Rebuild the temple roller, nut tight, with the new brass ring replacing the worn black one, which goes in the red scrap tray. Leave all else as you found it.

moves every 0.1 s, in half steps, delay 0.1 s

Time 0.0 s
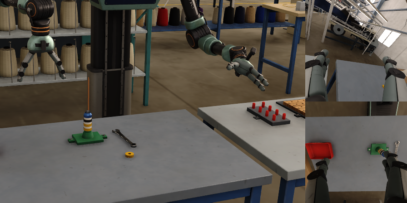C519 R408628675500600500591500542126t500425646i512574647m488574647e352560731 L591625693498507400410457499126t500575645i512426647m488426647e558617824

R500498504 L501498503
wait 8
R501502503498504499500t500501500i500499500m500499500 L501494503
R508530511492524498500t500509500i500491500m500491500 L501470503
R516562520487548495500t500512500i500488500m500488500 L501442503500502500500
R524584531482566490500t500511500i500489500m500489500 L498420504
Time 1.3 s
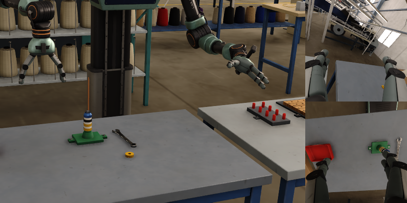C519 R409632676500600497595501532120t500430646i512568647m488568647e352560731 L591622693497507400410457499126t500575645i512426647m488426647e558616824

R529588539480576487500t500508499i500490499m500490499 L498412504
R532582547481580481500t500507500i500489500m500489500 L498418504
R532570549481582476500t500506500i500489500m500489500 L501438503497498501500
R530558550481582472500t500506500i500488500m500488500 L501466503
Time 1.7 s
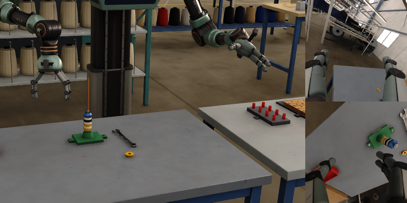C519 R415650683506598482597490480095t500442646i512554647m488554647e352574742 L591606694497507400409457500126t500575645i512426647m488426647e564614826

R531546551483582468500t500507500i500489496m500489496 L501486503
R528534554483582464500t500508500i500489492m500489492 L499496502500500500500
R525522555484582462500t500508500i500487485m500487485
R522510553486580458500t500509497i500488487m500488487
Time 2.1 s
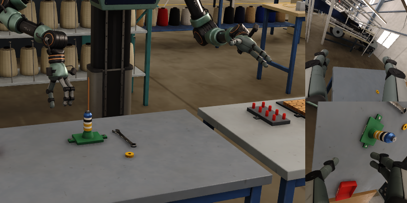C519 R421659693513593465566465433072t500450646i512539641m488539641e353584760 L591603693498507400410457499126t500575645i512426647m488426647e566613826

R520500552485580456500t500509493i500489492m500489492
R514490551486576454500t500509490i500490497m500490497
R508482548486574454500t500512486i500489499m500489499 L501498503
R504476543488568455500t500511490i500495500m500495500
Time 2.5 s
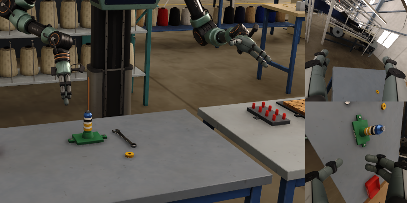C519 R425658703517583448507446416046t500462638i512525631m488525631e357588781 L591603693498507400410457499126t500575645i512426647m488426647e566613826

R502476535490554463500t500508494i500495500m500495500
R499484522495532477500t500506498i500497500m500497500
Rt500505500
Rt500506500
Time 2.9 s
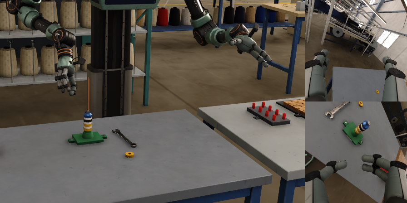C519 R426654709516577438469444423029t500473629i512519631m488519631e362586798 L591603694498507400410457499126t500575645i512426647m488426647e566613826

R499500497500500500500t500504500
Rt500506498i500496498m500496498
Rt500501500i500499500m500499500
Rt500504498i500496498m500496498
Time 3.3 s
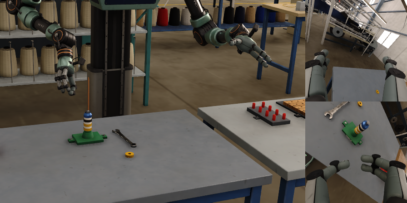C519 R426654709516577438468444423023t500478629i512518630m488518630e362586798 L591603693498507400410457499126t500575645i512426647m488426647e566613826

R500498504t500502501i500501501m500501501 L500498504
L498496504
Ri500502501m500502501
R499498502 L499498502
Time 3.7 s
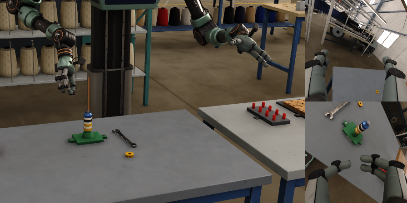C519 R426654709516577438469444423019t500481629i512517630m488517630e362586799 L591603694498507400410457499126t500575645i512426647m488426647e566613826

hold
hold
R499494502 L499494502
R499482502e498480499 L499480502e500482500
R499464502e500464500 L499462502e500464500
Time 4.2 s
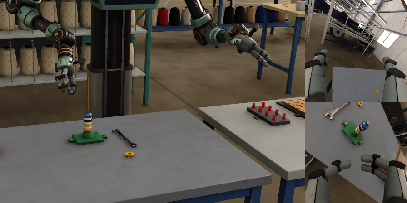C519 R426654709516577438469444423019t500481630i512518630m488518630e361586798 L591603694498507400410457499126t500575645i512426647m488426647e566613826

R499452502e498452499 L499450502e502452501
R499452502e497454496 L499452502e502456501
R499456502e500456500 L499454502e500456500
R499470502e508470507 L499470502e497466501
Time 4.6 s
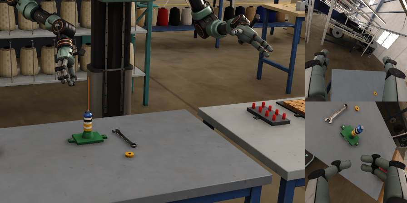C519 R426644709516577438469444423019t500481630i512518630m488518630e361577798 L591593694498507400410457499126t500575645i512426647m488426647e566604826

hold
hold
R500500500
hold
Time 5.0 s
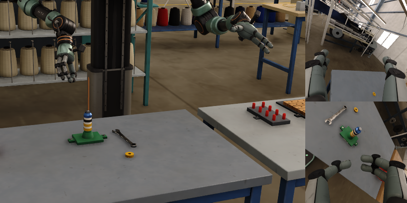C519 R426642709516577438469444423019t500481630i512518630m488518630e362573799 L591590694498507400410457499126t500575645i512426647m488426647e566600826

hold
L499498502 B500499502
B499493511
B497483525
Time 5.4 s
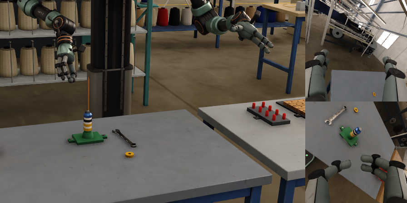C519 R426642709516577438469444423019t500481630i512518630m488518630e362574798 L591590694498507400410457499126t500575645i512426647m488426647e566600826

B496471541
B496462553
B496455563
B495451570
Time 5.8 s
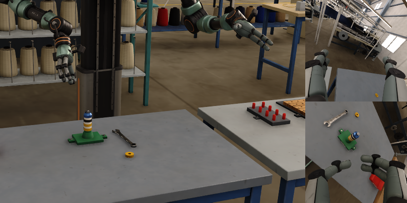C519 R427641701524577440479444420019t500481630i512518630m488518630e353573784 L593590707510507401411457488126t500575645i512426647m488426647e553600833

B495448575
B495446578
B496450573
B496453569
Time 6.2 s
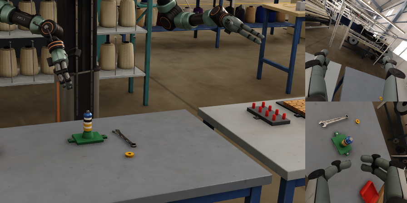C519 R430642686536577447496444417019t500481630i512518630m488518630e341574753 L591590728532507405415457469126t500575645i512426647m488426647e527600843

B496459559
B496466549
B497476536
B498487520
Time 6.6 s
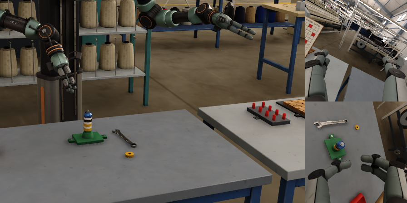C519 R435642675544577454510444417019t500481630i512518630m488518630e336574725 L586590742546507412421458455126t500575645i512426647m488426647e503600846

hold
hold
hold
hold
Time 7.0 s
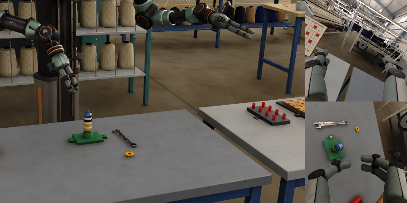C519 R437641675545577454512444418019t500481630i512518630m488518630e336574720 L587590745549507413423457454126t500575645i512426647m488426647e498600847

hold
hold
hold
hold
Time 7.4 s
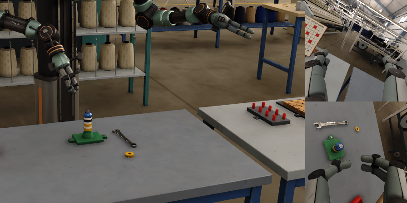C519 R436642675545577454512444418019t500481630i512518630m488518630e336574719 L586590745548507413422457454126t500575645i512426647m488426647e498600847

hold
hold
hold
R504504502513512498500
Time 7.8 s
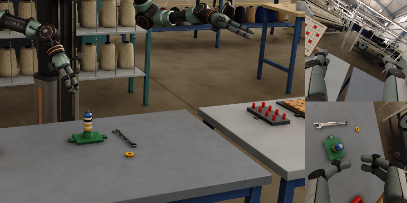C519 R437642675545577454512444418019t500481630i512518630m488518630e336574719 L587590745548507413422457454126t500575645i512426647m488426647e498600846

R510508503527528496500
R515512506539542496500
R519514508545550497500
R520518509546558500500
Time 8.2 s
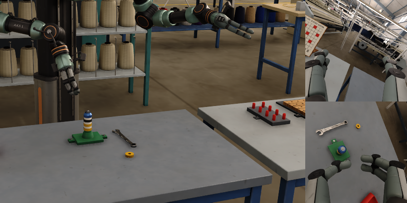C519 R438644676538584461492462408019t500481630i512518630m488518630e340579720 L586590745548507413422457454126t500575645i512426647m488426647e498600846

R521518507546562502500
R521518507544564503500
R521518507540564506500
R520520509538566509500
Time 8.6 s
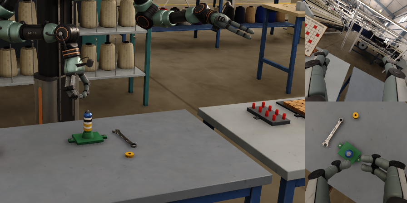C519 R443648677523595477451491414019t500481630i512518630m488518630e354593720 L587590745548507413423457454126t500575645i512426647m488426647e498600846

R519518508535566512500
R517518507531564514500
R515516506525556516500
R513512505517544514500
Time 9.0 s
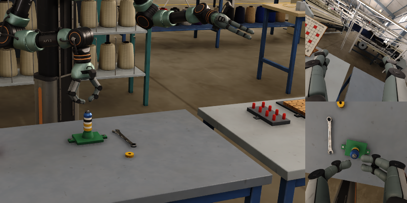C519 R446652679509599491420502439019t500481630i512518630m488518630e370603720 L587590745548507413423457454126t500575645i512426647m488426647e498600846

R508506502512532511500
R502502501506518506500
hold
hold
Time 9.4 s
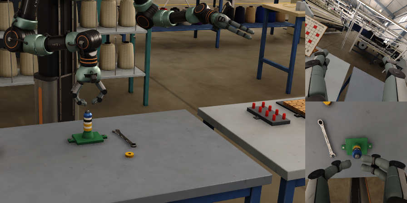C519 R448654680500600500408500461019t500481630i512518630m488518630e380606718 L587590745548507413422457454126t500575645i512426647m488426647e498600847

hold
R499500502
hold
hold
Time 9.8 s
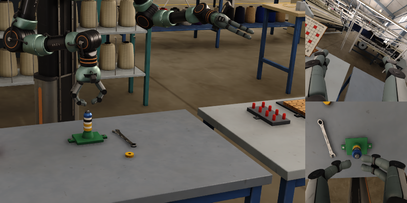C519 R448654680500600500408500461019t500481630i512518630m488518630e380606718 L587590745548507413422457454126t500575645i512426647m488426647e498600847

hold
hold
R496516498500496500500
R496534498500494500500
R498538499
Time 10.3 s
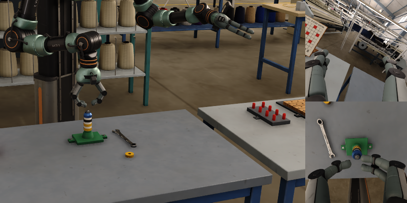C519 R448656680500600500409500460019t500481630i512518630m488518630e380606719 L587590745548507413422457454126t500575645i512426647m488426647e498600847

R500528500
R500514500
hold
hold
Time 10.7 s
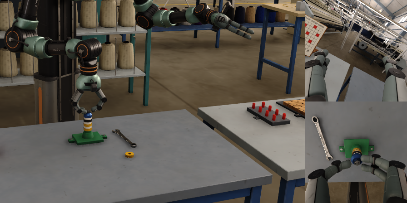C519 R448662679500600500409500459019t500481630i512518630m488518630e380606720 L587590745548507413422457454126t500575645i512426647m488426647e498600847

R497498501500498500500t500505500i500496500m500496500
Rt500506500i500495500m500495500
R497500501500498500500i500495500m500495500
R499500502500498500500t500504500i500495500m500495500
R499498502500496500500t500503500i500495500m500495500
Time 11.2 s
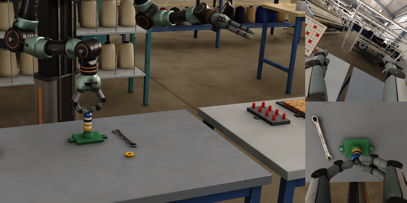C519 R448662679500600500409500458010t500486630i512514631m488514631e380606720 L587590745548507413422457454126t500575645i512426647m488426647e498600847

R497498501501494498500t500503500i500495500m500495500
R497498501501492498500t500504500i500495500m500495500
R497500501500488500500t500499500i500495500m500495500
R497500501498472499500t500501498i500499499m500499499 L497498501
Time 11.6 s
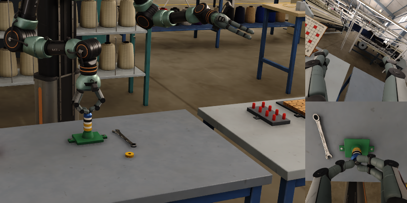C519 R448662680500600500411500454003t500489630i512509631m488509631e380606720 L587590745548507413422457454126t500575645i512426647m488426647e498600847

R499500502498450499500t500503497i500497497m500498498
R499500502500420500500t500507496i500496497m500497498
R499500502500396500500t500504498i500496497m500499499
R497498501500384500500t500505498i500495497m500498499
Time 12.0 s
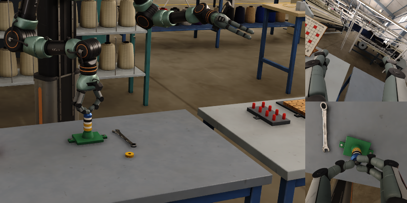C519 R448662680500600500432500427002t500489629i512509631m488508630e380606720 L587590745548507413422457454126t500575645i512426647m488426647e498600847

R497500501500382500500t500505497i500494496m500497498
R496500500500382500500t500506497i500493496m500496498
R496500500501380498500
R496500500501382498500
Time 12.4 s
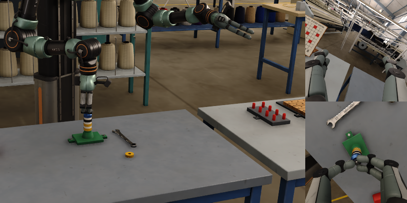C519 R448662680500600500508500400002t500489629i512509631m488508630e380606720 L587590745548507413422457454126t500575645i512426647m488426647e498600847

R496500498498380499500
R496500498498384499500
R496500498500382500500
R496500498500382500500
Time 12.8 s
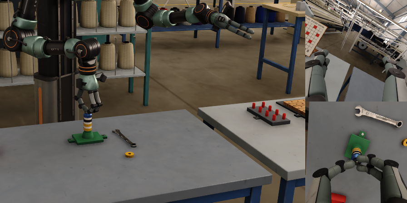C519 R447661680500600500580500440002t500489629i512509631m488508630e379606720 L587590745548507413422457454126t500575645i512426647m488426647e498600847

R498500499500380500500
R498500499498384499500
R499500497500382500500
R499500497500382500500
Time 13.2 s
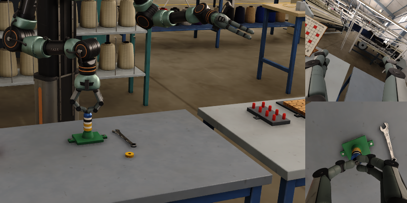C519 R447661679500600500598500519002t500489629i512509631m488508630e379606719 L587590745548507413422457454126t500575645i512426647m488426647e498600847

R499500497500380500500
R501500498498380499500
R501500498498380499500
R500500500500382500500
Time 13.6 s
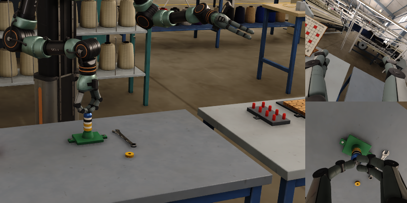C519 R448661679500600500552500586002t500489629i512509631m488508630e379606719 L587590745548507413422457454126t500575645i512426647m488426647e498600847

R500500500500382500500
R500500500500380500500
R500500500501382498500
R500500500500386500500
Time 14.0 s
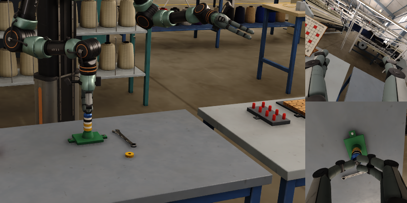C519 R448661679500600500481500598002t500489629i512509631m488508630e380606719 L587590745548507413422457454126t500575645i512426647m488426647e498600847

R500500500498426499500
R500500500498468499500
hold
hold
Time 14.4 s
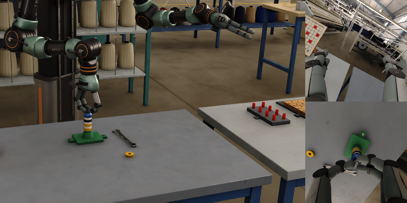C519 R448661679500600500425500567002t500489629i512509631m488508630e380606720 L587590745548507413422457454126t500575645i512426647m488426647e498600847

R498502499500502500500t500504498i500494496m500497498
R498502499500504500500t500502499i500498498m500499499
R498500499500506500500t500499500i500501500m500501500
R498500499501512498500t500498500i500502500m500502500
R497500501501536498500t500496500i500503500m500503500
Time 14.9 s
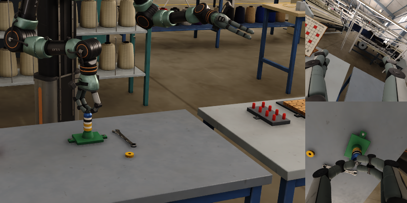C519 R448661679500600500426500567003t500489629i512510631m488508630e380606719 L587590745548507413422457454126t500575645i512426647m488426647e498600847

R496500500500562500500t500496500i500504500m500504500
R496500500500588500500t500498500
R497498501500608500500t500499500
R497498501502616501500m500502500
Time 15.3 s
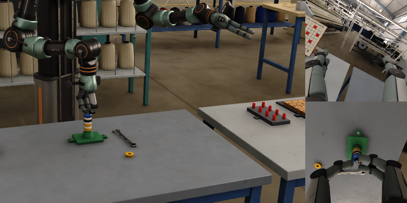C519 R448662679500600500450500587010t500485629i512513631m488512630e379606719 L587590745548507413422457454126t500575645i512426647m488426647e498600847

R497498501502620501500
R496500500500622500500
R495500502500618500500
R496498503500618500500
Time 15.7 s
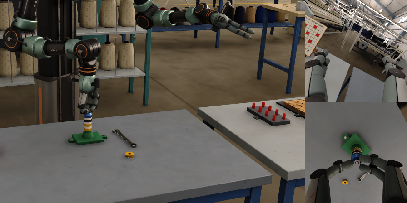C519 R448662679500600500530500595012t500485629i512514631m488514630e379606719 L587590745548507413422457454126t500575645i512426647m488426647e498600847

R496498503500620500500
R498498504500618500500
R498498504500620500500
R499498502500618500500
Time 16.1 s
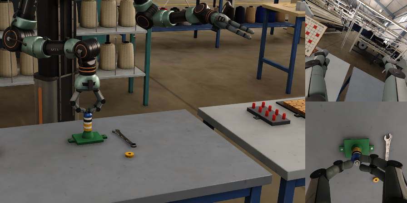C519 R447662679500600500592500540012t500485629i512514631m488514630e379606720 L587590745548507413422457454126t500575645i512426647m488426647e498600847

R499500502500622500500
R499500502501620498500
R498498504501620498500
R499498502500620500500
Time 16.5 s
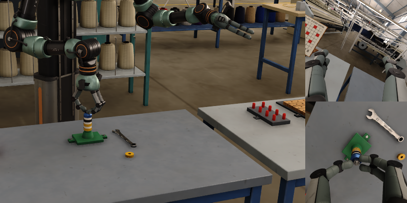C519 R448662679500600500586500449012t500485629i512514631m488514630e379606720 L587590745548507413422457454126t500575645i512426647m488426647e498600847

R499498502502620501500
R501500503502618501500
R500500500500620500500
R500498500500620500500
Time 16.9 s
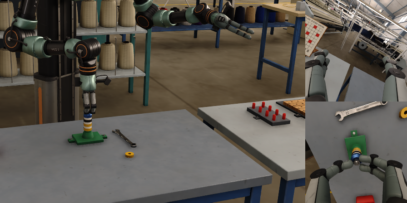C519 R448662680500600500519500402012t500485629i512514631m488514630e379606720 L587590745548507413422457454126t500575645i512426647m488426647e498600847

R500498500500620500500
R500498500500620500500
R500500500500622500500
R500498500500620500500
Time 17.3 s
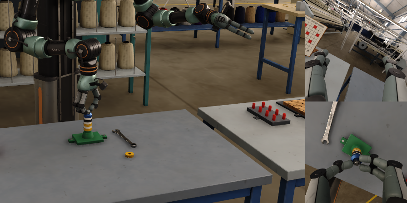C519 R448662680500600500438500422012t500485629i512514631m488514630e380606720 L587590745548507413422457454126t500575645i512426647m488426647e498600847

R498498499500610500500
R498498499500574500500
hold
hold
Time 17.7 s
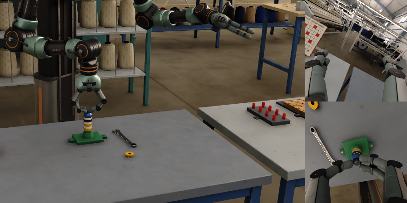C519 R448662679500600500402500479012t500485629i512514631m488514630e380606720 L587590745548507413422457454126t500575645i512426647m488426647e498600847

R497500501500500500500
hold
Rt500504501i500495500m500496501
R499498502500496500500t500505501
R499498502500494500500t500505500i500495500m500495500
R499498502500490500500t500499500i500495500m500495500
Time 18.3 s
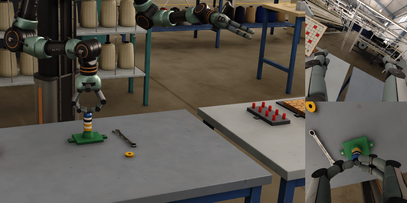C519 R448662679500600500401500484007t500487630i512511631m488512631e380606720 L587590745548507413422457454126t500575645i512426647m488426647e498600847

R497498501500486500500i500494500m500494500
R497498501500470500500i500500499
R497500501500450500500t500503498i500498498m500499498
R499500502500418500500t500506497i500497497m500498497
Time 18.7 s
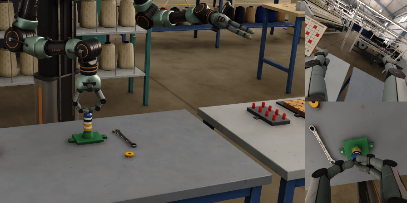C519 R448661679500600500404500472004t500487630i512508632m488507632e380606720 L587590745548507413422457454126t500575645i512426647m488426647e498600847

R499498502499394497500m500499498
R497498501499382497500
R497498501498378499500t500504498i500495497m500497498
R497498501500380500500t500505497m500496498
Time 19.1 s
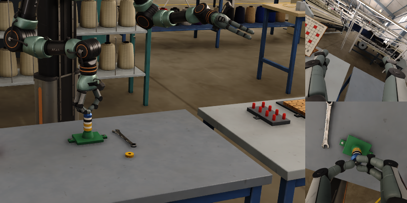C519 R448662680500600500435500424002t500489629i512508631m488508630e379606720 L587590745548507413422457454126t500575645i512426647m488426647e498600847

R497498501500380500500i500494497
R496498498500382500500t500506497
R496498498498380499500
R498498499500378500500
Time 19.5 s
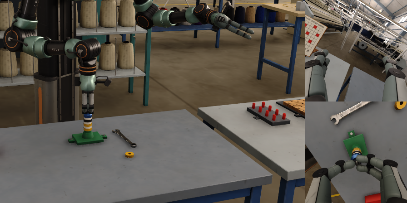C519 R448662680500600500523500403001t500489629i512508631m488508630e379606720 L587590745548507413422457454126t500575645i512426647m488426647e498600847

R498498499500380500500
R498498499501380498500
R498498499501378498500
R499498497500382500500
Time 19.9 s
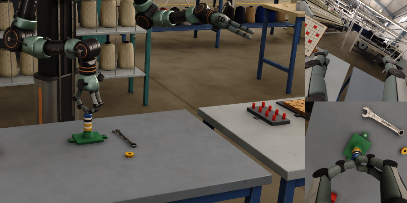C519 R447662679500600500590500455001t500489629i512508631m488507630e379606720 L587590745548507413422457454126t500575645i512426647m488426647e498600847

R499498497498382499500
R499500497498378499500
R501500498500378500500
R500500500500382500500
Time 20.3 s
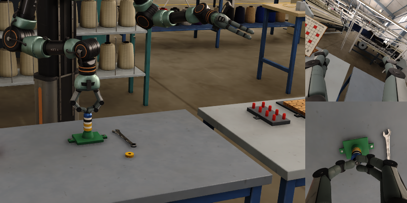C519 R447662679500600500592500538001t500489629i512508631m488507630e379606719 L587590745548507413422457454126t500575645i512426647m488426647e498600846

R500500500500378500500
R500500500500380500500
R500500500500380500500
R500500500500382500500
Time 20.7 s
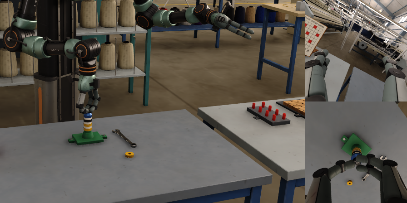C519 R448662679500600500532500595001t500489629i512508631m488507630e379606719 L587590745548507413422457454126t500575645i512426647m488426647e498600846

R500500500498380499500
R499500502498380499500
R499500502500386500500i500494496
R499500502500428500500
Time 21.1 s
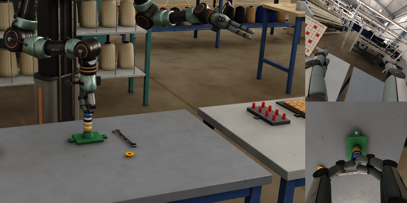C519 R448661679500600500459500591001t500489629i512508631m488507630e380606719 L587590745548507413422457454126t500575645i512426647m488426647e498600847

R497500501500470500500
hold
R498500499
Rt500504498i500495497m500497499
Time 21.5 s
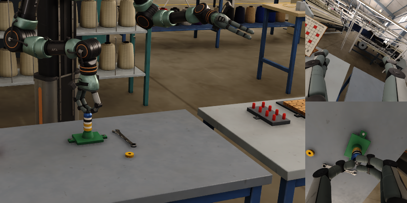C519 R448661679500600500425500566001t500489629i512508631m488507630e380606720 L587590745548507413422457454126t500575645i512426647m488426647e498600847

R498500499500502500500t500501499i500498499m500499500
R498500499500504500500t500499500i500501500m500501500
R498500499500506500500t500498500i500502500m500502500
R498500499500512500500t500497500i500503500m500504500
R497500501500534500500t500496500i500504500m500504500
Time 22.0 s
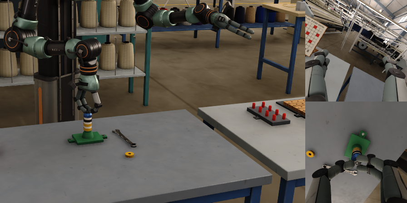C519 R448661679500600500426500568003t500488629i512509631m488508630e380606719 L587590745548507413422457454126t500575645i512426647m488426647e498600847

R497500501500560500500t500497500m500504500
R496498500500588500500t500499500i500503500m500503500
R496498500500608500500i500501500m500501500
R497498501500616500500
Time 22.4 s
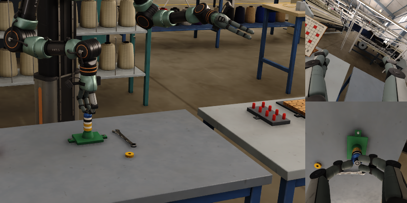C519 R448662679500600500450500587010t500485629i512512631m488512630e380606719 L587590745548507413422457454126t500575645i512426647m488426647e498600847

R497498501500622500500i500501499m500501500
R497498501500620500500
R495500502500620500500
R496500503500618500500
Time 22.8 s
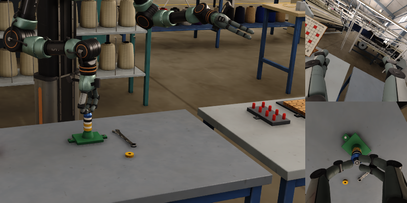C519 R448662679500600500540500592011t500485629i512514630m488514630e379606719 L587590745548507413422457454126t500575645i512426647m488426647e498600847

R496498503500620500500
R498498504501620498500
R498498504501620498500
R499498502500622500500
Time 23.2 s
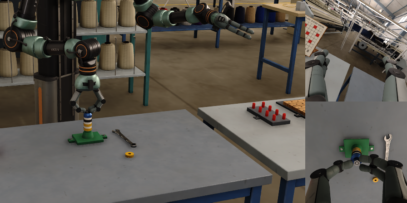C519 R447662679500600500595500531012t500485629i512514630m488514630e379606720 L587590745548507413422457454126t500575645i512426647m488426647e498600847

R497498501502618501500
R499500502500618500500
R499500502500618500500
R500498504500620500500
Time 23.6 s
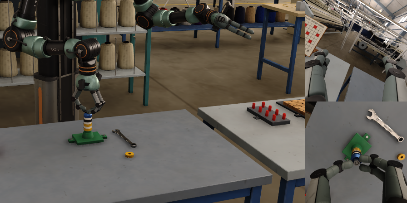C519 R447662679500600500591500458012t500485629i512514630m488514630e379606720 L587590745548507413422457454126t500575645i512426647m488426647e498600847

R499498502500620500500
R499498502500622500500
R500498500500620500500
R502498501500622500500
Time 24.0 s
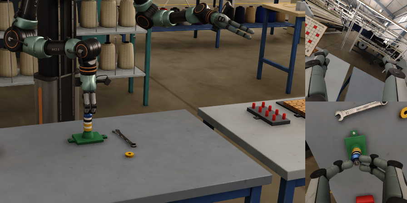C519 R448662680500600500519500402012t500485629i512514630m488514630e380606720 L587590745548507413422457454126t500575645i512426647m488426647e498600847

R500500500500620500500
R500500500500620500500
R498498499500620500500
R500498500500622500500
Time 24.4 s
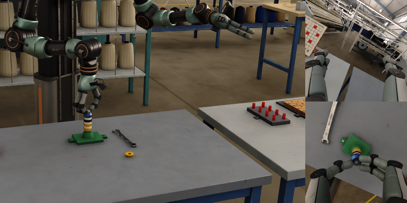C519 R448662680500600500439500421012t500485629i512514630m488514630e380606720 L587590745548507413422457454126t500575645i512426647m488426647e498600847

R498498499500612500500
R498500499500574500500
hold
hold
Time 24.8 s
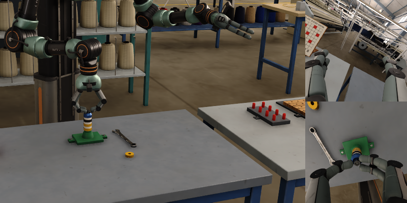C519 R448662679500600500402500479012t500485629i512514630m488514630e380606720 L587590745548507413422457454126t500575645i512426647m488426647e498600847

hold
R499498502500498500500t500505500i500496500m500495500
R499498502500494500500
R497498501501490498500i500496500
R497498501500486500500t500499500i500495500m500495500
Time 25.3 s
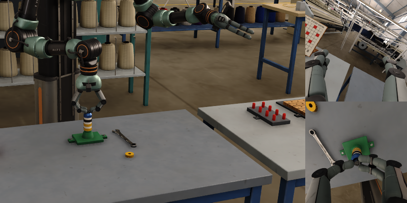C519 R448662679500600500401500483006t500488629i512512630m488511630e380606720 L587590745548507413422457454126t500575645i512426647m488426647e498600847

R497498501500470500500m500501500
R497500501500448500500i500495500m500501500
R497500501499418497500t500502499i500500499m500499499
R499500502498396499500t500505498i500499498m500496498
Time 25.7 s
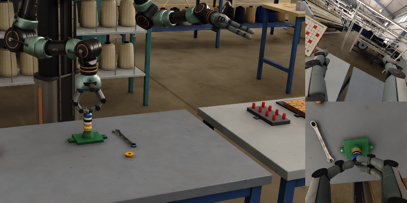C519 R448662679500600500408500462005t500487629i512508631m488510631e380606720 L587590745548507413422457454126t500575645i512426647m488426647e498600847

R498498504500384500500t500505497i500499498m500495498
R496498503500380500500t500505497i500498498
R496498500500378500500t500505498i500497498m500495498
R496498500498378499500i500496498
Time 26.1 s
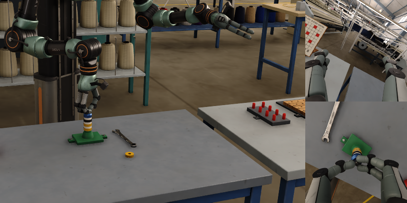C519 R448662680500600500452500413002t500489628i512509630m488509630e380606720 L587590745548507413422457454126t500575645i512426647m488426647e498600847

R496498498498382499500m500495498
R496498498500380500500t500505497i500496498
R496498498500380500500t500506497i500496498
R496500498500382500500
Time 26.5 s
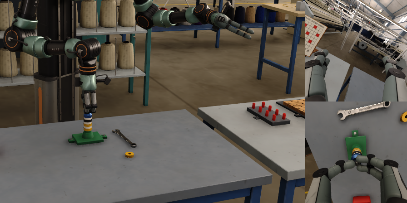C519 R448662680500600500545500411002t500489629i512508630m488508630e379606721 L587590745548507413422457454126t500575645i512426647m488426647e498600847

R497500496500382500500
R497498496500382500500
R499498497501380498500
R499500497501378498500
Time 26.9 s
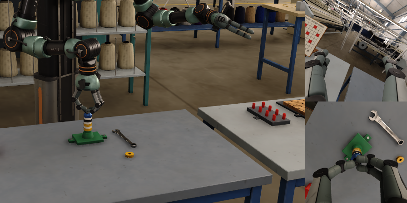C519 R447662680500600500593500464001t500489629i512508630m488508630e379606720 L587590745548507413422457454126t500575645i512426647m488426647e498600846

R499500497500378500500
R501500498498380499500
R501498498498380499500
R503498499500382500500
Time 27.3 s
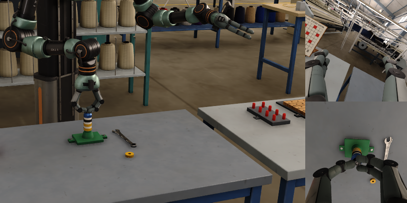C519 R447662679500600500582500557001t500490629i512508630m488507630e379606719 L587590745548507413422457454126t500575645i512426647m488426647e498600846

R503500499500378500500
R502500501500380500500
R502500501498378499500
R501500503500378500500
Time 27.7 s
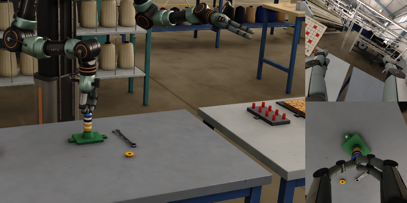C519 R448662679500600500512500599000t500490629i512508630m488507630e379606719 L587590745548507413422457454126t500575645i512426647m488426647e498600846

R501500503500380500500
R501500503500388500500
R499500502500426500500
hold
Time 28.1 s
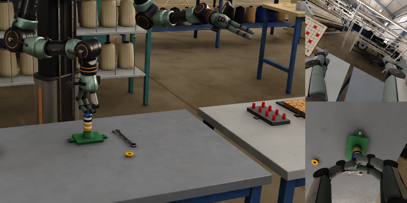C519 R448662679500600500434500575000t500490629i512508630m488507630e380606719 L587590745548507413422457454126t500575645i512426647m488426647e498600847

R497500501500496500500t500503499
Rm500497498
Rt500502499i500497499m500498499
R497500501500502500500t500501500i500499500m500499500
R497500501500504500500t500499500i500501500m500501500
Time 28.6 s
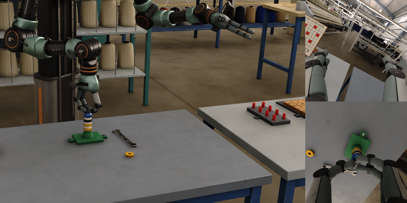C519 R448661679500600500425500566001t500490629i512508630m488507630e380606719 L587590745548507413422457454126t500575645i512426647m488426647e498600847

R497500501500506500500t500498500i500502500m500502500
R497500501500512500500t500497500i500504500m500503500
R497500501500534500500t500497500i500504500m500504500
R497500501500560500500
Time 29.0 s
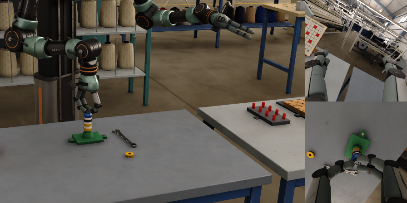C519 R448662679500600500428500569005t500487629i512510630m488509630e380606719 L587590745548507413422457454126t500575645i512426647m488426647e498600847

R497498501500588500500
R497498501500608500500i500501500m500502500
R496498498500616500500i500501500
R496498500500620500500
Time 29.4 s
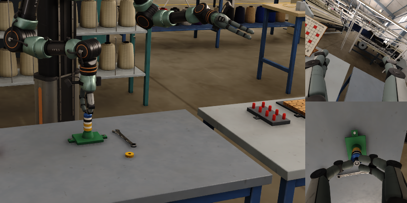C519 R448662679500600500467500594010t500486629i512513630m488512630e380606719 L587590745548507413422457454126t500575645i512426647m488426647e498600847

R496498500500620500500
R497498501500618500500
R497498501500618500500
R496500503500620500500
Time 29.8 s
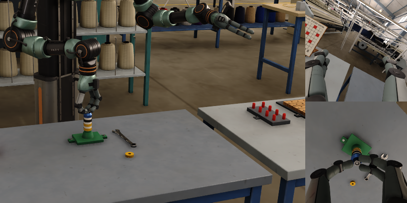C519 R448662679500600500558500581011t500485629i512513630m488513630e379606719 L587590745548507413422457454126t500575645i512426647m488426647e498600847

R498500504500620500500
R498498504500620500500
R498498504500622500500
R499498502500620500500
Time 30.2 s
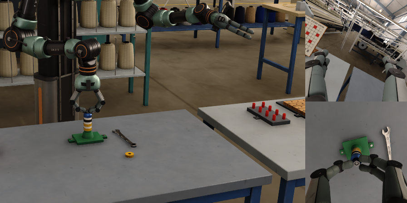C519 R448662679500600500600500510011t500485629i512514630m488513630e379606720 L587590745548507413422457454126t500575645i512426647m488426647e498600847

R499498502500620500500
R499498502500620500500
R499500502500618500500
R501500503501620498500
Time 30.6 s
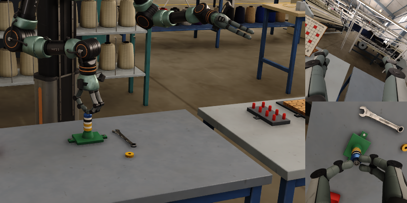C519 R448661679500600500574500432011t500485629i512514630m488513630e379606720 L587590745548507413422457454126t500575645i512426647m488426647e498600847

R501498503501620498500
R499498502500618500500
R500498500500622500500
R500500500500622500500
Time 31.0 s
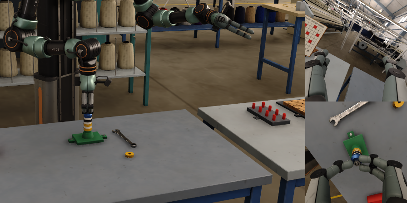C519 R448662680500600500509500400011t500485629i512514630m488513630e379606720 L587590745548507413422457454126t500575645i512426647m488426647e498600847

R500498500500620500500
R500498500500618500500
R499498497500620500500
R499500497502612501500
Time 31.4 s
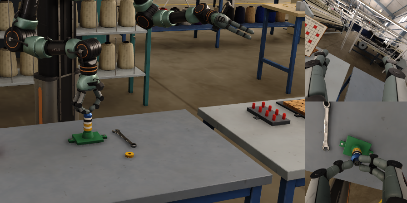C519 R448662680500600500423500437011t500485629i512514630m488513630e380606721 L587590745548507413422457454126t500575645i512426647m488426647e498600847

R498500499500570500500
R497498501500528500500
hold
hold
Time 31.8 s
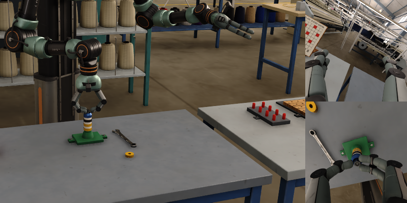C519 R448662679500600500401500484011t500485629i512514630m488513630e380606720 L587590745548507413422457454126t500575645i512426647m488426647e498600847

R499500502500498500500t500504500i500496500m500496500
R500500500500494500500t500505500i500495500m500495500
R500498500500490500500
R497498501500486500500t500499500i500495500m500498500
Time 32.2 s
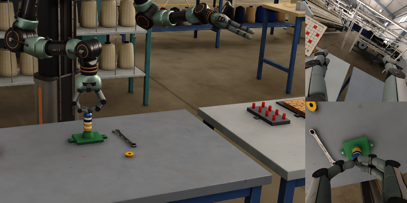C519 R449662679500600500402500482005t500489629i512510630m488511631e380606720 L587590745548507413422457454126t500575645i512426647m488426647e498600847

R497498501500470500500i500495500m500501500
R497500501500448500500i500498500
R497500501501418498500t500503499i500500499m500498499
R498498504501394498500t500506498i500498498m500495498
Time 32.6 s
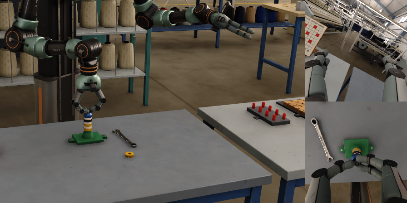C519 R448662679500600500410500456005t500487629i512508631m488511631e380606720 L587590745548507413422457454126t500575645i512426647m488426647e498600847

R496498503498382499500t500507497i500496497m500494497
R496498503498378499500
R496498500498380499500t500506497i500495498m500495498
R496498500500380500500i500495498
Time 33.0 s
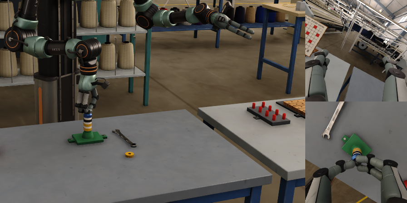C519 R448662680500600500462500408001t500489629i512507630m488509630e380606721 L587590745548507413422457454126t500575645i512426647m488426647e498600847

R496498498500380500500
R496500498500380500500
R496500498500380500500
R497498496500380500500
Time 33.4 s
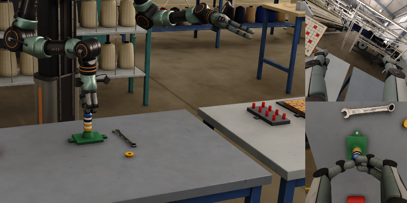C519 R448662680500600500554500416001t500489629i512507630m488508630e380606720 L587590745548507413422457454126t500575645i512426647m488426647e498600847

R497498496501380498500
R499500497501378498500
R499500497498380499500
R499498497498378499500
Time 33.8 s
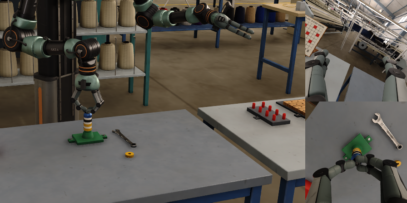C519 R447662680500600500597500474001t500489629i512507630m488508630e379606720 L587590745548507413422457454126t500575645i512426647m488426647e498600846

R501498498500380500500
R502500496500380500500
R501500498500380500500
R501498498500380500500
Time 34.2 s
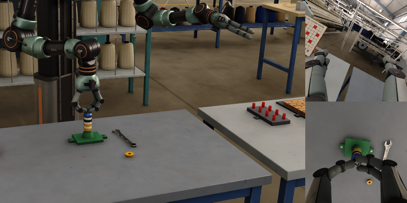C519 R447662679500600500576500565001t500489629i512507630m488508630e379606719 L587590745548507413422457454126t500575645i512426647m488426647e498600846

R503498499500378500500
R503500499500380500500
R502500501499378497500
R502500501499380497500
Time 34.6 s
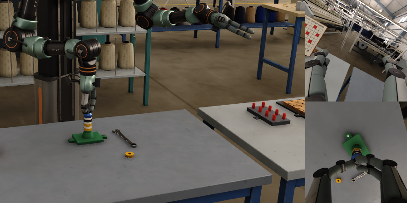C519 R448662679500600500501500600001t500490629i512507630m488508630e380606719 L587590745548507413422457454126t500575645i512426647m488426647e498600846

R501500503500378500500
R501500503499388502500
R501500503500426500500
hold
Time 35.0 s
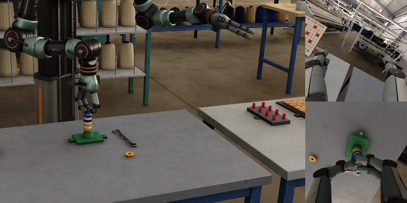C519 R448662679500600500428500570000t500490629i512507630m488508630e380606719 L587590745548507413422457454126t500575645i512426647m488426647e498600847

hold
R499500502500500500500
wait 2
R499500502500502500500t500504497i500497498m500497499
R499500502500504500500t500501499i500499499m500499499
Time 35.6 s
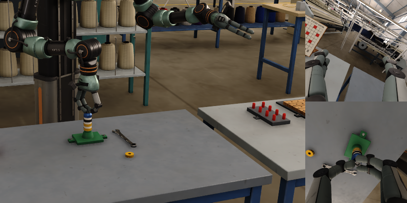C519 R448662679500600500425500566000t500490629i512507630m488508630e380606719 L587590745548507413422457454126t500575645i512426647m488426647e498600847

R499500502500506500500t500499500i500501500m500501500
R497500501500512500500t500498500i500502500m500502500
R497498501500534500500t500497500i500503500m500503500
R497498501500562500500t500496500i500504500m500504500
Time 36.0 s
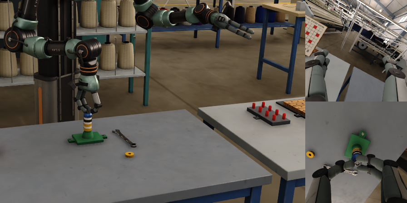C519 R448662679500600500427500568003t500489629i512508630m488509630e380606719 L587590745548507413422457454126t500575645i512426647m488426647e498600847

R497498501500590500500t500494500i500508500m500506500
R497500501500608500500t500497500i500508500
R496500500500618500500m500503500
R496498500500622500500i500501500
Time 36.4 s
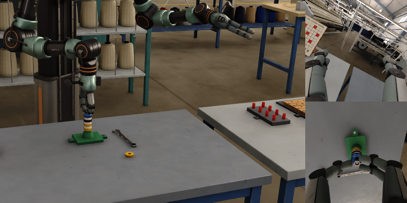C519 R448662679500600500477500597015t500483629i512515630m488515630e380606719 L587590745548507413422457454126t500575645i512426647m488426647e498600847

R496498500500620500500
R497498501500620500500i500498500
R496498503502620501500
R498498504502620501500
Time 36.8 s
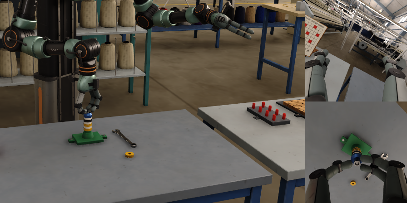C519 R448662679500600500559500581016t500483629i512516630m488516630e379606719 L587590745548507413422457454126t500575645i512426647m488426647e498600847

R497498501501616498500
R497498501500618496500
R496498503501618494500
R497498505499620493500
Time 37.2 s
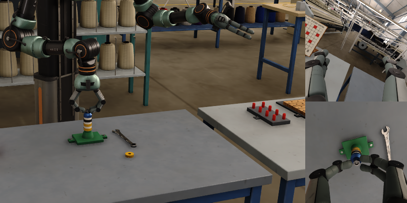C519 R448661679502600500599499510015t500483629i512515630m488516630e378606719 L587590745548507413422457454126t500575645i512426647m488426647e498600847

R500498504498622492500
R500496504497622494500
R500496504494620494500
R501498503493620496500
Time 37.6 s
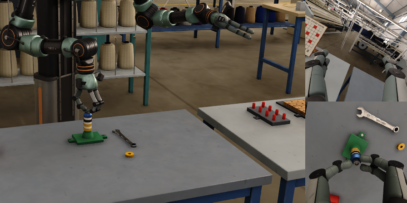C519 R448661679505600496580494440015t500483629i512515630m488516630e376605722 L587590745548507413422457454126t500575645i512426647m488426647e498600847

R501498503492622498500
R502498501494620499500
R502498501493620501500
R501498498492622502500
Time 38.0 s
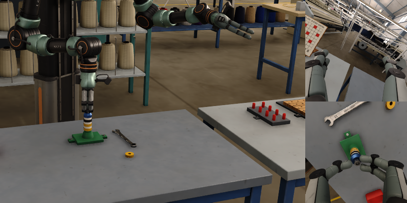C519 R448661680500599488497488401015t500483629i512515630m488516630e382606730 L587590745548507413422457454126t500575645i512426647m488426647e498600847

R501496498493620505500
R501496498494620506500
R501498498495598504500
R499498497499574502500
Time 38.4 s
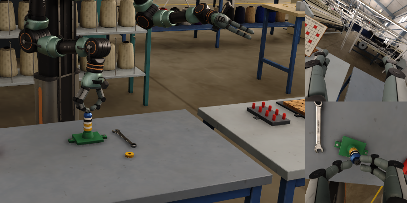C519 R448660680486598489424482438015t500483629i512515630m488516630e391608731 L587590745548507413423457454126t500575645i512426647m488426647e498600847

R496498498500540500500
hold
hold
hold
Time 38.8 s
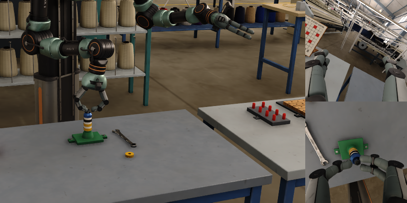C519 R448660679482598494407481468015t500483629i512515630m488516630e393609728 L587590745548507413422457454126t500575645i512426647m488426647e498600847

R499500502500500500500t500503500i500497500m500497500
Rt500504500i500495500m500495500
Rt500504500
Rt500504500i500495500m500495500
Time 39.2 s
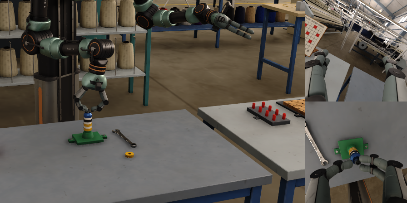C519 R448661680482598494407481469011t500485629i512513630m488514630e394609728 L587590745548507413422457454126t500575645i512426647m488426647e498600847

Ri500495500m500495500
Rt500503500i500495500m500495500
Rt500503500i500501500m500495500
Rt500499500i500499499m500499499
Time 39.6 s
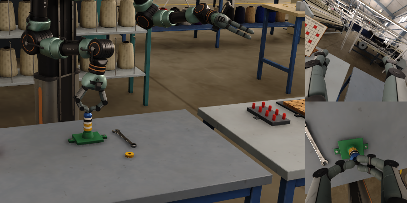C519 R448660679482598494407481468003t500489629i512509631m488509631e394609728 L587590745548507413422457454126t500575645i512426647m488426647e498600847

Rt500501498i500498498m500498498
hold
Rt500502499i500497499
R500498500500498500500
R500498500500492500500
R499498502500470500500
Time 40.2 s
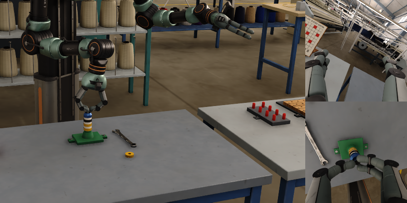C519 R448660679482598494407481467002t500489629i512509631m488509631e394609728 L587590745548507413422457454126t500575645i512426647m488426647e498600847

R499498502498446499500
R498500504498418499500
R496500503500396500500
R496498503500386500500
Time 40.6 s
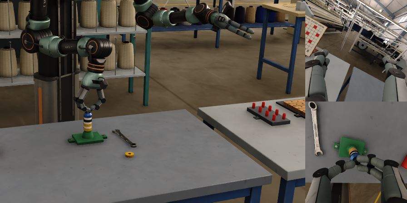C519 R448660680486598486430481431002t500490629i512509631m488509631e392608733 L587590745548507413422457454126t500575645i512426647m488426647e498600847

R495498502500380500500
R496500500500378500500i500496498
R496500500500380500500
R496498500500376500500
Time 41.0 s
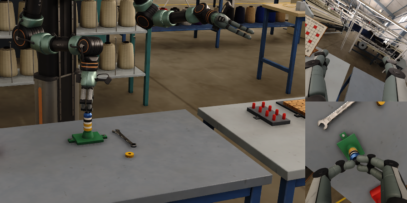C519 R448660680501598481505481402002t500489629i512509631m488509630e383606736 L587590745548507413422457454126t500575645i512426647m488426647e498600846

R496498498500376500500
R496498498500380500500
R496498498500380500500
R496500498500380500500
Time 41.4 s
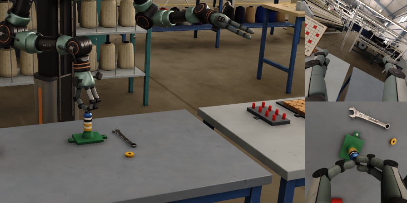C519 R448660680514598487572481434002t500489629i512508631m488508630e370603727 L587590745548507413422457454126t500575645i512426647m488426647e498600846

R497500496500380500500
R497498496500380500500
R499498497498380499500
R500500496498380499500
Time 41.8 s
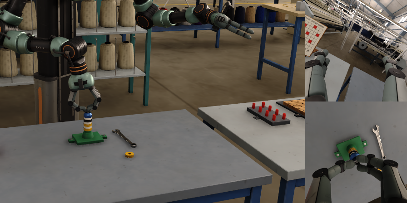C519 R447660679519598505596481522002t500489629i512508631m488509630e365599712 L587590745548507413422457454126t500575645i512426647m488426647e498600847

R502500496498384499500
R502498496498386499500
R502498496500386500500
R504500497499386502500
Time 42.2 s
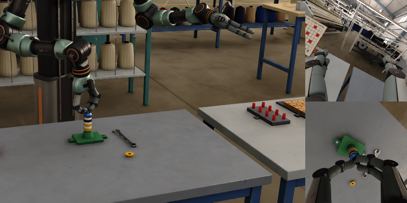C519 R448660679512598516557480580002t500489629i512508631m488508630e370601705 L587590745548507413422457454126t500575645i512426647m488426647e498600847

R503500499497388501500
R504500500498390499500
R504500502498388499500
R504500502500394500500
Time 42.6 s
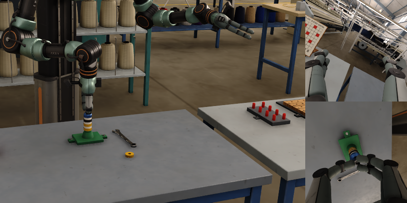C519 R448660679495598519473481594002t500489629i512508631m488509631e381605707 L587590745548507413422457454126t500575645i512426647m488426647e498600847

R502498501500414500500
R501498503500438500500
R499500502498468499500
Rm500497499
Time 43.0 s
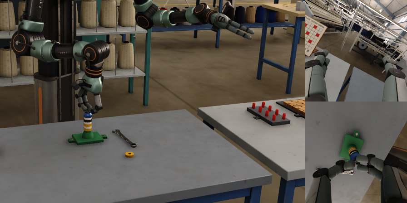C519 R448660679486598514427481566002t500489629i512508631m488509631e389608713 L587590745548507413422457454126t500575645i512426647m488426647e498600847

hold
R499500502499500502500
hold
hold
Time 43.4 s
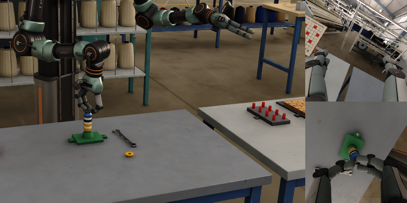C519 R448660679486598513426481565002t500489629i512508631m488509631e389608714 L587590745548507413422457454126t500575645i512426647m488426647e498600847

R500490500
R500480500
R499476497500508500500
R498480495500520500500
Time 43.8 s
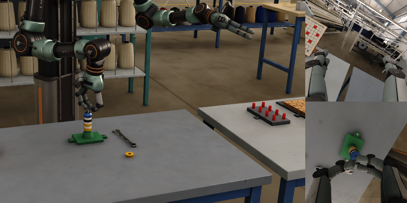C519 R448658679486598513427481565002t500489629i512508631m488509631e390608713 L587590745548507413422457454126t500575645i512426647m488426647e498600847

R502480488500536500500
R507480479500550500500
R516484458500562500500
R523492440501568498500
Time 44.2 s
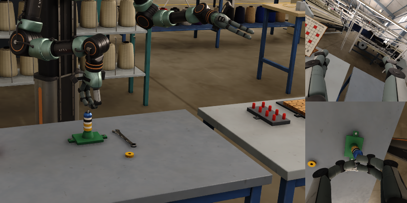C519 R450654676490598516448481583002t500489629i512508631m488509631e388607707 L587590745548507413422457454126t500575645i512426647m488426647e498600847

R530508428501574498500
R531526426500578500500
R528554436500572500500
R521576448500560500500
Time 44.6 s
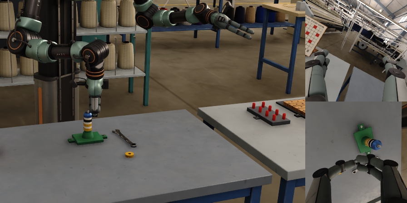C519 R456656663498598519490481598002t500489629i512508631m488509631e390604694 L587590745548507413422457454126t500575645i512426647m488426647e498600847

R512596470500536500500
R505604487498516499500
R500594500498504499500
R499574502
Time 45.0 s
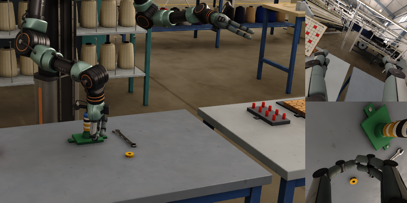C519 R459677655503598520519480596002t500489629i512508631m488509631e396604693 L587590745548507413422457454126t500575645i512426647m488426647e498600847

R499552502
R498536504
R498516504
R497504501
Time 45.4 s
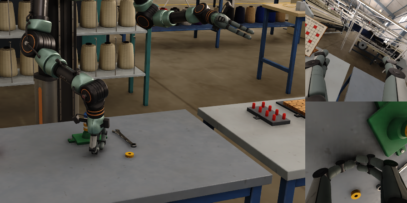C519 R459688655504598519519480596002t500489629i512508631m488509631e401605695 L587590745548507413422457454126t500575645i512426647m488426647e498600847

hold
hold
Ri500498499m500498499
Rt500501500i500499500m500499500
Rt500499500i500501500m500501500
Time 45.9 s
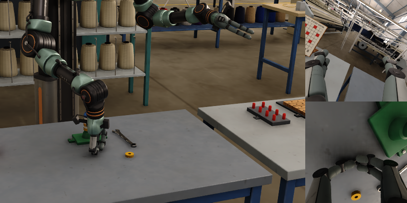C519 R459688655504598519519481596002t500489629i512508631m488509631e401605695 L587590745548507413422457454126t500575645i512426647m488426647e498600847

Rt500497500i500502500m500502500
Rt500496500i500504500m500504500
Rt500494500i500507500m500507500
Rt500487502i500514500m500514500
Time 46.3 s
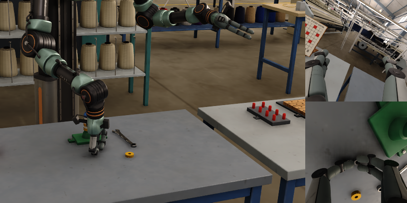C519 R459688655504598519519481596006t500487629i512510631m488510631e401605695 L587590745548507413422457454126t500575645i512426647m488426647e498600847

Rt500479502i500517500m500517500
Rt500479502
Rt500481502
Rt500485502
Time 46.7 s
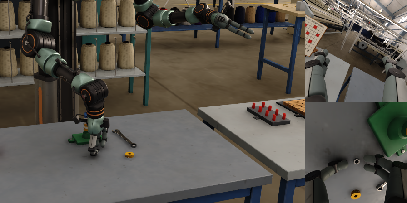C519 R459687655504598519519481596032t500475629i512524631m488524631e401605695 L587590745548507413422457454126t500575645i512426647m488426647e498600847

hold
R496502498
R496484498t500495502
R498464504500502500500t500497503
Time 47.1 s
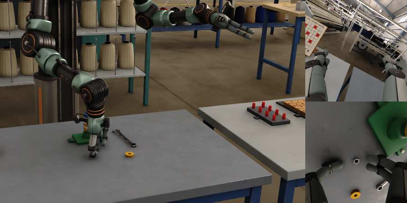C519 R460687655504598518519481596049t500463628i512528631m488529631e401605695 L587590745548507413422457454126t500575645i512426647m488426647e498600847

R504448518497506501500t500505501
R508444541496512503500t500509500
R506436565491520504500t500509499
R497426580488526505500t500506499
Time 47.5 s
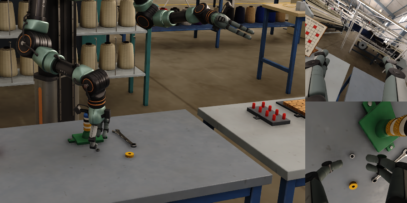C519 R460678659503599516523483596048t500464631i512529631m488529631e397606698 L587590745548507413422457454126t500575645i512426647m488426647e498600847

R478422582485530506500
R459424571485530506500
R449436552487526507500
R449450536491522504500
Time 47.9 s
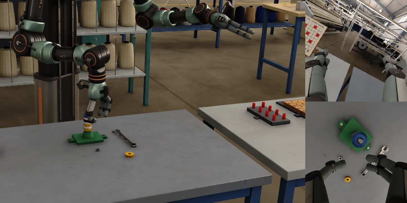C519 R457663674502600505542494590042t500469630i512529631m488529631e388608713 L587590745548507413422457454126t500575645i512426647m488426647e498600847

R460480519495514502500
R474508511497508501500
R486528504
R495536502
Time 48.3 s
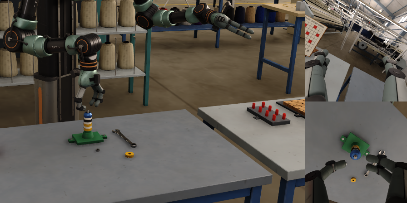C519 R448658679501600500553500585042t500469630i512529631m488529631e379606719 L587590745548507413422457454126t500575645i512426647m488426647e498600847

R499534502
R499528502
R497518501
hold
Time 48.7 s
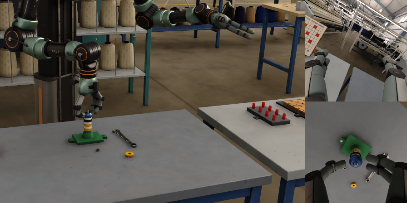C519 R448665679500600500553500585042t500469630i512529631m488529631e380606721 L587590745548507413422457454126t500575645i512426647m488426647e498600847

hold
hold
Rt500506500i500495500m500494500
hold
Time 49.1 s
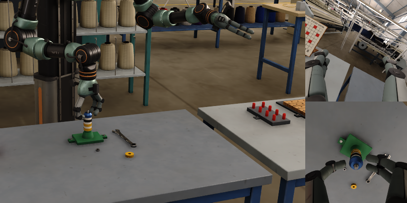C519 R448666679500600500553500585042t500470630i512528631m488529631e380606721 L587590745548507413422457454126t500575645i512426647m488426647e498600847

Ri500495500
Rt500503500i500495500m500494500
Ri500495500m500494500
Rt500502500i500495500m500494500
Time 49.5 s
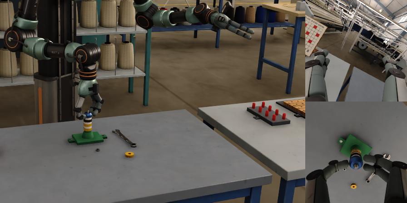C519 R448666679500600500553500585029t500475630i512522631m488522631e380606721 L587590745548507413422457454126t500575645i512426647m488426647e498600847

Rt500503500i500495500m500494500
Rt500504500i500495500m500494500
Rt500499499i500498499m500499499
Rt500501498m500498498
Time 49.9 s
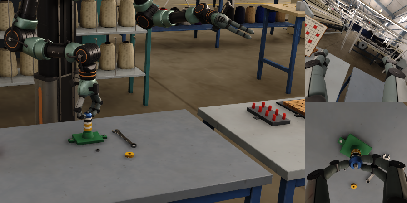C519 R448666679500600500553500585023t500477631i512518631m488517632e380606721 L587590745548507413422457454126t500575645i512426647m488426647e498600847

Rt500503497i500498498
hold
R497490501t500504499i500497499m500496499
R497472501
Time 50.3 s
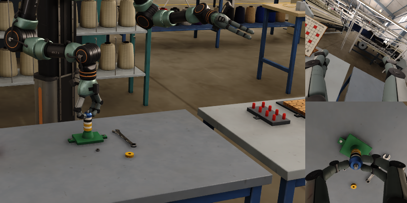C519 R448666679500600500553500585023t500477629i512518630m488517631e380606721 L587590745548507413422457454126t500575645i512426647m488426647e498600847

R497456501
R497444501
R495450504499502502500i500497499
R488472509500506500500
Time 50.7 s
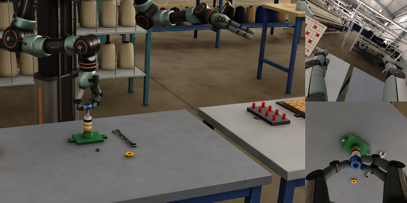C519 R448657679501600500553500585022t500477629i512517631m488516631e379606719 L587590745548507413422457454126t500575645i512426647m488426647e498600847

R480500516500512500500
R471532525500518500500
R462558532500522500500
R453576540500526500500
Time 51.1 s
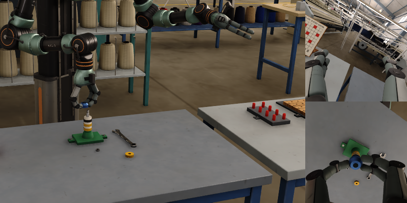C519 R445658682500600500560500580022t500477630i512517631m488516631e375605721 L587590745548507413422457454126t500575645i512426647m488426647e498600847

R449586543500530500500
R449588543500530500500
R456582535500526500500
R471572525500518500500
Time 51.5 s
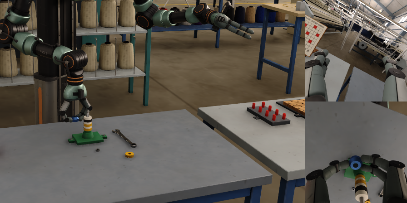C519 R435675691500600500574500567022t500477630i512517631m488516631e369601732 L587590745548507413422457454126t500575645i512426647m488426647e498600847

R483556514
R493538505500502500500
R497522501
R500508500
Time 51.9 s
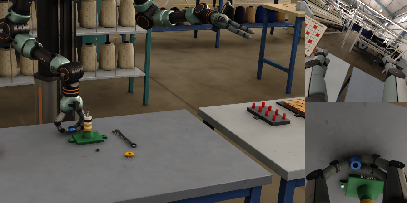C519 R431688694500600500580500561022t500477630i512517631m488516631e369601735 L587590745548507413422457454126t500575645i512426647m488426647e498600846

hold
hold
Rt500503499m500498499
Rt500501500i500499500m500499500
Rt500499500i500501500m500501500
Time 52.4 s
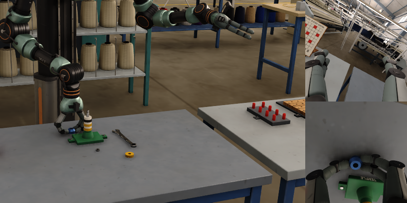C519 R431688694500600500580500561022t500477630i512517631m488516631e369601735 L587590745548507413422457454126t500575645i512426647m488426647e498600846

Rt500498500i500502500m500502500
Rt500496500i500504500m500504500
Rt500496500i500505500m500505500
Rt500492501i500510500m500511500
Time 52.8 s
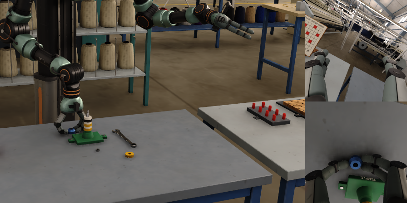C519 R431688694500600500580500561028t500474630i512520631m488519631e369601735 L587590745548507413422457454126t500575645i512426647m488426647e498600847

Rt500496500
Rt500497501
R497500501
Rt500497501i500499499m500500499
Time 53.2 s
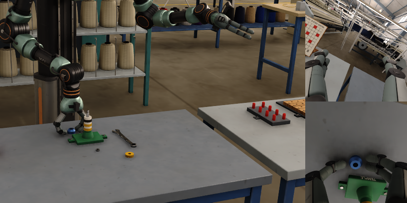C519 R431688694500600500579500561042t500469630i512529631m488529631e369601735 L587590745548507413422457454126t500575645i512426647m488426647e498600847

Rt500499501i500497499m500498499
R497496501t500502498
R497482501
R498460499
R502436496t500500501i500503500m500502500
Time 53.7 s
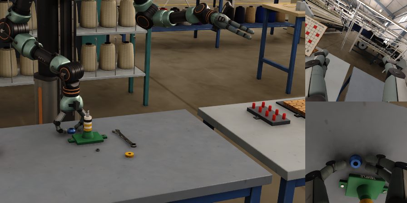C519 R431686694500600500580500561039t500471629i512526630m488527630e369601735 L587590745548507413422457454126t500575645i512426647m488426647e498600847

R509420491501502498500t500499501
R525412479502506496500
R540414465502508496500
R553430453503510495500
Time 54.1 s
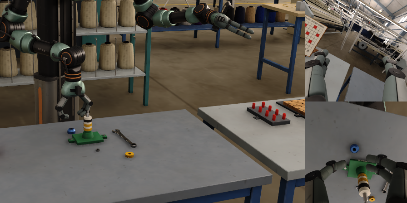C519 R434670691501600501581499559042t500470630i512529630m488529630e366600732 L587590745548507413422457454126t500575645i512426647m488426647e498600846

R557450449506512494500
R549476456505510496500
R540492465502508496500
R524514481502506496500
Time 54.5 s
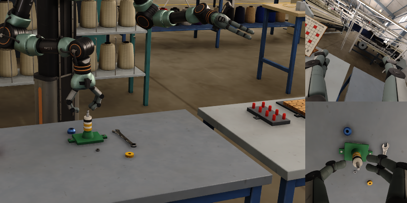C519 R446661681505600503585494552042t500470630i512529630m488529630e372603719 L587590745548507413423457454126t500575645i512426647m488426647e498600847

R509528491
R501532498
R500528500
R499516502
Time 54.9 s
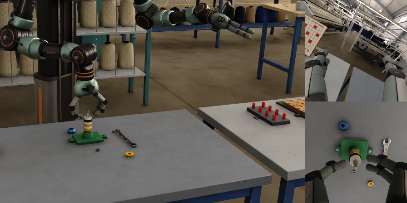C519 R448666680506600504586493550042t500470630i512529630m488529630e376605717 L587590745548507413422457454126t500575645i512426647m488426647e498600847

hold
R497500501
hold
Rt500506500i500496501m500496501
hold
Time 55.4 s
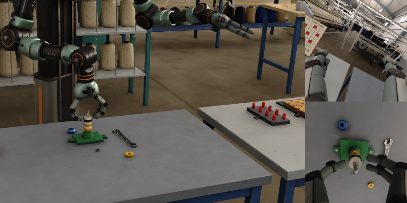C519 R448668680506600504586493551042t500470630i512529630m488529630e376605718 L587590745548507413422457454126t500575645i512426647m488426647e498600847

Rt500506500i500495500m500495500
Ri500495500m500495500
Ri500495500m500494500
Rt500501500i500495500m500495500
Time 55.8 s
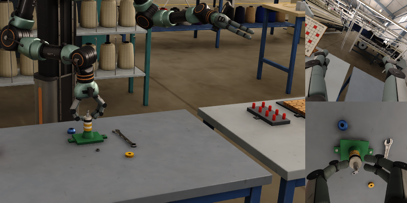C519 R448668680506600504586493551030t500476630i512524631m488523631e376605718 L587590745548507413422457454126t500575645i512426647m488426647e498600847

Rt500502500i500495500m500495500
Rt500503500i500495500m500495500
Rt500504500i500495500m500495500
Rt500498500i500495500m500495500
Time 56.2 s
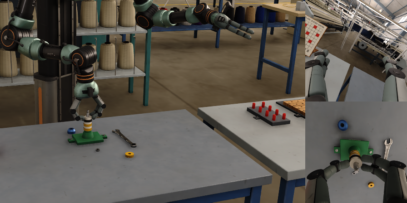C519 R448668680506600504586493551022t500478630i512518631m488517631e376605718 L587590745548507413422457454126t500575645i512426647m488426647e498600847

Ri500495499m500499499
Rt500502498i500499499m500498498
Rt500505498i500499499
Rt500504499
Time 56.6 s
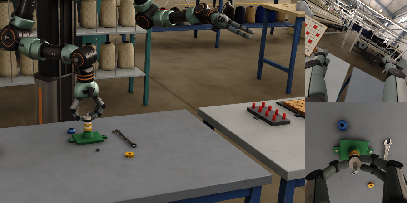C519 R448668680506600504586493551021t500477630i512515631m488516631e376605718 L587590745548507413422457454126t500575645i512426647m488426647e498600847

R498496499t500504499i500497499m500498500
R498482499
R500464500
R499450502m500497499
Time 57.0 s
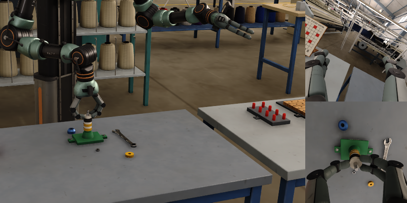C519 R448667679506600504586493551019t500479630i512515631m488516631e376605718 L587590745548507413422457454126t500575645i512426647m488426647e498600847

R497444501
R494448494
R492458486500502500500
R487482470500504500500
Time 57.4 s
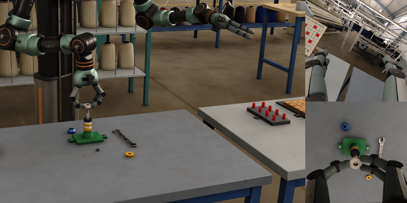C519 R448655679506600503586493550019t500479630i512515631m488515631e374604714 L587590745548507413422457454126t500575645i512426647m488426647e498600847

R479508455500506500500
R471532436500508500500
R466546425500510500500
R464562419500510500500
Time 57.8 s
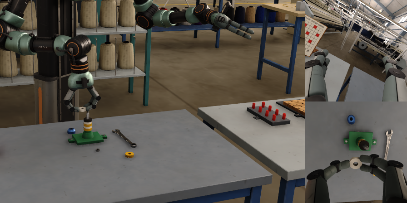C519 R444658668506600503588493546019t500479630i512515631m488515631e369599702 L587590745548507413422457454126t500575645i512426647m488426647e498600847

R468572426500508500500t500503499
R473584440498506499500m500496498
R483588461498506499500
R488580480t500504498
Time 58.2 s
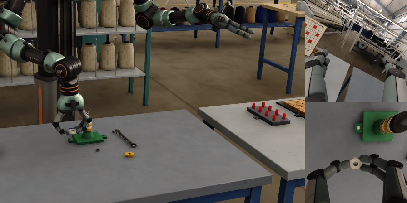C519 R438674654506600503591493541019t500479630i512515631m488515631e369596694 L587590745548507413422457454126t500575645i512426647m488426647e498600847

R493564492i500497499
R496544498
R499532502
R499514502
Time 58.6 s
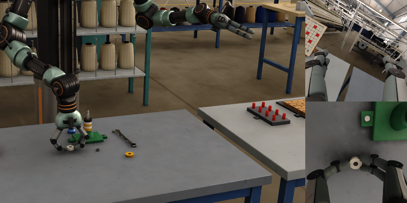C519 R437687652506600503591493540018t500479630i512515631m488515630e375600697 L587590745548507413422457454126t500575645i512426647m488426647e498600847

R499504502
hold
hold
Rt500502499i500498499m500497499
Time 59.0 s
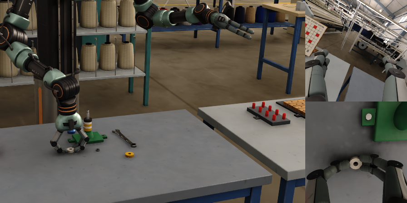C519 R437688652506600502591493540018t500479629i512515631m488515630e376601697 L587590745548507413422457454126t500575645i512426647m488426647e498600847

Rt500501500i500499500m500499500
Rt500499500i500501500m500501500
Rt500498500i500502500m500502500
Rt500496500i500504500m500503500
Rt500495501i500505500m500504500
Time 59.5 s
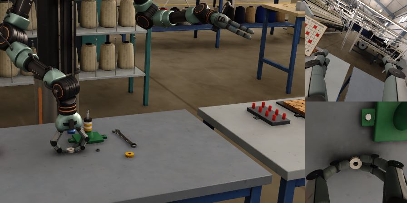C519 R437688652506600502591494540021t500478629i512516631m488516631e376601697 L587590745548507413422457454126t500575645i512426647m488426647e498600847

Rt500489501i500512500m500512500
Rt500488501
Rt500489501
Rt500492501
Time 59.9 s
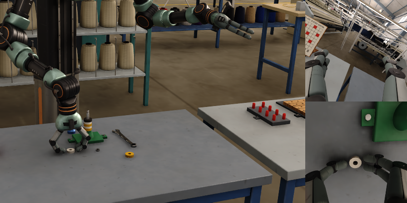C519 R437688652506600502591494540038t500470629i512526631m488525631e376601698 L587590745548507413422457454126t500575645i512426647m488426647e498600847

R498496499
R498480499t500497501
R500462500t500500501
R511452508t500506500
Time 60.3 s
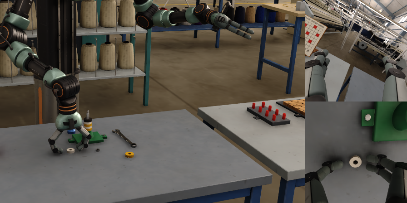C519 R437688652506600502591494540048t500463630i512529631m488529631e375600697 L587590745548507413422457454126t500575645i512426647m488426647e498600847

R525452516500502500500t500507500
R544454533501506503500t500506499
R556450548500508504500
R553444570497510505500
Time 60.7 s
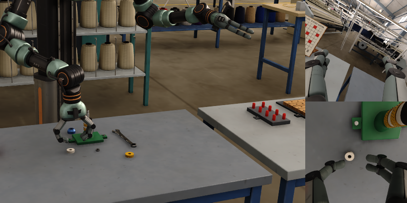C519 R441677655505600502592494539043t500469630i512529631m488529631e375600698 L586590745548507413422457454126t500575645i512426647m488426647e498600847

R539440583497510505500
R514446583499510506500
R498456574500508504500
R489474558498504504500
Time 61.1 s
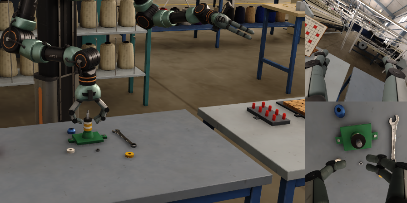C519 R450667668502600501594498533042t500470630i512529631m488529631e380606711 L587590745548507413423457454126t500575645i512426647m488426647e498600847

R487492541499504502500
R492516523
R495532509
R499536502
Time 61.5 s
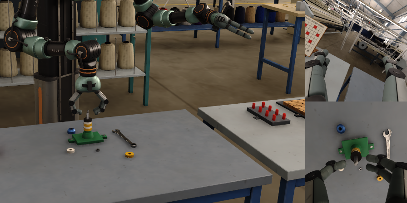C519 R448664679500600500596500529042t500470630i512529631m488529631e380606721 L587590745548507413422457454126t500575645i512426647m488426647e498600847

R498530499
R498518499
hold
hold
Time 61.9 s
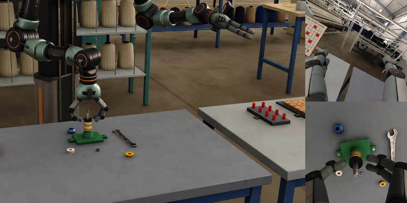C519 R448670679500600500596500529042t500470630i512529631m488529631e381607722 L587590745548507413422457454126t500575645i512426647m488426647e498600847

hold
Rt500505500i500495500m500496500
Rm500495500
Rt500505500i500495500m500495500
Rt500503500i500495500m500495500
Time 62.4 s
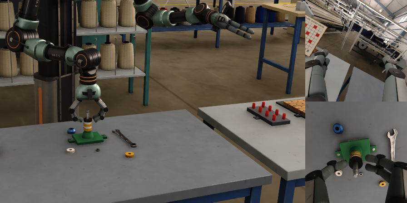C519 R448670679500600500596500529036t500473630i512526631m488526631e381607722 L587590745548507413422457454126t500575645i512426647m488426647e498600847

Rt500502500i500495500m500495500
Rt500502500i500495500m500495500
Rt500503500i500495500m500495500
Rt500504500i500495500m500495500
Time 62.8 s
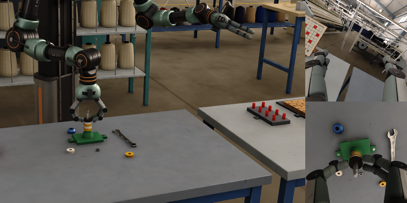C519 R448670679500600500596500529027t500476630i512520631m488521631e381607722 L587590745548507413422457454126t500575645i512426647m488426647e498600847

Rt500499500i500495500m500495500
Rt500500499i500499499m500499499
Rt500502498i500498498m500499498
Rt500505498
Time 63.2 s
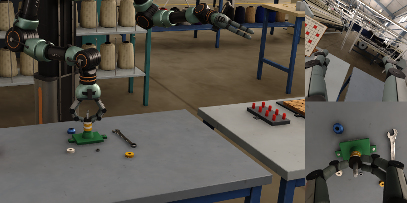C519 R448670679500600500596500529023t500476630i512517631m488517631e381607722 L587590745548507413422457454126t500575645i512426647m488426647e498600847

R497496501i500497499m500497499
R497480501
R499464502
R500448500
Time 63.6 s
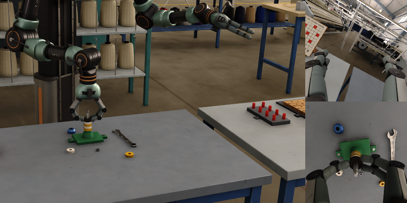C519 R448669679500600500596500529022t500478629i512517631m488517630e380606722 L587590745548507413422457454126t500575645i512426647m488426647e498600847

R497440501
R496438498
R492444493502500501500
R480460478
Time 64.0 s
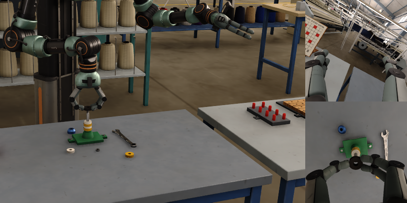C519 R448658679500600500596500529022t500478629i512517631m488517630e379606719 L587590745548507413422457454126t500575645i512426647m488426647e498600847

R465482463504502500500
R447502442509504500500
R434512428511506501500
R425518421511508501500
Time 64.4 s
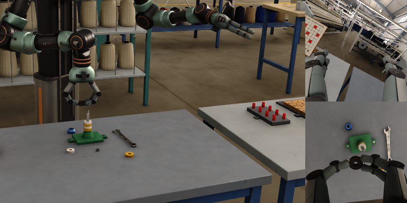C519 R443653674500600502596500528022t500478629i512517631m488517630e369599702 L587590745548507413422457454126t500575645i512426647m488426647e498600847

R419518422511508501500
R415518426511508501500
R407518432511508501500
R403518440511508501500
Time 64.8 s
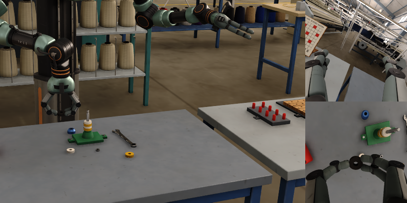C519 R426657656499599511597499522022t500478629i512517631m488517630e356578679 L586590745548507413422457454126t500575645i512426647m488426647e498600847

R397520446511508501500
R394520456511508501500
R391520466511508501500
R385518476510508503500
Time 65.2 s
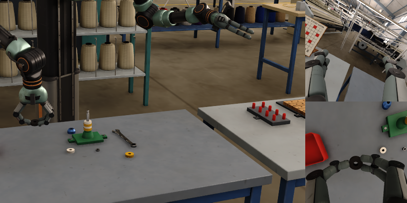C519 R405662644499598519599498517022t500478629i512517631m488517630e351558668 L586590745548507413422457454126t500575645i512426647m488426647e498600847

R386518488510506503500
R386518497512506504500
R388518505512508502500
R392516510510508503500
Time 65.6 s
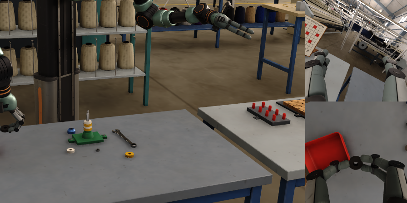C519 R382666640498596526599499512022t500478629i512517631m488517630e351548665 L587590745548507413422457454126t500575645i512426647m488426647e498600847

R399514511508506502500
R419512511508504502500
R442508510
R471502507
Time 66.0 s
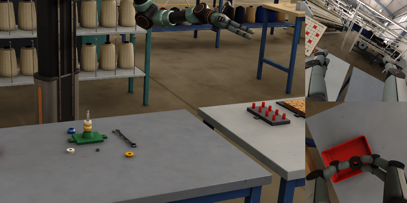C519 R361670642498594533600499507022t500478629i512517631m488517630e348551668 L586590745548507413422457454126t500575645i512426647m488426647e498600847

R489498503501500503500
hold
hold
hold
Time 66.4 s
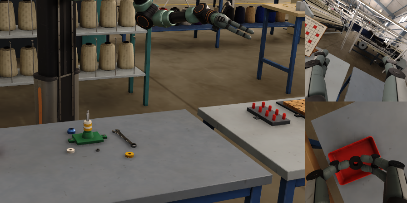C519 R357670642497594534600500506022t500478629i512517631m488517630e347552670 L586590745548507413422457454126t500575645i512426647m488426647e498600846

hold
R501498503
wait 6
R497520505
R494542511499502497500
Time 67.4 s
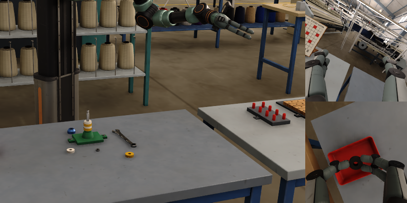C519 R358670642497594534600501506022t500478629i512517631m488517630e347552670 L586590745548507413422457454126t500575645i512426647m488426647e498600847

R496552512
R497548505
R501544503
R501538503
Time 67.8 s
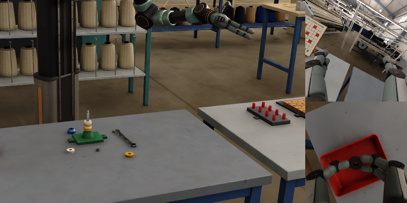C519 R357679644499594534600499505022t500478629i512517631m488517630e348566677 L586590745548507413422457454126t500575645i512426647m488426647e498600847

R501522503
hold
Rt500503499i500496498
hold
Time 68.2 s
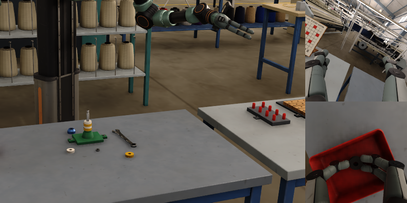C519 R357685644499594534600499505022t500478629i512517631m488517630e352573679 L587590745548507413422457454126t500575645i512426647m488426647e498600847

hold
hold
Rt500502499i500498499m500499499
Rt500500499i500500501m500499500
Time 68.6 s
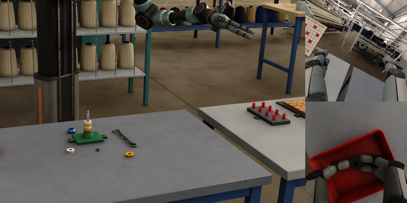C519 R357685644499594534600500505022t500478630i512517631m488517630e352573679 L586590745548507413422457454126t500575645i512426647m488426647e498600847

Rt500498500i500502500m500502500
Rt500497500i500503500m500503500
Rt500496500i500504499m500504500
Rt500495500i500508500m500508500
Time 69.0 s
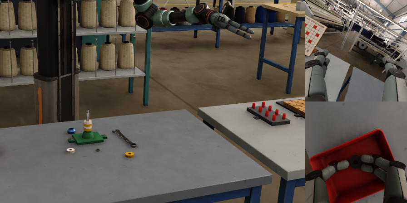C519 R357685644499594534600500505026t500475629i512519631m488519631e352573679 L587590745548507413422457454126t500575645i512426647m488426647e498600847

Rt500498500
hold
hold
hold
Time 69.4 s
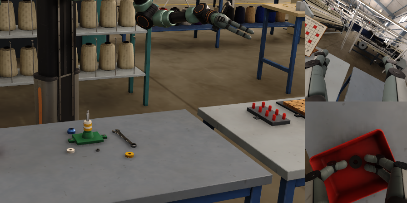C519 R357685644499594534600500505036t500472629i512525631m488525631e352573679 L587590745548507413422457454126t500575645i512426647m488426647e498600847

R497486501
R497464501
R503444499497498501500
R512436499494498499500
R533450498484496496500
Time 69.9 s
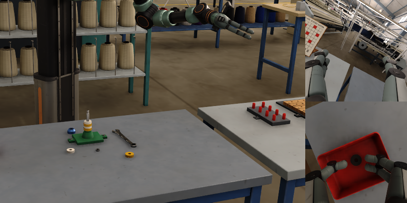C519 R357679643498594533600500506037t500472629i512526631m488526631e348565676 L586590745548507413422457454126t500575645i512426647m488426647e498600846

R561470497474492493500
R577488496468490492500
R574494494470490493500
R569496494470490493500
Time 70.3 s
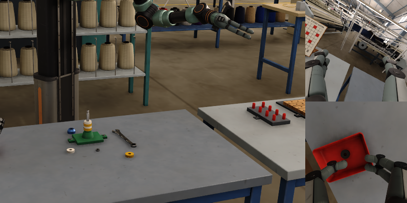C519 R366673642500598521599498510037t500472629i512526631m488526631e348546666 L586590745549507413422457454126t500575645i512426647m488426647e498600846

R564498496472490494500
R563498498472490494500
R562498495472492496500
R565496494472492496500
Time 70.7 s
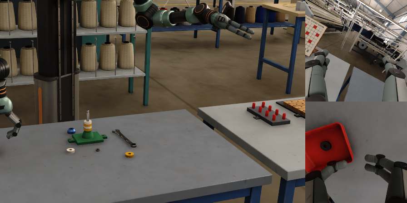C519 R380672640503600500598497519037t500472629i512526631m488526631e349544664 L587590745548507413422457454126t500575645i512426647m488426647e498600847

R567498493470490497500
R585500494467488498500
R608500495464486499500
R624500497466482500500
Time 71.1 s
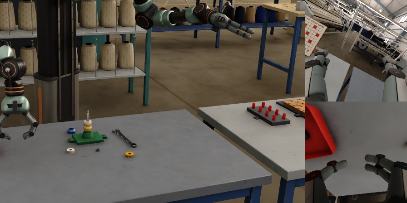C519 R397672638507597478596499527037t500472629i512526631m488526631e344557676 L587590745548507413422457454126t500575645i512426647m488426647e498600847

R626502498471482503500
R626504502481482506500
R626506507488482505500
R624508510499482506500
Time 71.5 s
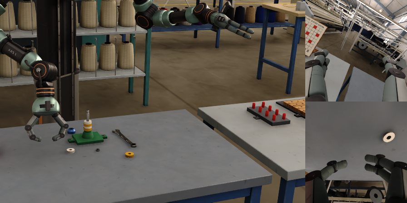C519 R423673637509591460592507538037t500472629i512526631m488526631e354587696 L586590745548507413422457454126t500575645i512426647m488426647e498600846

R620510513507482508500
R625510518513482509500
R623512521520482513500
R619512524527482513500
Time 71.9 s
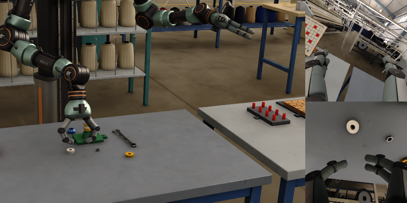C519 R449675640509593464586511549037t500472629i512526631m488526631e380604705 L587590745549507413423457454126t500575645i512426647m488426647e498600847

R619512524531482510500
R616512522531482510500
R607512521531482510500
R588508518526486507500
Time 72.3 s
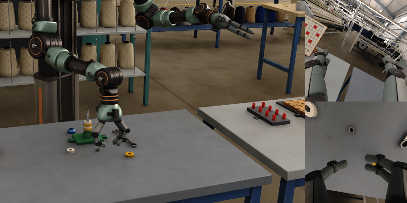C519 R474679645503599485578507562037t500472629i512526631m488526631e409607702 L587590745549507413423457454126t500575645i512426647m488426647e498600847

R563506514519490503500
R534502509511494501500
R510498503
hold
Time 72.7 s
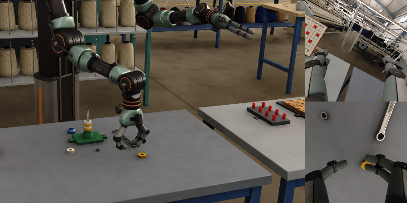C519 R488680648500600499573500569037t500472629i512526631m488526631e427602696 L587591745548507413423457454126t500575645i512426647m488426647e498600847

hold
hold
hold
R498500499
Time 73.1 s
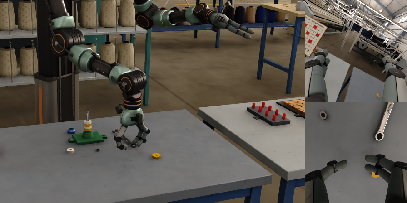C519 R488680649500600500573500569037t500472629i512526631m488526631e428602696 L587590745548507413422457454126t500575645i512426647m488426647e498600847

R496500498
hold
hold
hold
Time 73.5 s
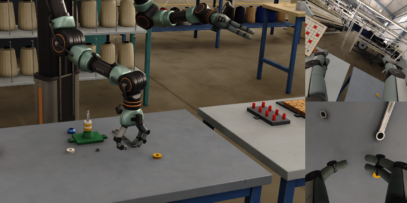C519 R488680648500600500573500569037t500472629i512526631m488526631e427601696 L587590745548507413422457454126t500575645i512426647m488426647e498600847

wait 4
R496476503t500502500i500499500m500499500
R490454506499504497500
R474444515495518493500t500501500
R453448529491532488500
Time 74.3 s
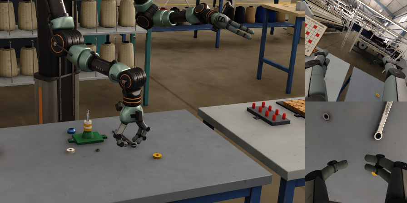C519 R488678648500600500573500569035t500473629i512526631m488526631e425603697 L587590745548507413422457454126t500575645i512426647m488426647e498600847

R434456542486546483500
R423460549485554478500
R413460555486562472500
R404458559487568466500
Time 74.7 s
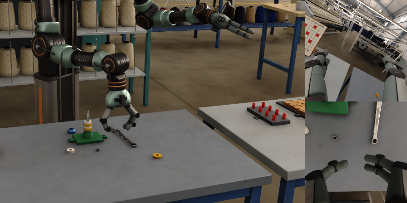C519 R478668655509599491587497549034t500474629i512525631m488525631e405609708 L587590745548507413422457454126t500575645i512426647m488426647e498600847

R399456564490570460500
R399454564492568457500
R398454566494568453500
R400456562496564452500
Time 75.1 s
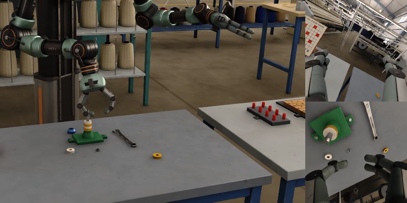C519 R460659666525593474597476505034t500474629i512525631m488525631e372604724 L587590745548507413422457454126t500575645i512426647m488426647e498600847

R407458559499558452500
R414460554501552453500
R436470543502538462500
R467486523502520480500
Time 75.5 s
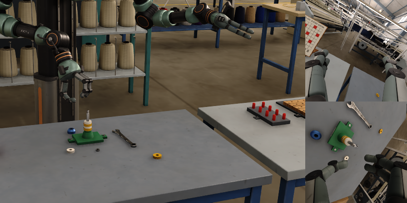C519 R439648679541580457573443464034t500474629i512525631m488525631e345582737 L586590745548507413422457454126t500575645i512426647m488426647e498600846

R493496505
hold
hold
hold
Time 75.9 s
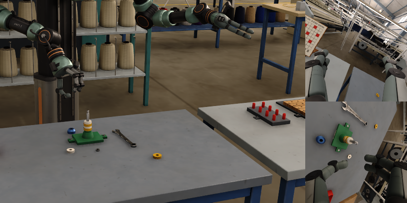C519 R435646682544577454565437457034t500474629i512525631m488525631e340576741 L587590745548507413422457454126t500575645i512426647m488426647e498600846

B501500501
B506494511
B514483527
B521474540
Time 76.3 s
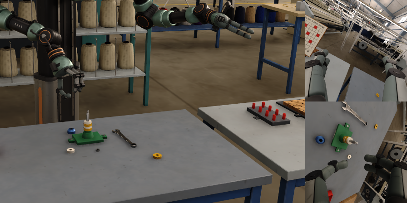C519 R436646682545577454565437458034t500474629i512525631m488525631e341576739 L587590746549507413423457453126t500575645i512426647m488426647e498600846

B522474541
B515482529
hold
hold
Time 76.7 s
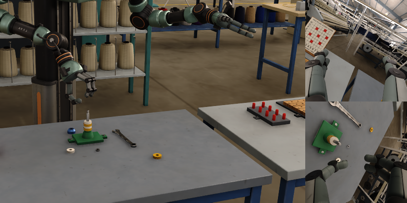C519 R447647669549577459569437465034t500474629i512525631m488525631e347576718 L591590749558507419428457445126t500575645i512426647m488426647e492600841

hold
hold
hold
hold
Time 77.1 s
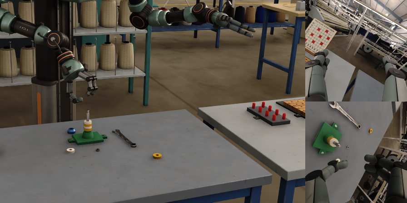C519 R447646673549576458569437465034t500474629i512525631m488525631e347576719 L591590753558506419428457445126t500575645i512426647m488426647e492600842

hold
hold
hold
hold
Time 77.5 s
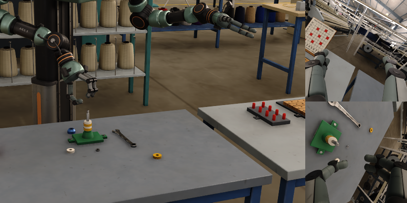C519 R448647670549577459569437465034t500474629i512525631m488525631e347576718 L591590750558507419428457445126t500575645i512426647m488426647e492600842

hold
hold
hold
hold
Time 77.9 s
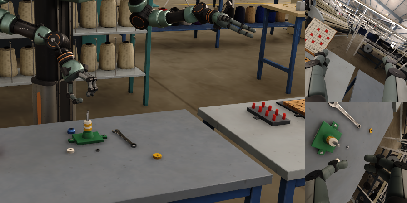C519 R448646672549577459569437465034t500474629i512525631m488525631e347576719 L591590752558507419428457445126t500575645i512426647m488426647e492600842

hold
hold
R498498499
hold
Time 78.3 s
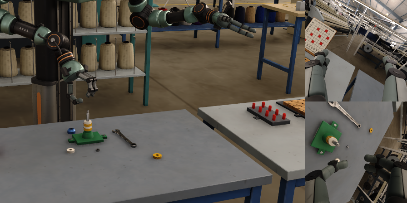C519 R448647671549577459569437465034t500474629i512525631m488525631e347576719 L591590751558507419428457445126t500575645i512426647m488426647e492600842

R498500499
hold
hold
R515508494501496507500t500496500i500504500m500504500
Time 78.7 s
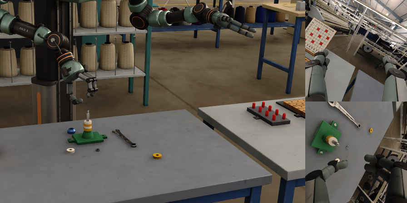C519 R448647671549577459569437465034t500474629i512525631m488525631e347576718 L591590751558507419428457445126t500575645i512426647m488426647e492600842

R534518487500490513500
R557528479500482521500m500503500
R573536474504476527500
R586540467505472532500
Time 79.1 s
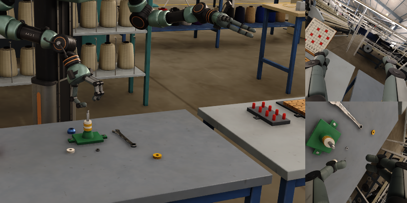C519 R452649669546580461575441469040t500471629i512528631m488528631e355586718 L591590751558507419428457445126t500575645i512426647m488426647e492600842

R594546465506468535500
R593546466507466533500
R596546466508466532500
R594544465509466530500
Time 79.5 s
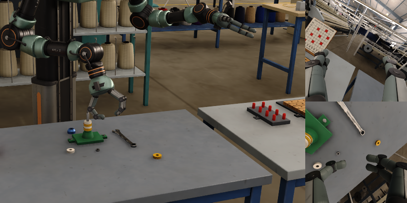C519 R472660662531591474593464487042t500470629i512529631m488529631e382604711 L591590751558507419428457445126t500575645i512426647m488426647e492600842

R592544464510464528500
R592544464511464526500
R589544466512466525500
R582540470513468523500
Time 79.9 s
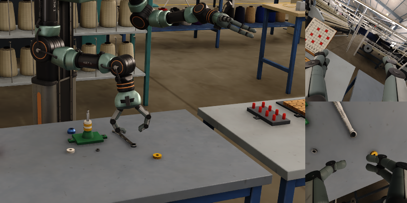C519 R492670655516598486598485509042t500470629i512529631m488529631e412610701 L591590751558507419428457445126t500575645i512426647m488426647e492600842

R573536474512472520500
R563530477512476516500
R549524481509480512500
R529516488505486507500
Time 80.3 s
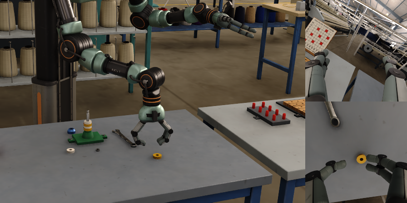C519 R506678650504600496596497527042t500470629i512529631m488529631e438603690 L592590751558507419428457445126t500575645i512426647m488426647e492600842

R509506496
R497500501
hold
hold
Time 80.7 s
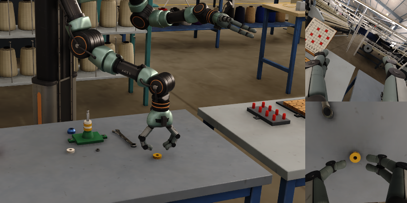C519 R512681648500600500594500535042t500470629i512529631m488529631e445599686 L591590751558507419428457445126t500575645i512426647m488426647e492600842

hold
hold
hold
hold
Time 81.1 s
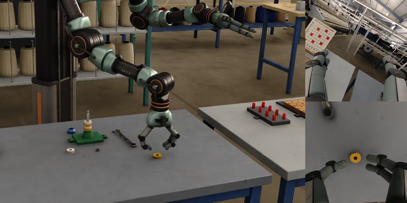C519 R512681648500600500594500535042t500470629i512529631m488529631e445599686 L591590751558507419428457445126t500575645i512426647m488426647e492600842

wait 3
R497498501
hold
hold
R496514498
R496532495
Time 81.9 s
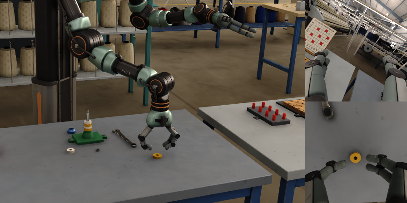C519 R512681648500600500594500535042t500470629i512529631m488529631e445600686 L591590751558507419428457445126t500575645i512426647m488426647e492600842

R496538495
R499528497
R497516501
hold
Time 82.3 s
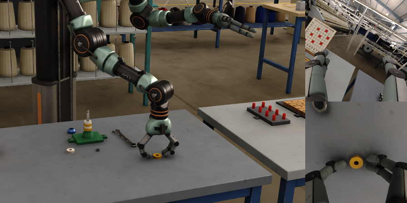C519 R511688647500600500594500535042t500470629i512529631m488529631e448598685 L591590751558507419428457445126t500575645i512426647m488426647e492600842

hold
hold
Rt500506500i500496500m500496500
Rt500507500i500495500m500495500
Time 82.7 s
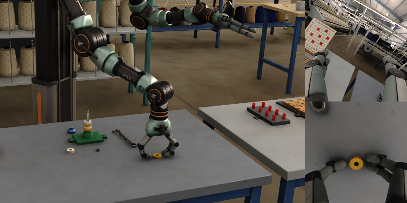C519 R511688648500600500594500535042t500470629i512529631m488529631e448597685 L591590751558507419428457445126t500575645i512426647m488426647e492600842

Ri500495500m500495500
Ri500495500m500495500
Ri500495500m500495500
Rt500501500i500495500m500495500
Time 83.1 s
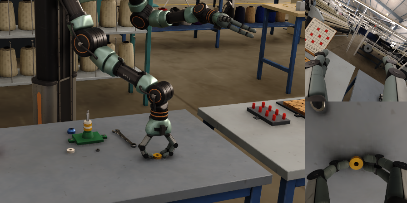C519 R511688648500600500594500535030t500477629i512524631m488523631e448597685 L591590751558507419428457445126t500575645i512426647m488426647e492600842

Rt500502500i500495500m500495500
Rt500503500i500495500m500495500
Rt500499500i500495500m500500499
Ri500495500m500501500
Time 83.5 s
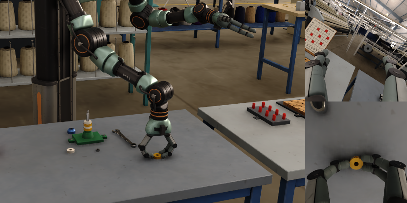C519 R511688648500600500594500535023t500478630i512518631m488518631e448597685 L591590751558507419428457445126t500575645i512426647m488426647e492600842

Rt500501499i500499499m500498499
Rt500504498m500496499
R498496499t500503499m500497499
R497480501t500503499i500499499
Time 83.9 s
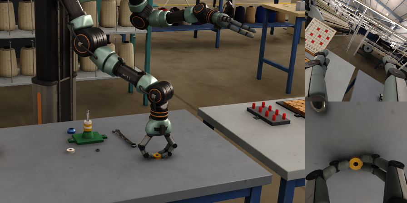C519 R511688648500600500594500535023t500477629i512517631m488518631e448597685 L591590751558507419428457445126t500575645i512426647m488426647e492600842

R495464502
R485456508497500494500t500503499m500497499
R470458513492500486500
R457458520489500483500t500504499i500498499
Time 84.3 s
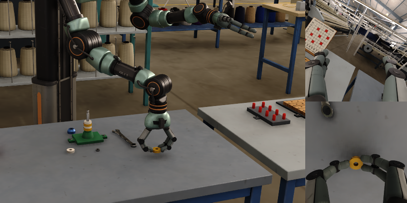C519 R510682648503600498594498535022t500478629i512517630m488518631e443600687 L592590751558507419428457445126t500575645i512426647m488426647e492600842

R445458525486500479500m500496499
R438460530484500475500i500497499
R428460536482500474500
R415456543482498474500
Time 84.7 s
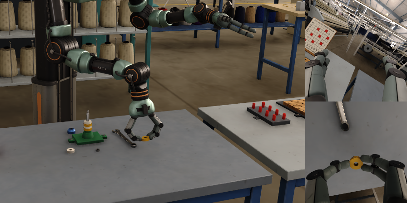C519 R499674654518598488593487536022t500478629i512517631m488518631e422609697 L591590751558507419428457445126t500575645i512426647m488426647e492600842

R404450548486498479500m500496498
R397450551492498486500
R398452549497500496500
R398454549505500507500 L498498499
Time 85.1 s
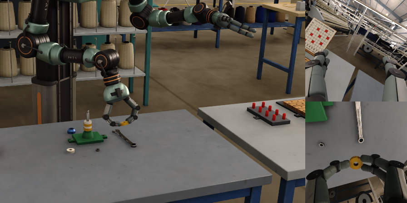C519 R482665662530593480590479538022t500478630i512517631m488518631e394608709 L591590751558507419428457445126t500575645i512426647m488426647e492600842

R400456550511498517500
R404462548517498527500
R407468545521498532500
R423478538521498532500
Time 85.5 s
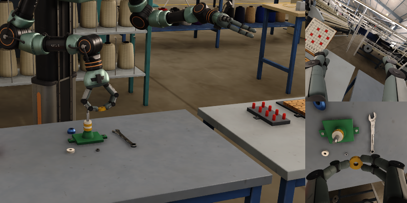C519 R461656672520597486592486538022t500478630i512517631m488518631e376602712 L591590751558507419428457445126t500575645i512426647m488426647e492600842

R440492527519498528500
R464514517514500521500
R482528508508500511500
R493520505504500505500
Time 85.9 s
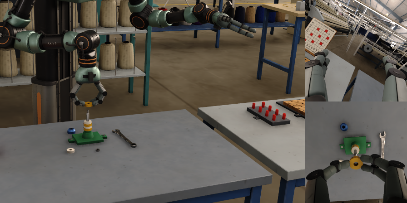C519 R448656679501600499593499538022t500478630i512517631m488518631e373600707 L591590751558507419428457445126t500575645i512426647m488426647e492600842

R496506503
hold
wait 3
R498500499
hold
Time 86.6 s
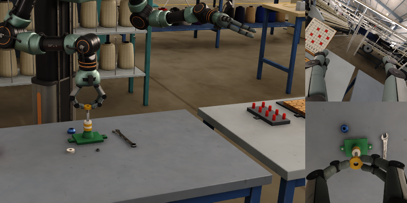C519 R448657679500600501593500538022t500478630i512517631m488518631e374600708 L591590751558507419428457445126t500575645i512426647m488426647e492600842

R500498500
hold
hold
hold
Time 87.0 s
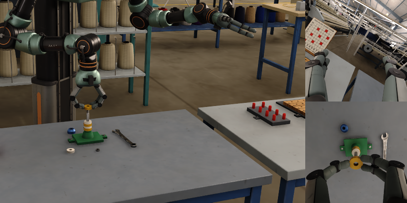C519 R448657679500600501593500538022t500478630i512517631m488518631e374600708 L591590751558507419428457445126t500575645i512426647m488426647e492600842

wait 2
R497508501
R495516502
R495520502498500499500
R497520501
R497528501
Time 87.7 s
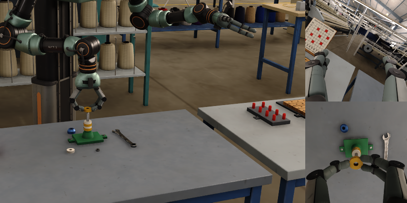C519 R448660679500600500593500538022t500478630i512517631m488518631e374600709 L591590751558507419428457445126t500575645i512426647m488426647e492600842

R498534499
R498538499
R498536499
R498522499
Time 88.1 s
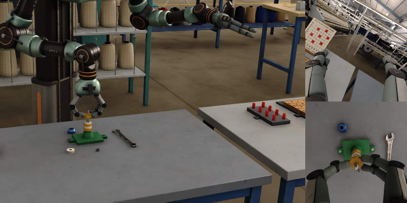C519 R448667679500600500593500538022t500478629i512517631m488518631e375601711 L591590751558507419428457445126t500575645i512426647m488426647e492600842

hold
hold
Rt500502499i500498499
Rt500501500i500499500m500499500
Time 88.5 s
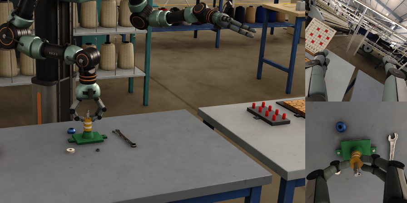C519 R448670679500600500593500538022t500478629i512517631m488518631e376601712 L591590751558507419428457445126t500575645i512426647m488426647e492600842

Rt500499500i500501500m500501500
Rt500498500i500502500m500502500
Rt500497500i500504500m500504500
Rt500495501i500505500m500505500
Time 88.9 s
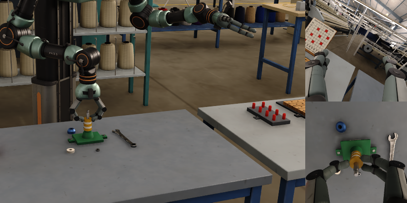C519 R448670679500600500593500538024t500477630i512518631m488519631e376601712 L591590751558507419428457445126t500575645i512426647m488426647e492600842

Rt500493500i500510500m500509500
hold
hold
Rt500499500
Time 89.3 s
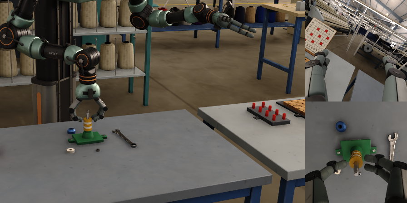C519 R448670679500600500593500538039t500471630i512526631m488527631e376601712 L591590751558507419428457445126t500575645i512426647m488426647e492600842

R497496501
R497476501
R497454501
R498434499
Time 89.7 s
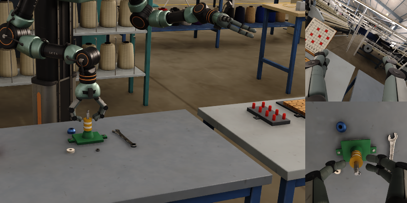C519 R448668679500600500593500538042t500470630i512529631m488529631e375601712 L591590751558507419428457445126t500575645i512426647m488426647e492600842

R499430497
R501452489
R504482475
R507518454
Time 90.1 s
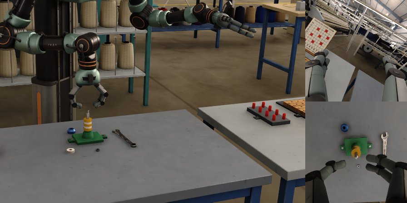C519 R448656678500600500593500538042t500470630i512529631m488529631e374600707 L591590751558507419428457445126t500575645i512426647m488426647e492600842

R507544438
R495566425500498500500
R479576418500496500500
R457578424
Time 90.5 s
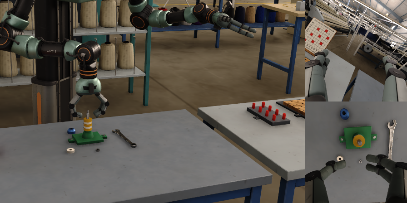C519 R450662669500600500593500538042t500470630i512529631m488529631e375599693 L591590751558507419428457445126t500575645i512426647m488426647e492600842

R444568435
R444552456498498499500
R453538472
R472520489
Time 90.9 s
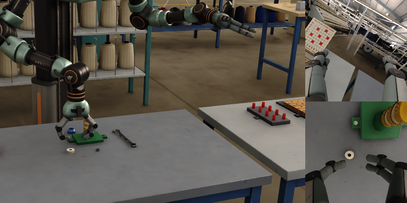C519 R441677653500600500592500539042t500470630i512529631m488529631e371594682 L591590751558507419428457445126t500575645i512426647m488426647e492600842

hold
hold
hold
hold
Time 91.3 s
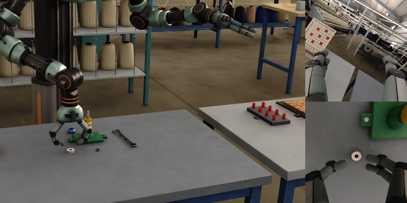C519 R436681651500600500592500540042t500470630i512529631m488529631e369592681 L591590751558507419428457445126t500575645i512426647m488426647e492600842

hold
hold
R499498502
R501498503
hold
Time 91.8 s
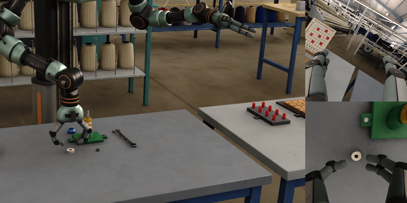C519 R437681651500600499592500540042t500470630i512529631m488529631e369592681 L591590751558507419428457445126t500575645i512426647m488426647e492600842

hold
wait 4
R496516503
R495534504
R495538504
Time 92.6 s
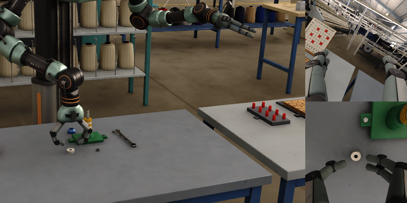C519 R437682651500600499592500540042t500470630i512529631m488529631e370593682 L591590751558507419428457445126t500575645i512426647m488426647e492600842

R498530504
R497516501500500500500
hold
hold
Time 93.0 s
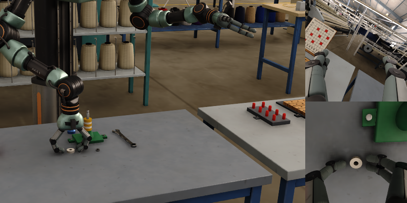C519 R436688652500600500592500540042t500470630i512529631m488529631e373596685 L591590751558507419428457445126t500575645i512426647m488426647e492600842

hold
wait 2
R499500502t500507500i500495500m500495500
hold
Ri500495500m500495500
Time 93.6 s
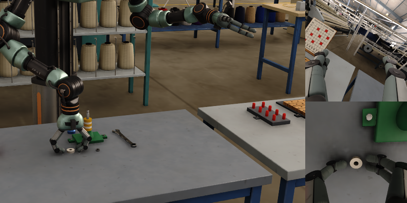C519 R436688652500600500592500540037t500473630i512527631m488527631e373596685 L591590751558507419428457445126t500575645i512426647m488426647e492600842

Ri500495500m500495500
Ri500495500m500495500
Rt500501500i500495500m500495500
Rt500502500i500495500m500495500
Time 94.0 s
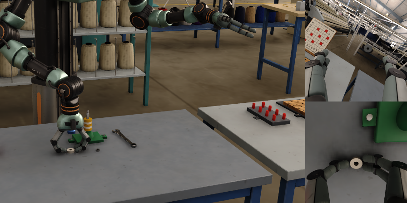C519 R436688652500600500592500540027t500477630i512521631m488521631e373596685 L591590751558507419428457445126t500575645i512426647m488426647e492600842

Rt500503500i500495500m500495500
Rt500504500i500495500m500495500
Rt500504500i500495500m500495500
Rt500499500i500495500m500501500
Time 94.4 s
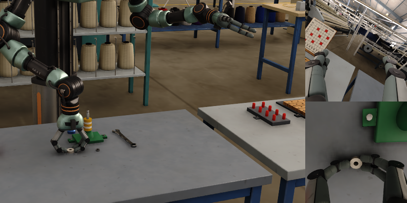C519 R436688652500600500592500540020t500479630i512516631m488516631e373596685 L591590751558507419428457445126t500575645i512426647m488426647e492600842

Rt500501499i500499499m500498499
Rt500503498i500498498m500497498
Ri500499498
R497490501i500498499m500497499
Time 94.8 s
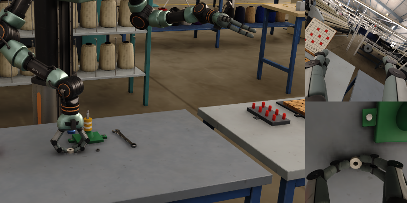C519 R436688652500600500592500540019t500479630i512515631m488516631e373596685 L591590751558507419428457445126t500575645i512426647m488426647e492600842

R497476501
R499456502
R502436505
R504418514500498500500
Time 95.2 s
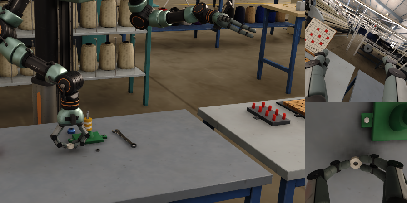C519 R436682652500600500592500540019t500479629i512515631m488516631e370594683 L591590751558507419428457445126t500575645i512426647m488426647e492600842

R507406524502496501500t500504499
R517406541502494501500i500497499
R525412559500492500500m500496499
R530426575500492500500m500496498
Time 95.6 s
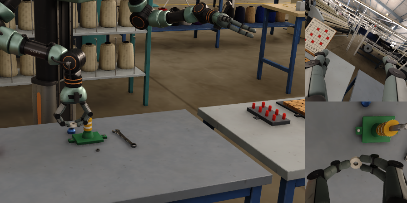C519 R438666656499600500591501542019t500479630i512515631m488516631e365587677 L591590751558507419428457445126t500575645i512426647m488426647e492600842

R532446583500492500500
R533464582500490500500
R527482567500492500500
R518504546500494500500
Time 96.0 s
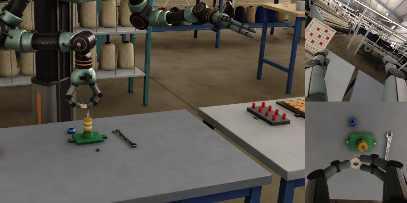C519 R445654672500600500588500548019t500479630i512515631m488516631e368595693 L591590751558507419428457445126t500575645i512426647m488426647e492600842

R511522526
R502528513
hold
hold
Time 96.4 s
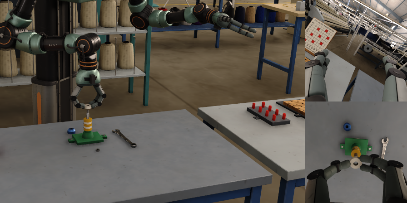C519 R448657680500600500586500550019t500479630i512515631m488516631e374600709 L591590751558507419428457445126t500575645i512426647m488426647e492600842

hold
hold
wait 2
R498500499
hold
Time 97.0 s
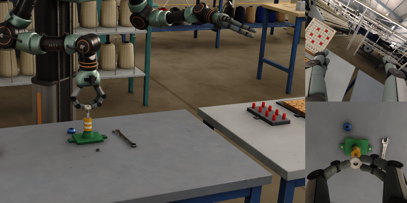C519 R448658679500600500586500550019t500479630i512515631m488516631e374600709 L591590751558507419428457445126t500575645i512426647m488426647e492600842

hold
R498498499
hold
hold
hold
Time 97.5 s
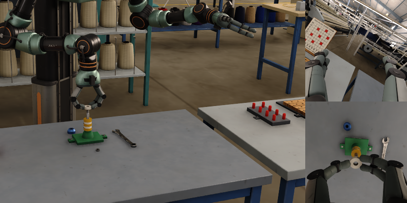C519 R448658679500600500586500550019t500479630i512515631m488516631e374600709 L591590751558507419428457445126t500575645i512426647m488426647e492600842

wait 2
R497508501
R496518503
R496524503500498500500
R499528502
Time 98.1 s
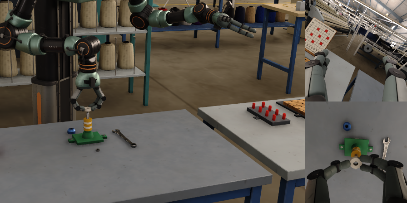C519 R448660679500600500586500550019t500479630i512515631m488516631e374601709 L591590751558507419428457445126t500575645i512426647m488426647e492600842

R500534500
R497538501
R497524501
R497508501
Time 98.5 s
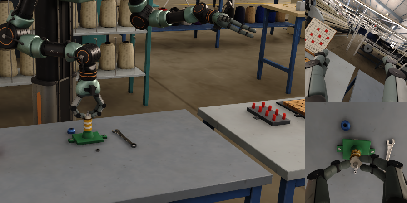C519 R448667679500600500586500551019t500479630i512515631m488516631e376601711 L591590751558507419428457445126t500575645i512426647m488426647e492600842

hold
hold
Rt500503499m500497498
Rt500501500i500499500m500499500
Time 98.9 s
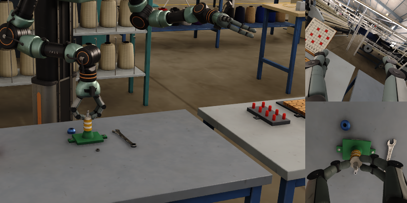C519 R448668679500600500586500551019t500479630i512515631m488516631e376601712 L591590751558507419428457445126t500575645i512426647m488426647e492600842

Rt500499500i500501500m500501500
Rt500498500i500502500m500502500
Rt500496500i500504500m500504500
Rt500495500i500505500m500505500
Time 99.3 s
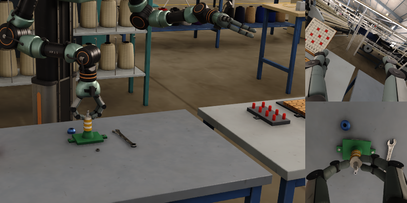C519 R448668679500600500586500551022t500478630i512516631m488517631e376601712 L591590751558507419428457445126t500575645i512426647m488426647e492600842

Rt500490501i500512500m500512500
Rt500494501
Rt500496500
Rt500500499
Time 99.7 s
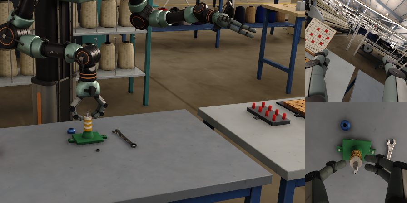C519 R448668679500600500586500551040t500470631i512527631m488528631e376601712 L591590751558507419428457445126t500575645i512426647m488426647e492600842

R498494499
R498476499
R497456501
R495444502
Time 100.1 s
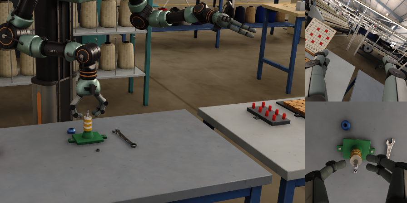C519 R448666679500600500586500551042t500470630i512529631m488529631e376601711 L591590751558507419428457445126t500575645i512426647m488426647e492600842

R493446505
R484474512501498498500
R473508520500496500500
R460542531502492501500
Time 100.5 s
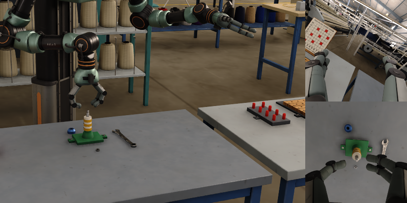C519 R446657681500600500585500552042t500470630i512529631m488530631e372600709 L591590751558507419428457445126t500575645i512426647m488426647e492600842

R451564540500490500500
R444578545500490500500
R447576544500490500500
R455564537500492500500
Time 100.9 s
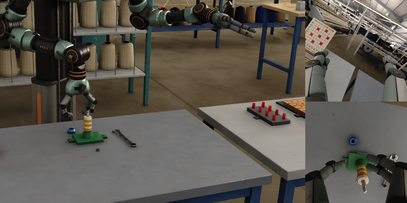C519 R438668688500600500582500557042t500470630i512529631m488530631e367595720 L591590751558507419428457445126t500575645i512426647m488426647e492600842

R464548528500494500500
R481524515
hold
hold
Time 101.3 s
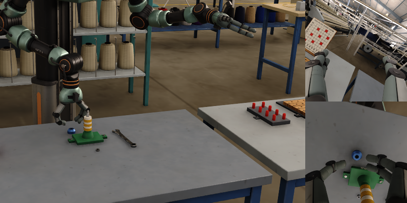C519 R430679694499600500580500560042t500470630i512529631m488530631e364592726 L591590751558507419428457445126t500575645i512426647m488426647e492600842

hold
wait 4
R499514502
R499530502
R499534502499500497500
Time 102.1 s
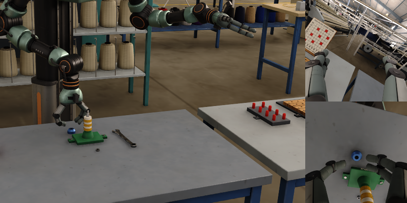C519 R430680694499600500580500560042t500470630i512529631m488530631e365592726 L591590751558507419428457445126t500575645i512426647m488426647e492600842

R499530502
R499526502
R499522502
R497514501
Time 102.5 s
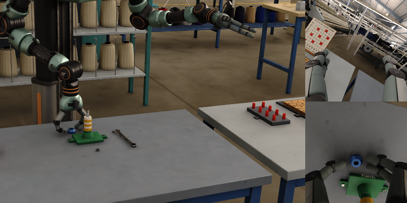C519 R431687694500600500580500560042t500470630i512529631m488530631e367593727 L591590751558507419428457445126t500575645i512426647m488426647e492600842

R498506499
hold
Rm500499500
Rt500506500i500496500m500495500
Ri500495500
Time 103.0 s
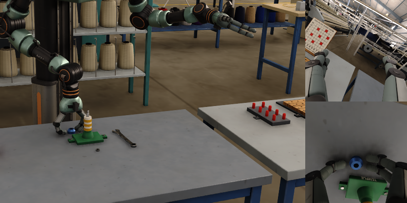C519 R431688694501600500580500560042t500470630i512529631m488529631e367594726 L591590751558507419428457445126t500575645i512426647m488426647e492600842

Ri500495500m500495500
Rt500503500i500495500m500495500
Ri500495500m500495500
Ri500495500m500495500
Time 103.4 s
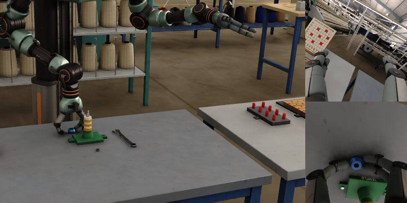C519 R431688694500600500580500560030t500476630i512523631m488523631e367594726 L591590751558507419428457445126t500575645i512426647m488426647e492600842

Rt500502500i500495500m500495500
Rt500503500i500495500m500495500
Rt500504500i500495500m500495500
Rt500500499i500499499m500499499
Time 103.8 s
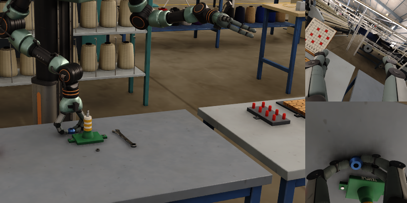C519 R431688694500600500580500560023t500477630i512518631m488518631e367594726 L591590751558507419428457445126t500575645i512426647m488426647e492600842

Rt500502498i500498498m500498498
hold
R500496500t500504499i500497499m500497499
R500482500t500504499
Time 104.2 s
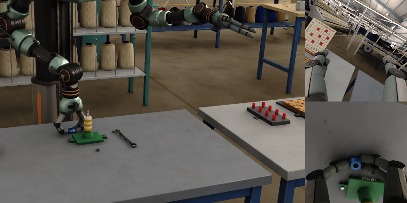C519 R431689694500600500580500560023t500477629i512517630m488517630e367594726 L591590751558507419428457445126t500575645i512426647m488426647e492600842

R500464500500498500500
R503442495500494500500
R511422488500490500500
R529412472500482500500
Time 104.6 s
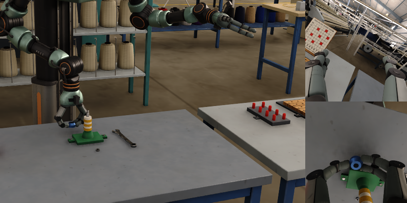C519 R431680693500600500578500563022t500478629i512518631m488518631e365592727 L591590751558507419428457445126t500575645i512426647m488426647e492600842

R544410460500474500500
R554414452500468500500
R554422452500466500500
R545440459500472500500
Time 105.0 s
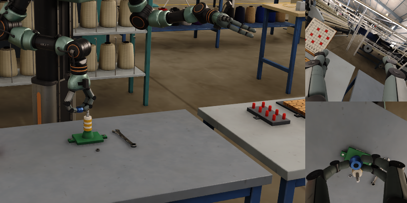C519 R439664687501600500567500574022t500478629i512518631m488518631e367595718 L591590751558507419428457445126t500575645i512426647m488426647e492600842

R532458470500478500500
R519490481500486500500
R512514491500492500500
R504518497
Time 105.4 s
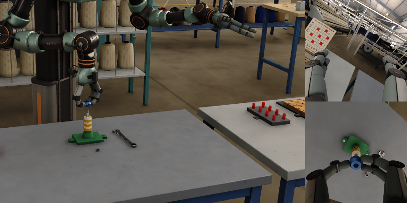C519 R447656679500600500553500585022t500478629i512517631m488518631e372599708 L591590751558507419428457445126t500575645i512426647m488426647e492600842

hold
R497500501500500500500
hold
hold
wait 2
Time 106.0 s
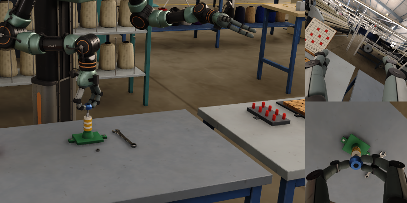C519 R448658679500600500553500585022t500478629i512517631m488518631e374600708 L591590751558507419428457445126t500575645i512426647m488426647e492600842

hold
R500506500
R500516500
R499520502
R497522501
R497524501
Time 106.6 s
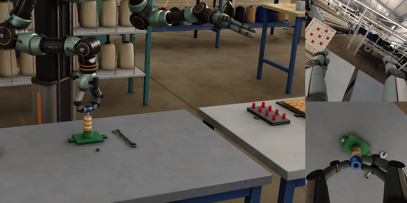C519 R448660679500600500553500585022t500478629i512517631m488518631e374601709 L591590751558507419428457445126t500575645i512426647m488426647e492600842

R497528501
R497518501
hold
hold
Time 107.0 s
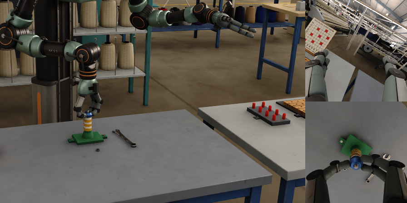C519 R448665679500600500553500585022t500478629i512517631m488518631e375601711 L591590751558507419428457445126t500575645i512426647m488426647e492600842

R498498499t500502500
Rt500501500i500499500m500499500
Rt500499500i500501500m500501500
Rt500498500i500502500m500502500
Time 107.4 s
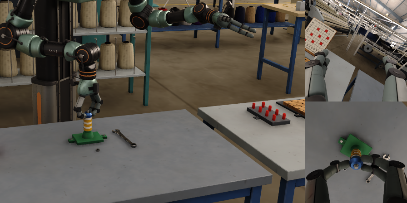C519 R448666679500600500553500585022t500478630i512517631m488518631e375601711 L591590751558507419428457445126t500575645i512426647m488426647e492600842

Rt500496500i500504500m500504500
Rt500495500i500504500m500505500
Rt500493501i500510500m500510500
Rt500495500
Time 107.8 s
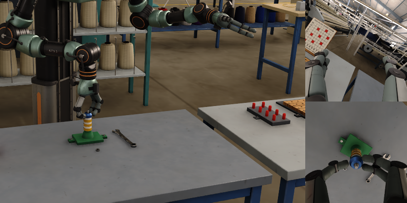C519 R448665679500600500553500585029t500474630i512521631m488521631e375601711 L591590751558507419428457445126t500575645i512426647m488426647e492600842

hold
Ri500502499
R497496501
R497480501
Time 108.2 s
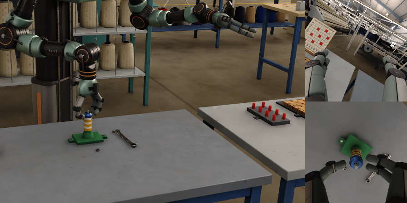C519 R448665679500600500553500585042t500470630i512529631m488529631e375601711 L591590751558507419428457445126t500575645i512426647m488426647e492600842

R497460501m500500499
R500448500
R501448498
R513472493503496499500
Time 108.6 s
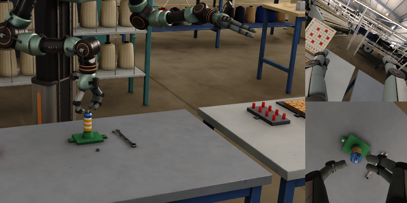C519 R448659679500600500553500585042t500469630i512529630m488529631e374600709 L591590751558507419428457445126t500575645i512426647m488426647e492600842

R525502488505490498500
R540532476508484498500
R549550465511480497500
R546568448512474495500
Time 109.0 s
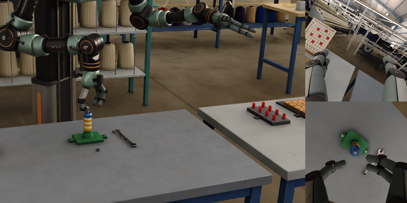C519 R453658677501600503547497588042t500469630i512529630m488529630e379603704 L591590751558507419428457445126t500575645i512426647m488426647e492600842

R537576436515470494500
R517574427513472493500
R501564428513474493500
R489548441508480493500
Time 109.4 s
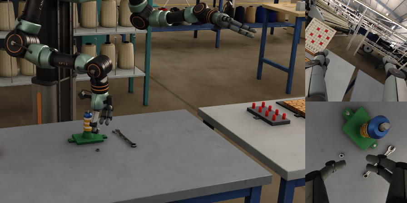C519 R461671666502599512531488594042t500469630i512529630m488529630e388604691 L592590751558507419428457445126t500575645i512426647m488426647e492600842

R487534457505486496500
R491518479
R497504494501498498500
hold
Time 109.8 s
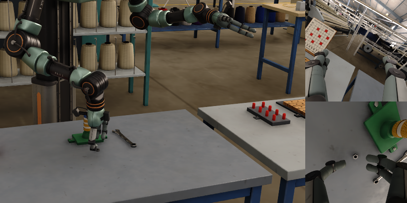C519 R459681655503598518519481596042t500469630i512529630m488529630e391603683 L591590751558507419428457445126t500575645i512426647m488426647e492600842

hold
hold
hold
hold
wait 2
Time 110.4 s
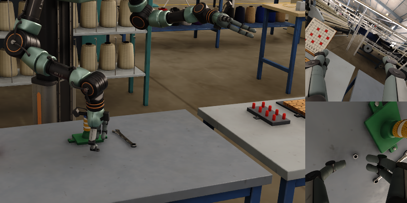C519 R459681655504598519518481596042t500469630i512529630m488529630e391603682 L591590751558507419428457445126t500575645i512426647m488426647e492600842

R499508502499498502500t500509500i500492500m500492500
R498516504t500513500i500488500m500488500
R498518504500498500500t500509500i500492500m500492500
R496518503500498500500t500500499i500500499m500500499
R497516501500498500500i500497500m500497500
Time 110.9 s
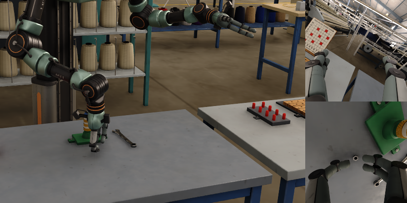C519 R459684655503598519517481597023t500480630i512520631m488520630e392604683 L591590751558507419428457445126t500575645i512426647m488426647e492600842

R497514501t500499500
R500512500t500503501
R500512500t500501500i500500501m500500501
Rt500503499i500498500m500499500
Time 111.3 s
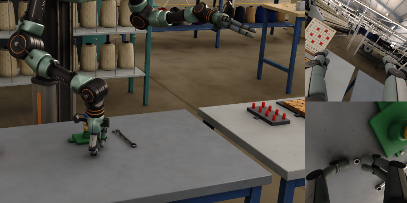C519 R459687655503598519516481597023t500478630i512518630m488518630e393604684 L591590751558507419428457445126t500575645i512426647m488426647e492600842

Rt500503499i500497499m500498499
Rm500497499
Rm500497499
Rt500503501i500497500m500497500
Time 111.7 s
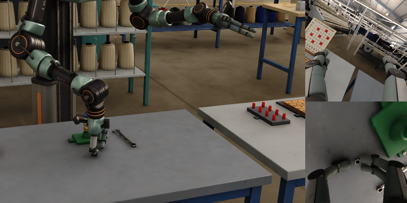C519 R459688655503598518516481597018t500481628i512516630m488517630e394604684 L591590751558507419428457445126t500575645i512426647m488426647e492600842

Rt500504502i500496501m500496501
Rt500504501i500496501m500496501
Rt500504501i500496501m500496501
Rt500504500i500495500m500495500
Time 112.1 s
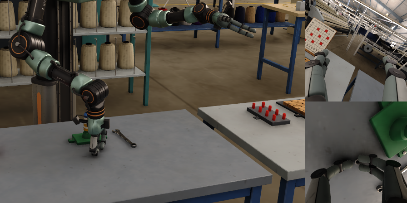C519 R459688655503598518516481597010t500485629i512512631m488513631e394604684 L591590751558507419428457445126t500575645i512426647m488426647e492600842

Ri500495500m500495500
Rt500504501i500494500m500495500
Rt500499500i500499499m500500499
Rt500501499i500499498m500499498
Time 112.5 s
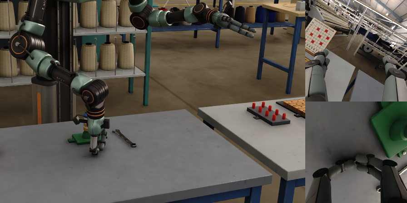C519 R459688655503598519516481597002t500489629i512507631m488508631e394604684 L591590751558507419428457445126t500575645i512426647m488426647e492600842

Ri500498498m500498498
Rt500502499
R499492502
R497480501
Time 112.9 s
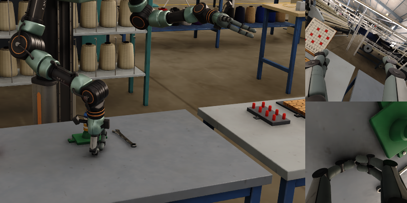C519 R459688655503598519516481597002t500489629i512507631m488509630e394604684 L591590751558507419428457445126t500575645i512426647m488426647e492600842

R497466501500498500500
R495450504500496500500
R494430511498486499500
R490414519498472499500
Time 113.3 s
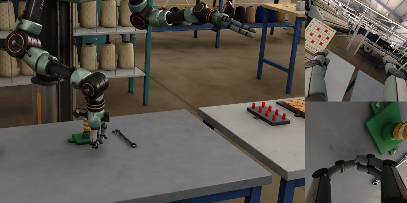C519 R459680656503598518514481597002t500489629i512507631m488508631e391603683 L591590751558507419428457445126t500575645i512426647m488426647e492600842

R484414534497452501500
R479424548497436501500
R476440557497424501500
R474452561497420501500
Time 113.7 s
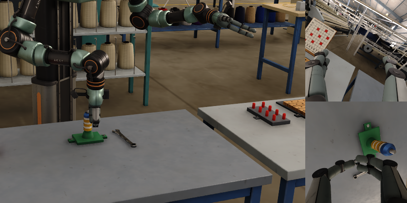C519 R456663663496599516478484596002t500489629i512507631m488508631e385601683 L591590751558507419428457445126t500575645i512426647m488426647e492600842

R473460558502422501500
R475464555504426502500
R480472546503434504500
R483484536503448504500
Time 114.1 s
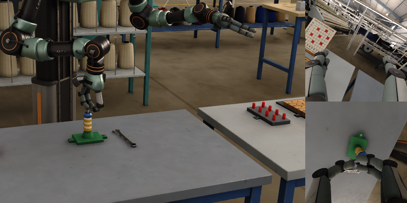C519 R450655675488599512431483570002t500489629i512507631m488508631e383603694 L591590751558507419428457445126t500575645i512426647m488426647e492600842

R488506523504468502500
R493524512502482501500
R495522504
R497510501500498500500
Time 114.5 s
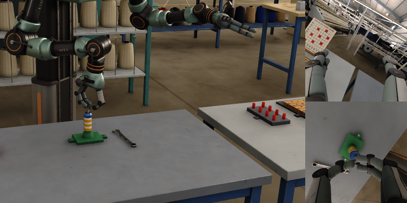C519 R448657679484598510418481554002t500489629i512507631m488508631e385605704 L591590751558507419428457445126t500575645i512426647m488426647e492600842

hold
hold
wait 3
R497504501
R497508501
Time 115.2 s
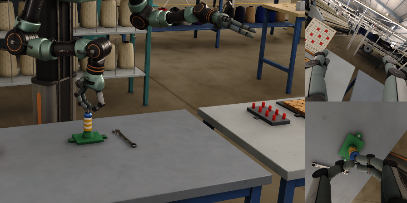C519 R448658679484598510418481554002t500489629i512507631m488508631e385605704 L591590751558507419428457445126t500575645i512426647m488426647e492600842

R497510501
R498508499
R498506499500510500500
R498502499500526500500
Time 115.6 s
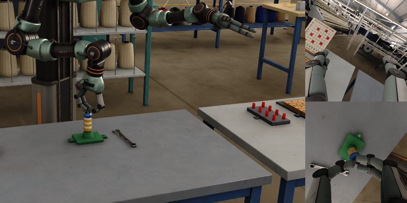C519 R448660679484598510418481554002t500489629i512508631m488509631e385605705 L591590751558507419428457445126t500575645i512426647m488426647e492600842

R498502499500546500500
R496502498500566500500m500497499
R496502498500586500500
R496502498500600500500
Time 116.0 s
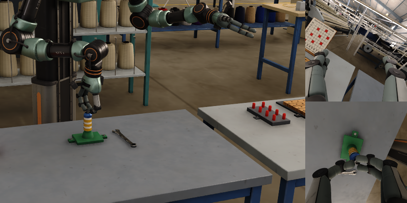C519 R448660679489598515443481580002t500489629i512507631m488509631e382604700 L591590751558507419428457445126t500575645i512426647m488426647e492600842

R496500498500608500500
R496500500500612500500
R496500500500612500500
R496500500500614500500
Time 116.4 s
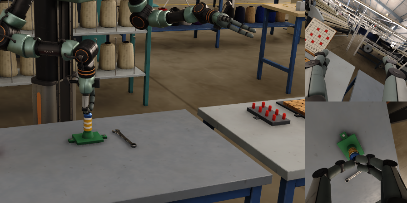C519 R448660679500598519504481598002t500489629i512507630m488509631e372598692 L591590751558507419428457445126t500575645i512426647m488426647e492600842

R496500500500616500500
R495500502500618500500
R496500503500618500500
R496502503500618500500
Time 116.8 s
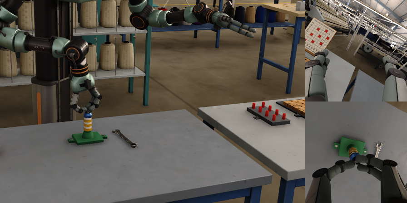C519 R447660679516598511581481556002t500489629i512507631m488509631e363591692 L591590751558507419428457445126t500575645i512426647m488426647e492600842

R498502504500620500500
R498502504500622500500
R499502502500622500500
R499502502502624501500
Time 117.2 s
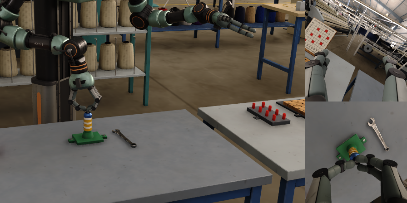C519 R448660679519598495595481476002t500489629i512507630m488509631e362592705 L591590751558507419428457445126t500575645i512426647m488426647e492600842

R501502503502624501500
R502502501500624500500m500496498
R502502501500622500500
R502502501500622500500
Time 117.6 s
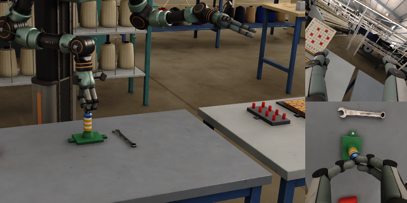C519 R448660680510598484552481417002t500489629i512507630m488509631e371597724 L591590751558507419428457445126t500575645i512426647m488426647e492600842

R502502501502620501500
R503502499502624501500
R501502498500620500500
R501502498500618500500
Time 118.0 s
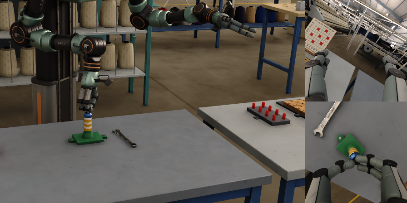C519 R448660680492598483459481411002t500489629i512507630m488509631e383601730 L591590751558507419428457445126t500575645i512426647m488426647e492600842

R501502498500612500500
R501500498502610501500
R499500497500604500500
R499500497500572500500
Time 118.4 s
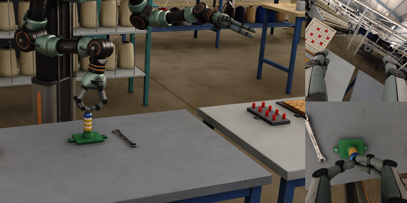C519 R448660679482598493408481466002t500489629i512507630m488509631e389605723 L591590751558507419428457445126t500575645i512426647m488426647e492600842

R498500499500532500500i500499501m500495497
hold
hold
R500502500501496498500m500496497
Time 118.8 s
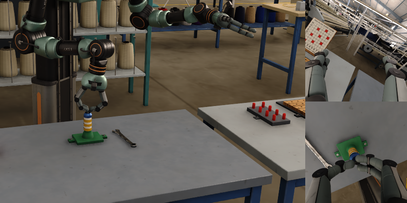C519 R448660679481598497403481489002t500489629i512507631m488509631e389606718 L591590751558507419428457445126t500575645i512426647m488426647e492600842

Rt500501500m500498499
R500500500500496500500t500499500i500501500m500501500
R500500500500494500500t500498500i500502500m500502500
R500502500500492500500t500496500i500504500m500504500
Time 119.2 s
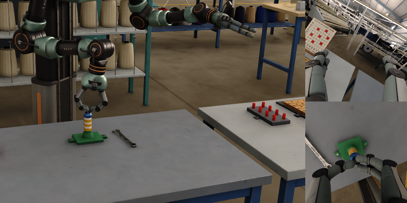C519 R448660679481598497403481486003t500488629i512507631m488510631e389606718 L591590751558507419428457445126t500575645i512426647m488426647e492600842

R497500501500488500500t500495500i500505500m500505500
R497500501500468500500t500497500i500508500m500505500
R496498503500440500500i500506500
R495500504501414498500i500503500
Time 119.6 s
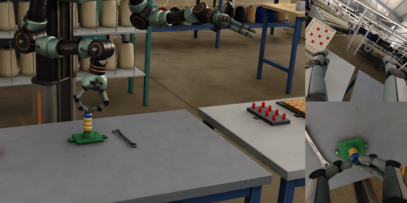C519 R449661679482598494407481469013t500484629i512514631m488515631e389606720 L591590751558507419428457445126t500575645i512426647m488426647e492600842

R494500503502398496500m500500499
R495500502505386496500
R496500500507384495500
R494500499509382496500
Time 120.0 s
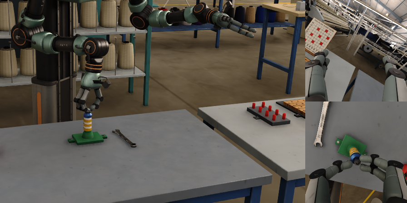C519 R448661680492599486452484414014t500484629i512515631m488515631e385603727 L591590751558507419428457445126t500575645i512426647m488426647e492600842

R494502499511382497500
R494502499512380499500
R496500498510382503500
R496500498509380505500
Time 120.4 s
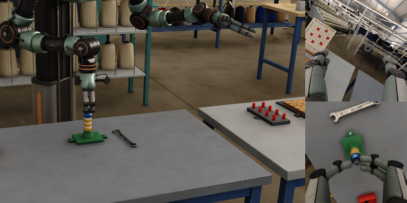C519 R448661680502600491522491403014t500484629i512515631m488515630e375600719 L591590751558507419428457445126t500575645i512426647m488426647e492600842

R496500498508382507500
R496500498507380508500
R498500499503382506500
R498500499503382504500
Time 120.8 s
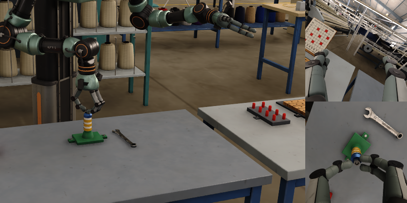C519 R447661679501600499588498453014t500484629i512515631m488515630e373600711 L591590751558507419428457445126t500575645i512426647m488426647e492600842

R498500499502380501500
R498500499500380500500
R498498499498380499500
R498498499498382499500
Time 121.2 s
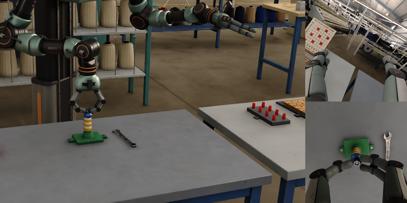C519 R448662679500600500590500544014t500484629i512515631m488515630e374600709 L591590751558507419428457445126t500575645i512426647m488426647e492600842

R498498499500380500500
R500500500500382500500
R501500498500380500500
R500498500500382500500
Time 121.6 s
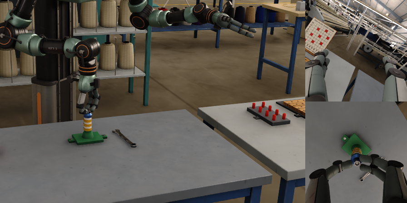C519 R448662679500600500526500596014t500484629i512515631m488515630e374601709 L591590751558507419428457445126t500575645i512426647m488426647e492600842

R500498500500380500500
R501498503500382500500
R499500502498388499500
R499498502499422497500
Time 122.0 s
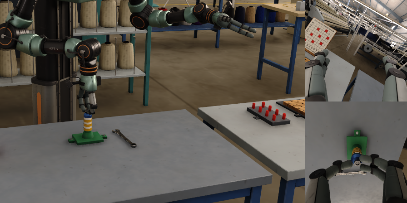C519 R448662679499600500446500584014t500484629i512515631m488515630e375601709 L591590751558507419428457445126t500575645i512426647m488426647e492600842

R497498501500466500500
R497498501500494500500
hold
Rt500503500i500496499m500497500
R497500501500504500500t500505500i500495499m500495500
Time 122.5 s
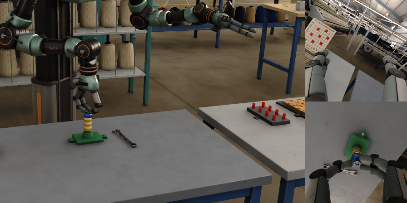C519 R448661679500600500427500568014t500484629i512515631m488515630e375601710 L591590751558507419428457445126t500575645i512426647m488426647e492600842

R497500501500506500500i500495500
R498500499500508500500t500504500i500495500m500495500
R498498499500512500500t500498500i500496500m500495500
R497498501500530500500i500495500m500499500
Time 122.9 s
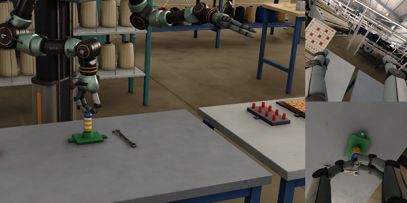C519 R448662679500600500429500570006t500488629i512511630m488511630e375601710 L591590751558507419428457445126t500575645i512426647m488426647e492600842

R497498501500550500500i500495500m500501500
R498498499500576500500t500502499i500499499m500498499
R498500499500602500500t500505498i500499498m500496498
R498500499500614500500t500507497i500497497m500494497
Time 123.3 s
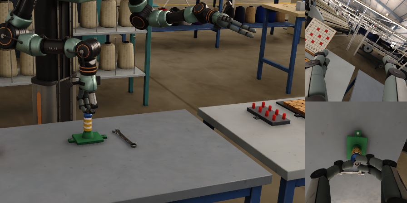C519 R448661679500600500457500590005t500486629i512507631m488510631e375601709 L591590751558507419428457445126t500575645i512426647m488426647e492600842

R497498501500616500500m500494497
R497498501500616500500i500495497m500494497
R497498501500618500500t500505498
R497498501500618500500i500496498
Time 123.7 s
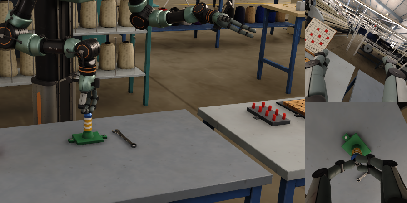C519 R448662679500600500537500593002t500489628i512507630m488508630e374601709 L591590751558507419428457445126t500575645i512426647m488426647e492600842

R497498501500620500500
R499498502500618500500t500506497i500496498
R499498502500616500500
R499498502500616500500
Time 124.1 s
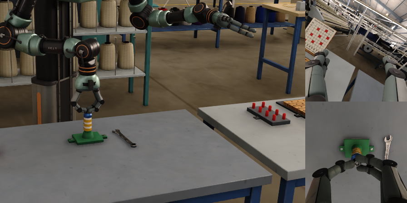C519 R447662679500600500594500534001t500489629i512506630m488508630e374600710 L591590751558507419428457445126t500575645i512426647m488426647e492600842

R499498502500618500500
R499498502500618500500
R500498500500618500500
R500498500500616500500
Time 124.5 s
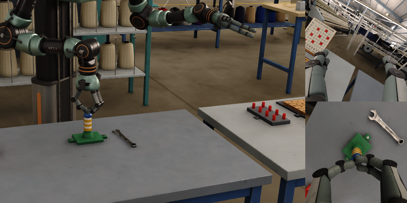C519 R447662680500600500588500453001t500489629i512506630m488508630e374600710 L591590751558507419428457445126t500575645i512426647m488426647e492600842

R500498500500618500500
R500498500500620500500
R500498500500618500500
R501498498500618500500
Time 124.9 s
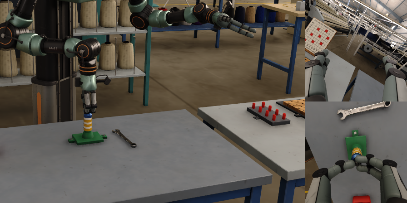C519 R448662680500600500535500406001t500489629i512506630m488508630e375601711 L591590751558507419428457445126t500575645i512426647m488426647e492600842

R501498498500620500500
R501498498500618500500
R499498497500618500500
R499498497500616500500
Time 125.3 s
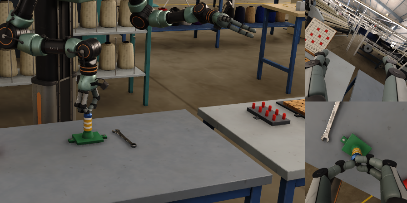C519 R448662680499600500453500412001t500489629i512506630m488508630e376601711 L591590751558507419428457445126t500575645i512426647m488426647e492600842

R499498497500618500500
R498498499500618500500
R498498499500612500500
R498498499500578500500i500497499m500494497
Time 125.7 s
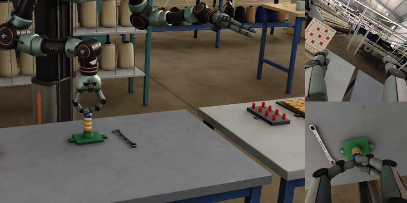C519 R448662679500600500401500485001t500489629i512506630m488508631e376601710 L591590751558507419428457445126t500575645i512426647m488426647e492600842

hold
R497498501500506500500
hold
hold
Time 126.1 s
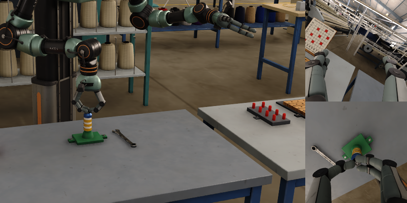C519 R448662679500600500402500519001t500489629i512506630m488508631e375601710 L591590751558507419428457445126t500575645i512426647m488426647e492600842

R497498501500498500500
R497498501500496500500t500502499i500499500m500498499
R497498501500494500500t500499500i500501500m500501500
R497498501500488500500t500498500i500502500m500502500
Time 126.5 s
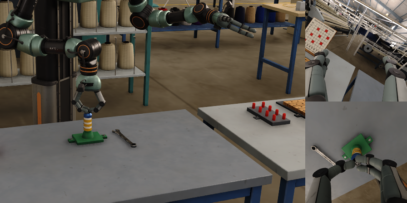C519 R448662679500600500402500518001t500489629i512506630m488508631e375601710 L591590751558507419428457445126t500575645i512426647m488426647e492600842

R497498501500466500500t500497500i500503500m500503500
R497498501501440498500t500496500i500504500m500504500
R499498502501410498500i500504500
R496500503498392499500t500499500m500503500
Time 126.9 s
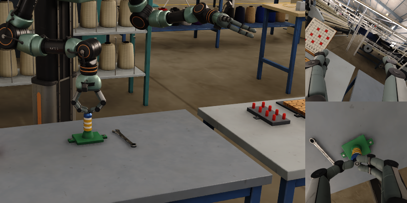C519 R448661679500600500400500495007t500486629i512509631m488511631e375601710 L591590751558507419428457445126t500575645i512426647m488426647e492600842

R496500503498384499500
R496500503500380500500i500502500
R497498501500380500500i500502500
R497498501500378500500
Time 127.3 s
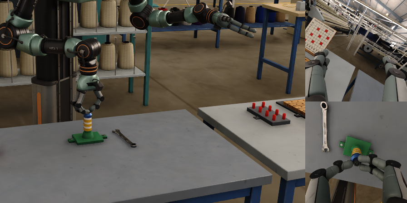C519 R448662680500600500434500425011t500485629i512512631m488514631e375601711 L591590751558507419428457445126t500575645i512426647m488426647e492600842

R496498500500378500500m500500499
R495500502500382500500
R496500500501382498500
R497498501501380498500
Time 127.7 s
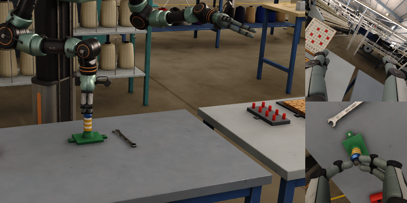C519 R448662680499600500513500401012t500485629i512514631m488514631e375601711 L591590751558507419428457445126t500575645i512426647m488426647e492600842

R496498498500382500500
R496498500498380499500
R496498498498382499500
R498498499500380500500
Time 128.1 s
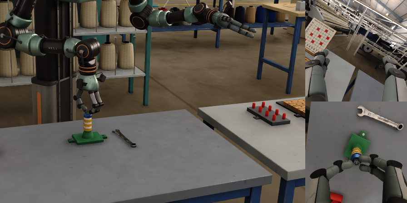C519 R448662679500600500577500436012t500485629i512514631m488514630e374600710 L591590751558507419428457445126t500575645i512426647m488426647e492600842

R498500499500382500500
R498500499500380500500
R498500499500380500500
R499498497500380500500
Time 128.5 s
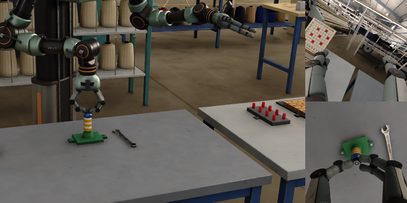C519 R448662679500600500599500516012t500485629i512514631m488514630e374600710 L591590751558507419428457445126t500575645i512426647m488426647e492600842

R499498497500382500500
R500498500500382500500
R500498500500382500500
R500500500498382499500
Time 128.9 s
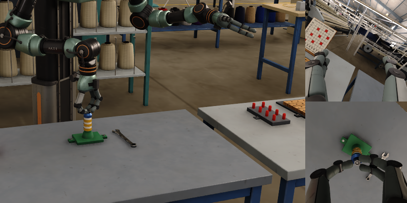C519 R448662679500600500544500590012t500485629i512514631m488514630e375601709 L591590751558507419428457445126t500575645i512426647m488426647e492600842

R500500500499380497500
R499500502500386500500
R497498501500426500500
R497498501500472500500
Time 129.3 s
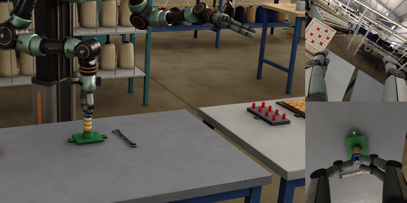C519 R448662679500600500463500593012t500485629i512514631m488514630e375601709 L591590751558507419428457445126t500575645i512426647m488426647e492600842

hold
hold
R499498502500504500500t500504500i500496500m500496500
R499498502500506500500t500505500i500495500m500495500
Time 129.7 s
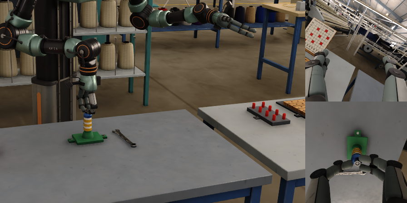C519 R448662679500600500452500587012t500485629i512514631m488514630e375601709 L591590751558507419428457445126t500575645i512426647m488426647e492600842

R497498501500508500500i500495500
R498500499500514500500t500501500i500495500m500495500
R497500501500530500500t500498500i500500499m500495500
R497500501500552500500t500500499i500499499m500500499
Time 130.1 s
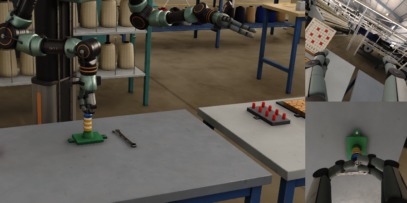C519 R448661679500600500456500590004t500488629i512510631m488510630e375601709 L591590751558507419428457445126t500575645i512426647m488426647e492600842

R496498500500582500500t500503498i500497498m500499498
R496498498500606500500t500506497i500496498m500498498
R497498501500618500500t500505498
R497498501500618500500t500504498m500497498
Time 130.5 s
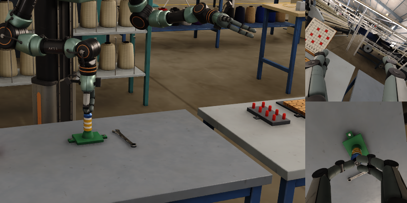C519 R448662679500600500510500600003t500489629i512508630m488509630e375601709 L591590751558507419428457445126t500575645i512426647m488426647e492600842

R496498503500620500500t500504498i500496498m500496498
R499498502500620500500
R499498502500622500500t500505497i500495498m500495498
R499498502500622500500
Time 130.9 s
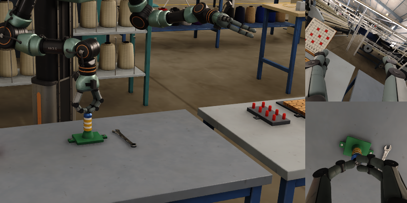C519 R447662679500600500574500568002t500489629i512508630m488508630e374600709 L591590751558507419428457445126t500575645i512426647m488426647e492600842

R499498502500618500500t500506497
R499498502500620500500
R501498503500622500500
R502498501500620500500
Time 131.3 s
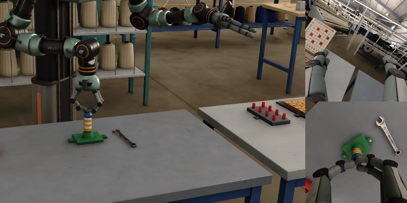C519 R447662679500600500597500477001t500489629i512508630m488508630e374600710 L591590751558507419428457445126t500575645i512426647m488426647e492600842

R502498501500620500500
R502498501500620500500
R503498499500620500500
R501498498500622500500
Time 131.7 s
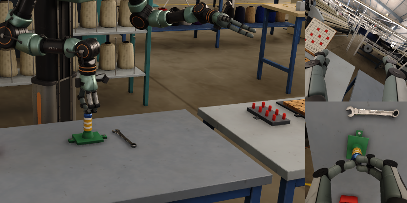C519 R448662680500600500556500417001t500489629i512507630m488508630e375601710 L591590751558507419428457445126t500575645i512426647m488426647e492600842

R501498498500618500500
R501498498500620500500
R501498498500620500500
R501498498500622500500
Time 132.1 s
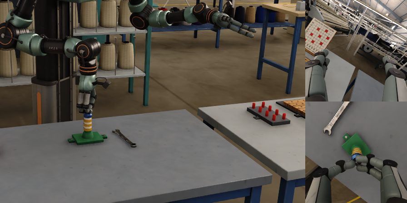C519 R448662680500600500475500403001t500489629i512507630m488508630e375601711 L591590751558507419428457445126t500575645i512426647m488426647e492600842

R499498497500620500500
R499498497500620500500
R497498496500620500500
R497498496500616500500
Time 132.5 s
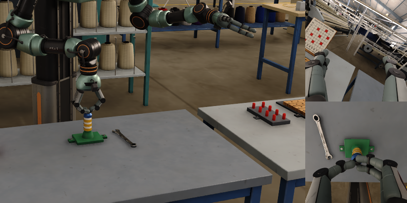C519 R448662680500600500406500465001t500490629i512507630m488508630e375601711 L591590751558507419428457445126t500575645i512426647m488426647e492600842

R496498498502572501500t500506497m500494497
R498498499502530501500
Rt500505498m500495497
Rt500504498i500497499
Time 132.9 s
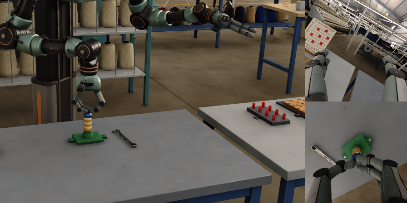C519 R449662679500600500402500519000t500490629i512507631m488508631e375601710 L591590751558507419428457445126t500575645i512426647m488426647e492600842

Rm500496498
R497498501500498500500t500501499i500499499m500499499
R497498501500496500500t500499500i500501500m500501500
R497498501500494500500t500498500i500502500m500502500
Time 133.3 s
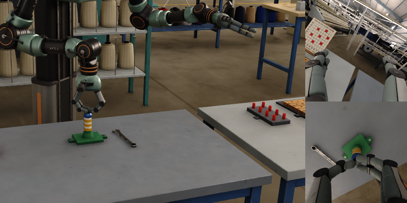C519 R449662679500600500402500519001t500490629i512508631m488508631e376601710 L591590751558507419428457445126t500575645i512426647m488426647e492600842

R497500501500488500500t500497500i500503500m500503500
R497500501500466500500t500496500i500504500m500504500
R497500501500440500500
R497498501501412498500t500499500m500503500
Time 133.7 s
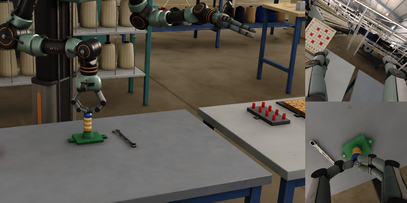C519 R448662679500600500400500507007t500487629i512511631m488511631e376601710 L591590751558507419428457445126t500575645i512426647m488426647e492600842

R497498501501392498500m500502499
R496498503498382499500
R496500503498380499500i500501500
R496500503500380500500i500501499
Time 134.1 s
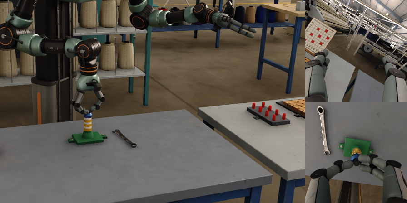C519 R448662679500600500426500432011t500485629i512513631m488514630e375601710 L591590751558507419428457445126t500575645i512426647m488426647e492600842

R496498503500378500500
R497498501500378500500t500499500
R496498500500382500500
R496500500500380500500
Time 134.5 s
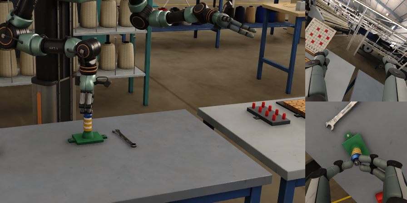C519 R448662680500600500492500400011t500485629i512514630m488514630e375601711 L591590751558507419428457445126t500575645i512426647m488426647e492600842

R496498500500380500500
R496498500500378500500
R496498498501380498500
R496500498501380498500
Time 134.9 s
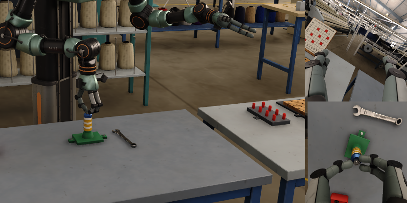C519 R447661679500600500577500436012t500485629i512514630m488514630e375601711 L591590751558507419428457445126t500575645i512426647m488426647e492600842

R496500498500380500500
R498500499500382500500
R498498499500380500500
R499498497498382499500
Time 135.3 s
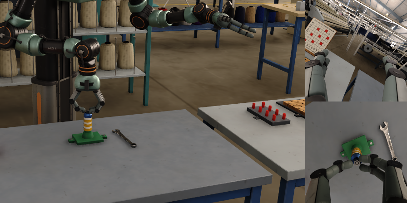C519 R447662679500600500600500506012t500485629i512514630m488514630e374600709 L591590751558507419428457445126t500575645i512426647m488426647e492600842

R499498497498380499500
R500498500500380500500
R500498500500382500500
R500500500500378500500
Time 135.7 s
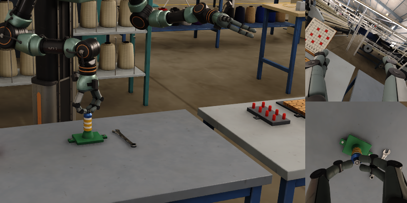C519 R448661679500600500554500584012t500485629i512514630m488514630e374601709 L591590751558507419428457445126t500575645i512426647m488426647e492600842

R500500500500380500500
R500498500500382500500
R499498502500386500500
R499498502500426500500
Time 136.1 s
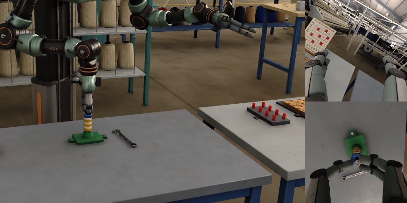C519 R448662679500600500473500596012t500485629i512514630m488514630e375601709 L591590751558507419428457445126t500575645i512426647m488426647e492600842

R497498501501470498500
hold
R497500501
Rt500504500i500496500m500496500
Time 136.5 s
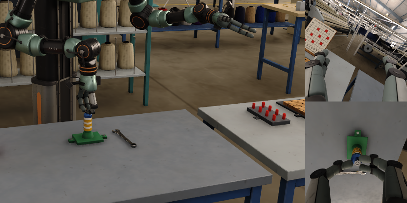C519 R448661679500600500451500587012t500485629i512514630m488514630e375601709 L591590751558507419428457445126t500575645i512426647m488426647e492600842

R499500502500502500500t500505500i500495500
R498498499498506499500t500505500m500496500
R498498499498510499500t500504500i500495500m500495500
R497498501500514500500t500498500i500501500
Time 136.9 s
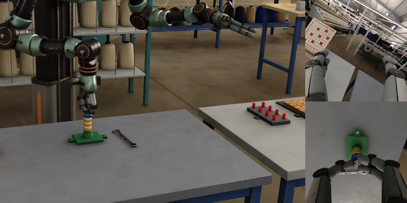C519 R448662679500600500454500589004t500489630i512510631m488511630e375601709 L591590751558507419428457445126t500575645i512426647m488426647e492600842

R497498501500530500500i500501500m500495500
R497500501500552500500m500495500
R496500500500582500500t500503499i500497499m500499499
R496500500500604500500t500506498i500495498m500498498
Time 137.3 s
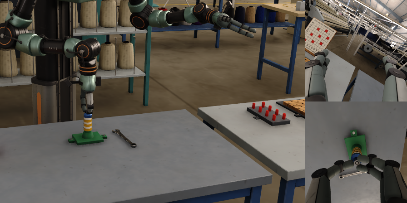C519 R448662679500600500480500598005t500487630i512511631m488507631e375601709 L591590751558507419428457445126t500575645i512426647m488426647e492600842

R496498498500616500500
R496498500502622501500t500505497i500496498m500497497
R497498501502622501500i500495497m500496497
R497500501500620500500t500505497
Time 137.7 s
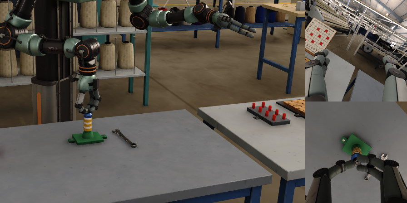C519 R448662679500600500558500581002t500489629i512509631m488508631e374600709 L591590751558507419428457445126t500575645i512426647m488426647e492600842

R499498502500622500500i500494497
R499498502500622500500
R499498502500620500500
R499498502500618500500m500497499
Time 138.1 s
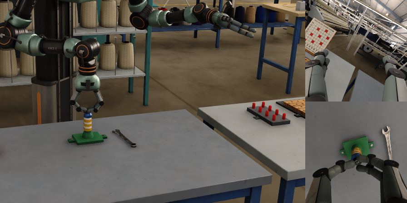C519 R447662679500600500598500519002t500489629i512509631m488507630e374600709 L591590751558507419428457445126t500575645i512426647m488426647e492600842

R499498502500620500500
R501498503500622500500
R502498501500620500500
R502498501500618500500
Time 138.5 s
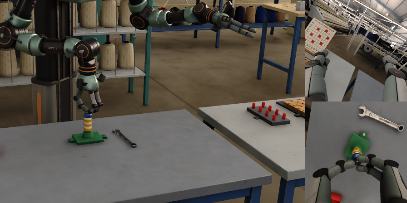C519 R447662680500600500579500438002t500489629i512509631m488507630e374600710 L591590751558507419428457445126t500575645i512426647m488426647e492600842

R502498501500620500500
R503498499500620500500
R503498499500622500500
R503498499500622500500
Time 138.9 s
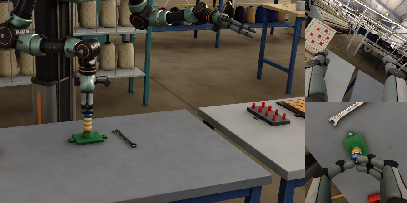C519 R448662680500600500496500400002t500489629i512509631m488507630e375601711 L591590751558507419428457445126t500575645i512426647m488426647e492600842

R501498498500622500500
R502498496500620500500
R502498496500618500500t500507496i500494497m500496498
R500498496500620500500
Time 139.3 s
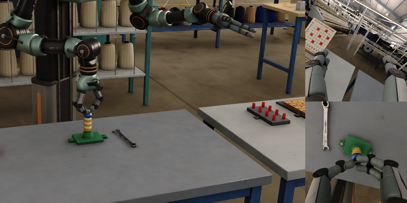C519 R448662680500600500422500438002t500489629i512509631m488507630e375601711 L591590751558507419428457445126t500575645i512426647m488426647e492600842

R500498496500622500500
R500500496500612500500
R499500497500572500500
R499498497500528500500
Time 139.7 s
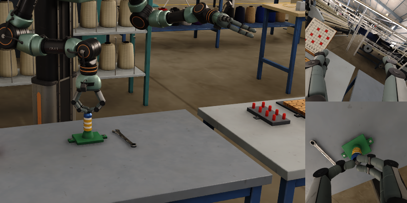C519 R448662679500600500401500514001t500490629i512509631m488507630e375601710 L591590751558507419428457445126t500575645i512426647m488426647e492600842

hold
hold
R498500499500500500500
hold
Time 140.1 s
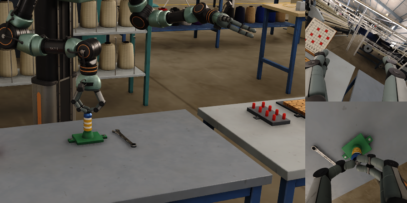C519 R448661679500600500402500520001t500490629i512509631m488507631e375601710 L591590751558507419428457445126t500575645i512426647m488426647e492600842

hold
hold
R498500499500496500500
R497500496500494500500t500504497i500496497m500498498
R497500496500492500500t500500499i500500498m500502499
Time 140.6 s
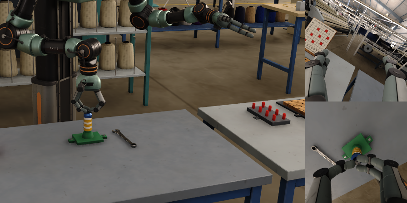C519 R448662679500600500402500520001t500490629i512509631m488507631e375601710 L591590751558507419428457445126t500575645i512426647m488426647e492600842

R497500496500486500500t500496500i500504499m500506500
R496498498500464500500t500495501i500505500m500507501
R496498498500438500500t500495501m500507501
R494500499500410500500t500498500i500503500m500506501
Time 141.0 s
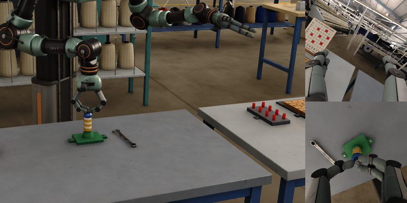C519 R449661679500600500400500502009t500486629i512513631m488512630e376601710 L592590751558507419428457445126t500575645i512426647m488426647e492600842

R495500502500390500500i500501500m500502500
R496500503500384500500
R498498504500382500500i500499500m500499500
R496498503500380500500
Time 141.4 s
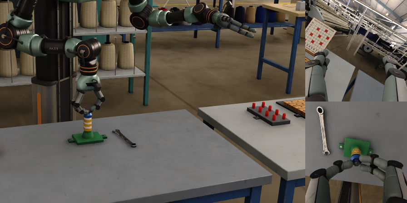C519 R448662679500600500427500432013t500485629i512515631m488515631e375601710 L591590751558507419428457445126t500575645i512426647m488426647e492600842

R496498503501380498500
R495500502501378498500
R496500500500382500500
R496498500500380500500
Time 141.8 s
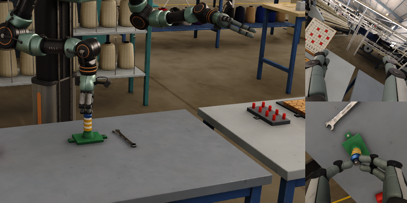C519 R448662679500600500503500400012t500485629i512514631m488514631e375601710 L591590751558507419428457445126t500575645i512426647m488426647e492600842

R497498501500380500500
R496498500500382500500
R496500498500380500500
R496500498501378498500
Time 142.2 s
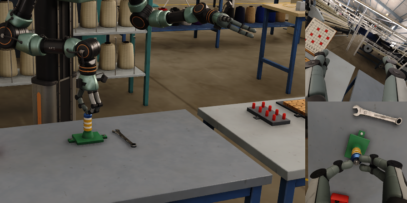C519 R448661679499600500577500436012t500485629i512514631m488514631e375601710 L591590751558507419428457445126t500575645i512426647m488426647e492600842

R498498499501382498500
R496498498498382499500
R499498497498380499500
R498500499500380500500
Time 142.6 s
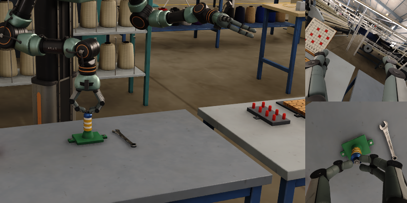C519 R447662679500600500600500505012t500485629i512514631m488514631e374600709 L591590751558507419428457445126t500575645i512426647m488426647e492600842

R498498499500380500500
R498498499500382500500
R500498500500382500500
R500500500500382500500
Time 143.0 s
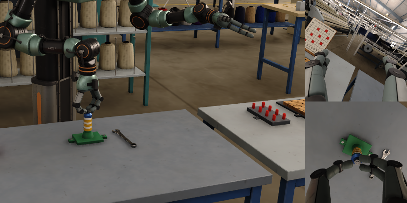C519 R448661679500600500553500584012t500485629i512514631m488514631e374600709 L591590751558507419428457445126t500575645i512426647m488426647e492600842

R500500500500380500500
R500498500500380500500
R500498500501390498500
R499498502499426497500
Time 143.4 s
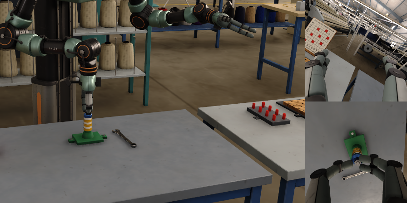C519 R448662678499600500472500596012t500485629i512514631m488514631e375601709 L591590751558507419428457445126t500575645i512426647m488426647e492600842

R497500501498470499500
hold
hold
R499500502500504500500t500504500i500496500m500496500
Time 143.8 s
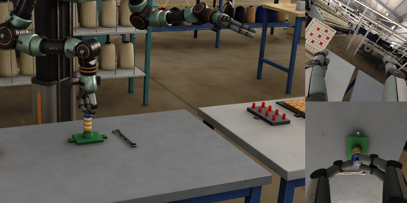C519 R448662679500600500451500587012t500485629i512514631m488514631e375601709 L591590751558507419428457445126t500575645i512426647m488426647e492600842

R497500501500506500500t500505500i500495500m500495500
R498500499500508500500i500495500m500495500
R498498499500514500500t500504500i500495500m500495500
R497498501500532500500t500498500i500495500m500500499
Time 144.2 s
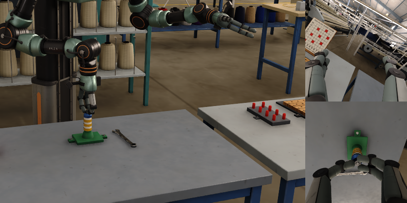C519 R448662679500600500455500589004t500489629i512510631m488511631e375601709 L591590751558507419428457445126t500575645i512426647m488426647e492600842

R497500501500552500500t500499500i500497500m500499500
R497500501500580500500t500502498i500499498m500497498
R498500499501604498500t500505497i500499498m500495498
R498500499501616498500t500507496i500497498m500494497
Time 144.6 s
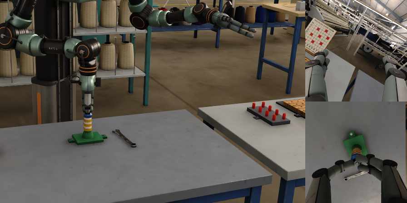C519 R448662679500600500499500600003t500488629i512508631m488510631e375601709 L591590751558507419428457445126t500575645i512426647m488426647e492600842

R497498501500616500500
R497498501500620500500i500496498m500494497
R499498502500618500500
R499498502500618500500
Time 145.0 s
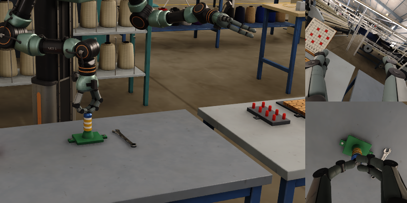C519 R447662679500600500573500568002t500490629i512508630m488509631e374600709 L591590751558507419428457445126t500575645i512426647m488426647e492600842

R500498500500618500500i500496498
R500498500500618500500
R500498500500620500500
R500498500500620500500
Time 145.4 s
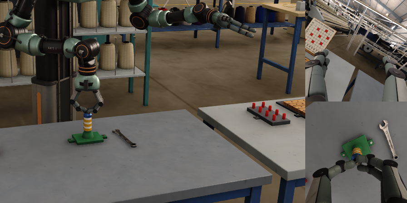C519 R447662679500600500600500491002t500489629i512508630m488509631e374600710 L591590751558507419428457445126t500575645i512426647m488426647e492600842

R501498498500618500500
R501498498500618500500
R501498498501620498500
R501498498501618498500
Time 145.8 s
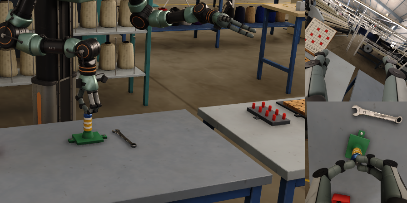C519 R448662680500600500560500420002t500489629i512507630m488509631e375601711 L591590751558507419428457445126t500575645i512426647m488426647e492600842

R501498498500616500500
R501498498500596500500
R499498497500570500500
R499500497500538500500
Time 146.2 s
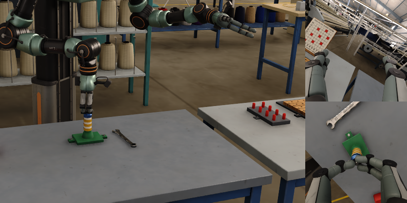C519 R448662680500600500490500400001t500489629i512506629m488509631e375601711 L591590751558507419428457445126t500575645i512426647m488426647e492600842

Ri500499500m500493496
hold
hold
R499500497500508500500
R499500497500516500500
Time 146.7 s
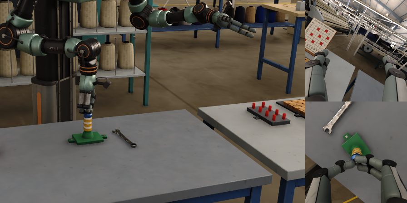C519 R448662680500600500479500402001t500489629i512505629m488509631e375601711 L591590751558507419428457445126t500575645i512426647m488426647e492600842

R499500497501524498500t500507497i500501501m500493495
R499500497501528498500
R499500497500530500500
R499500497500532500500
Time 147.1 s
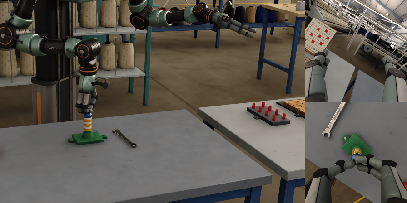C519 R448662680500600500464500407001t500489629i512505629m488510632e375601711 L591590751558507419428457445126t500575645i512426647m488426647e492600842

R497500496500532500500
R497500496500532500500
R497500496500532500500
R497500496500532500500
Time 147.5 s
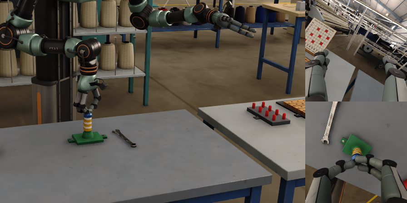C519 R448662680500600500444500417001t500489629i512505629m488510632e375601711 L591590751558507419428457445126t500575645i512426647m488426647e492600842

R497500496500530500500
R496500498500532500500
R496500498500532500500t500506496i500501502m500491494
R496500498500530500500
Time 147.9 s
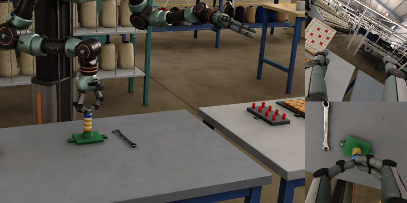C519 R449662680500600500427500432001t500489629i512505629m488511632e375601710 L591590751558507419428457445126t500575645i512426647m488426647e492600842

R496500498500522500500
R496500498500516500500
R496500498500512500500
R496500498500510500500i500503502m500490493
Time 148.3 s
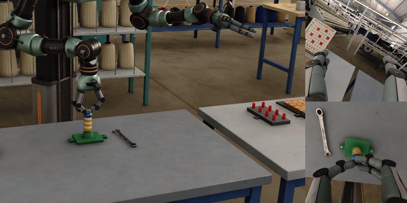C519 R449662679500600500416500445001t500489629i512505630m488511632e375601710 L591590751558507419428457445126t500575645i512426647m488426647e492600842

R496500500500510500500
R496500500500510500500
R496500500500510500500
R496500500500512500500
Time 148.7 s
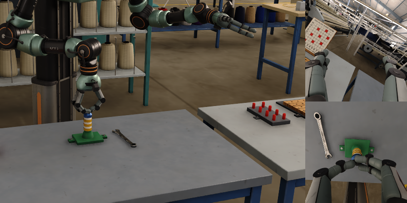C519 R449662679500600500412500452002t500489629i512505630m488512632e375601710 L592590751558507419428457445126t500575645i512426647m488426647e492600842

R496500500500512500500
R497500501500510500500
R497500501500510500500
R497500501500512500500
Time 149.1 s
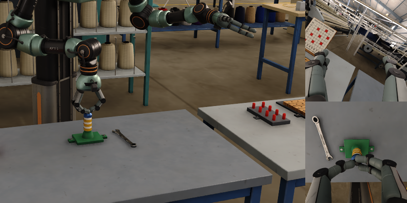C519 R449662679500600500409500459002t500489629i512506630m488512632e375601710 L591590751558507419428457445126t500575645i512426647m488426647e492600842

R497500501500520500500
R497500501500526500500
R497500501500524500500
R497500501500516500500
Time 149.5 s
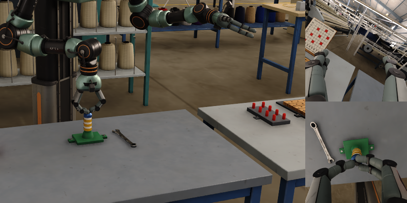C519 R449662679499600500404499471003t500489629i512507631m488512632e376601710 L591590751558507419428457445126t500575645i512426647m488426647e492600842

R497500501500512500500t500505497i500496496
R498500504501510498500
R498500504499510497500
R497498501500496500500
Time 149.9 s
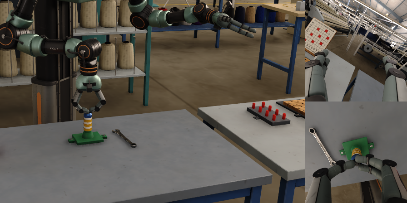C519 R448662679499600500402499479002t500489629i512506630m488512632e375601710 L591590751558507419428457445126t500575645i512426647m488426647e492600842

Rt500506496i500499500m500493497
hold
hold
hold
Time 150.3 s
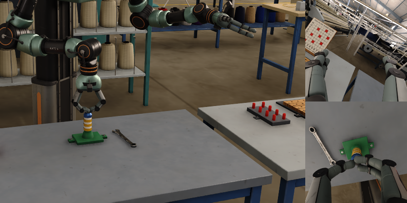C519 R448662679499600500402499479000t500490629i512504627m488510631e375601710 L591590751558507419428457445126t500575645i512426647m488426647e492600842

Rt500505497i500501501m500495498
Rt500499499i500506502m500501499
Rt500493500i500513503m500507500
Rt500490502i500514503m500509500
R498498499t500491501i500511502m500510500
Rt500495500m500505500
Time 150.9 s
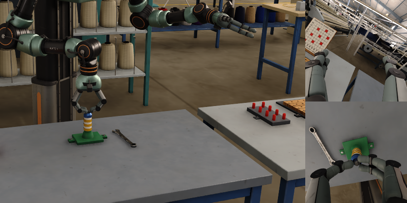C519 R448662679499600500402499478012t500484629i512514630m488514630e375601710 L591590751558507419428457445126t500575645i512426647m488426647e492600842

hold
hold
hold
R498496499
R498490499t500501500
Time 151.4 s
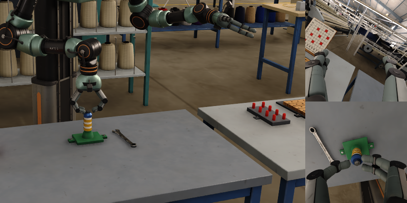C519 R448661679499600500402499478023t500479629i512519631m488519630e375601710 L591590751558507419428457445126t500575645i512426647m488426647e492600842

R497484501
R497478501
R497476501
R497480501
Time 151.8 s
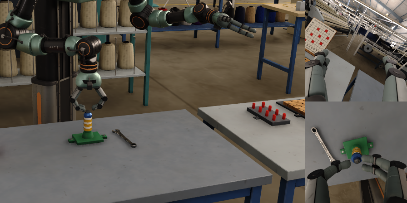C519 R448659679499600500402500478022t500480629i512519631m488519630e375601709 L591590751558507419428457445126t500575645i512426647m488426647e492600842

hold
hold
hold
hold
hold
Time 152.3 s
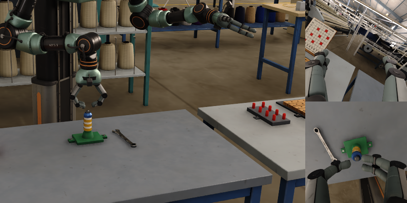C519 R448656679499600500402499478022t500480629i512519631m488519630e375601708 L591590751558507419428457445126t500575645i512426647m488426647e492600842

hold
R502476501500494500500
R504458500500484500500
R510468499500468500500
R516492500501452498500
R522510501501434498500
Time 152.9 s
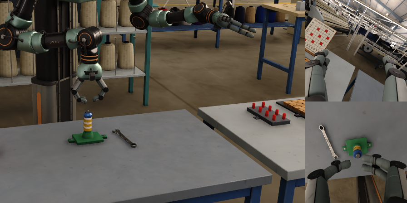C519 R450651679499600500406500467022t500480629i512519631m488519630e376601707 L591590751558507419428457445126t500575645i512426647m488426647e492600842

R528520499499422497500
R530524500499416497500
R530526500499414497500
R530526498499412497500
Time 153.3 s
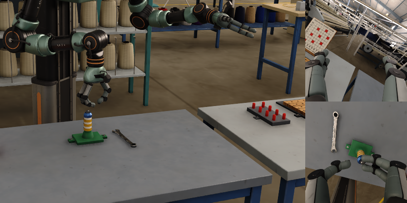C519 R455654679500600500429501430022t500480629i512519631m488519630e383604711 L591590751558507419428457445126t500575645i512426647m488426647e492600842

R530526498499412497500
R530524500499412497500
R530524500498412495500
R530524500498414495500
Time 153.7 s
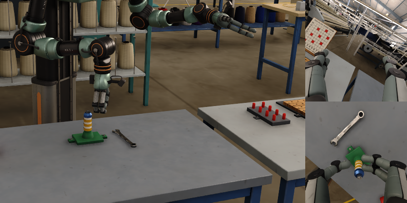C519 R461659679501600501483501402022t500480629i512519631m488519630e390607714 L591590751558507419428457445126t500575645i512426647m488426647e492600842

R529524497497414496500
R530526498497412496500
R530526498497412496500
R528524499497414496500
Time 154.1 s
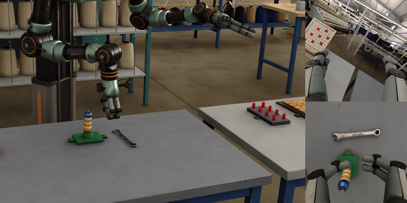C519 R469666678503600501550500414022t500480629i512519631m488519630e397608715 L591590751558507419428457445126t500575645i512426647m488426647e492600842

R530524500497414496500
R530526500497412496500
R529524497496414495500
R529524497496414495500
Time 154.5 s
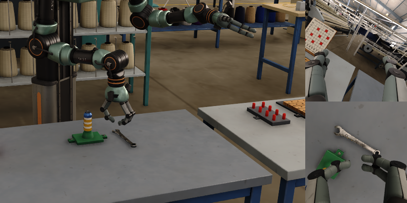C519 R475671678504600502591497459022t500480629i512519631m488519630e403609715 L591590751558507419428457445126t500575645i512426647m488426647e492600842

R530524500496416495500
R528524499496418495500
R526522498496424495500
R521516500497438496500
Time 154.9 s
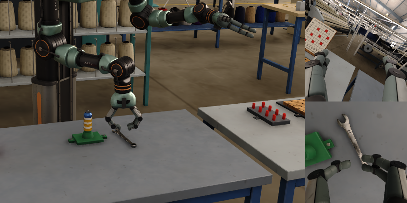C519 R482677678505600502598494518022t500480629i512519631m488519630e409609714 L591590751558507419428457445126t500575645i512426647m488426647e492600842

R513512500497454496500
R507504499498476499500
hold
hold
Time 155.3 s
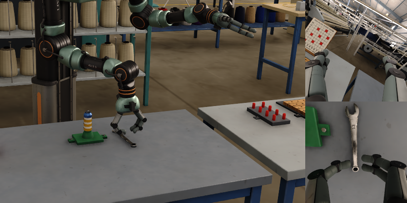C519 R486679678506600503586493550022t500480629i512519631m488519630e412610713 L591590751558507419428457445126t500575645i512426647m488426647e492600842

hold
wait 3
R496520498
R496540498501504498500
R496546498
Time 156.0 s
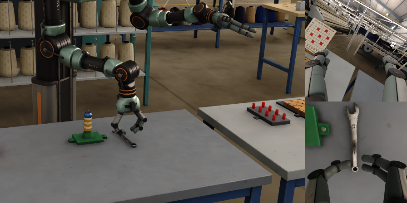C519 R486680678506600503586493550022t500480629i512519631m488519630e413610713 L591590751558507419428457445126t500575645i512426647m488426647e492600842

R498532499
R498518499
hold
hold
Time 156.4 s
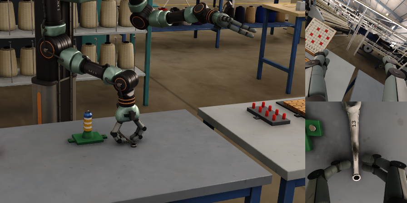C519 R485688677507600503587493548022t500480629i512519631m488519630e413610712 L591590751558507419428457445126t500575645i512426647m488426647e492600842

hold
hold
R497500501
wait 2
Rt500499501
Rt500503501i500495500m500496500
R498502499t500504501
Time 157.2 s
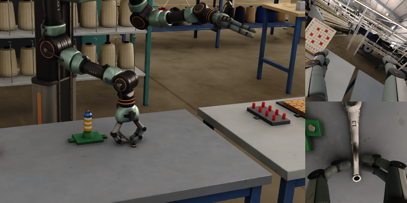C519 R485688677507600503587493549022t500480629i512519631m488519630e413610712 L591590751558507419428457445126t500575645i512426647m488426647e492600842

Ri500495499m500495500
R500502500t500503500i500495499m500495500
Rt500502501i500495500m500495501
Rt500502500i500495500m500495500
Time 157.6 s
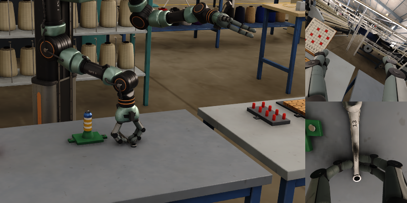C519 R485689677507600503587493549011t500485629i512513630m488514630e413610711 L591590751558507419428457445126t500575645i512426647m488426647e492600842

Rt500498501i500501500m500495500
Rt500499501i500499500m500499500
Rt500502499i500497499m500498499
Rt500503499
hold
Rt500503499i500497499m500497499
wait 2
Rm500498499
R497500501
hold
R497498501
hold
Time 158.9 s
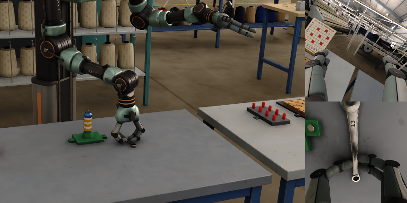C519 R486688678507600503587493549008t500485629i512510631m488510631e413610712 L591590751558507419428457445126t500575645i512426647m488426647e492600842

hold
hold
R498498499
hold
hold
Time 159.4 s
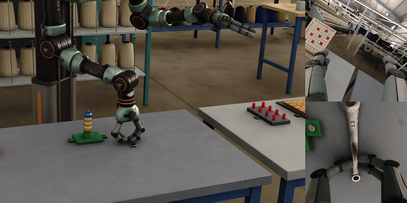C519 R485688678507600503587493548007t500486629i512510631m488510630e413610712 L591590751558507419428457445126t500575645i512426647m488426647e492600842

R498498499t500504499i500497499m500497499
hold
Rt500505498i500496498m500496498
Rt500506497i500495497m500495498
Ri500494497
R497496501t500507497
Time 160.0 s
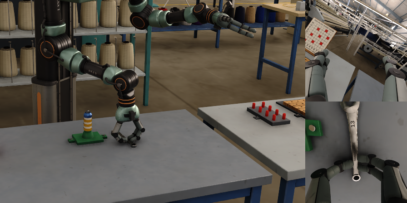C519 R485688677507600503587493549007t500486629i512510631m488510631e413610712 L591590751558507419428457445126t500575645i512426647m488426647e492600842

R497488501t500507496i500493496m500494497
R498476499
R496460495500498500500
R491446488500492500500t500508495i500492495m500493496
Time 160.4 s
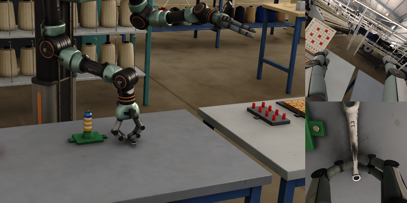C519 R485685677507600503587493549006t500486629i512510631m488510631e413610712 L591590751558507419428457445126t500575645i512426647m488426647e492600842

R479434468503478499500
R467428448504466497500t500509494i500491495m500492495
R461426438506460497500
R462432441507460495500t500510493i500490494m500491495
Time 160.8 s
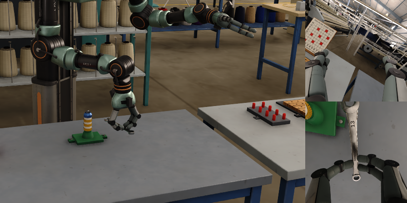C519 R481671670507600505577491563006t500486629i512510631m488510631e407610706 L592590751558507419428457445126t500575645i512426647m488426647e492600842

R469444452505466496500
R478458465504476497500t500511493m500490495
R489476483503488499500
hold
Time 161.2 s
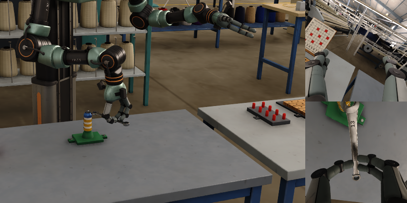C519 R475661661508599511562487577006t500486629i512510631m488510631e399607690 L591590751558507419428457445126t500575645i512426647m488426647e492600842

hold
R499500502500500500500
R497498501
hold
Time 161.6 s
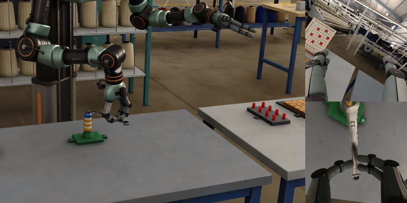C519 R476661661508599511561487578006t500486629i512510631m488510631e399606688 L591590751558507419428457445126t500575645i512426647m488426647e492600842

hold
hold
hold
R491502504
R485502508
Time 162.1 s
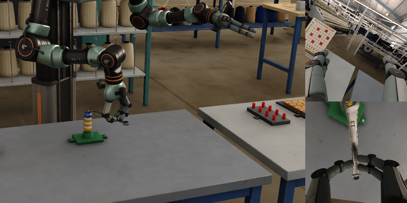C519 R475661661508599511561487578006t500486629i512510631m488510632e399606688 L591590751558507419428457445126t500575645i512426647m488426647e492600842

R482502508
R483498507
R483500507
R485500508
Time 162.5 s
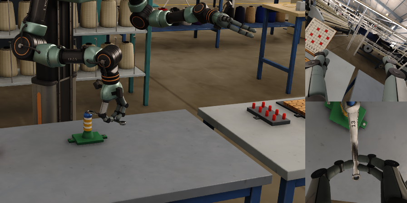C519 R473661662508599511561487578006t500487629i512510631m488510632e395606689 L591590751558507419428457445126t500575645i512426647m488426647e492600842

R487502507
R489502503
R493502501
hold
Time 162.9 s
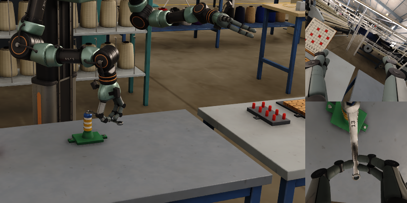C519 R470662663508599511561487578006t500487629i512510631m488510632e393605689 L591590751558507419428457445126t500575645i512426647m488426647e492600842

hold
R497498501
R497498501500500500500
R495498497500504500500
R490498493500510500500
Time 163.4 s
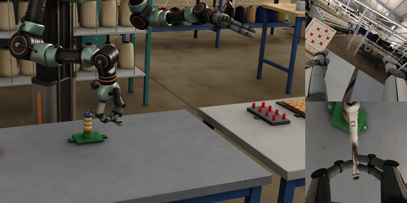C519 R470662663508599511562487577006t500487629i512510631m488510632e393605689 L591590751558507419428457445126t500575645i512426647m488426647e492600842

R488498489500514500500
R485498485500518500500
R480498482500524500500
R475498479500532500500
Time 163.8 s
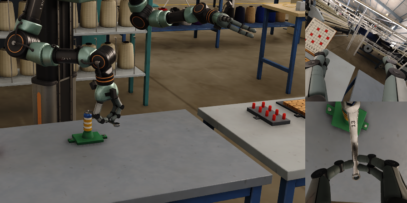C519 R468662660509599510570487570006t500487629i512510631m488510632e390604686 L591590751558507419428457445126t500575645i512426647m488426647e492600842

R469498477501536498500
R465498476501538498500
R461498479500540500500
R462500482500540500500
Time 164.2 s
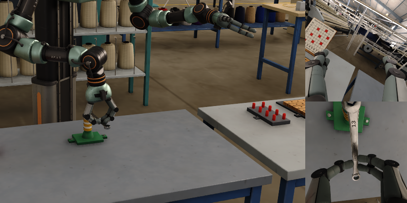C519 R463662656511599508584486552006t500487629i512510631m488510632e382599680 L591590751558507419428457445126t500575645i512426647m488426647e492600842

R458500484500540500500
R459498487500540500500
R456498490500542500500
R454500493500540500500
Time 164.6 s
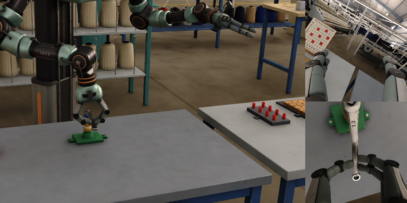C519 R455662653514599504597486521006t500487629i512510631m488510632e373591674 L591590751558507419428457445126t500575645i512426647m488426647e492600842

R454500496498540499500
R453498499500540500500
R453498502500540500500
R454500505500540500500i500488493m500490493
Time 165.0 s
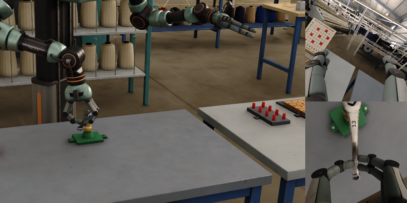C519 R447662652515599500599485493006t500487629i512510632m488510632e364582669 L591590751558507419428457445126t500575645i512426647m488426647e492600842

R454500509500542500500
R453500511499540502500
R457500513499536502500
R463500514500530500500
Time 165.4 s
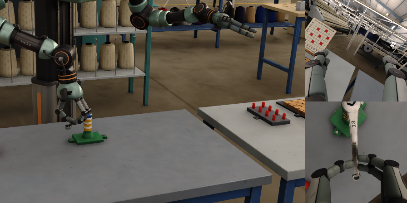C519 R439662653515599495592485465006t500487629i512510631m488510632e358573666 L592590751558507419428457445126t500575645i512426647m488426647e492600842

R467500514500526500500
R473500513502520501500
R475500512501516503500
R478500511499514502500
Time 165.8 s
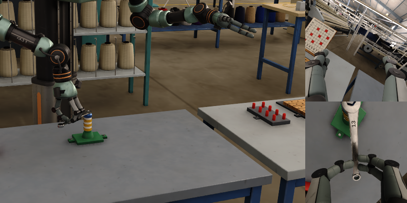C519 R435662655514599493585484449006t500487629i512511632m488510632e356568664 L592590751558507419428457445126t500575645i512426647m488426647e492600842

R481500510499510502500
R485498508499506502500
hold
R488500505
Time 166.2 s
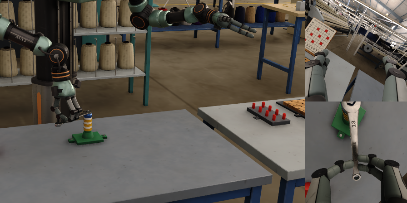C519 R433662656513599491581484444006t500487629i512511632m488510632e355567665 L591590751558507419428457445126t500575645i512426647m488426647e492600842

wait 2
R485500506502504501500
R481500510502510501500
R477500513499514502500
R475500516499518502500
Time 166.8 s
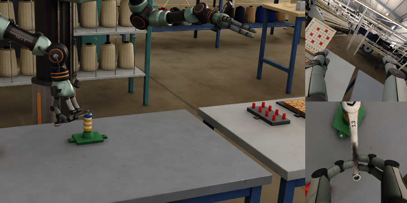C519 R432662657513599492579484441006t500487629i512511632m488510632e354566665 L592590751558507419428457445126t500575645i512426647m488426647e492600842

R472500521499526502500
R467500528502532501500
R466500534502538501500
R465500540499540502500
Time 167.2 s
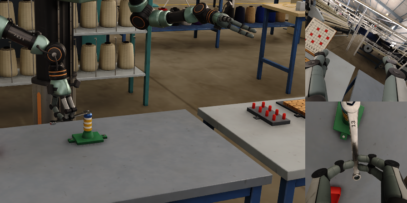C519 R429662660512599489568484428006t500487629i512511632m488510632e352565667 L591590751558507419428457445126t500575645i512426647m488426647e492600842

R467498544499542502500
R472498544499542502500
R478498540500538500500
R481500540502532501500
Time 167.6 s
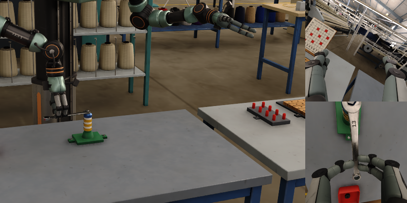C519 R424662666508599486544483412006t500488629i512511632m488511632e348568678 L591590751558507419428457445126t500575645i512426647m488426647e492600842

R485498533502526501500
R487498532501522503500t500509494i500487492m500488493
R490498527501518503500
R491500525502514501500
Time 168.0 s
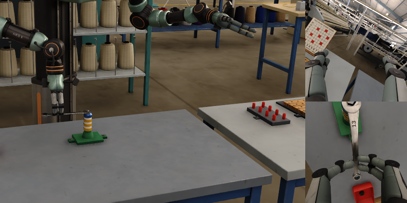C519 R422662671505599484525483405006t500488629i512511632m488511632e346572689 L591590750558507419428457445126t500575645i512426647m488426647e492600842

R491498520500508500500
R493498517500506500500
hold
hold
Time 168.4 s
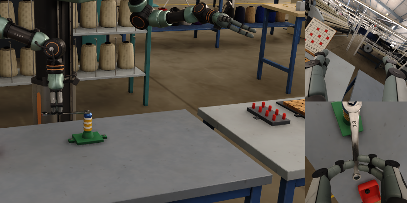C519 R421662674504599484518484403006t500488630i512511632m488511632e346574694 L591590750558507419428457445126t500575645i512426647m488426647e492600842

hold
hold
R495500513502504501500
R495498518502510501500
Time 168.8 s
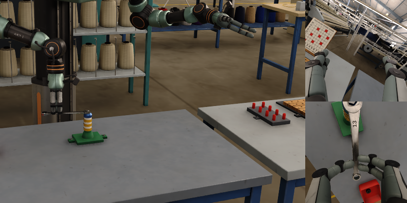C519 R421662674504599484517484403006t500488630i512511632m488511632e346574695 L591590751558507419428457445126t500575645i512426647m488426647e492600842

R494498519500510500500
R495498518499506502500
hold
hold
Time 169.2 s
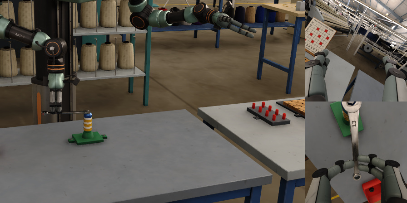C519 R421662676503599483511483402006t500488630i512511632m488511632e346575699 L591590750558507419428457445126t500575645i512426647m488426647e492600842

R496498512502500501500
hold
hold
R494498515502504501500
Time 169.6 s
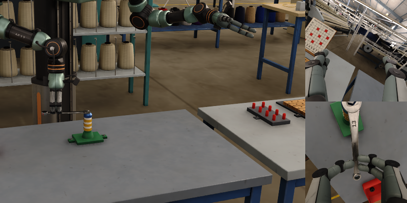C519 R421662676503599484511484402006t500488630i512511632m488511632e346575699 L591590750558507419428457445126t500575645i512426647m488426647e492600842

R495498518502506501500
R495498518500506500500
R495498518500506500500
hold
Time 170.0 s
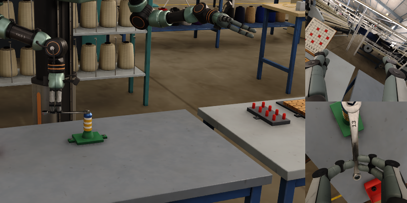C519 R421662677502599483507483402006t500488630i512511632m488511632e346576701 L591590750558507419428457445126t500575645i512426647m488426647e492600842

hold
hold
R497498514502502501500
R496498516502504501500
R495498518502506501500
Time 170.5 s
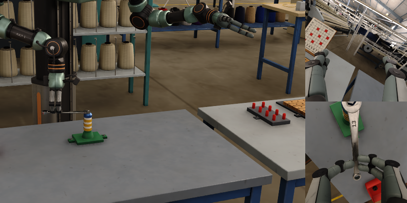C519 R421662677502599484505483402006t500488630i512511632m488511632e347576703 L591590750558507419428457445126t500575645i512426647m488426647e492600842

R497498519502506501500
hold
hold
hold
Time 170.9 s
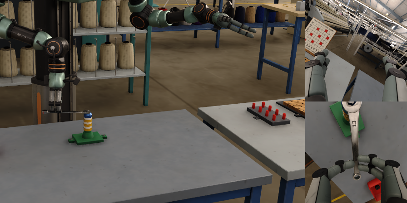C519 R421662678501599484502484401006t500488630i512511632m488511632e347577705 L591590750558507419428457445126t500575645i512426647m488426647e492600842

R497498514500502500500
R496498516500504500500
R498498517502506501500
R498498517
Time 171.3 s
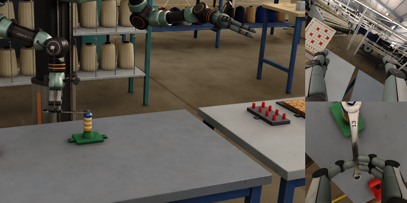C519 R421662679501599483500483401006t500488630i512511632m488511632e347577706 L591590750558507419428457445126t500575645i512426647m488426647e492600842

hold
R497498514500502500500
Rt500508495i500486491
hold
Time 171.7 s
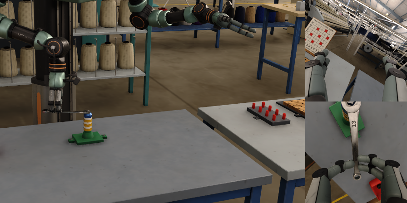C519 R420662679501599483498483401006t500488630i512511632m488511632e347578708 L591590750558507419428457445126t500575645i512426647m488426647e492600842

hold
R497498514502502501500
R498498517502504501500
R497498519502506501500
R497498519
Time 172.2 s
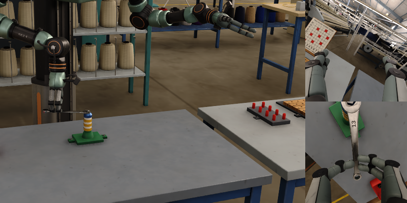C519 R420662679500599484496484401006t500488630i512512632m488511632e348578709 L591590750558507419428457445126t500575645i512426647m488426647e492600842

R498498517
R499498515502502501500
hold
hold
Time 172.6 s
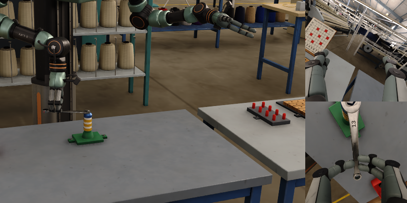C519 R421662680500599484494484401006t500488630i512512632m488512632e348578710 L591590750558507419428457445126t500575645i512426647m488426647e492600842

R497498510502498501500
R497498505504498500500
R497498501506498501500
R497498501
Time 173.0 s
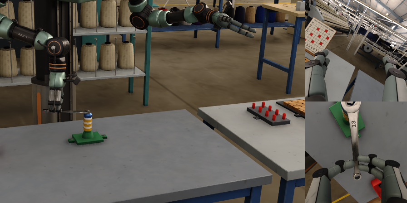C519 R420662680500599485495485401006t500488630i512511632m488511632e348578707 L591590751558507419428457445126t500575645i512426647m488426647e492600842

R498498499504500500500
R497498501504500500500
R497498501
hold
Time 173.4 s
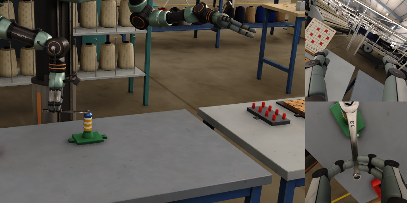C519 R420662679500599488496488401006t500487630i512510631m488510632e347577701 L591590751558507419428457445126t500575645i512426647m488426647e492600842

hold
R498500499500496500500
R497500496500494500500
R497498494500494500500
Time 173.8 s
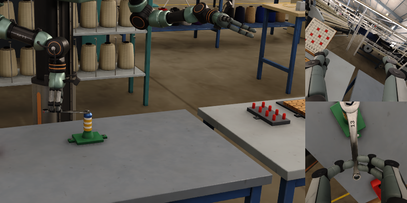C519 R420662679500599489498489401006t500487630i512510631m488510632e347577700 L591590751558507419428457445126t500575645i512426647m488426647e492600842

R492498493500494500500
R488498496
R486498497
R481498497
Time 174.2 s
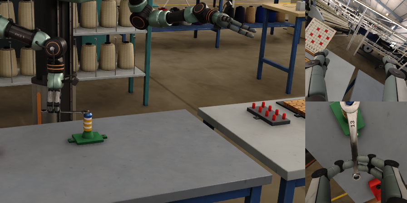C519 R419662677500599489501489401006t500487630i512510631m488510632e346574695 L591590751558507419428457445126t500575645i512426647m488426647e492600842

R480498496
R478498495
R481496494
R488496498
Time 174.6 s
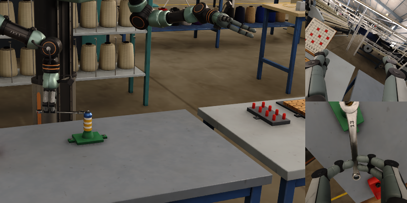C519 R415662676500599489501489401006t500486631i512509631m488509631e344569689 L591590751558507419428457445126t500575645i512426647m488426647e492600842

R496498500t500511493i500490494m500491494
Rt500511492i500492495m500493495
Rt500509494i500495497m500495497
R499498502t500506495i500497498m500497498
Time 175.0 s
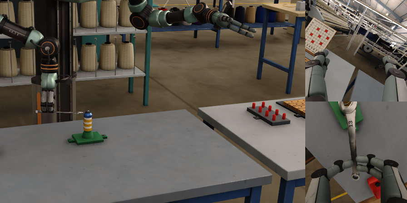C519 R414662676500599489501489401006t500485632i512508629m488508630e344567686 L591590751558507419428457445126t500575645i512426647m488426647e492600842

Rt500504496i500498499m500499499
R500488500
R500470500500498500500
R509462500500492500500
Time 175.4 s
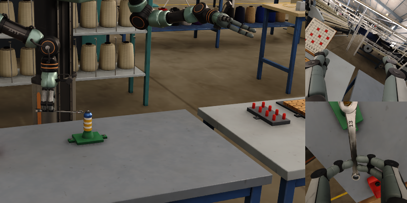C519 R414660676500599489501489401006t500485631i512509630m488509630e344566685 L591590751558507419428457445126t500575645i512426647m488426647e492600842

R521470503502482501500
R538482502504468502500
R551494503503456504500
R562500504504448502500
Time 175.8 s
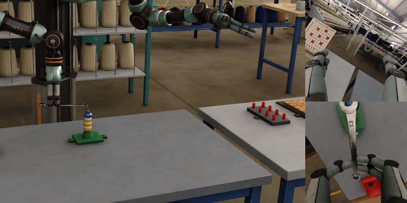C519 R420655676501600490518490402007t500485630i512509630m488509630e345565679 L591590751558507419428457445126t500575645i512426647m488426647e492600842

R568502505504444502500
R570502501504440502500
R568502500503442499500t500505497i500498500m500499500
R568504500503442499500
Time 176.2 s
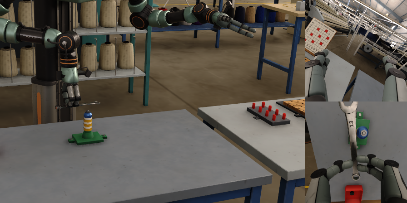C519 R432656676502600493550493414007t500485630i512509630m488509630e354584694 L591590751558507419428457445126t500575645i512426647m488426647e492600842

R568504500503440499500
R567502502503440499500t500505497i500496498m500497499
R567502502501440498500
R567502502501442498500t500506496i500495497m500496498
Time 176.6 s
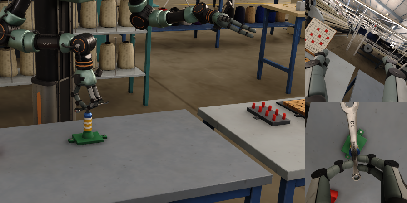C519 R448657677505600497584494446006t500486630i512510631m488510631e369597704 L591590751558507419428457445126t500575645i512426647m488426647e492600842

R568502500501440498500
R568502500499440497500t500507495i500494496m500495497
R568502500500442496500
R567506502500442496500
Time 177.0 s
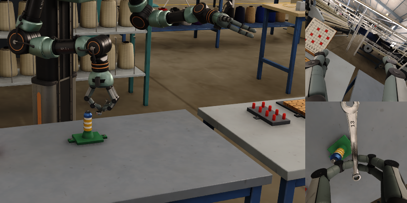C519 R461657677506600499598494480006t500486630i512510631m488510631e386605711 L591590751558507419428457445126t500575645i512426647m488426647e492600842

R567510502500442496500t500508495i500493496m500494497
R564524500498444495500
R561544501498446495500t500509494i500492495m500493496
R552570501500452496500
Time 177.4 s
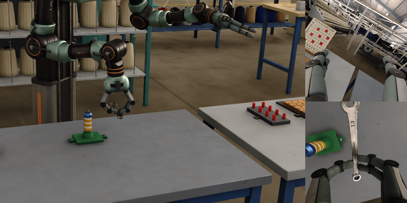C519 R477662677509600503596490525006t500486629i512510631m488510632e401609713 L591590751558507419428457445126t500575645i512426647m488426647e492600842

R540590501500464496500t500510494i500491494m500492495
R523596499499478497500
R511584501499488497500
R502562501t500511493i500489493m500491494
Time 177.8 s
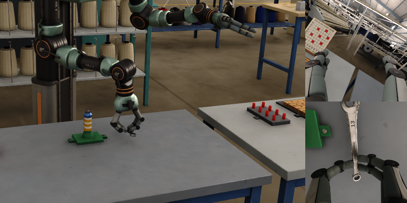C519 R485680677510599505588489547006t500487629i512510631m488510632e409610712 L592590751558507419428457445126t500575645i512426647m488426647e492600842

R498540499
R496522498
R497508501500500500500
hold
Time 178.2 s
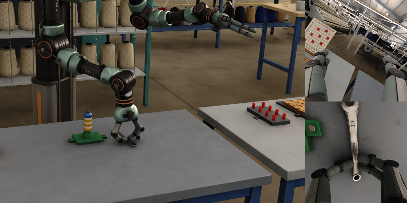C519 R485688677510599505587488548006t500487629i512510631m488510631e411610710 L591590751558507419428457445126t500575645i512426647m488426647e492600842

hold
R498498499
hold
hold
hold
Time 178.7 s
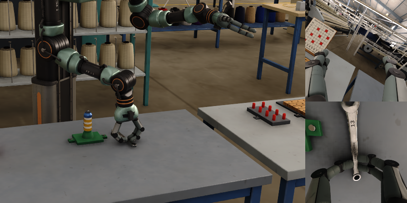C519 R486688677510599505587488548006t500487629i512510631m488510631e411610710 L591590751558507419428457445126t500575645i512426647m488426647e492600842

R497500501t500510494i500491494m500492495
Rt500504498i500496498m500496498
Rt500499500i500501500m500501500
Rt500498500i500502500m500502500
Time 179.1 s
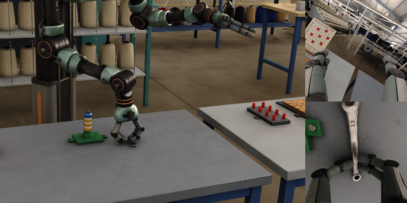C519 R485688677510599505587489548006t500486629i512510631m488510631e411610710 L591590751558507419428457445126t500575645i512426647m488426647e492600842

Rt500497500i500504500m500504500
Rt500494500i500508500m500508500
Rt500490501i500512500m500512500
Rt500492501
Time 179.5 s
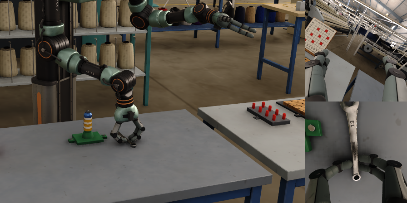C519 R485688677510599505587489548016t500482629i512515631m488515631e411610710 L591590751558507419428457445126t500575645i512426647m488426647e492600842

hold
Rt500499499m500502499
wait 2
R498496499i500500499
R497482501
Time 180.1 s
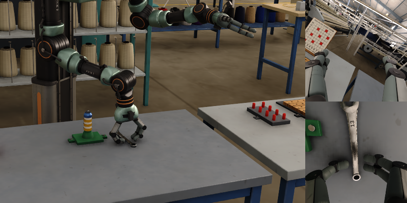C519 R485688677510599505587489548030t500476629i512523631m488523630e411610710 L591590751558507419428457445126t500575645i512426647m488426647e492600842

R495462502497500496500
R490438506488500480500t500500501
R482418508478502461500
R475408512470504447500
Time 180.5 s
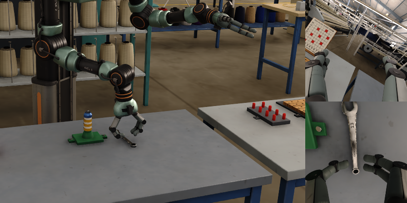C519 R485681678516599502586485548030t500476629i512523630m488523630e407609714 L592590751558507419428457445126t500575645i512426647m488426647e492600842

R471408512464504440500
R475422509468504446500
R484440505475502457500
R493464501485502474500
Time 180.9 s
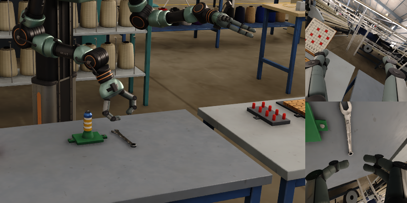C519 R481663680550584481578465552030t500476630i512523630m488523630e384601729 L591590751558507419428457445126t500575645i512426647m488426647e492600842

hold
hold
hold
R497498501
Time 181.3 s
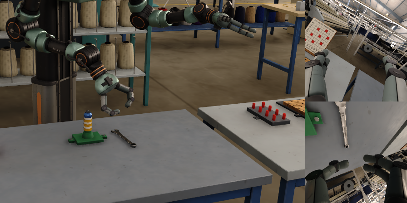C519 R481658680559577476574460554030t500476630i512523630m488523630e378598733 L592590751558507419428457445126t500575645i512426647m488426647e492600842

hold
hold
hold
hold
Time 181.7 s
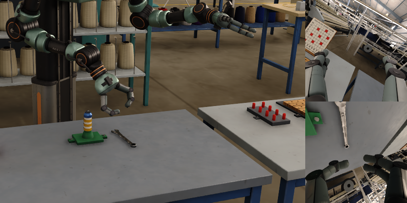C519 R481658680559577476574460554030t500476630i512523630m488523630e379598733 L591590751558507419428457445126t500575645i512426647m488426647e492600842

hold
hold
hold
hold
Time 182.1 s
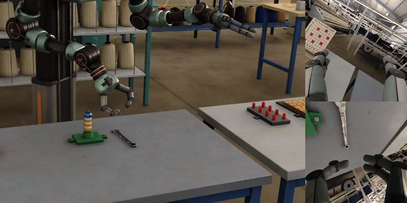C519 R481658680559577476574460554030t500476630i512523630m488523630e379598733 L591590751558507419428457445126t500575645i512426647m488426647e492600842

hold
hold
hold
hold
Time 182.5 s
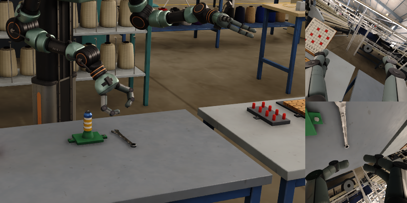C519 R481658680559577476574460554030t500476630i512523630m488523630e379598733 L591590751558507419428457445126t500575645i512426647m488426647e492600842

done
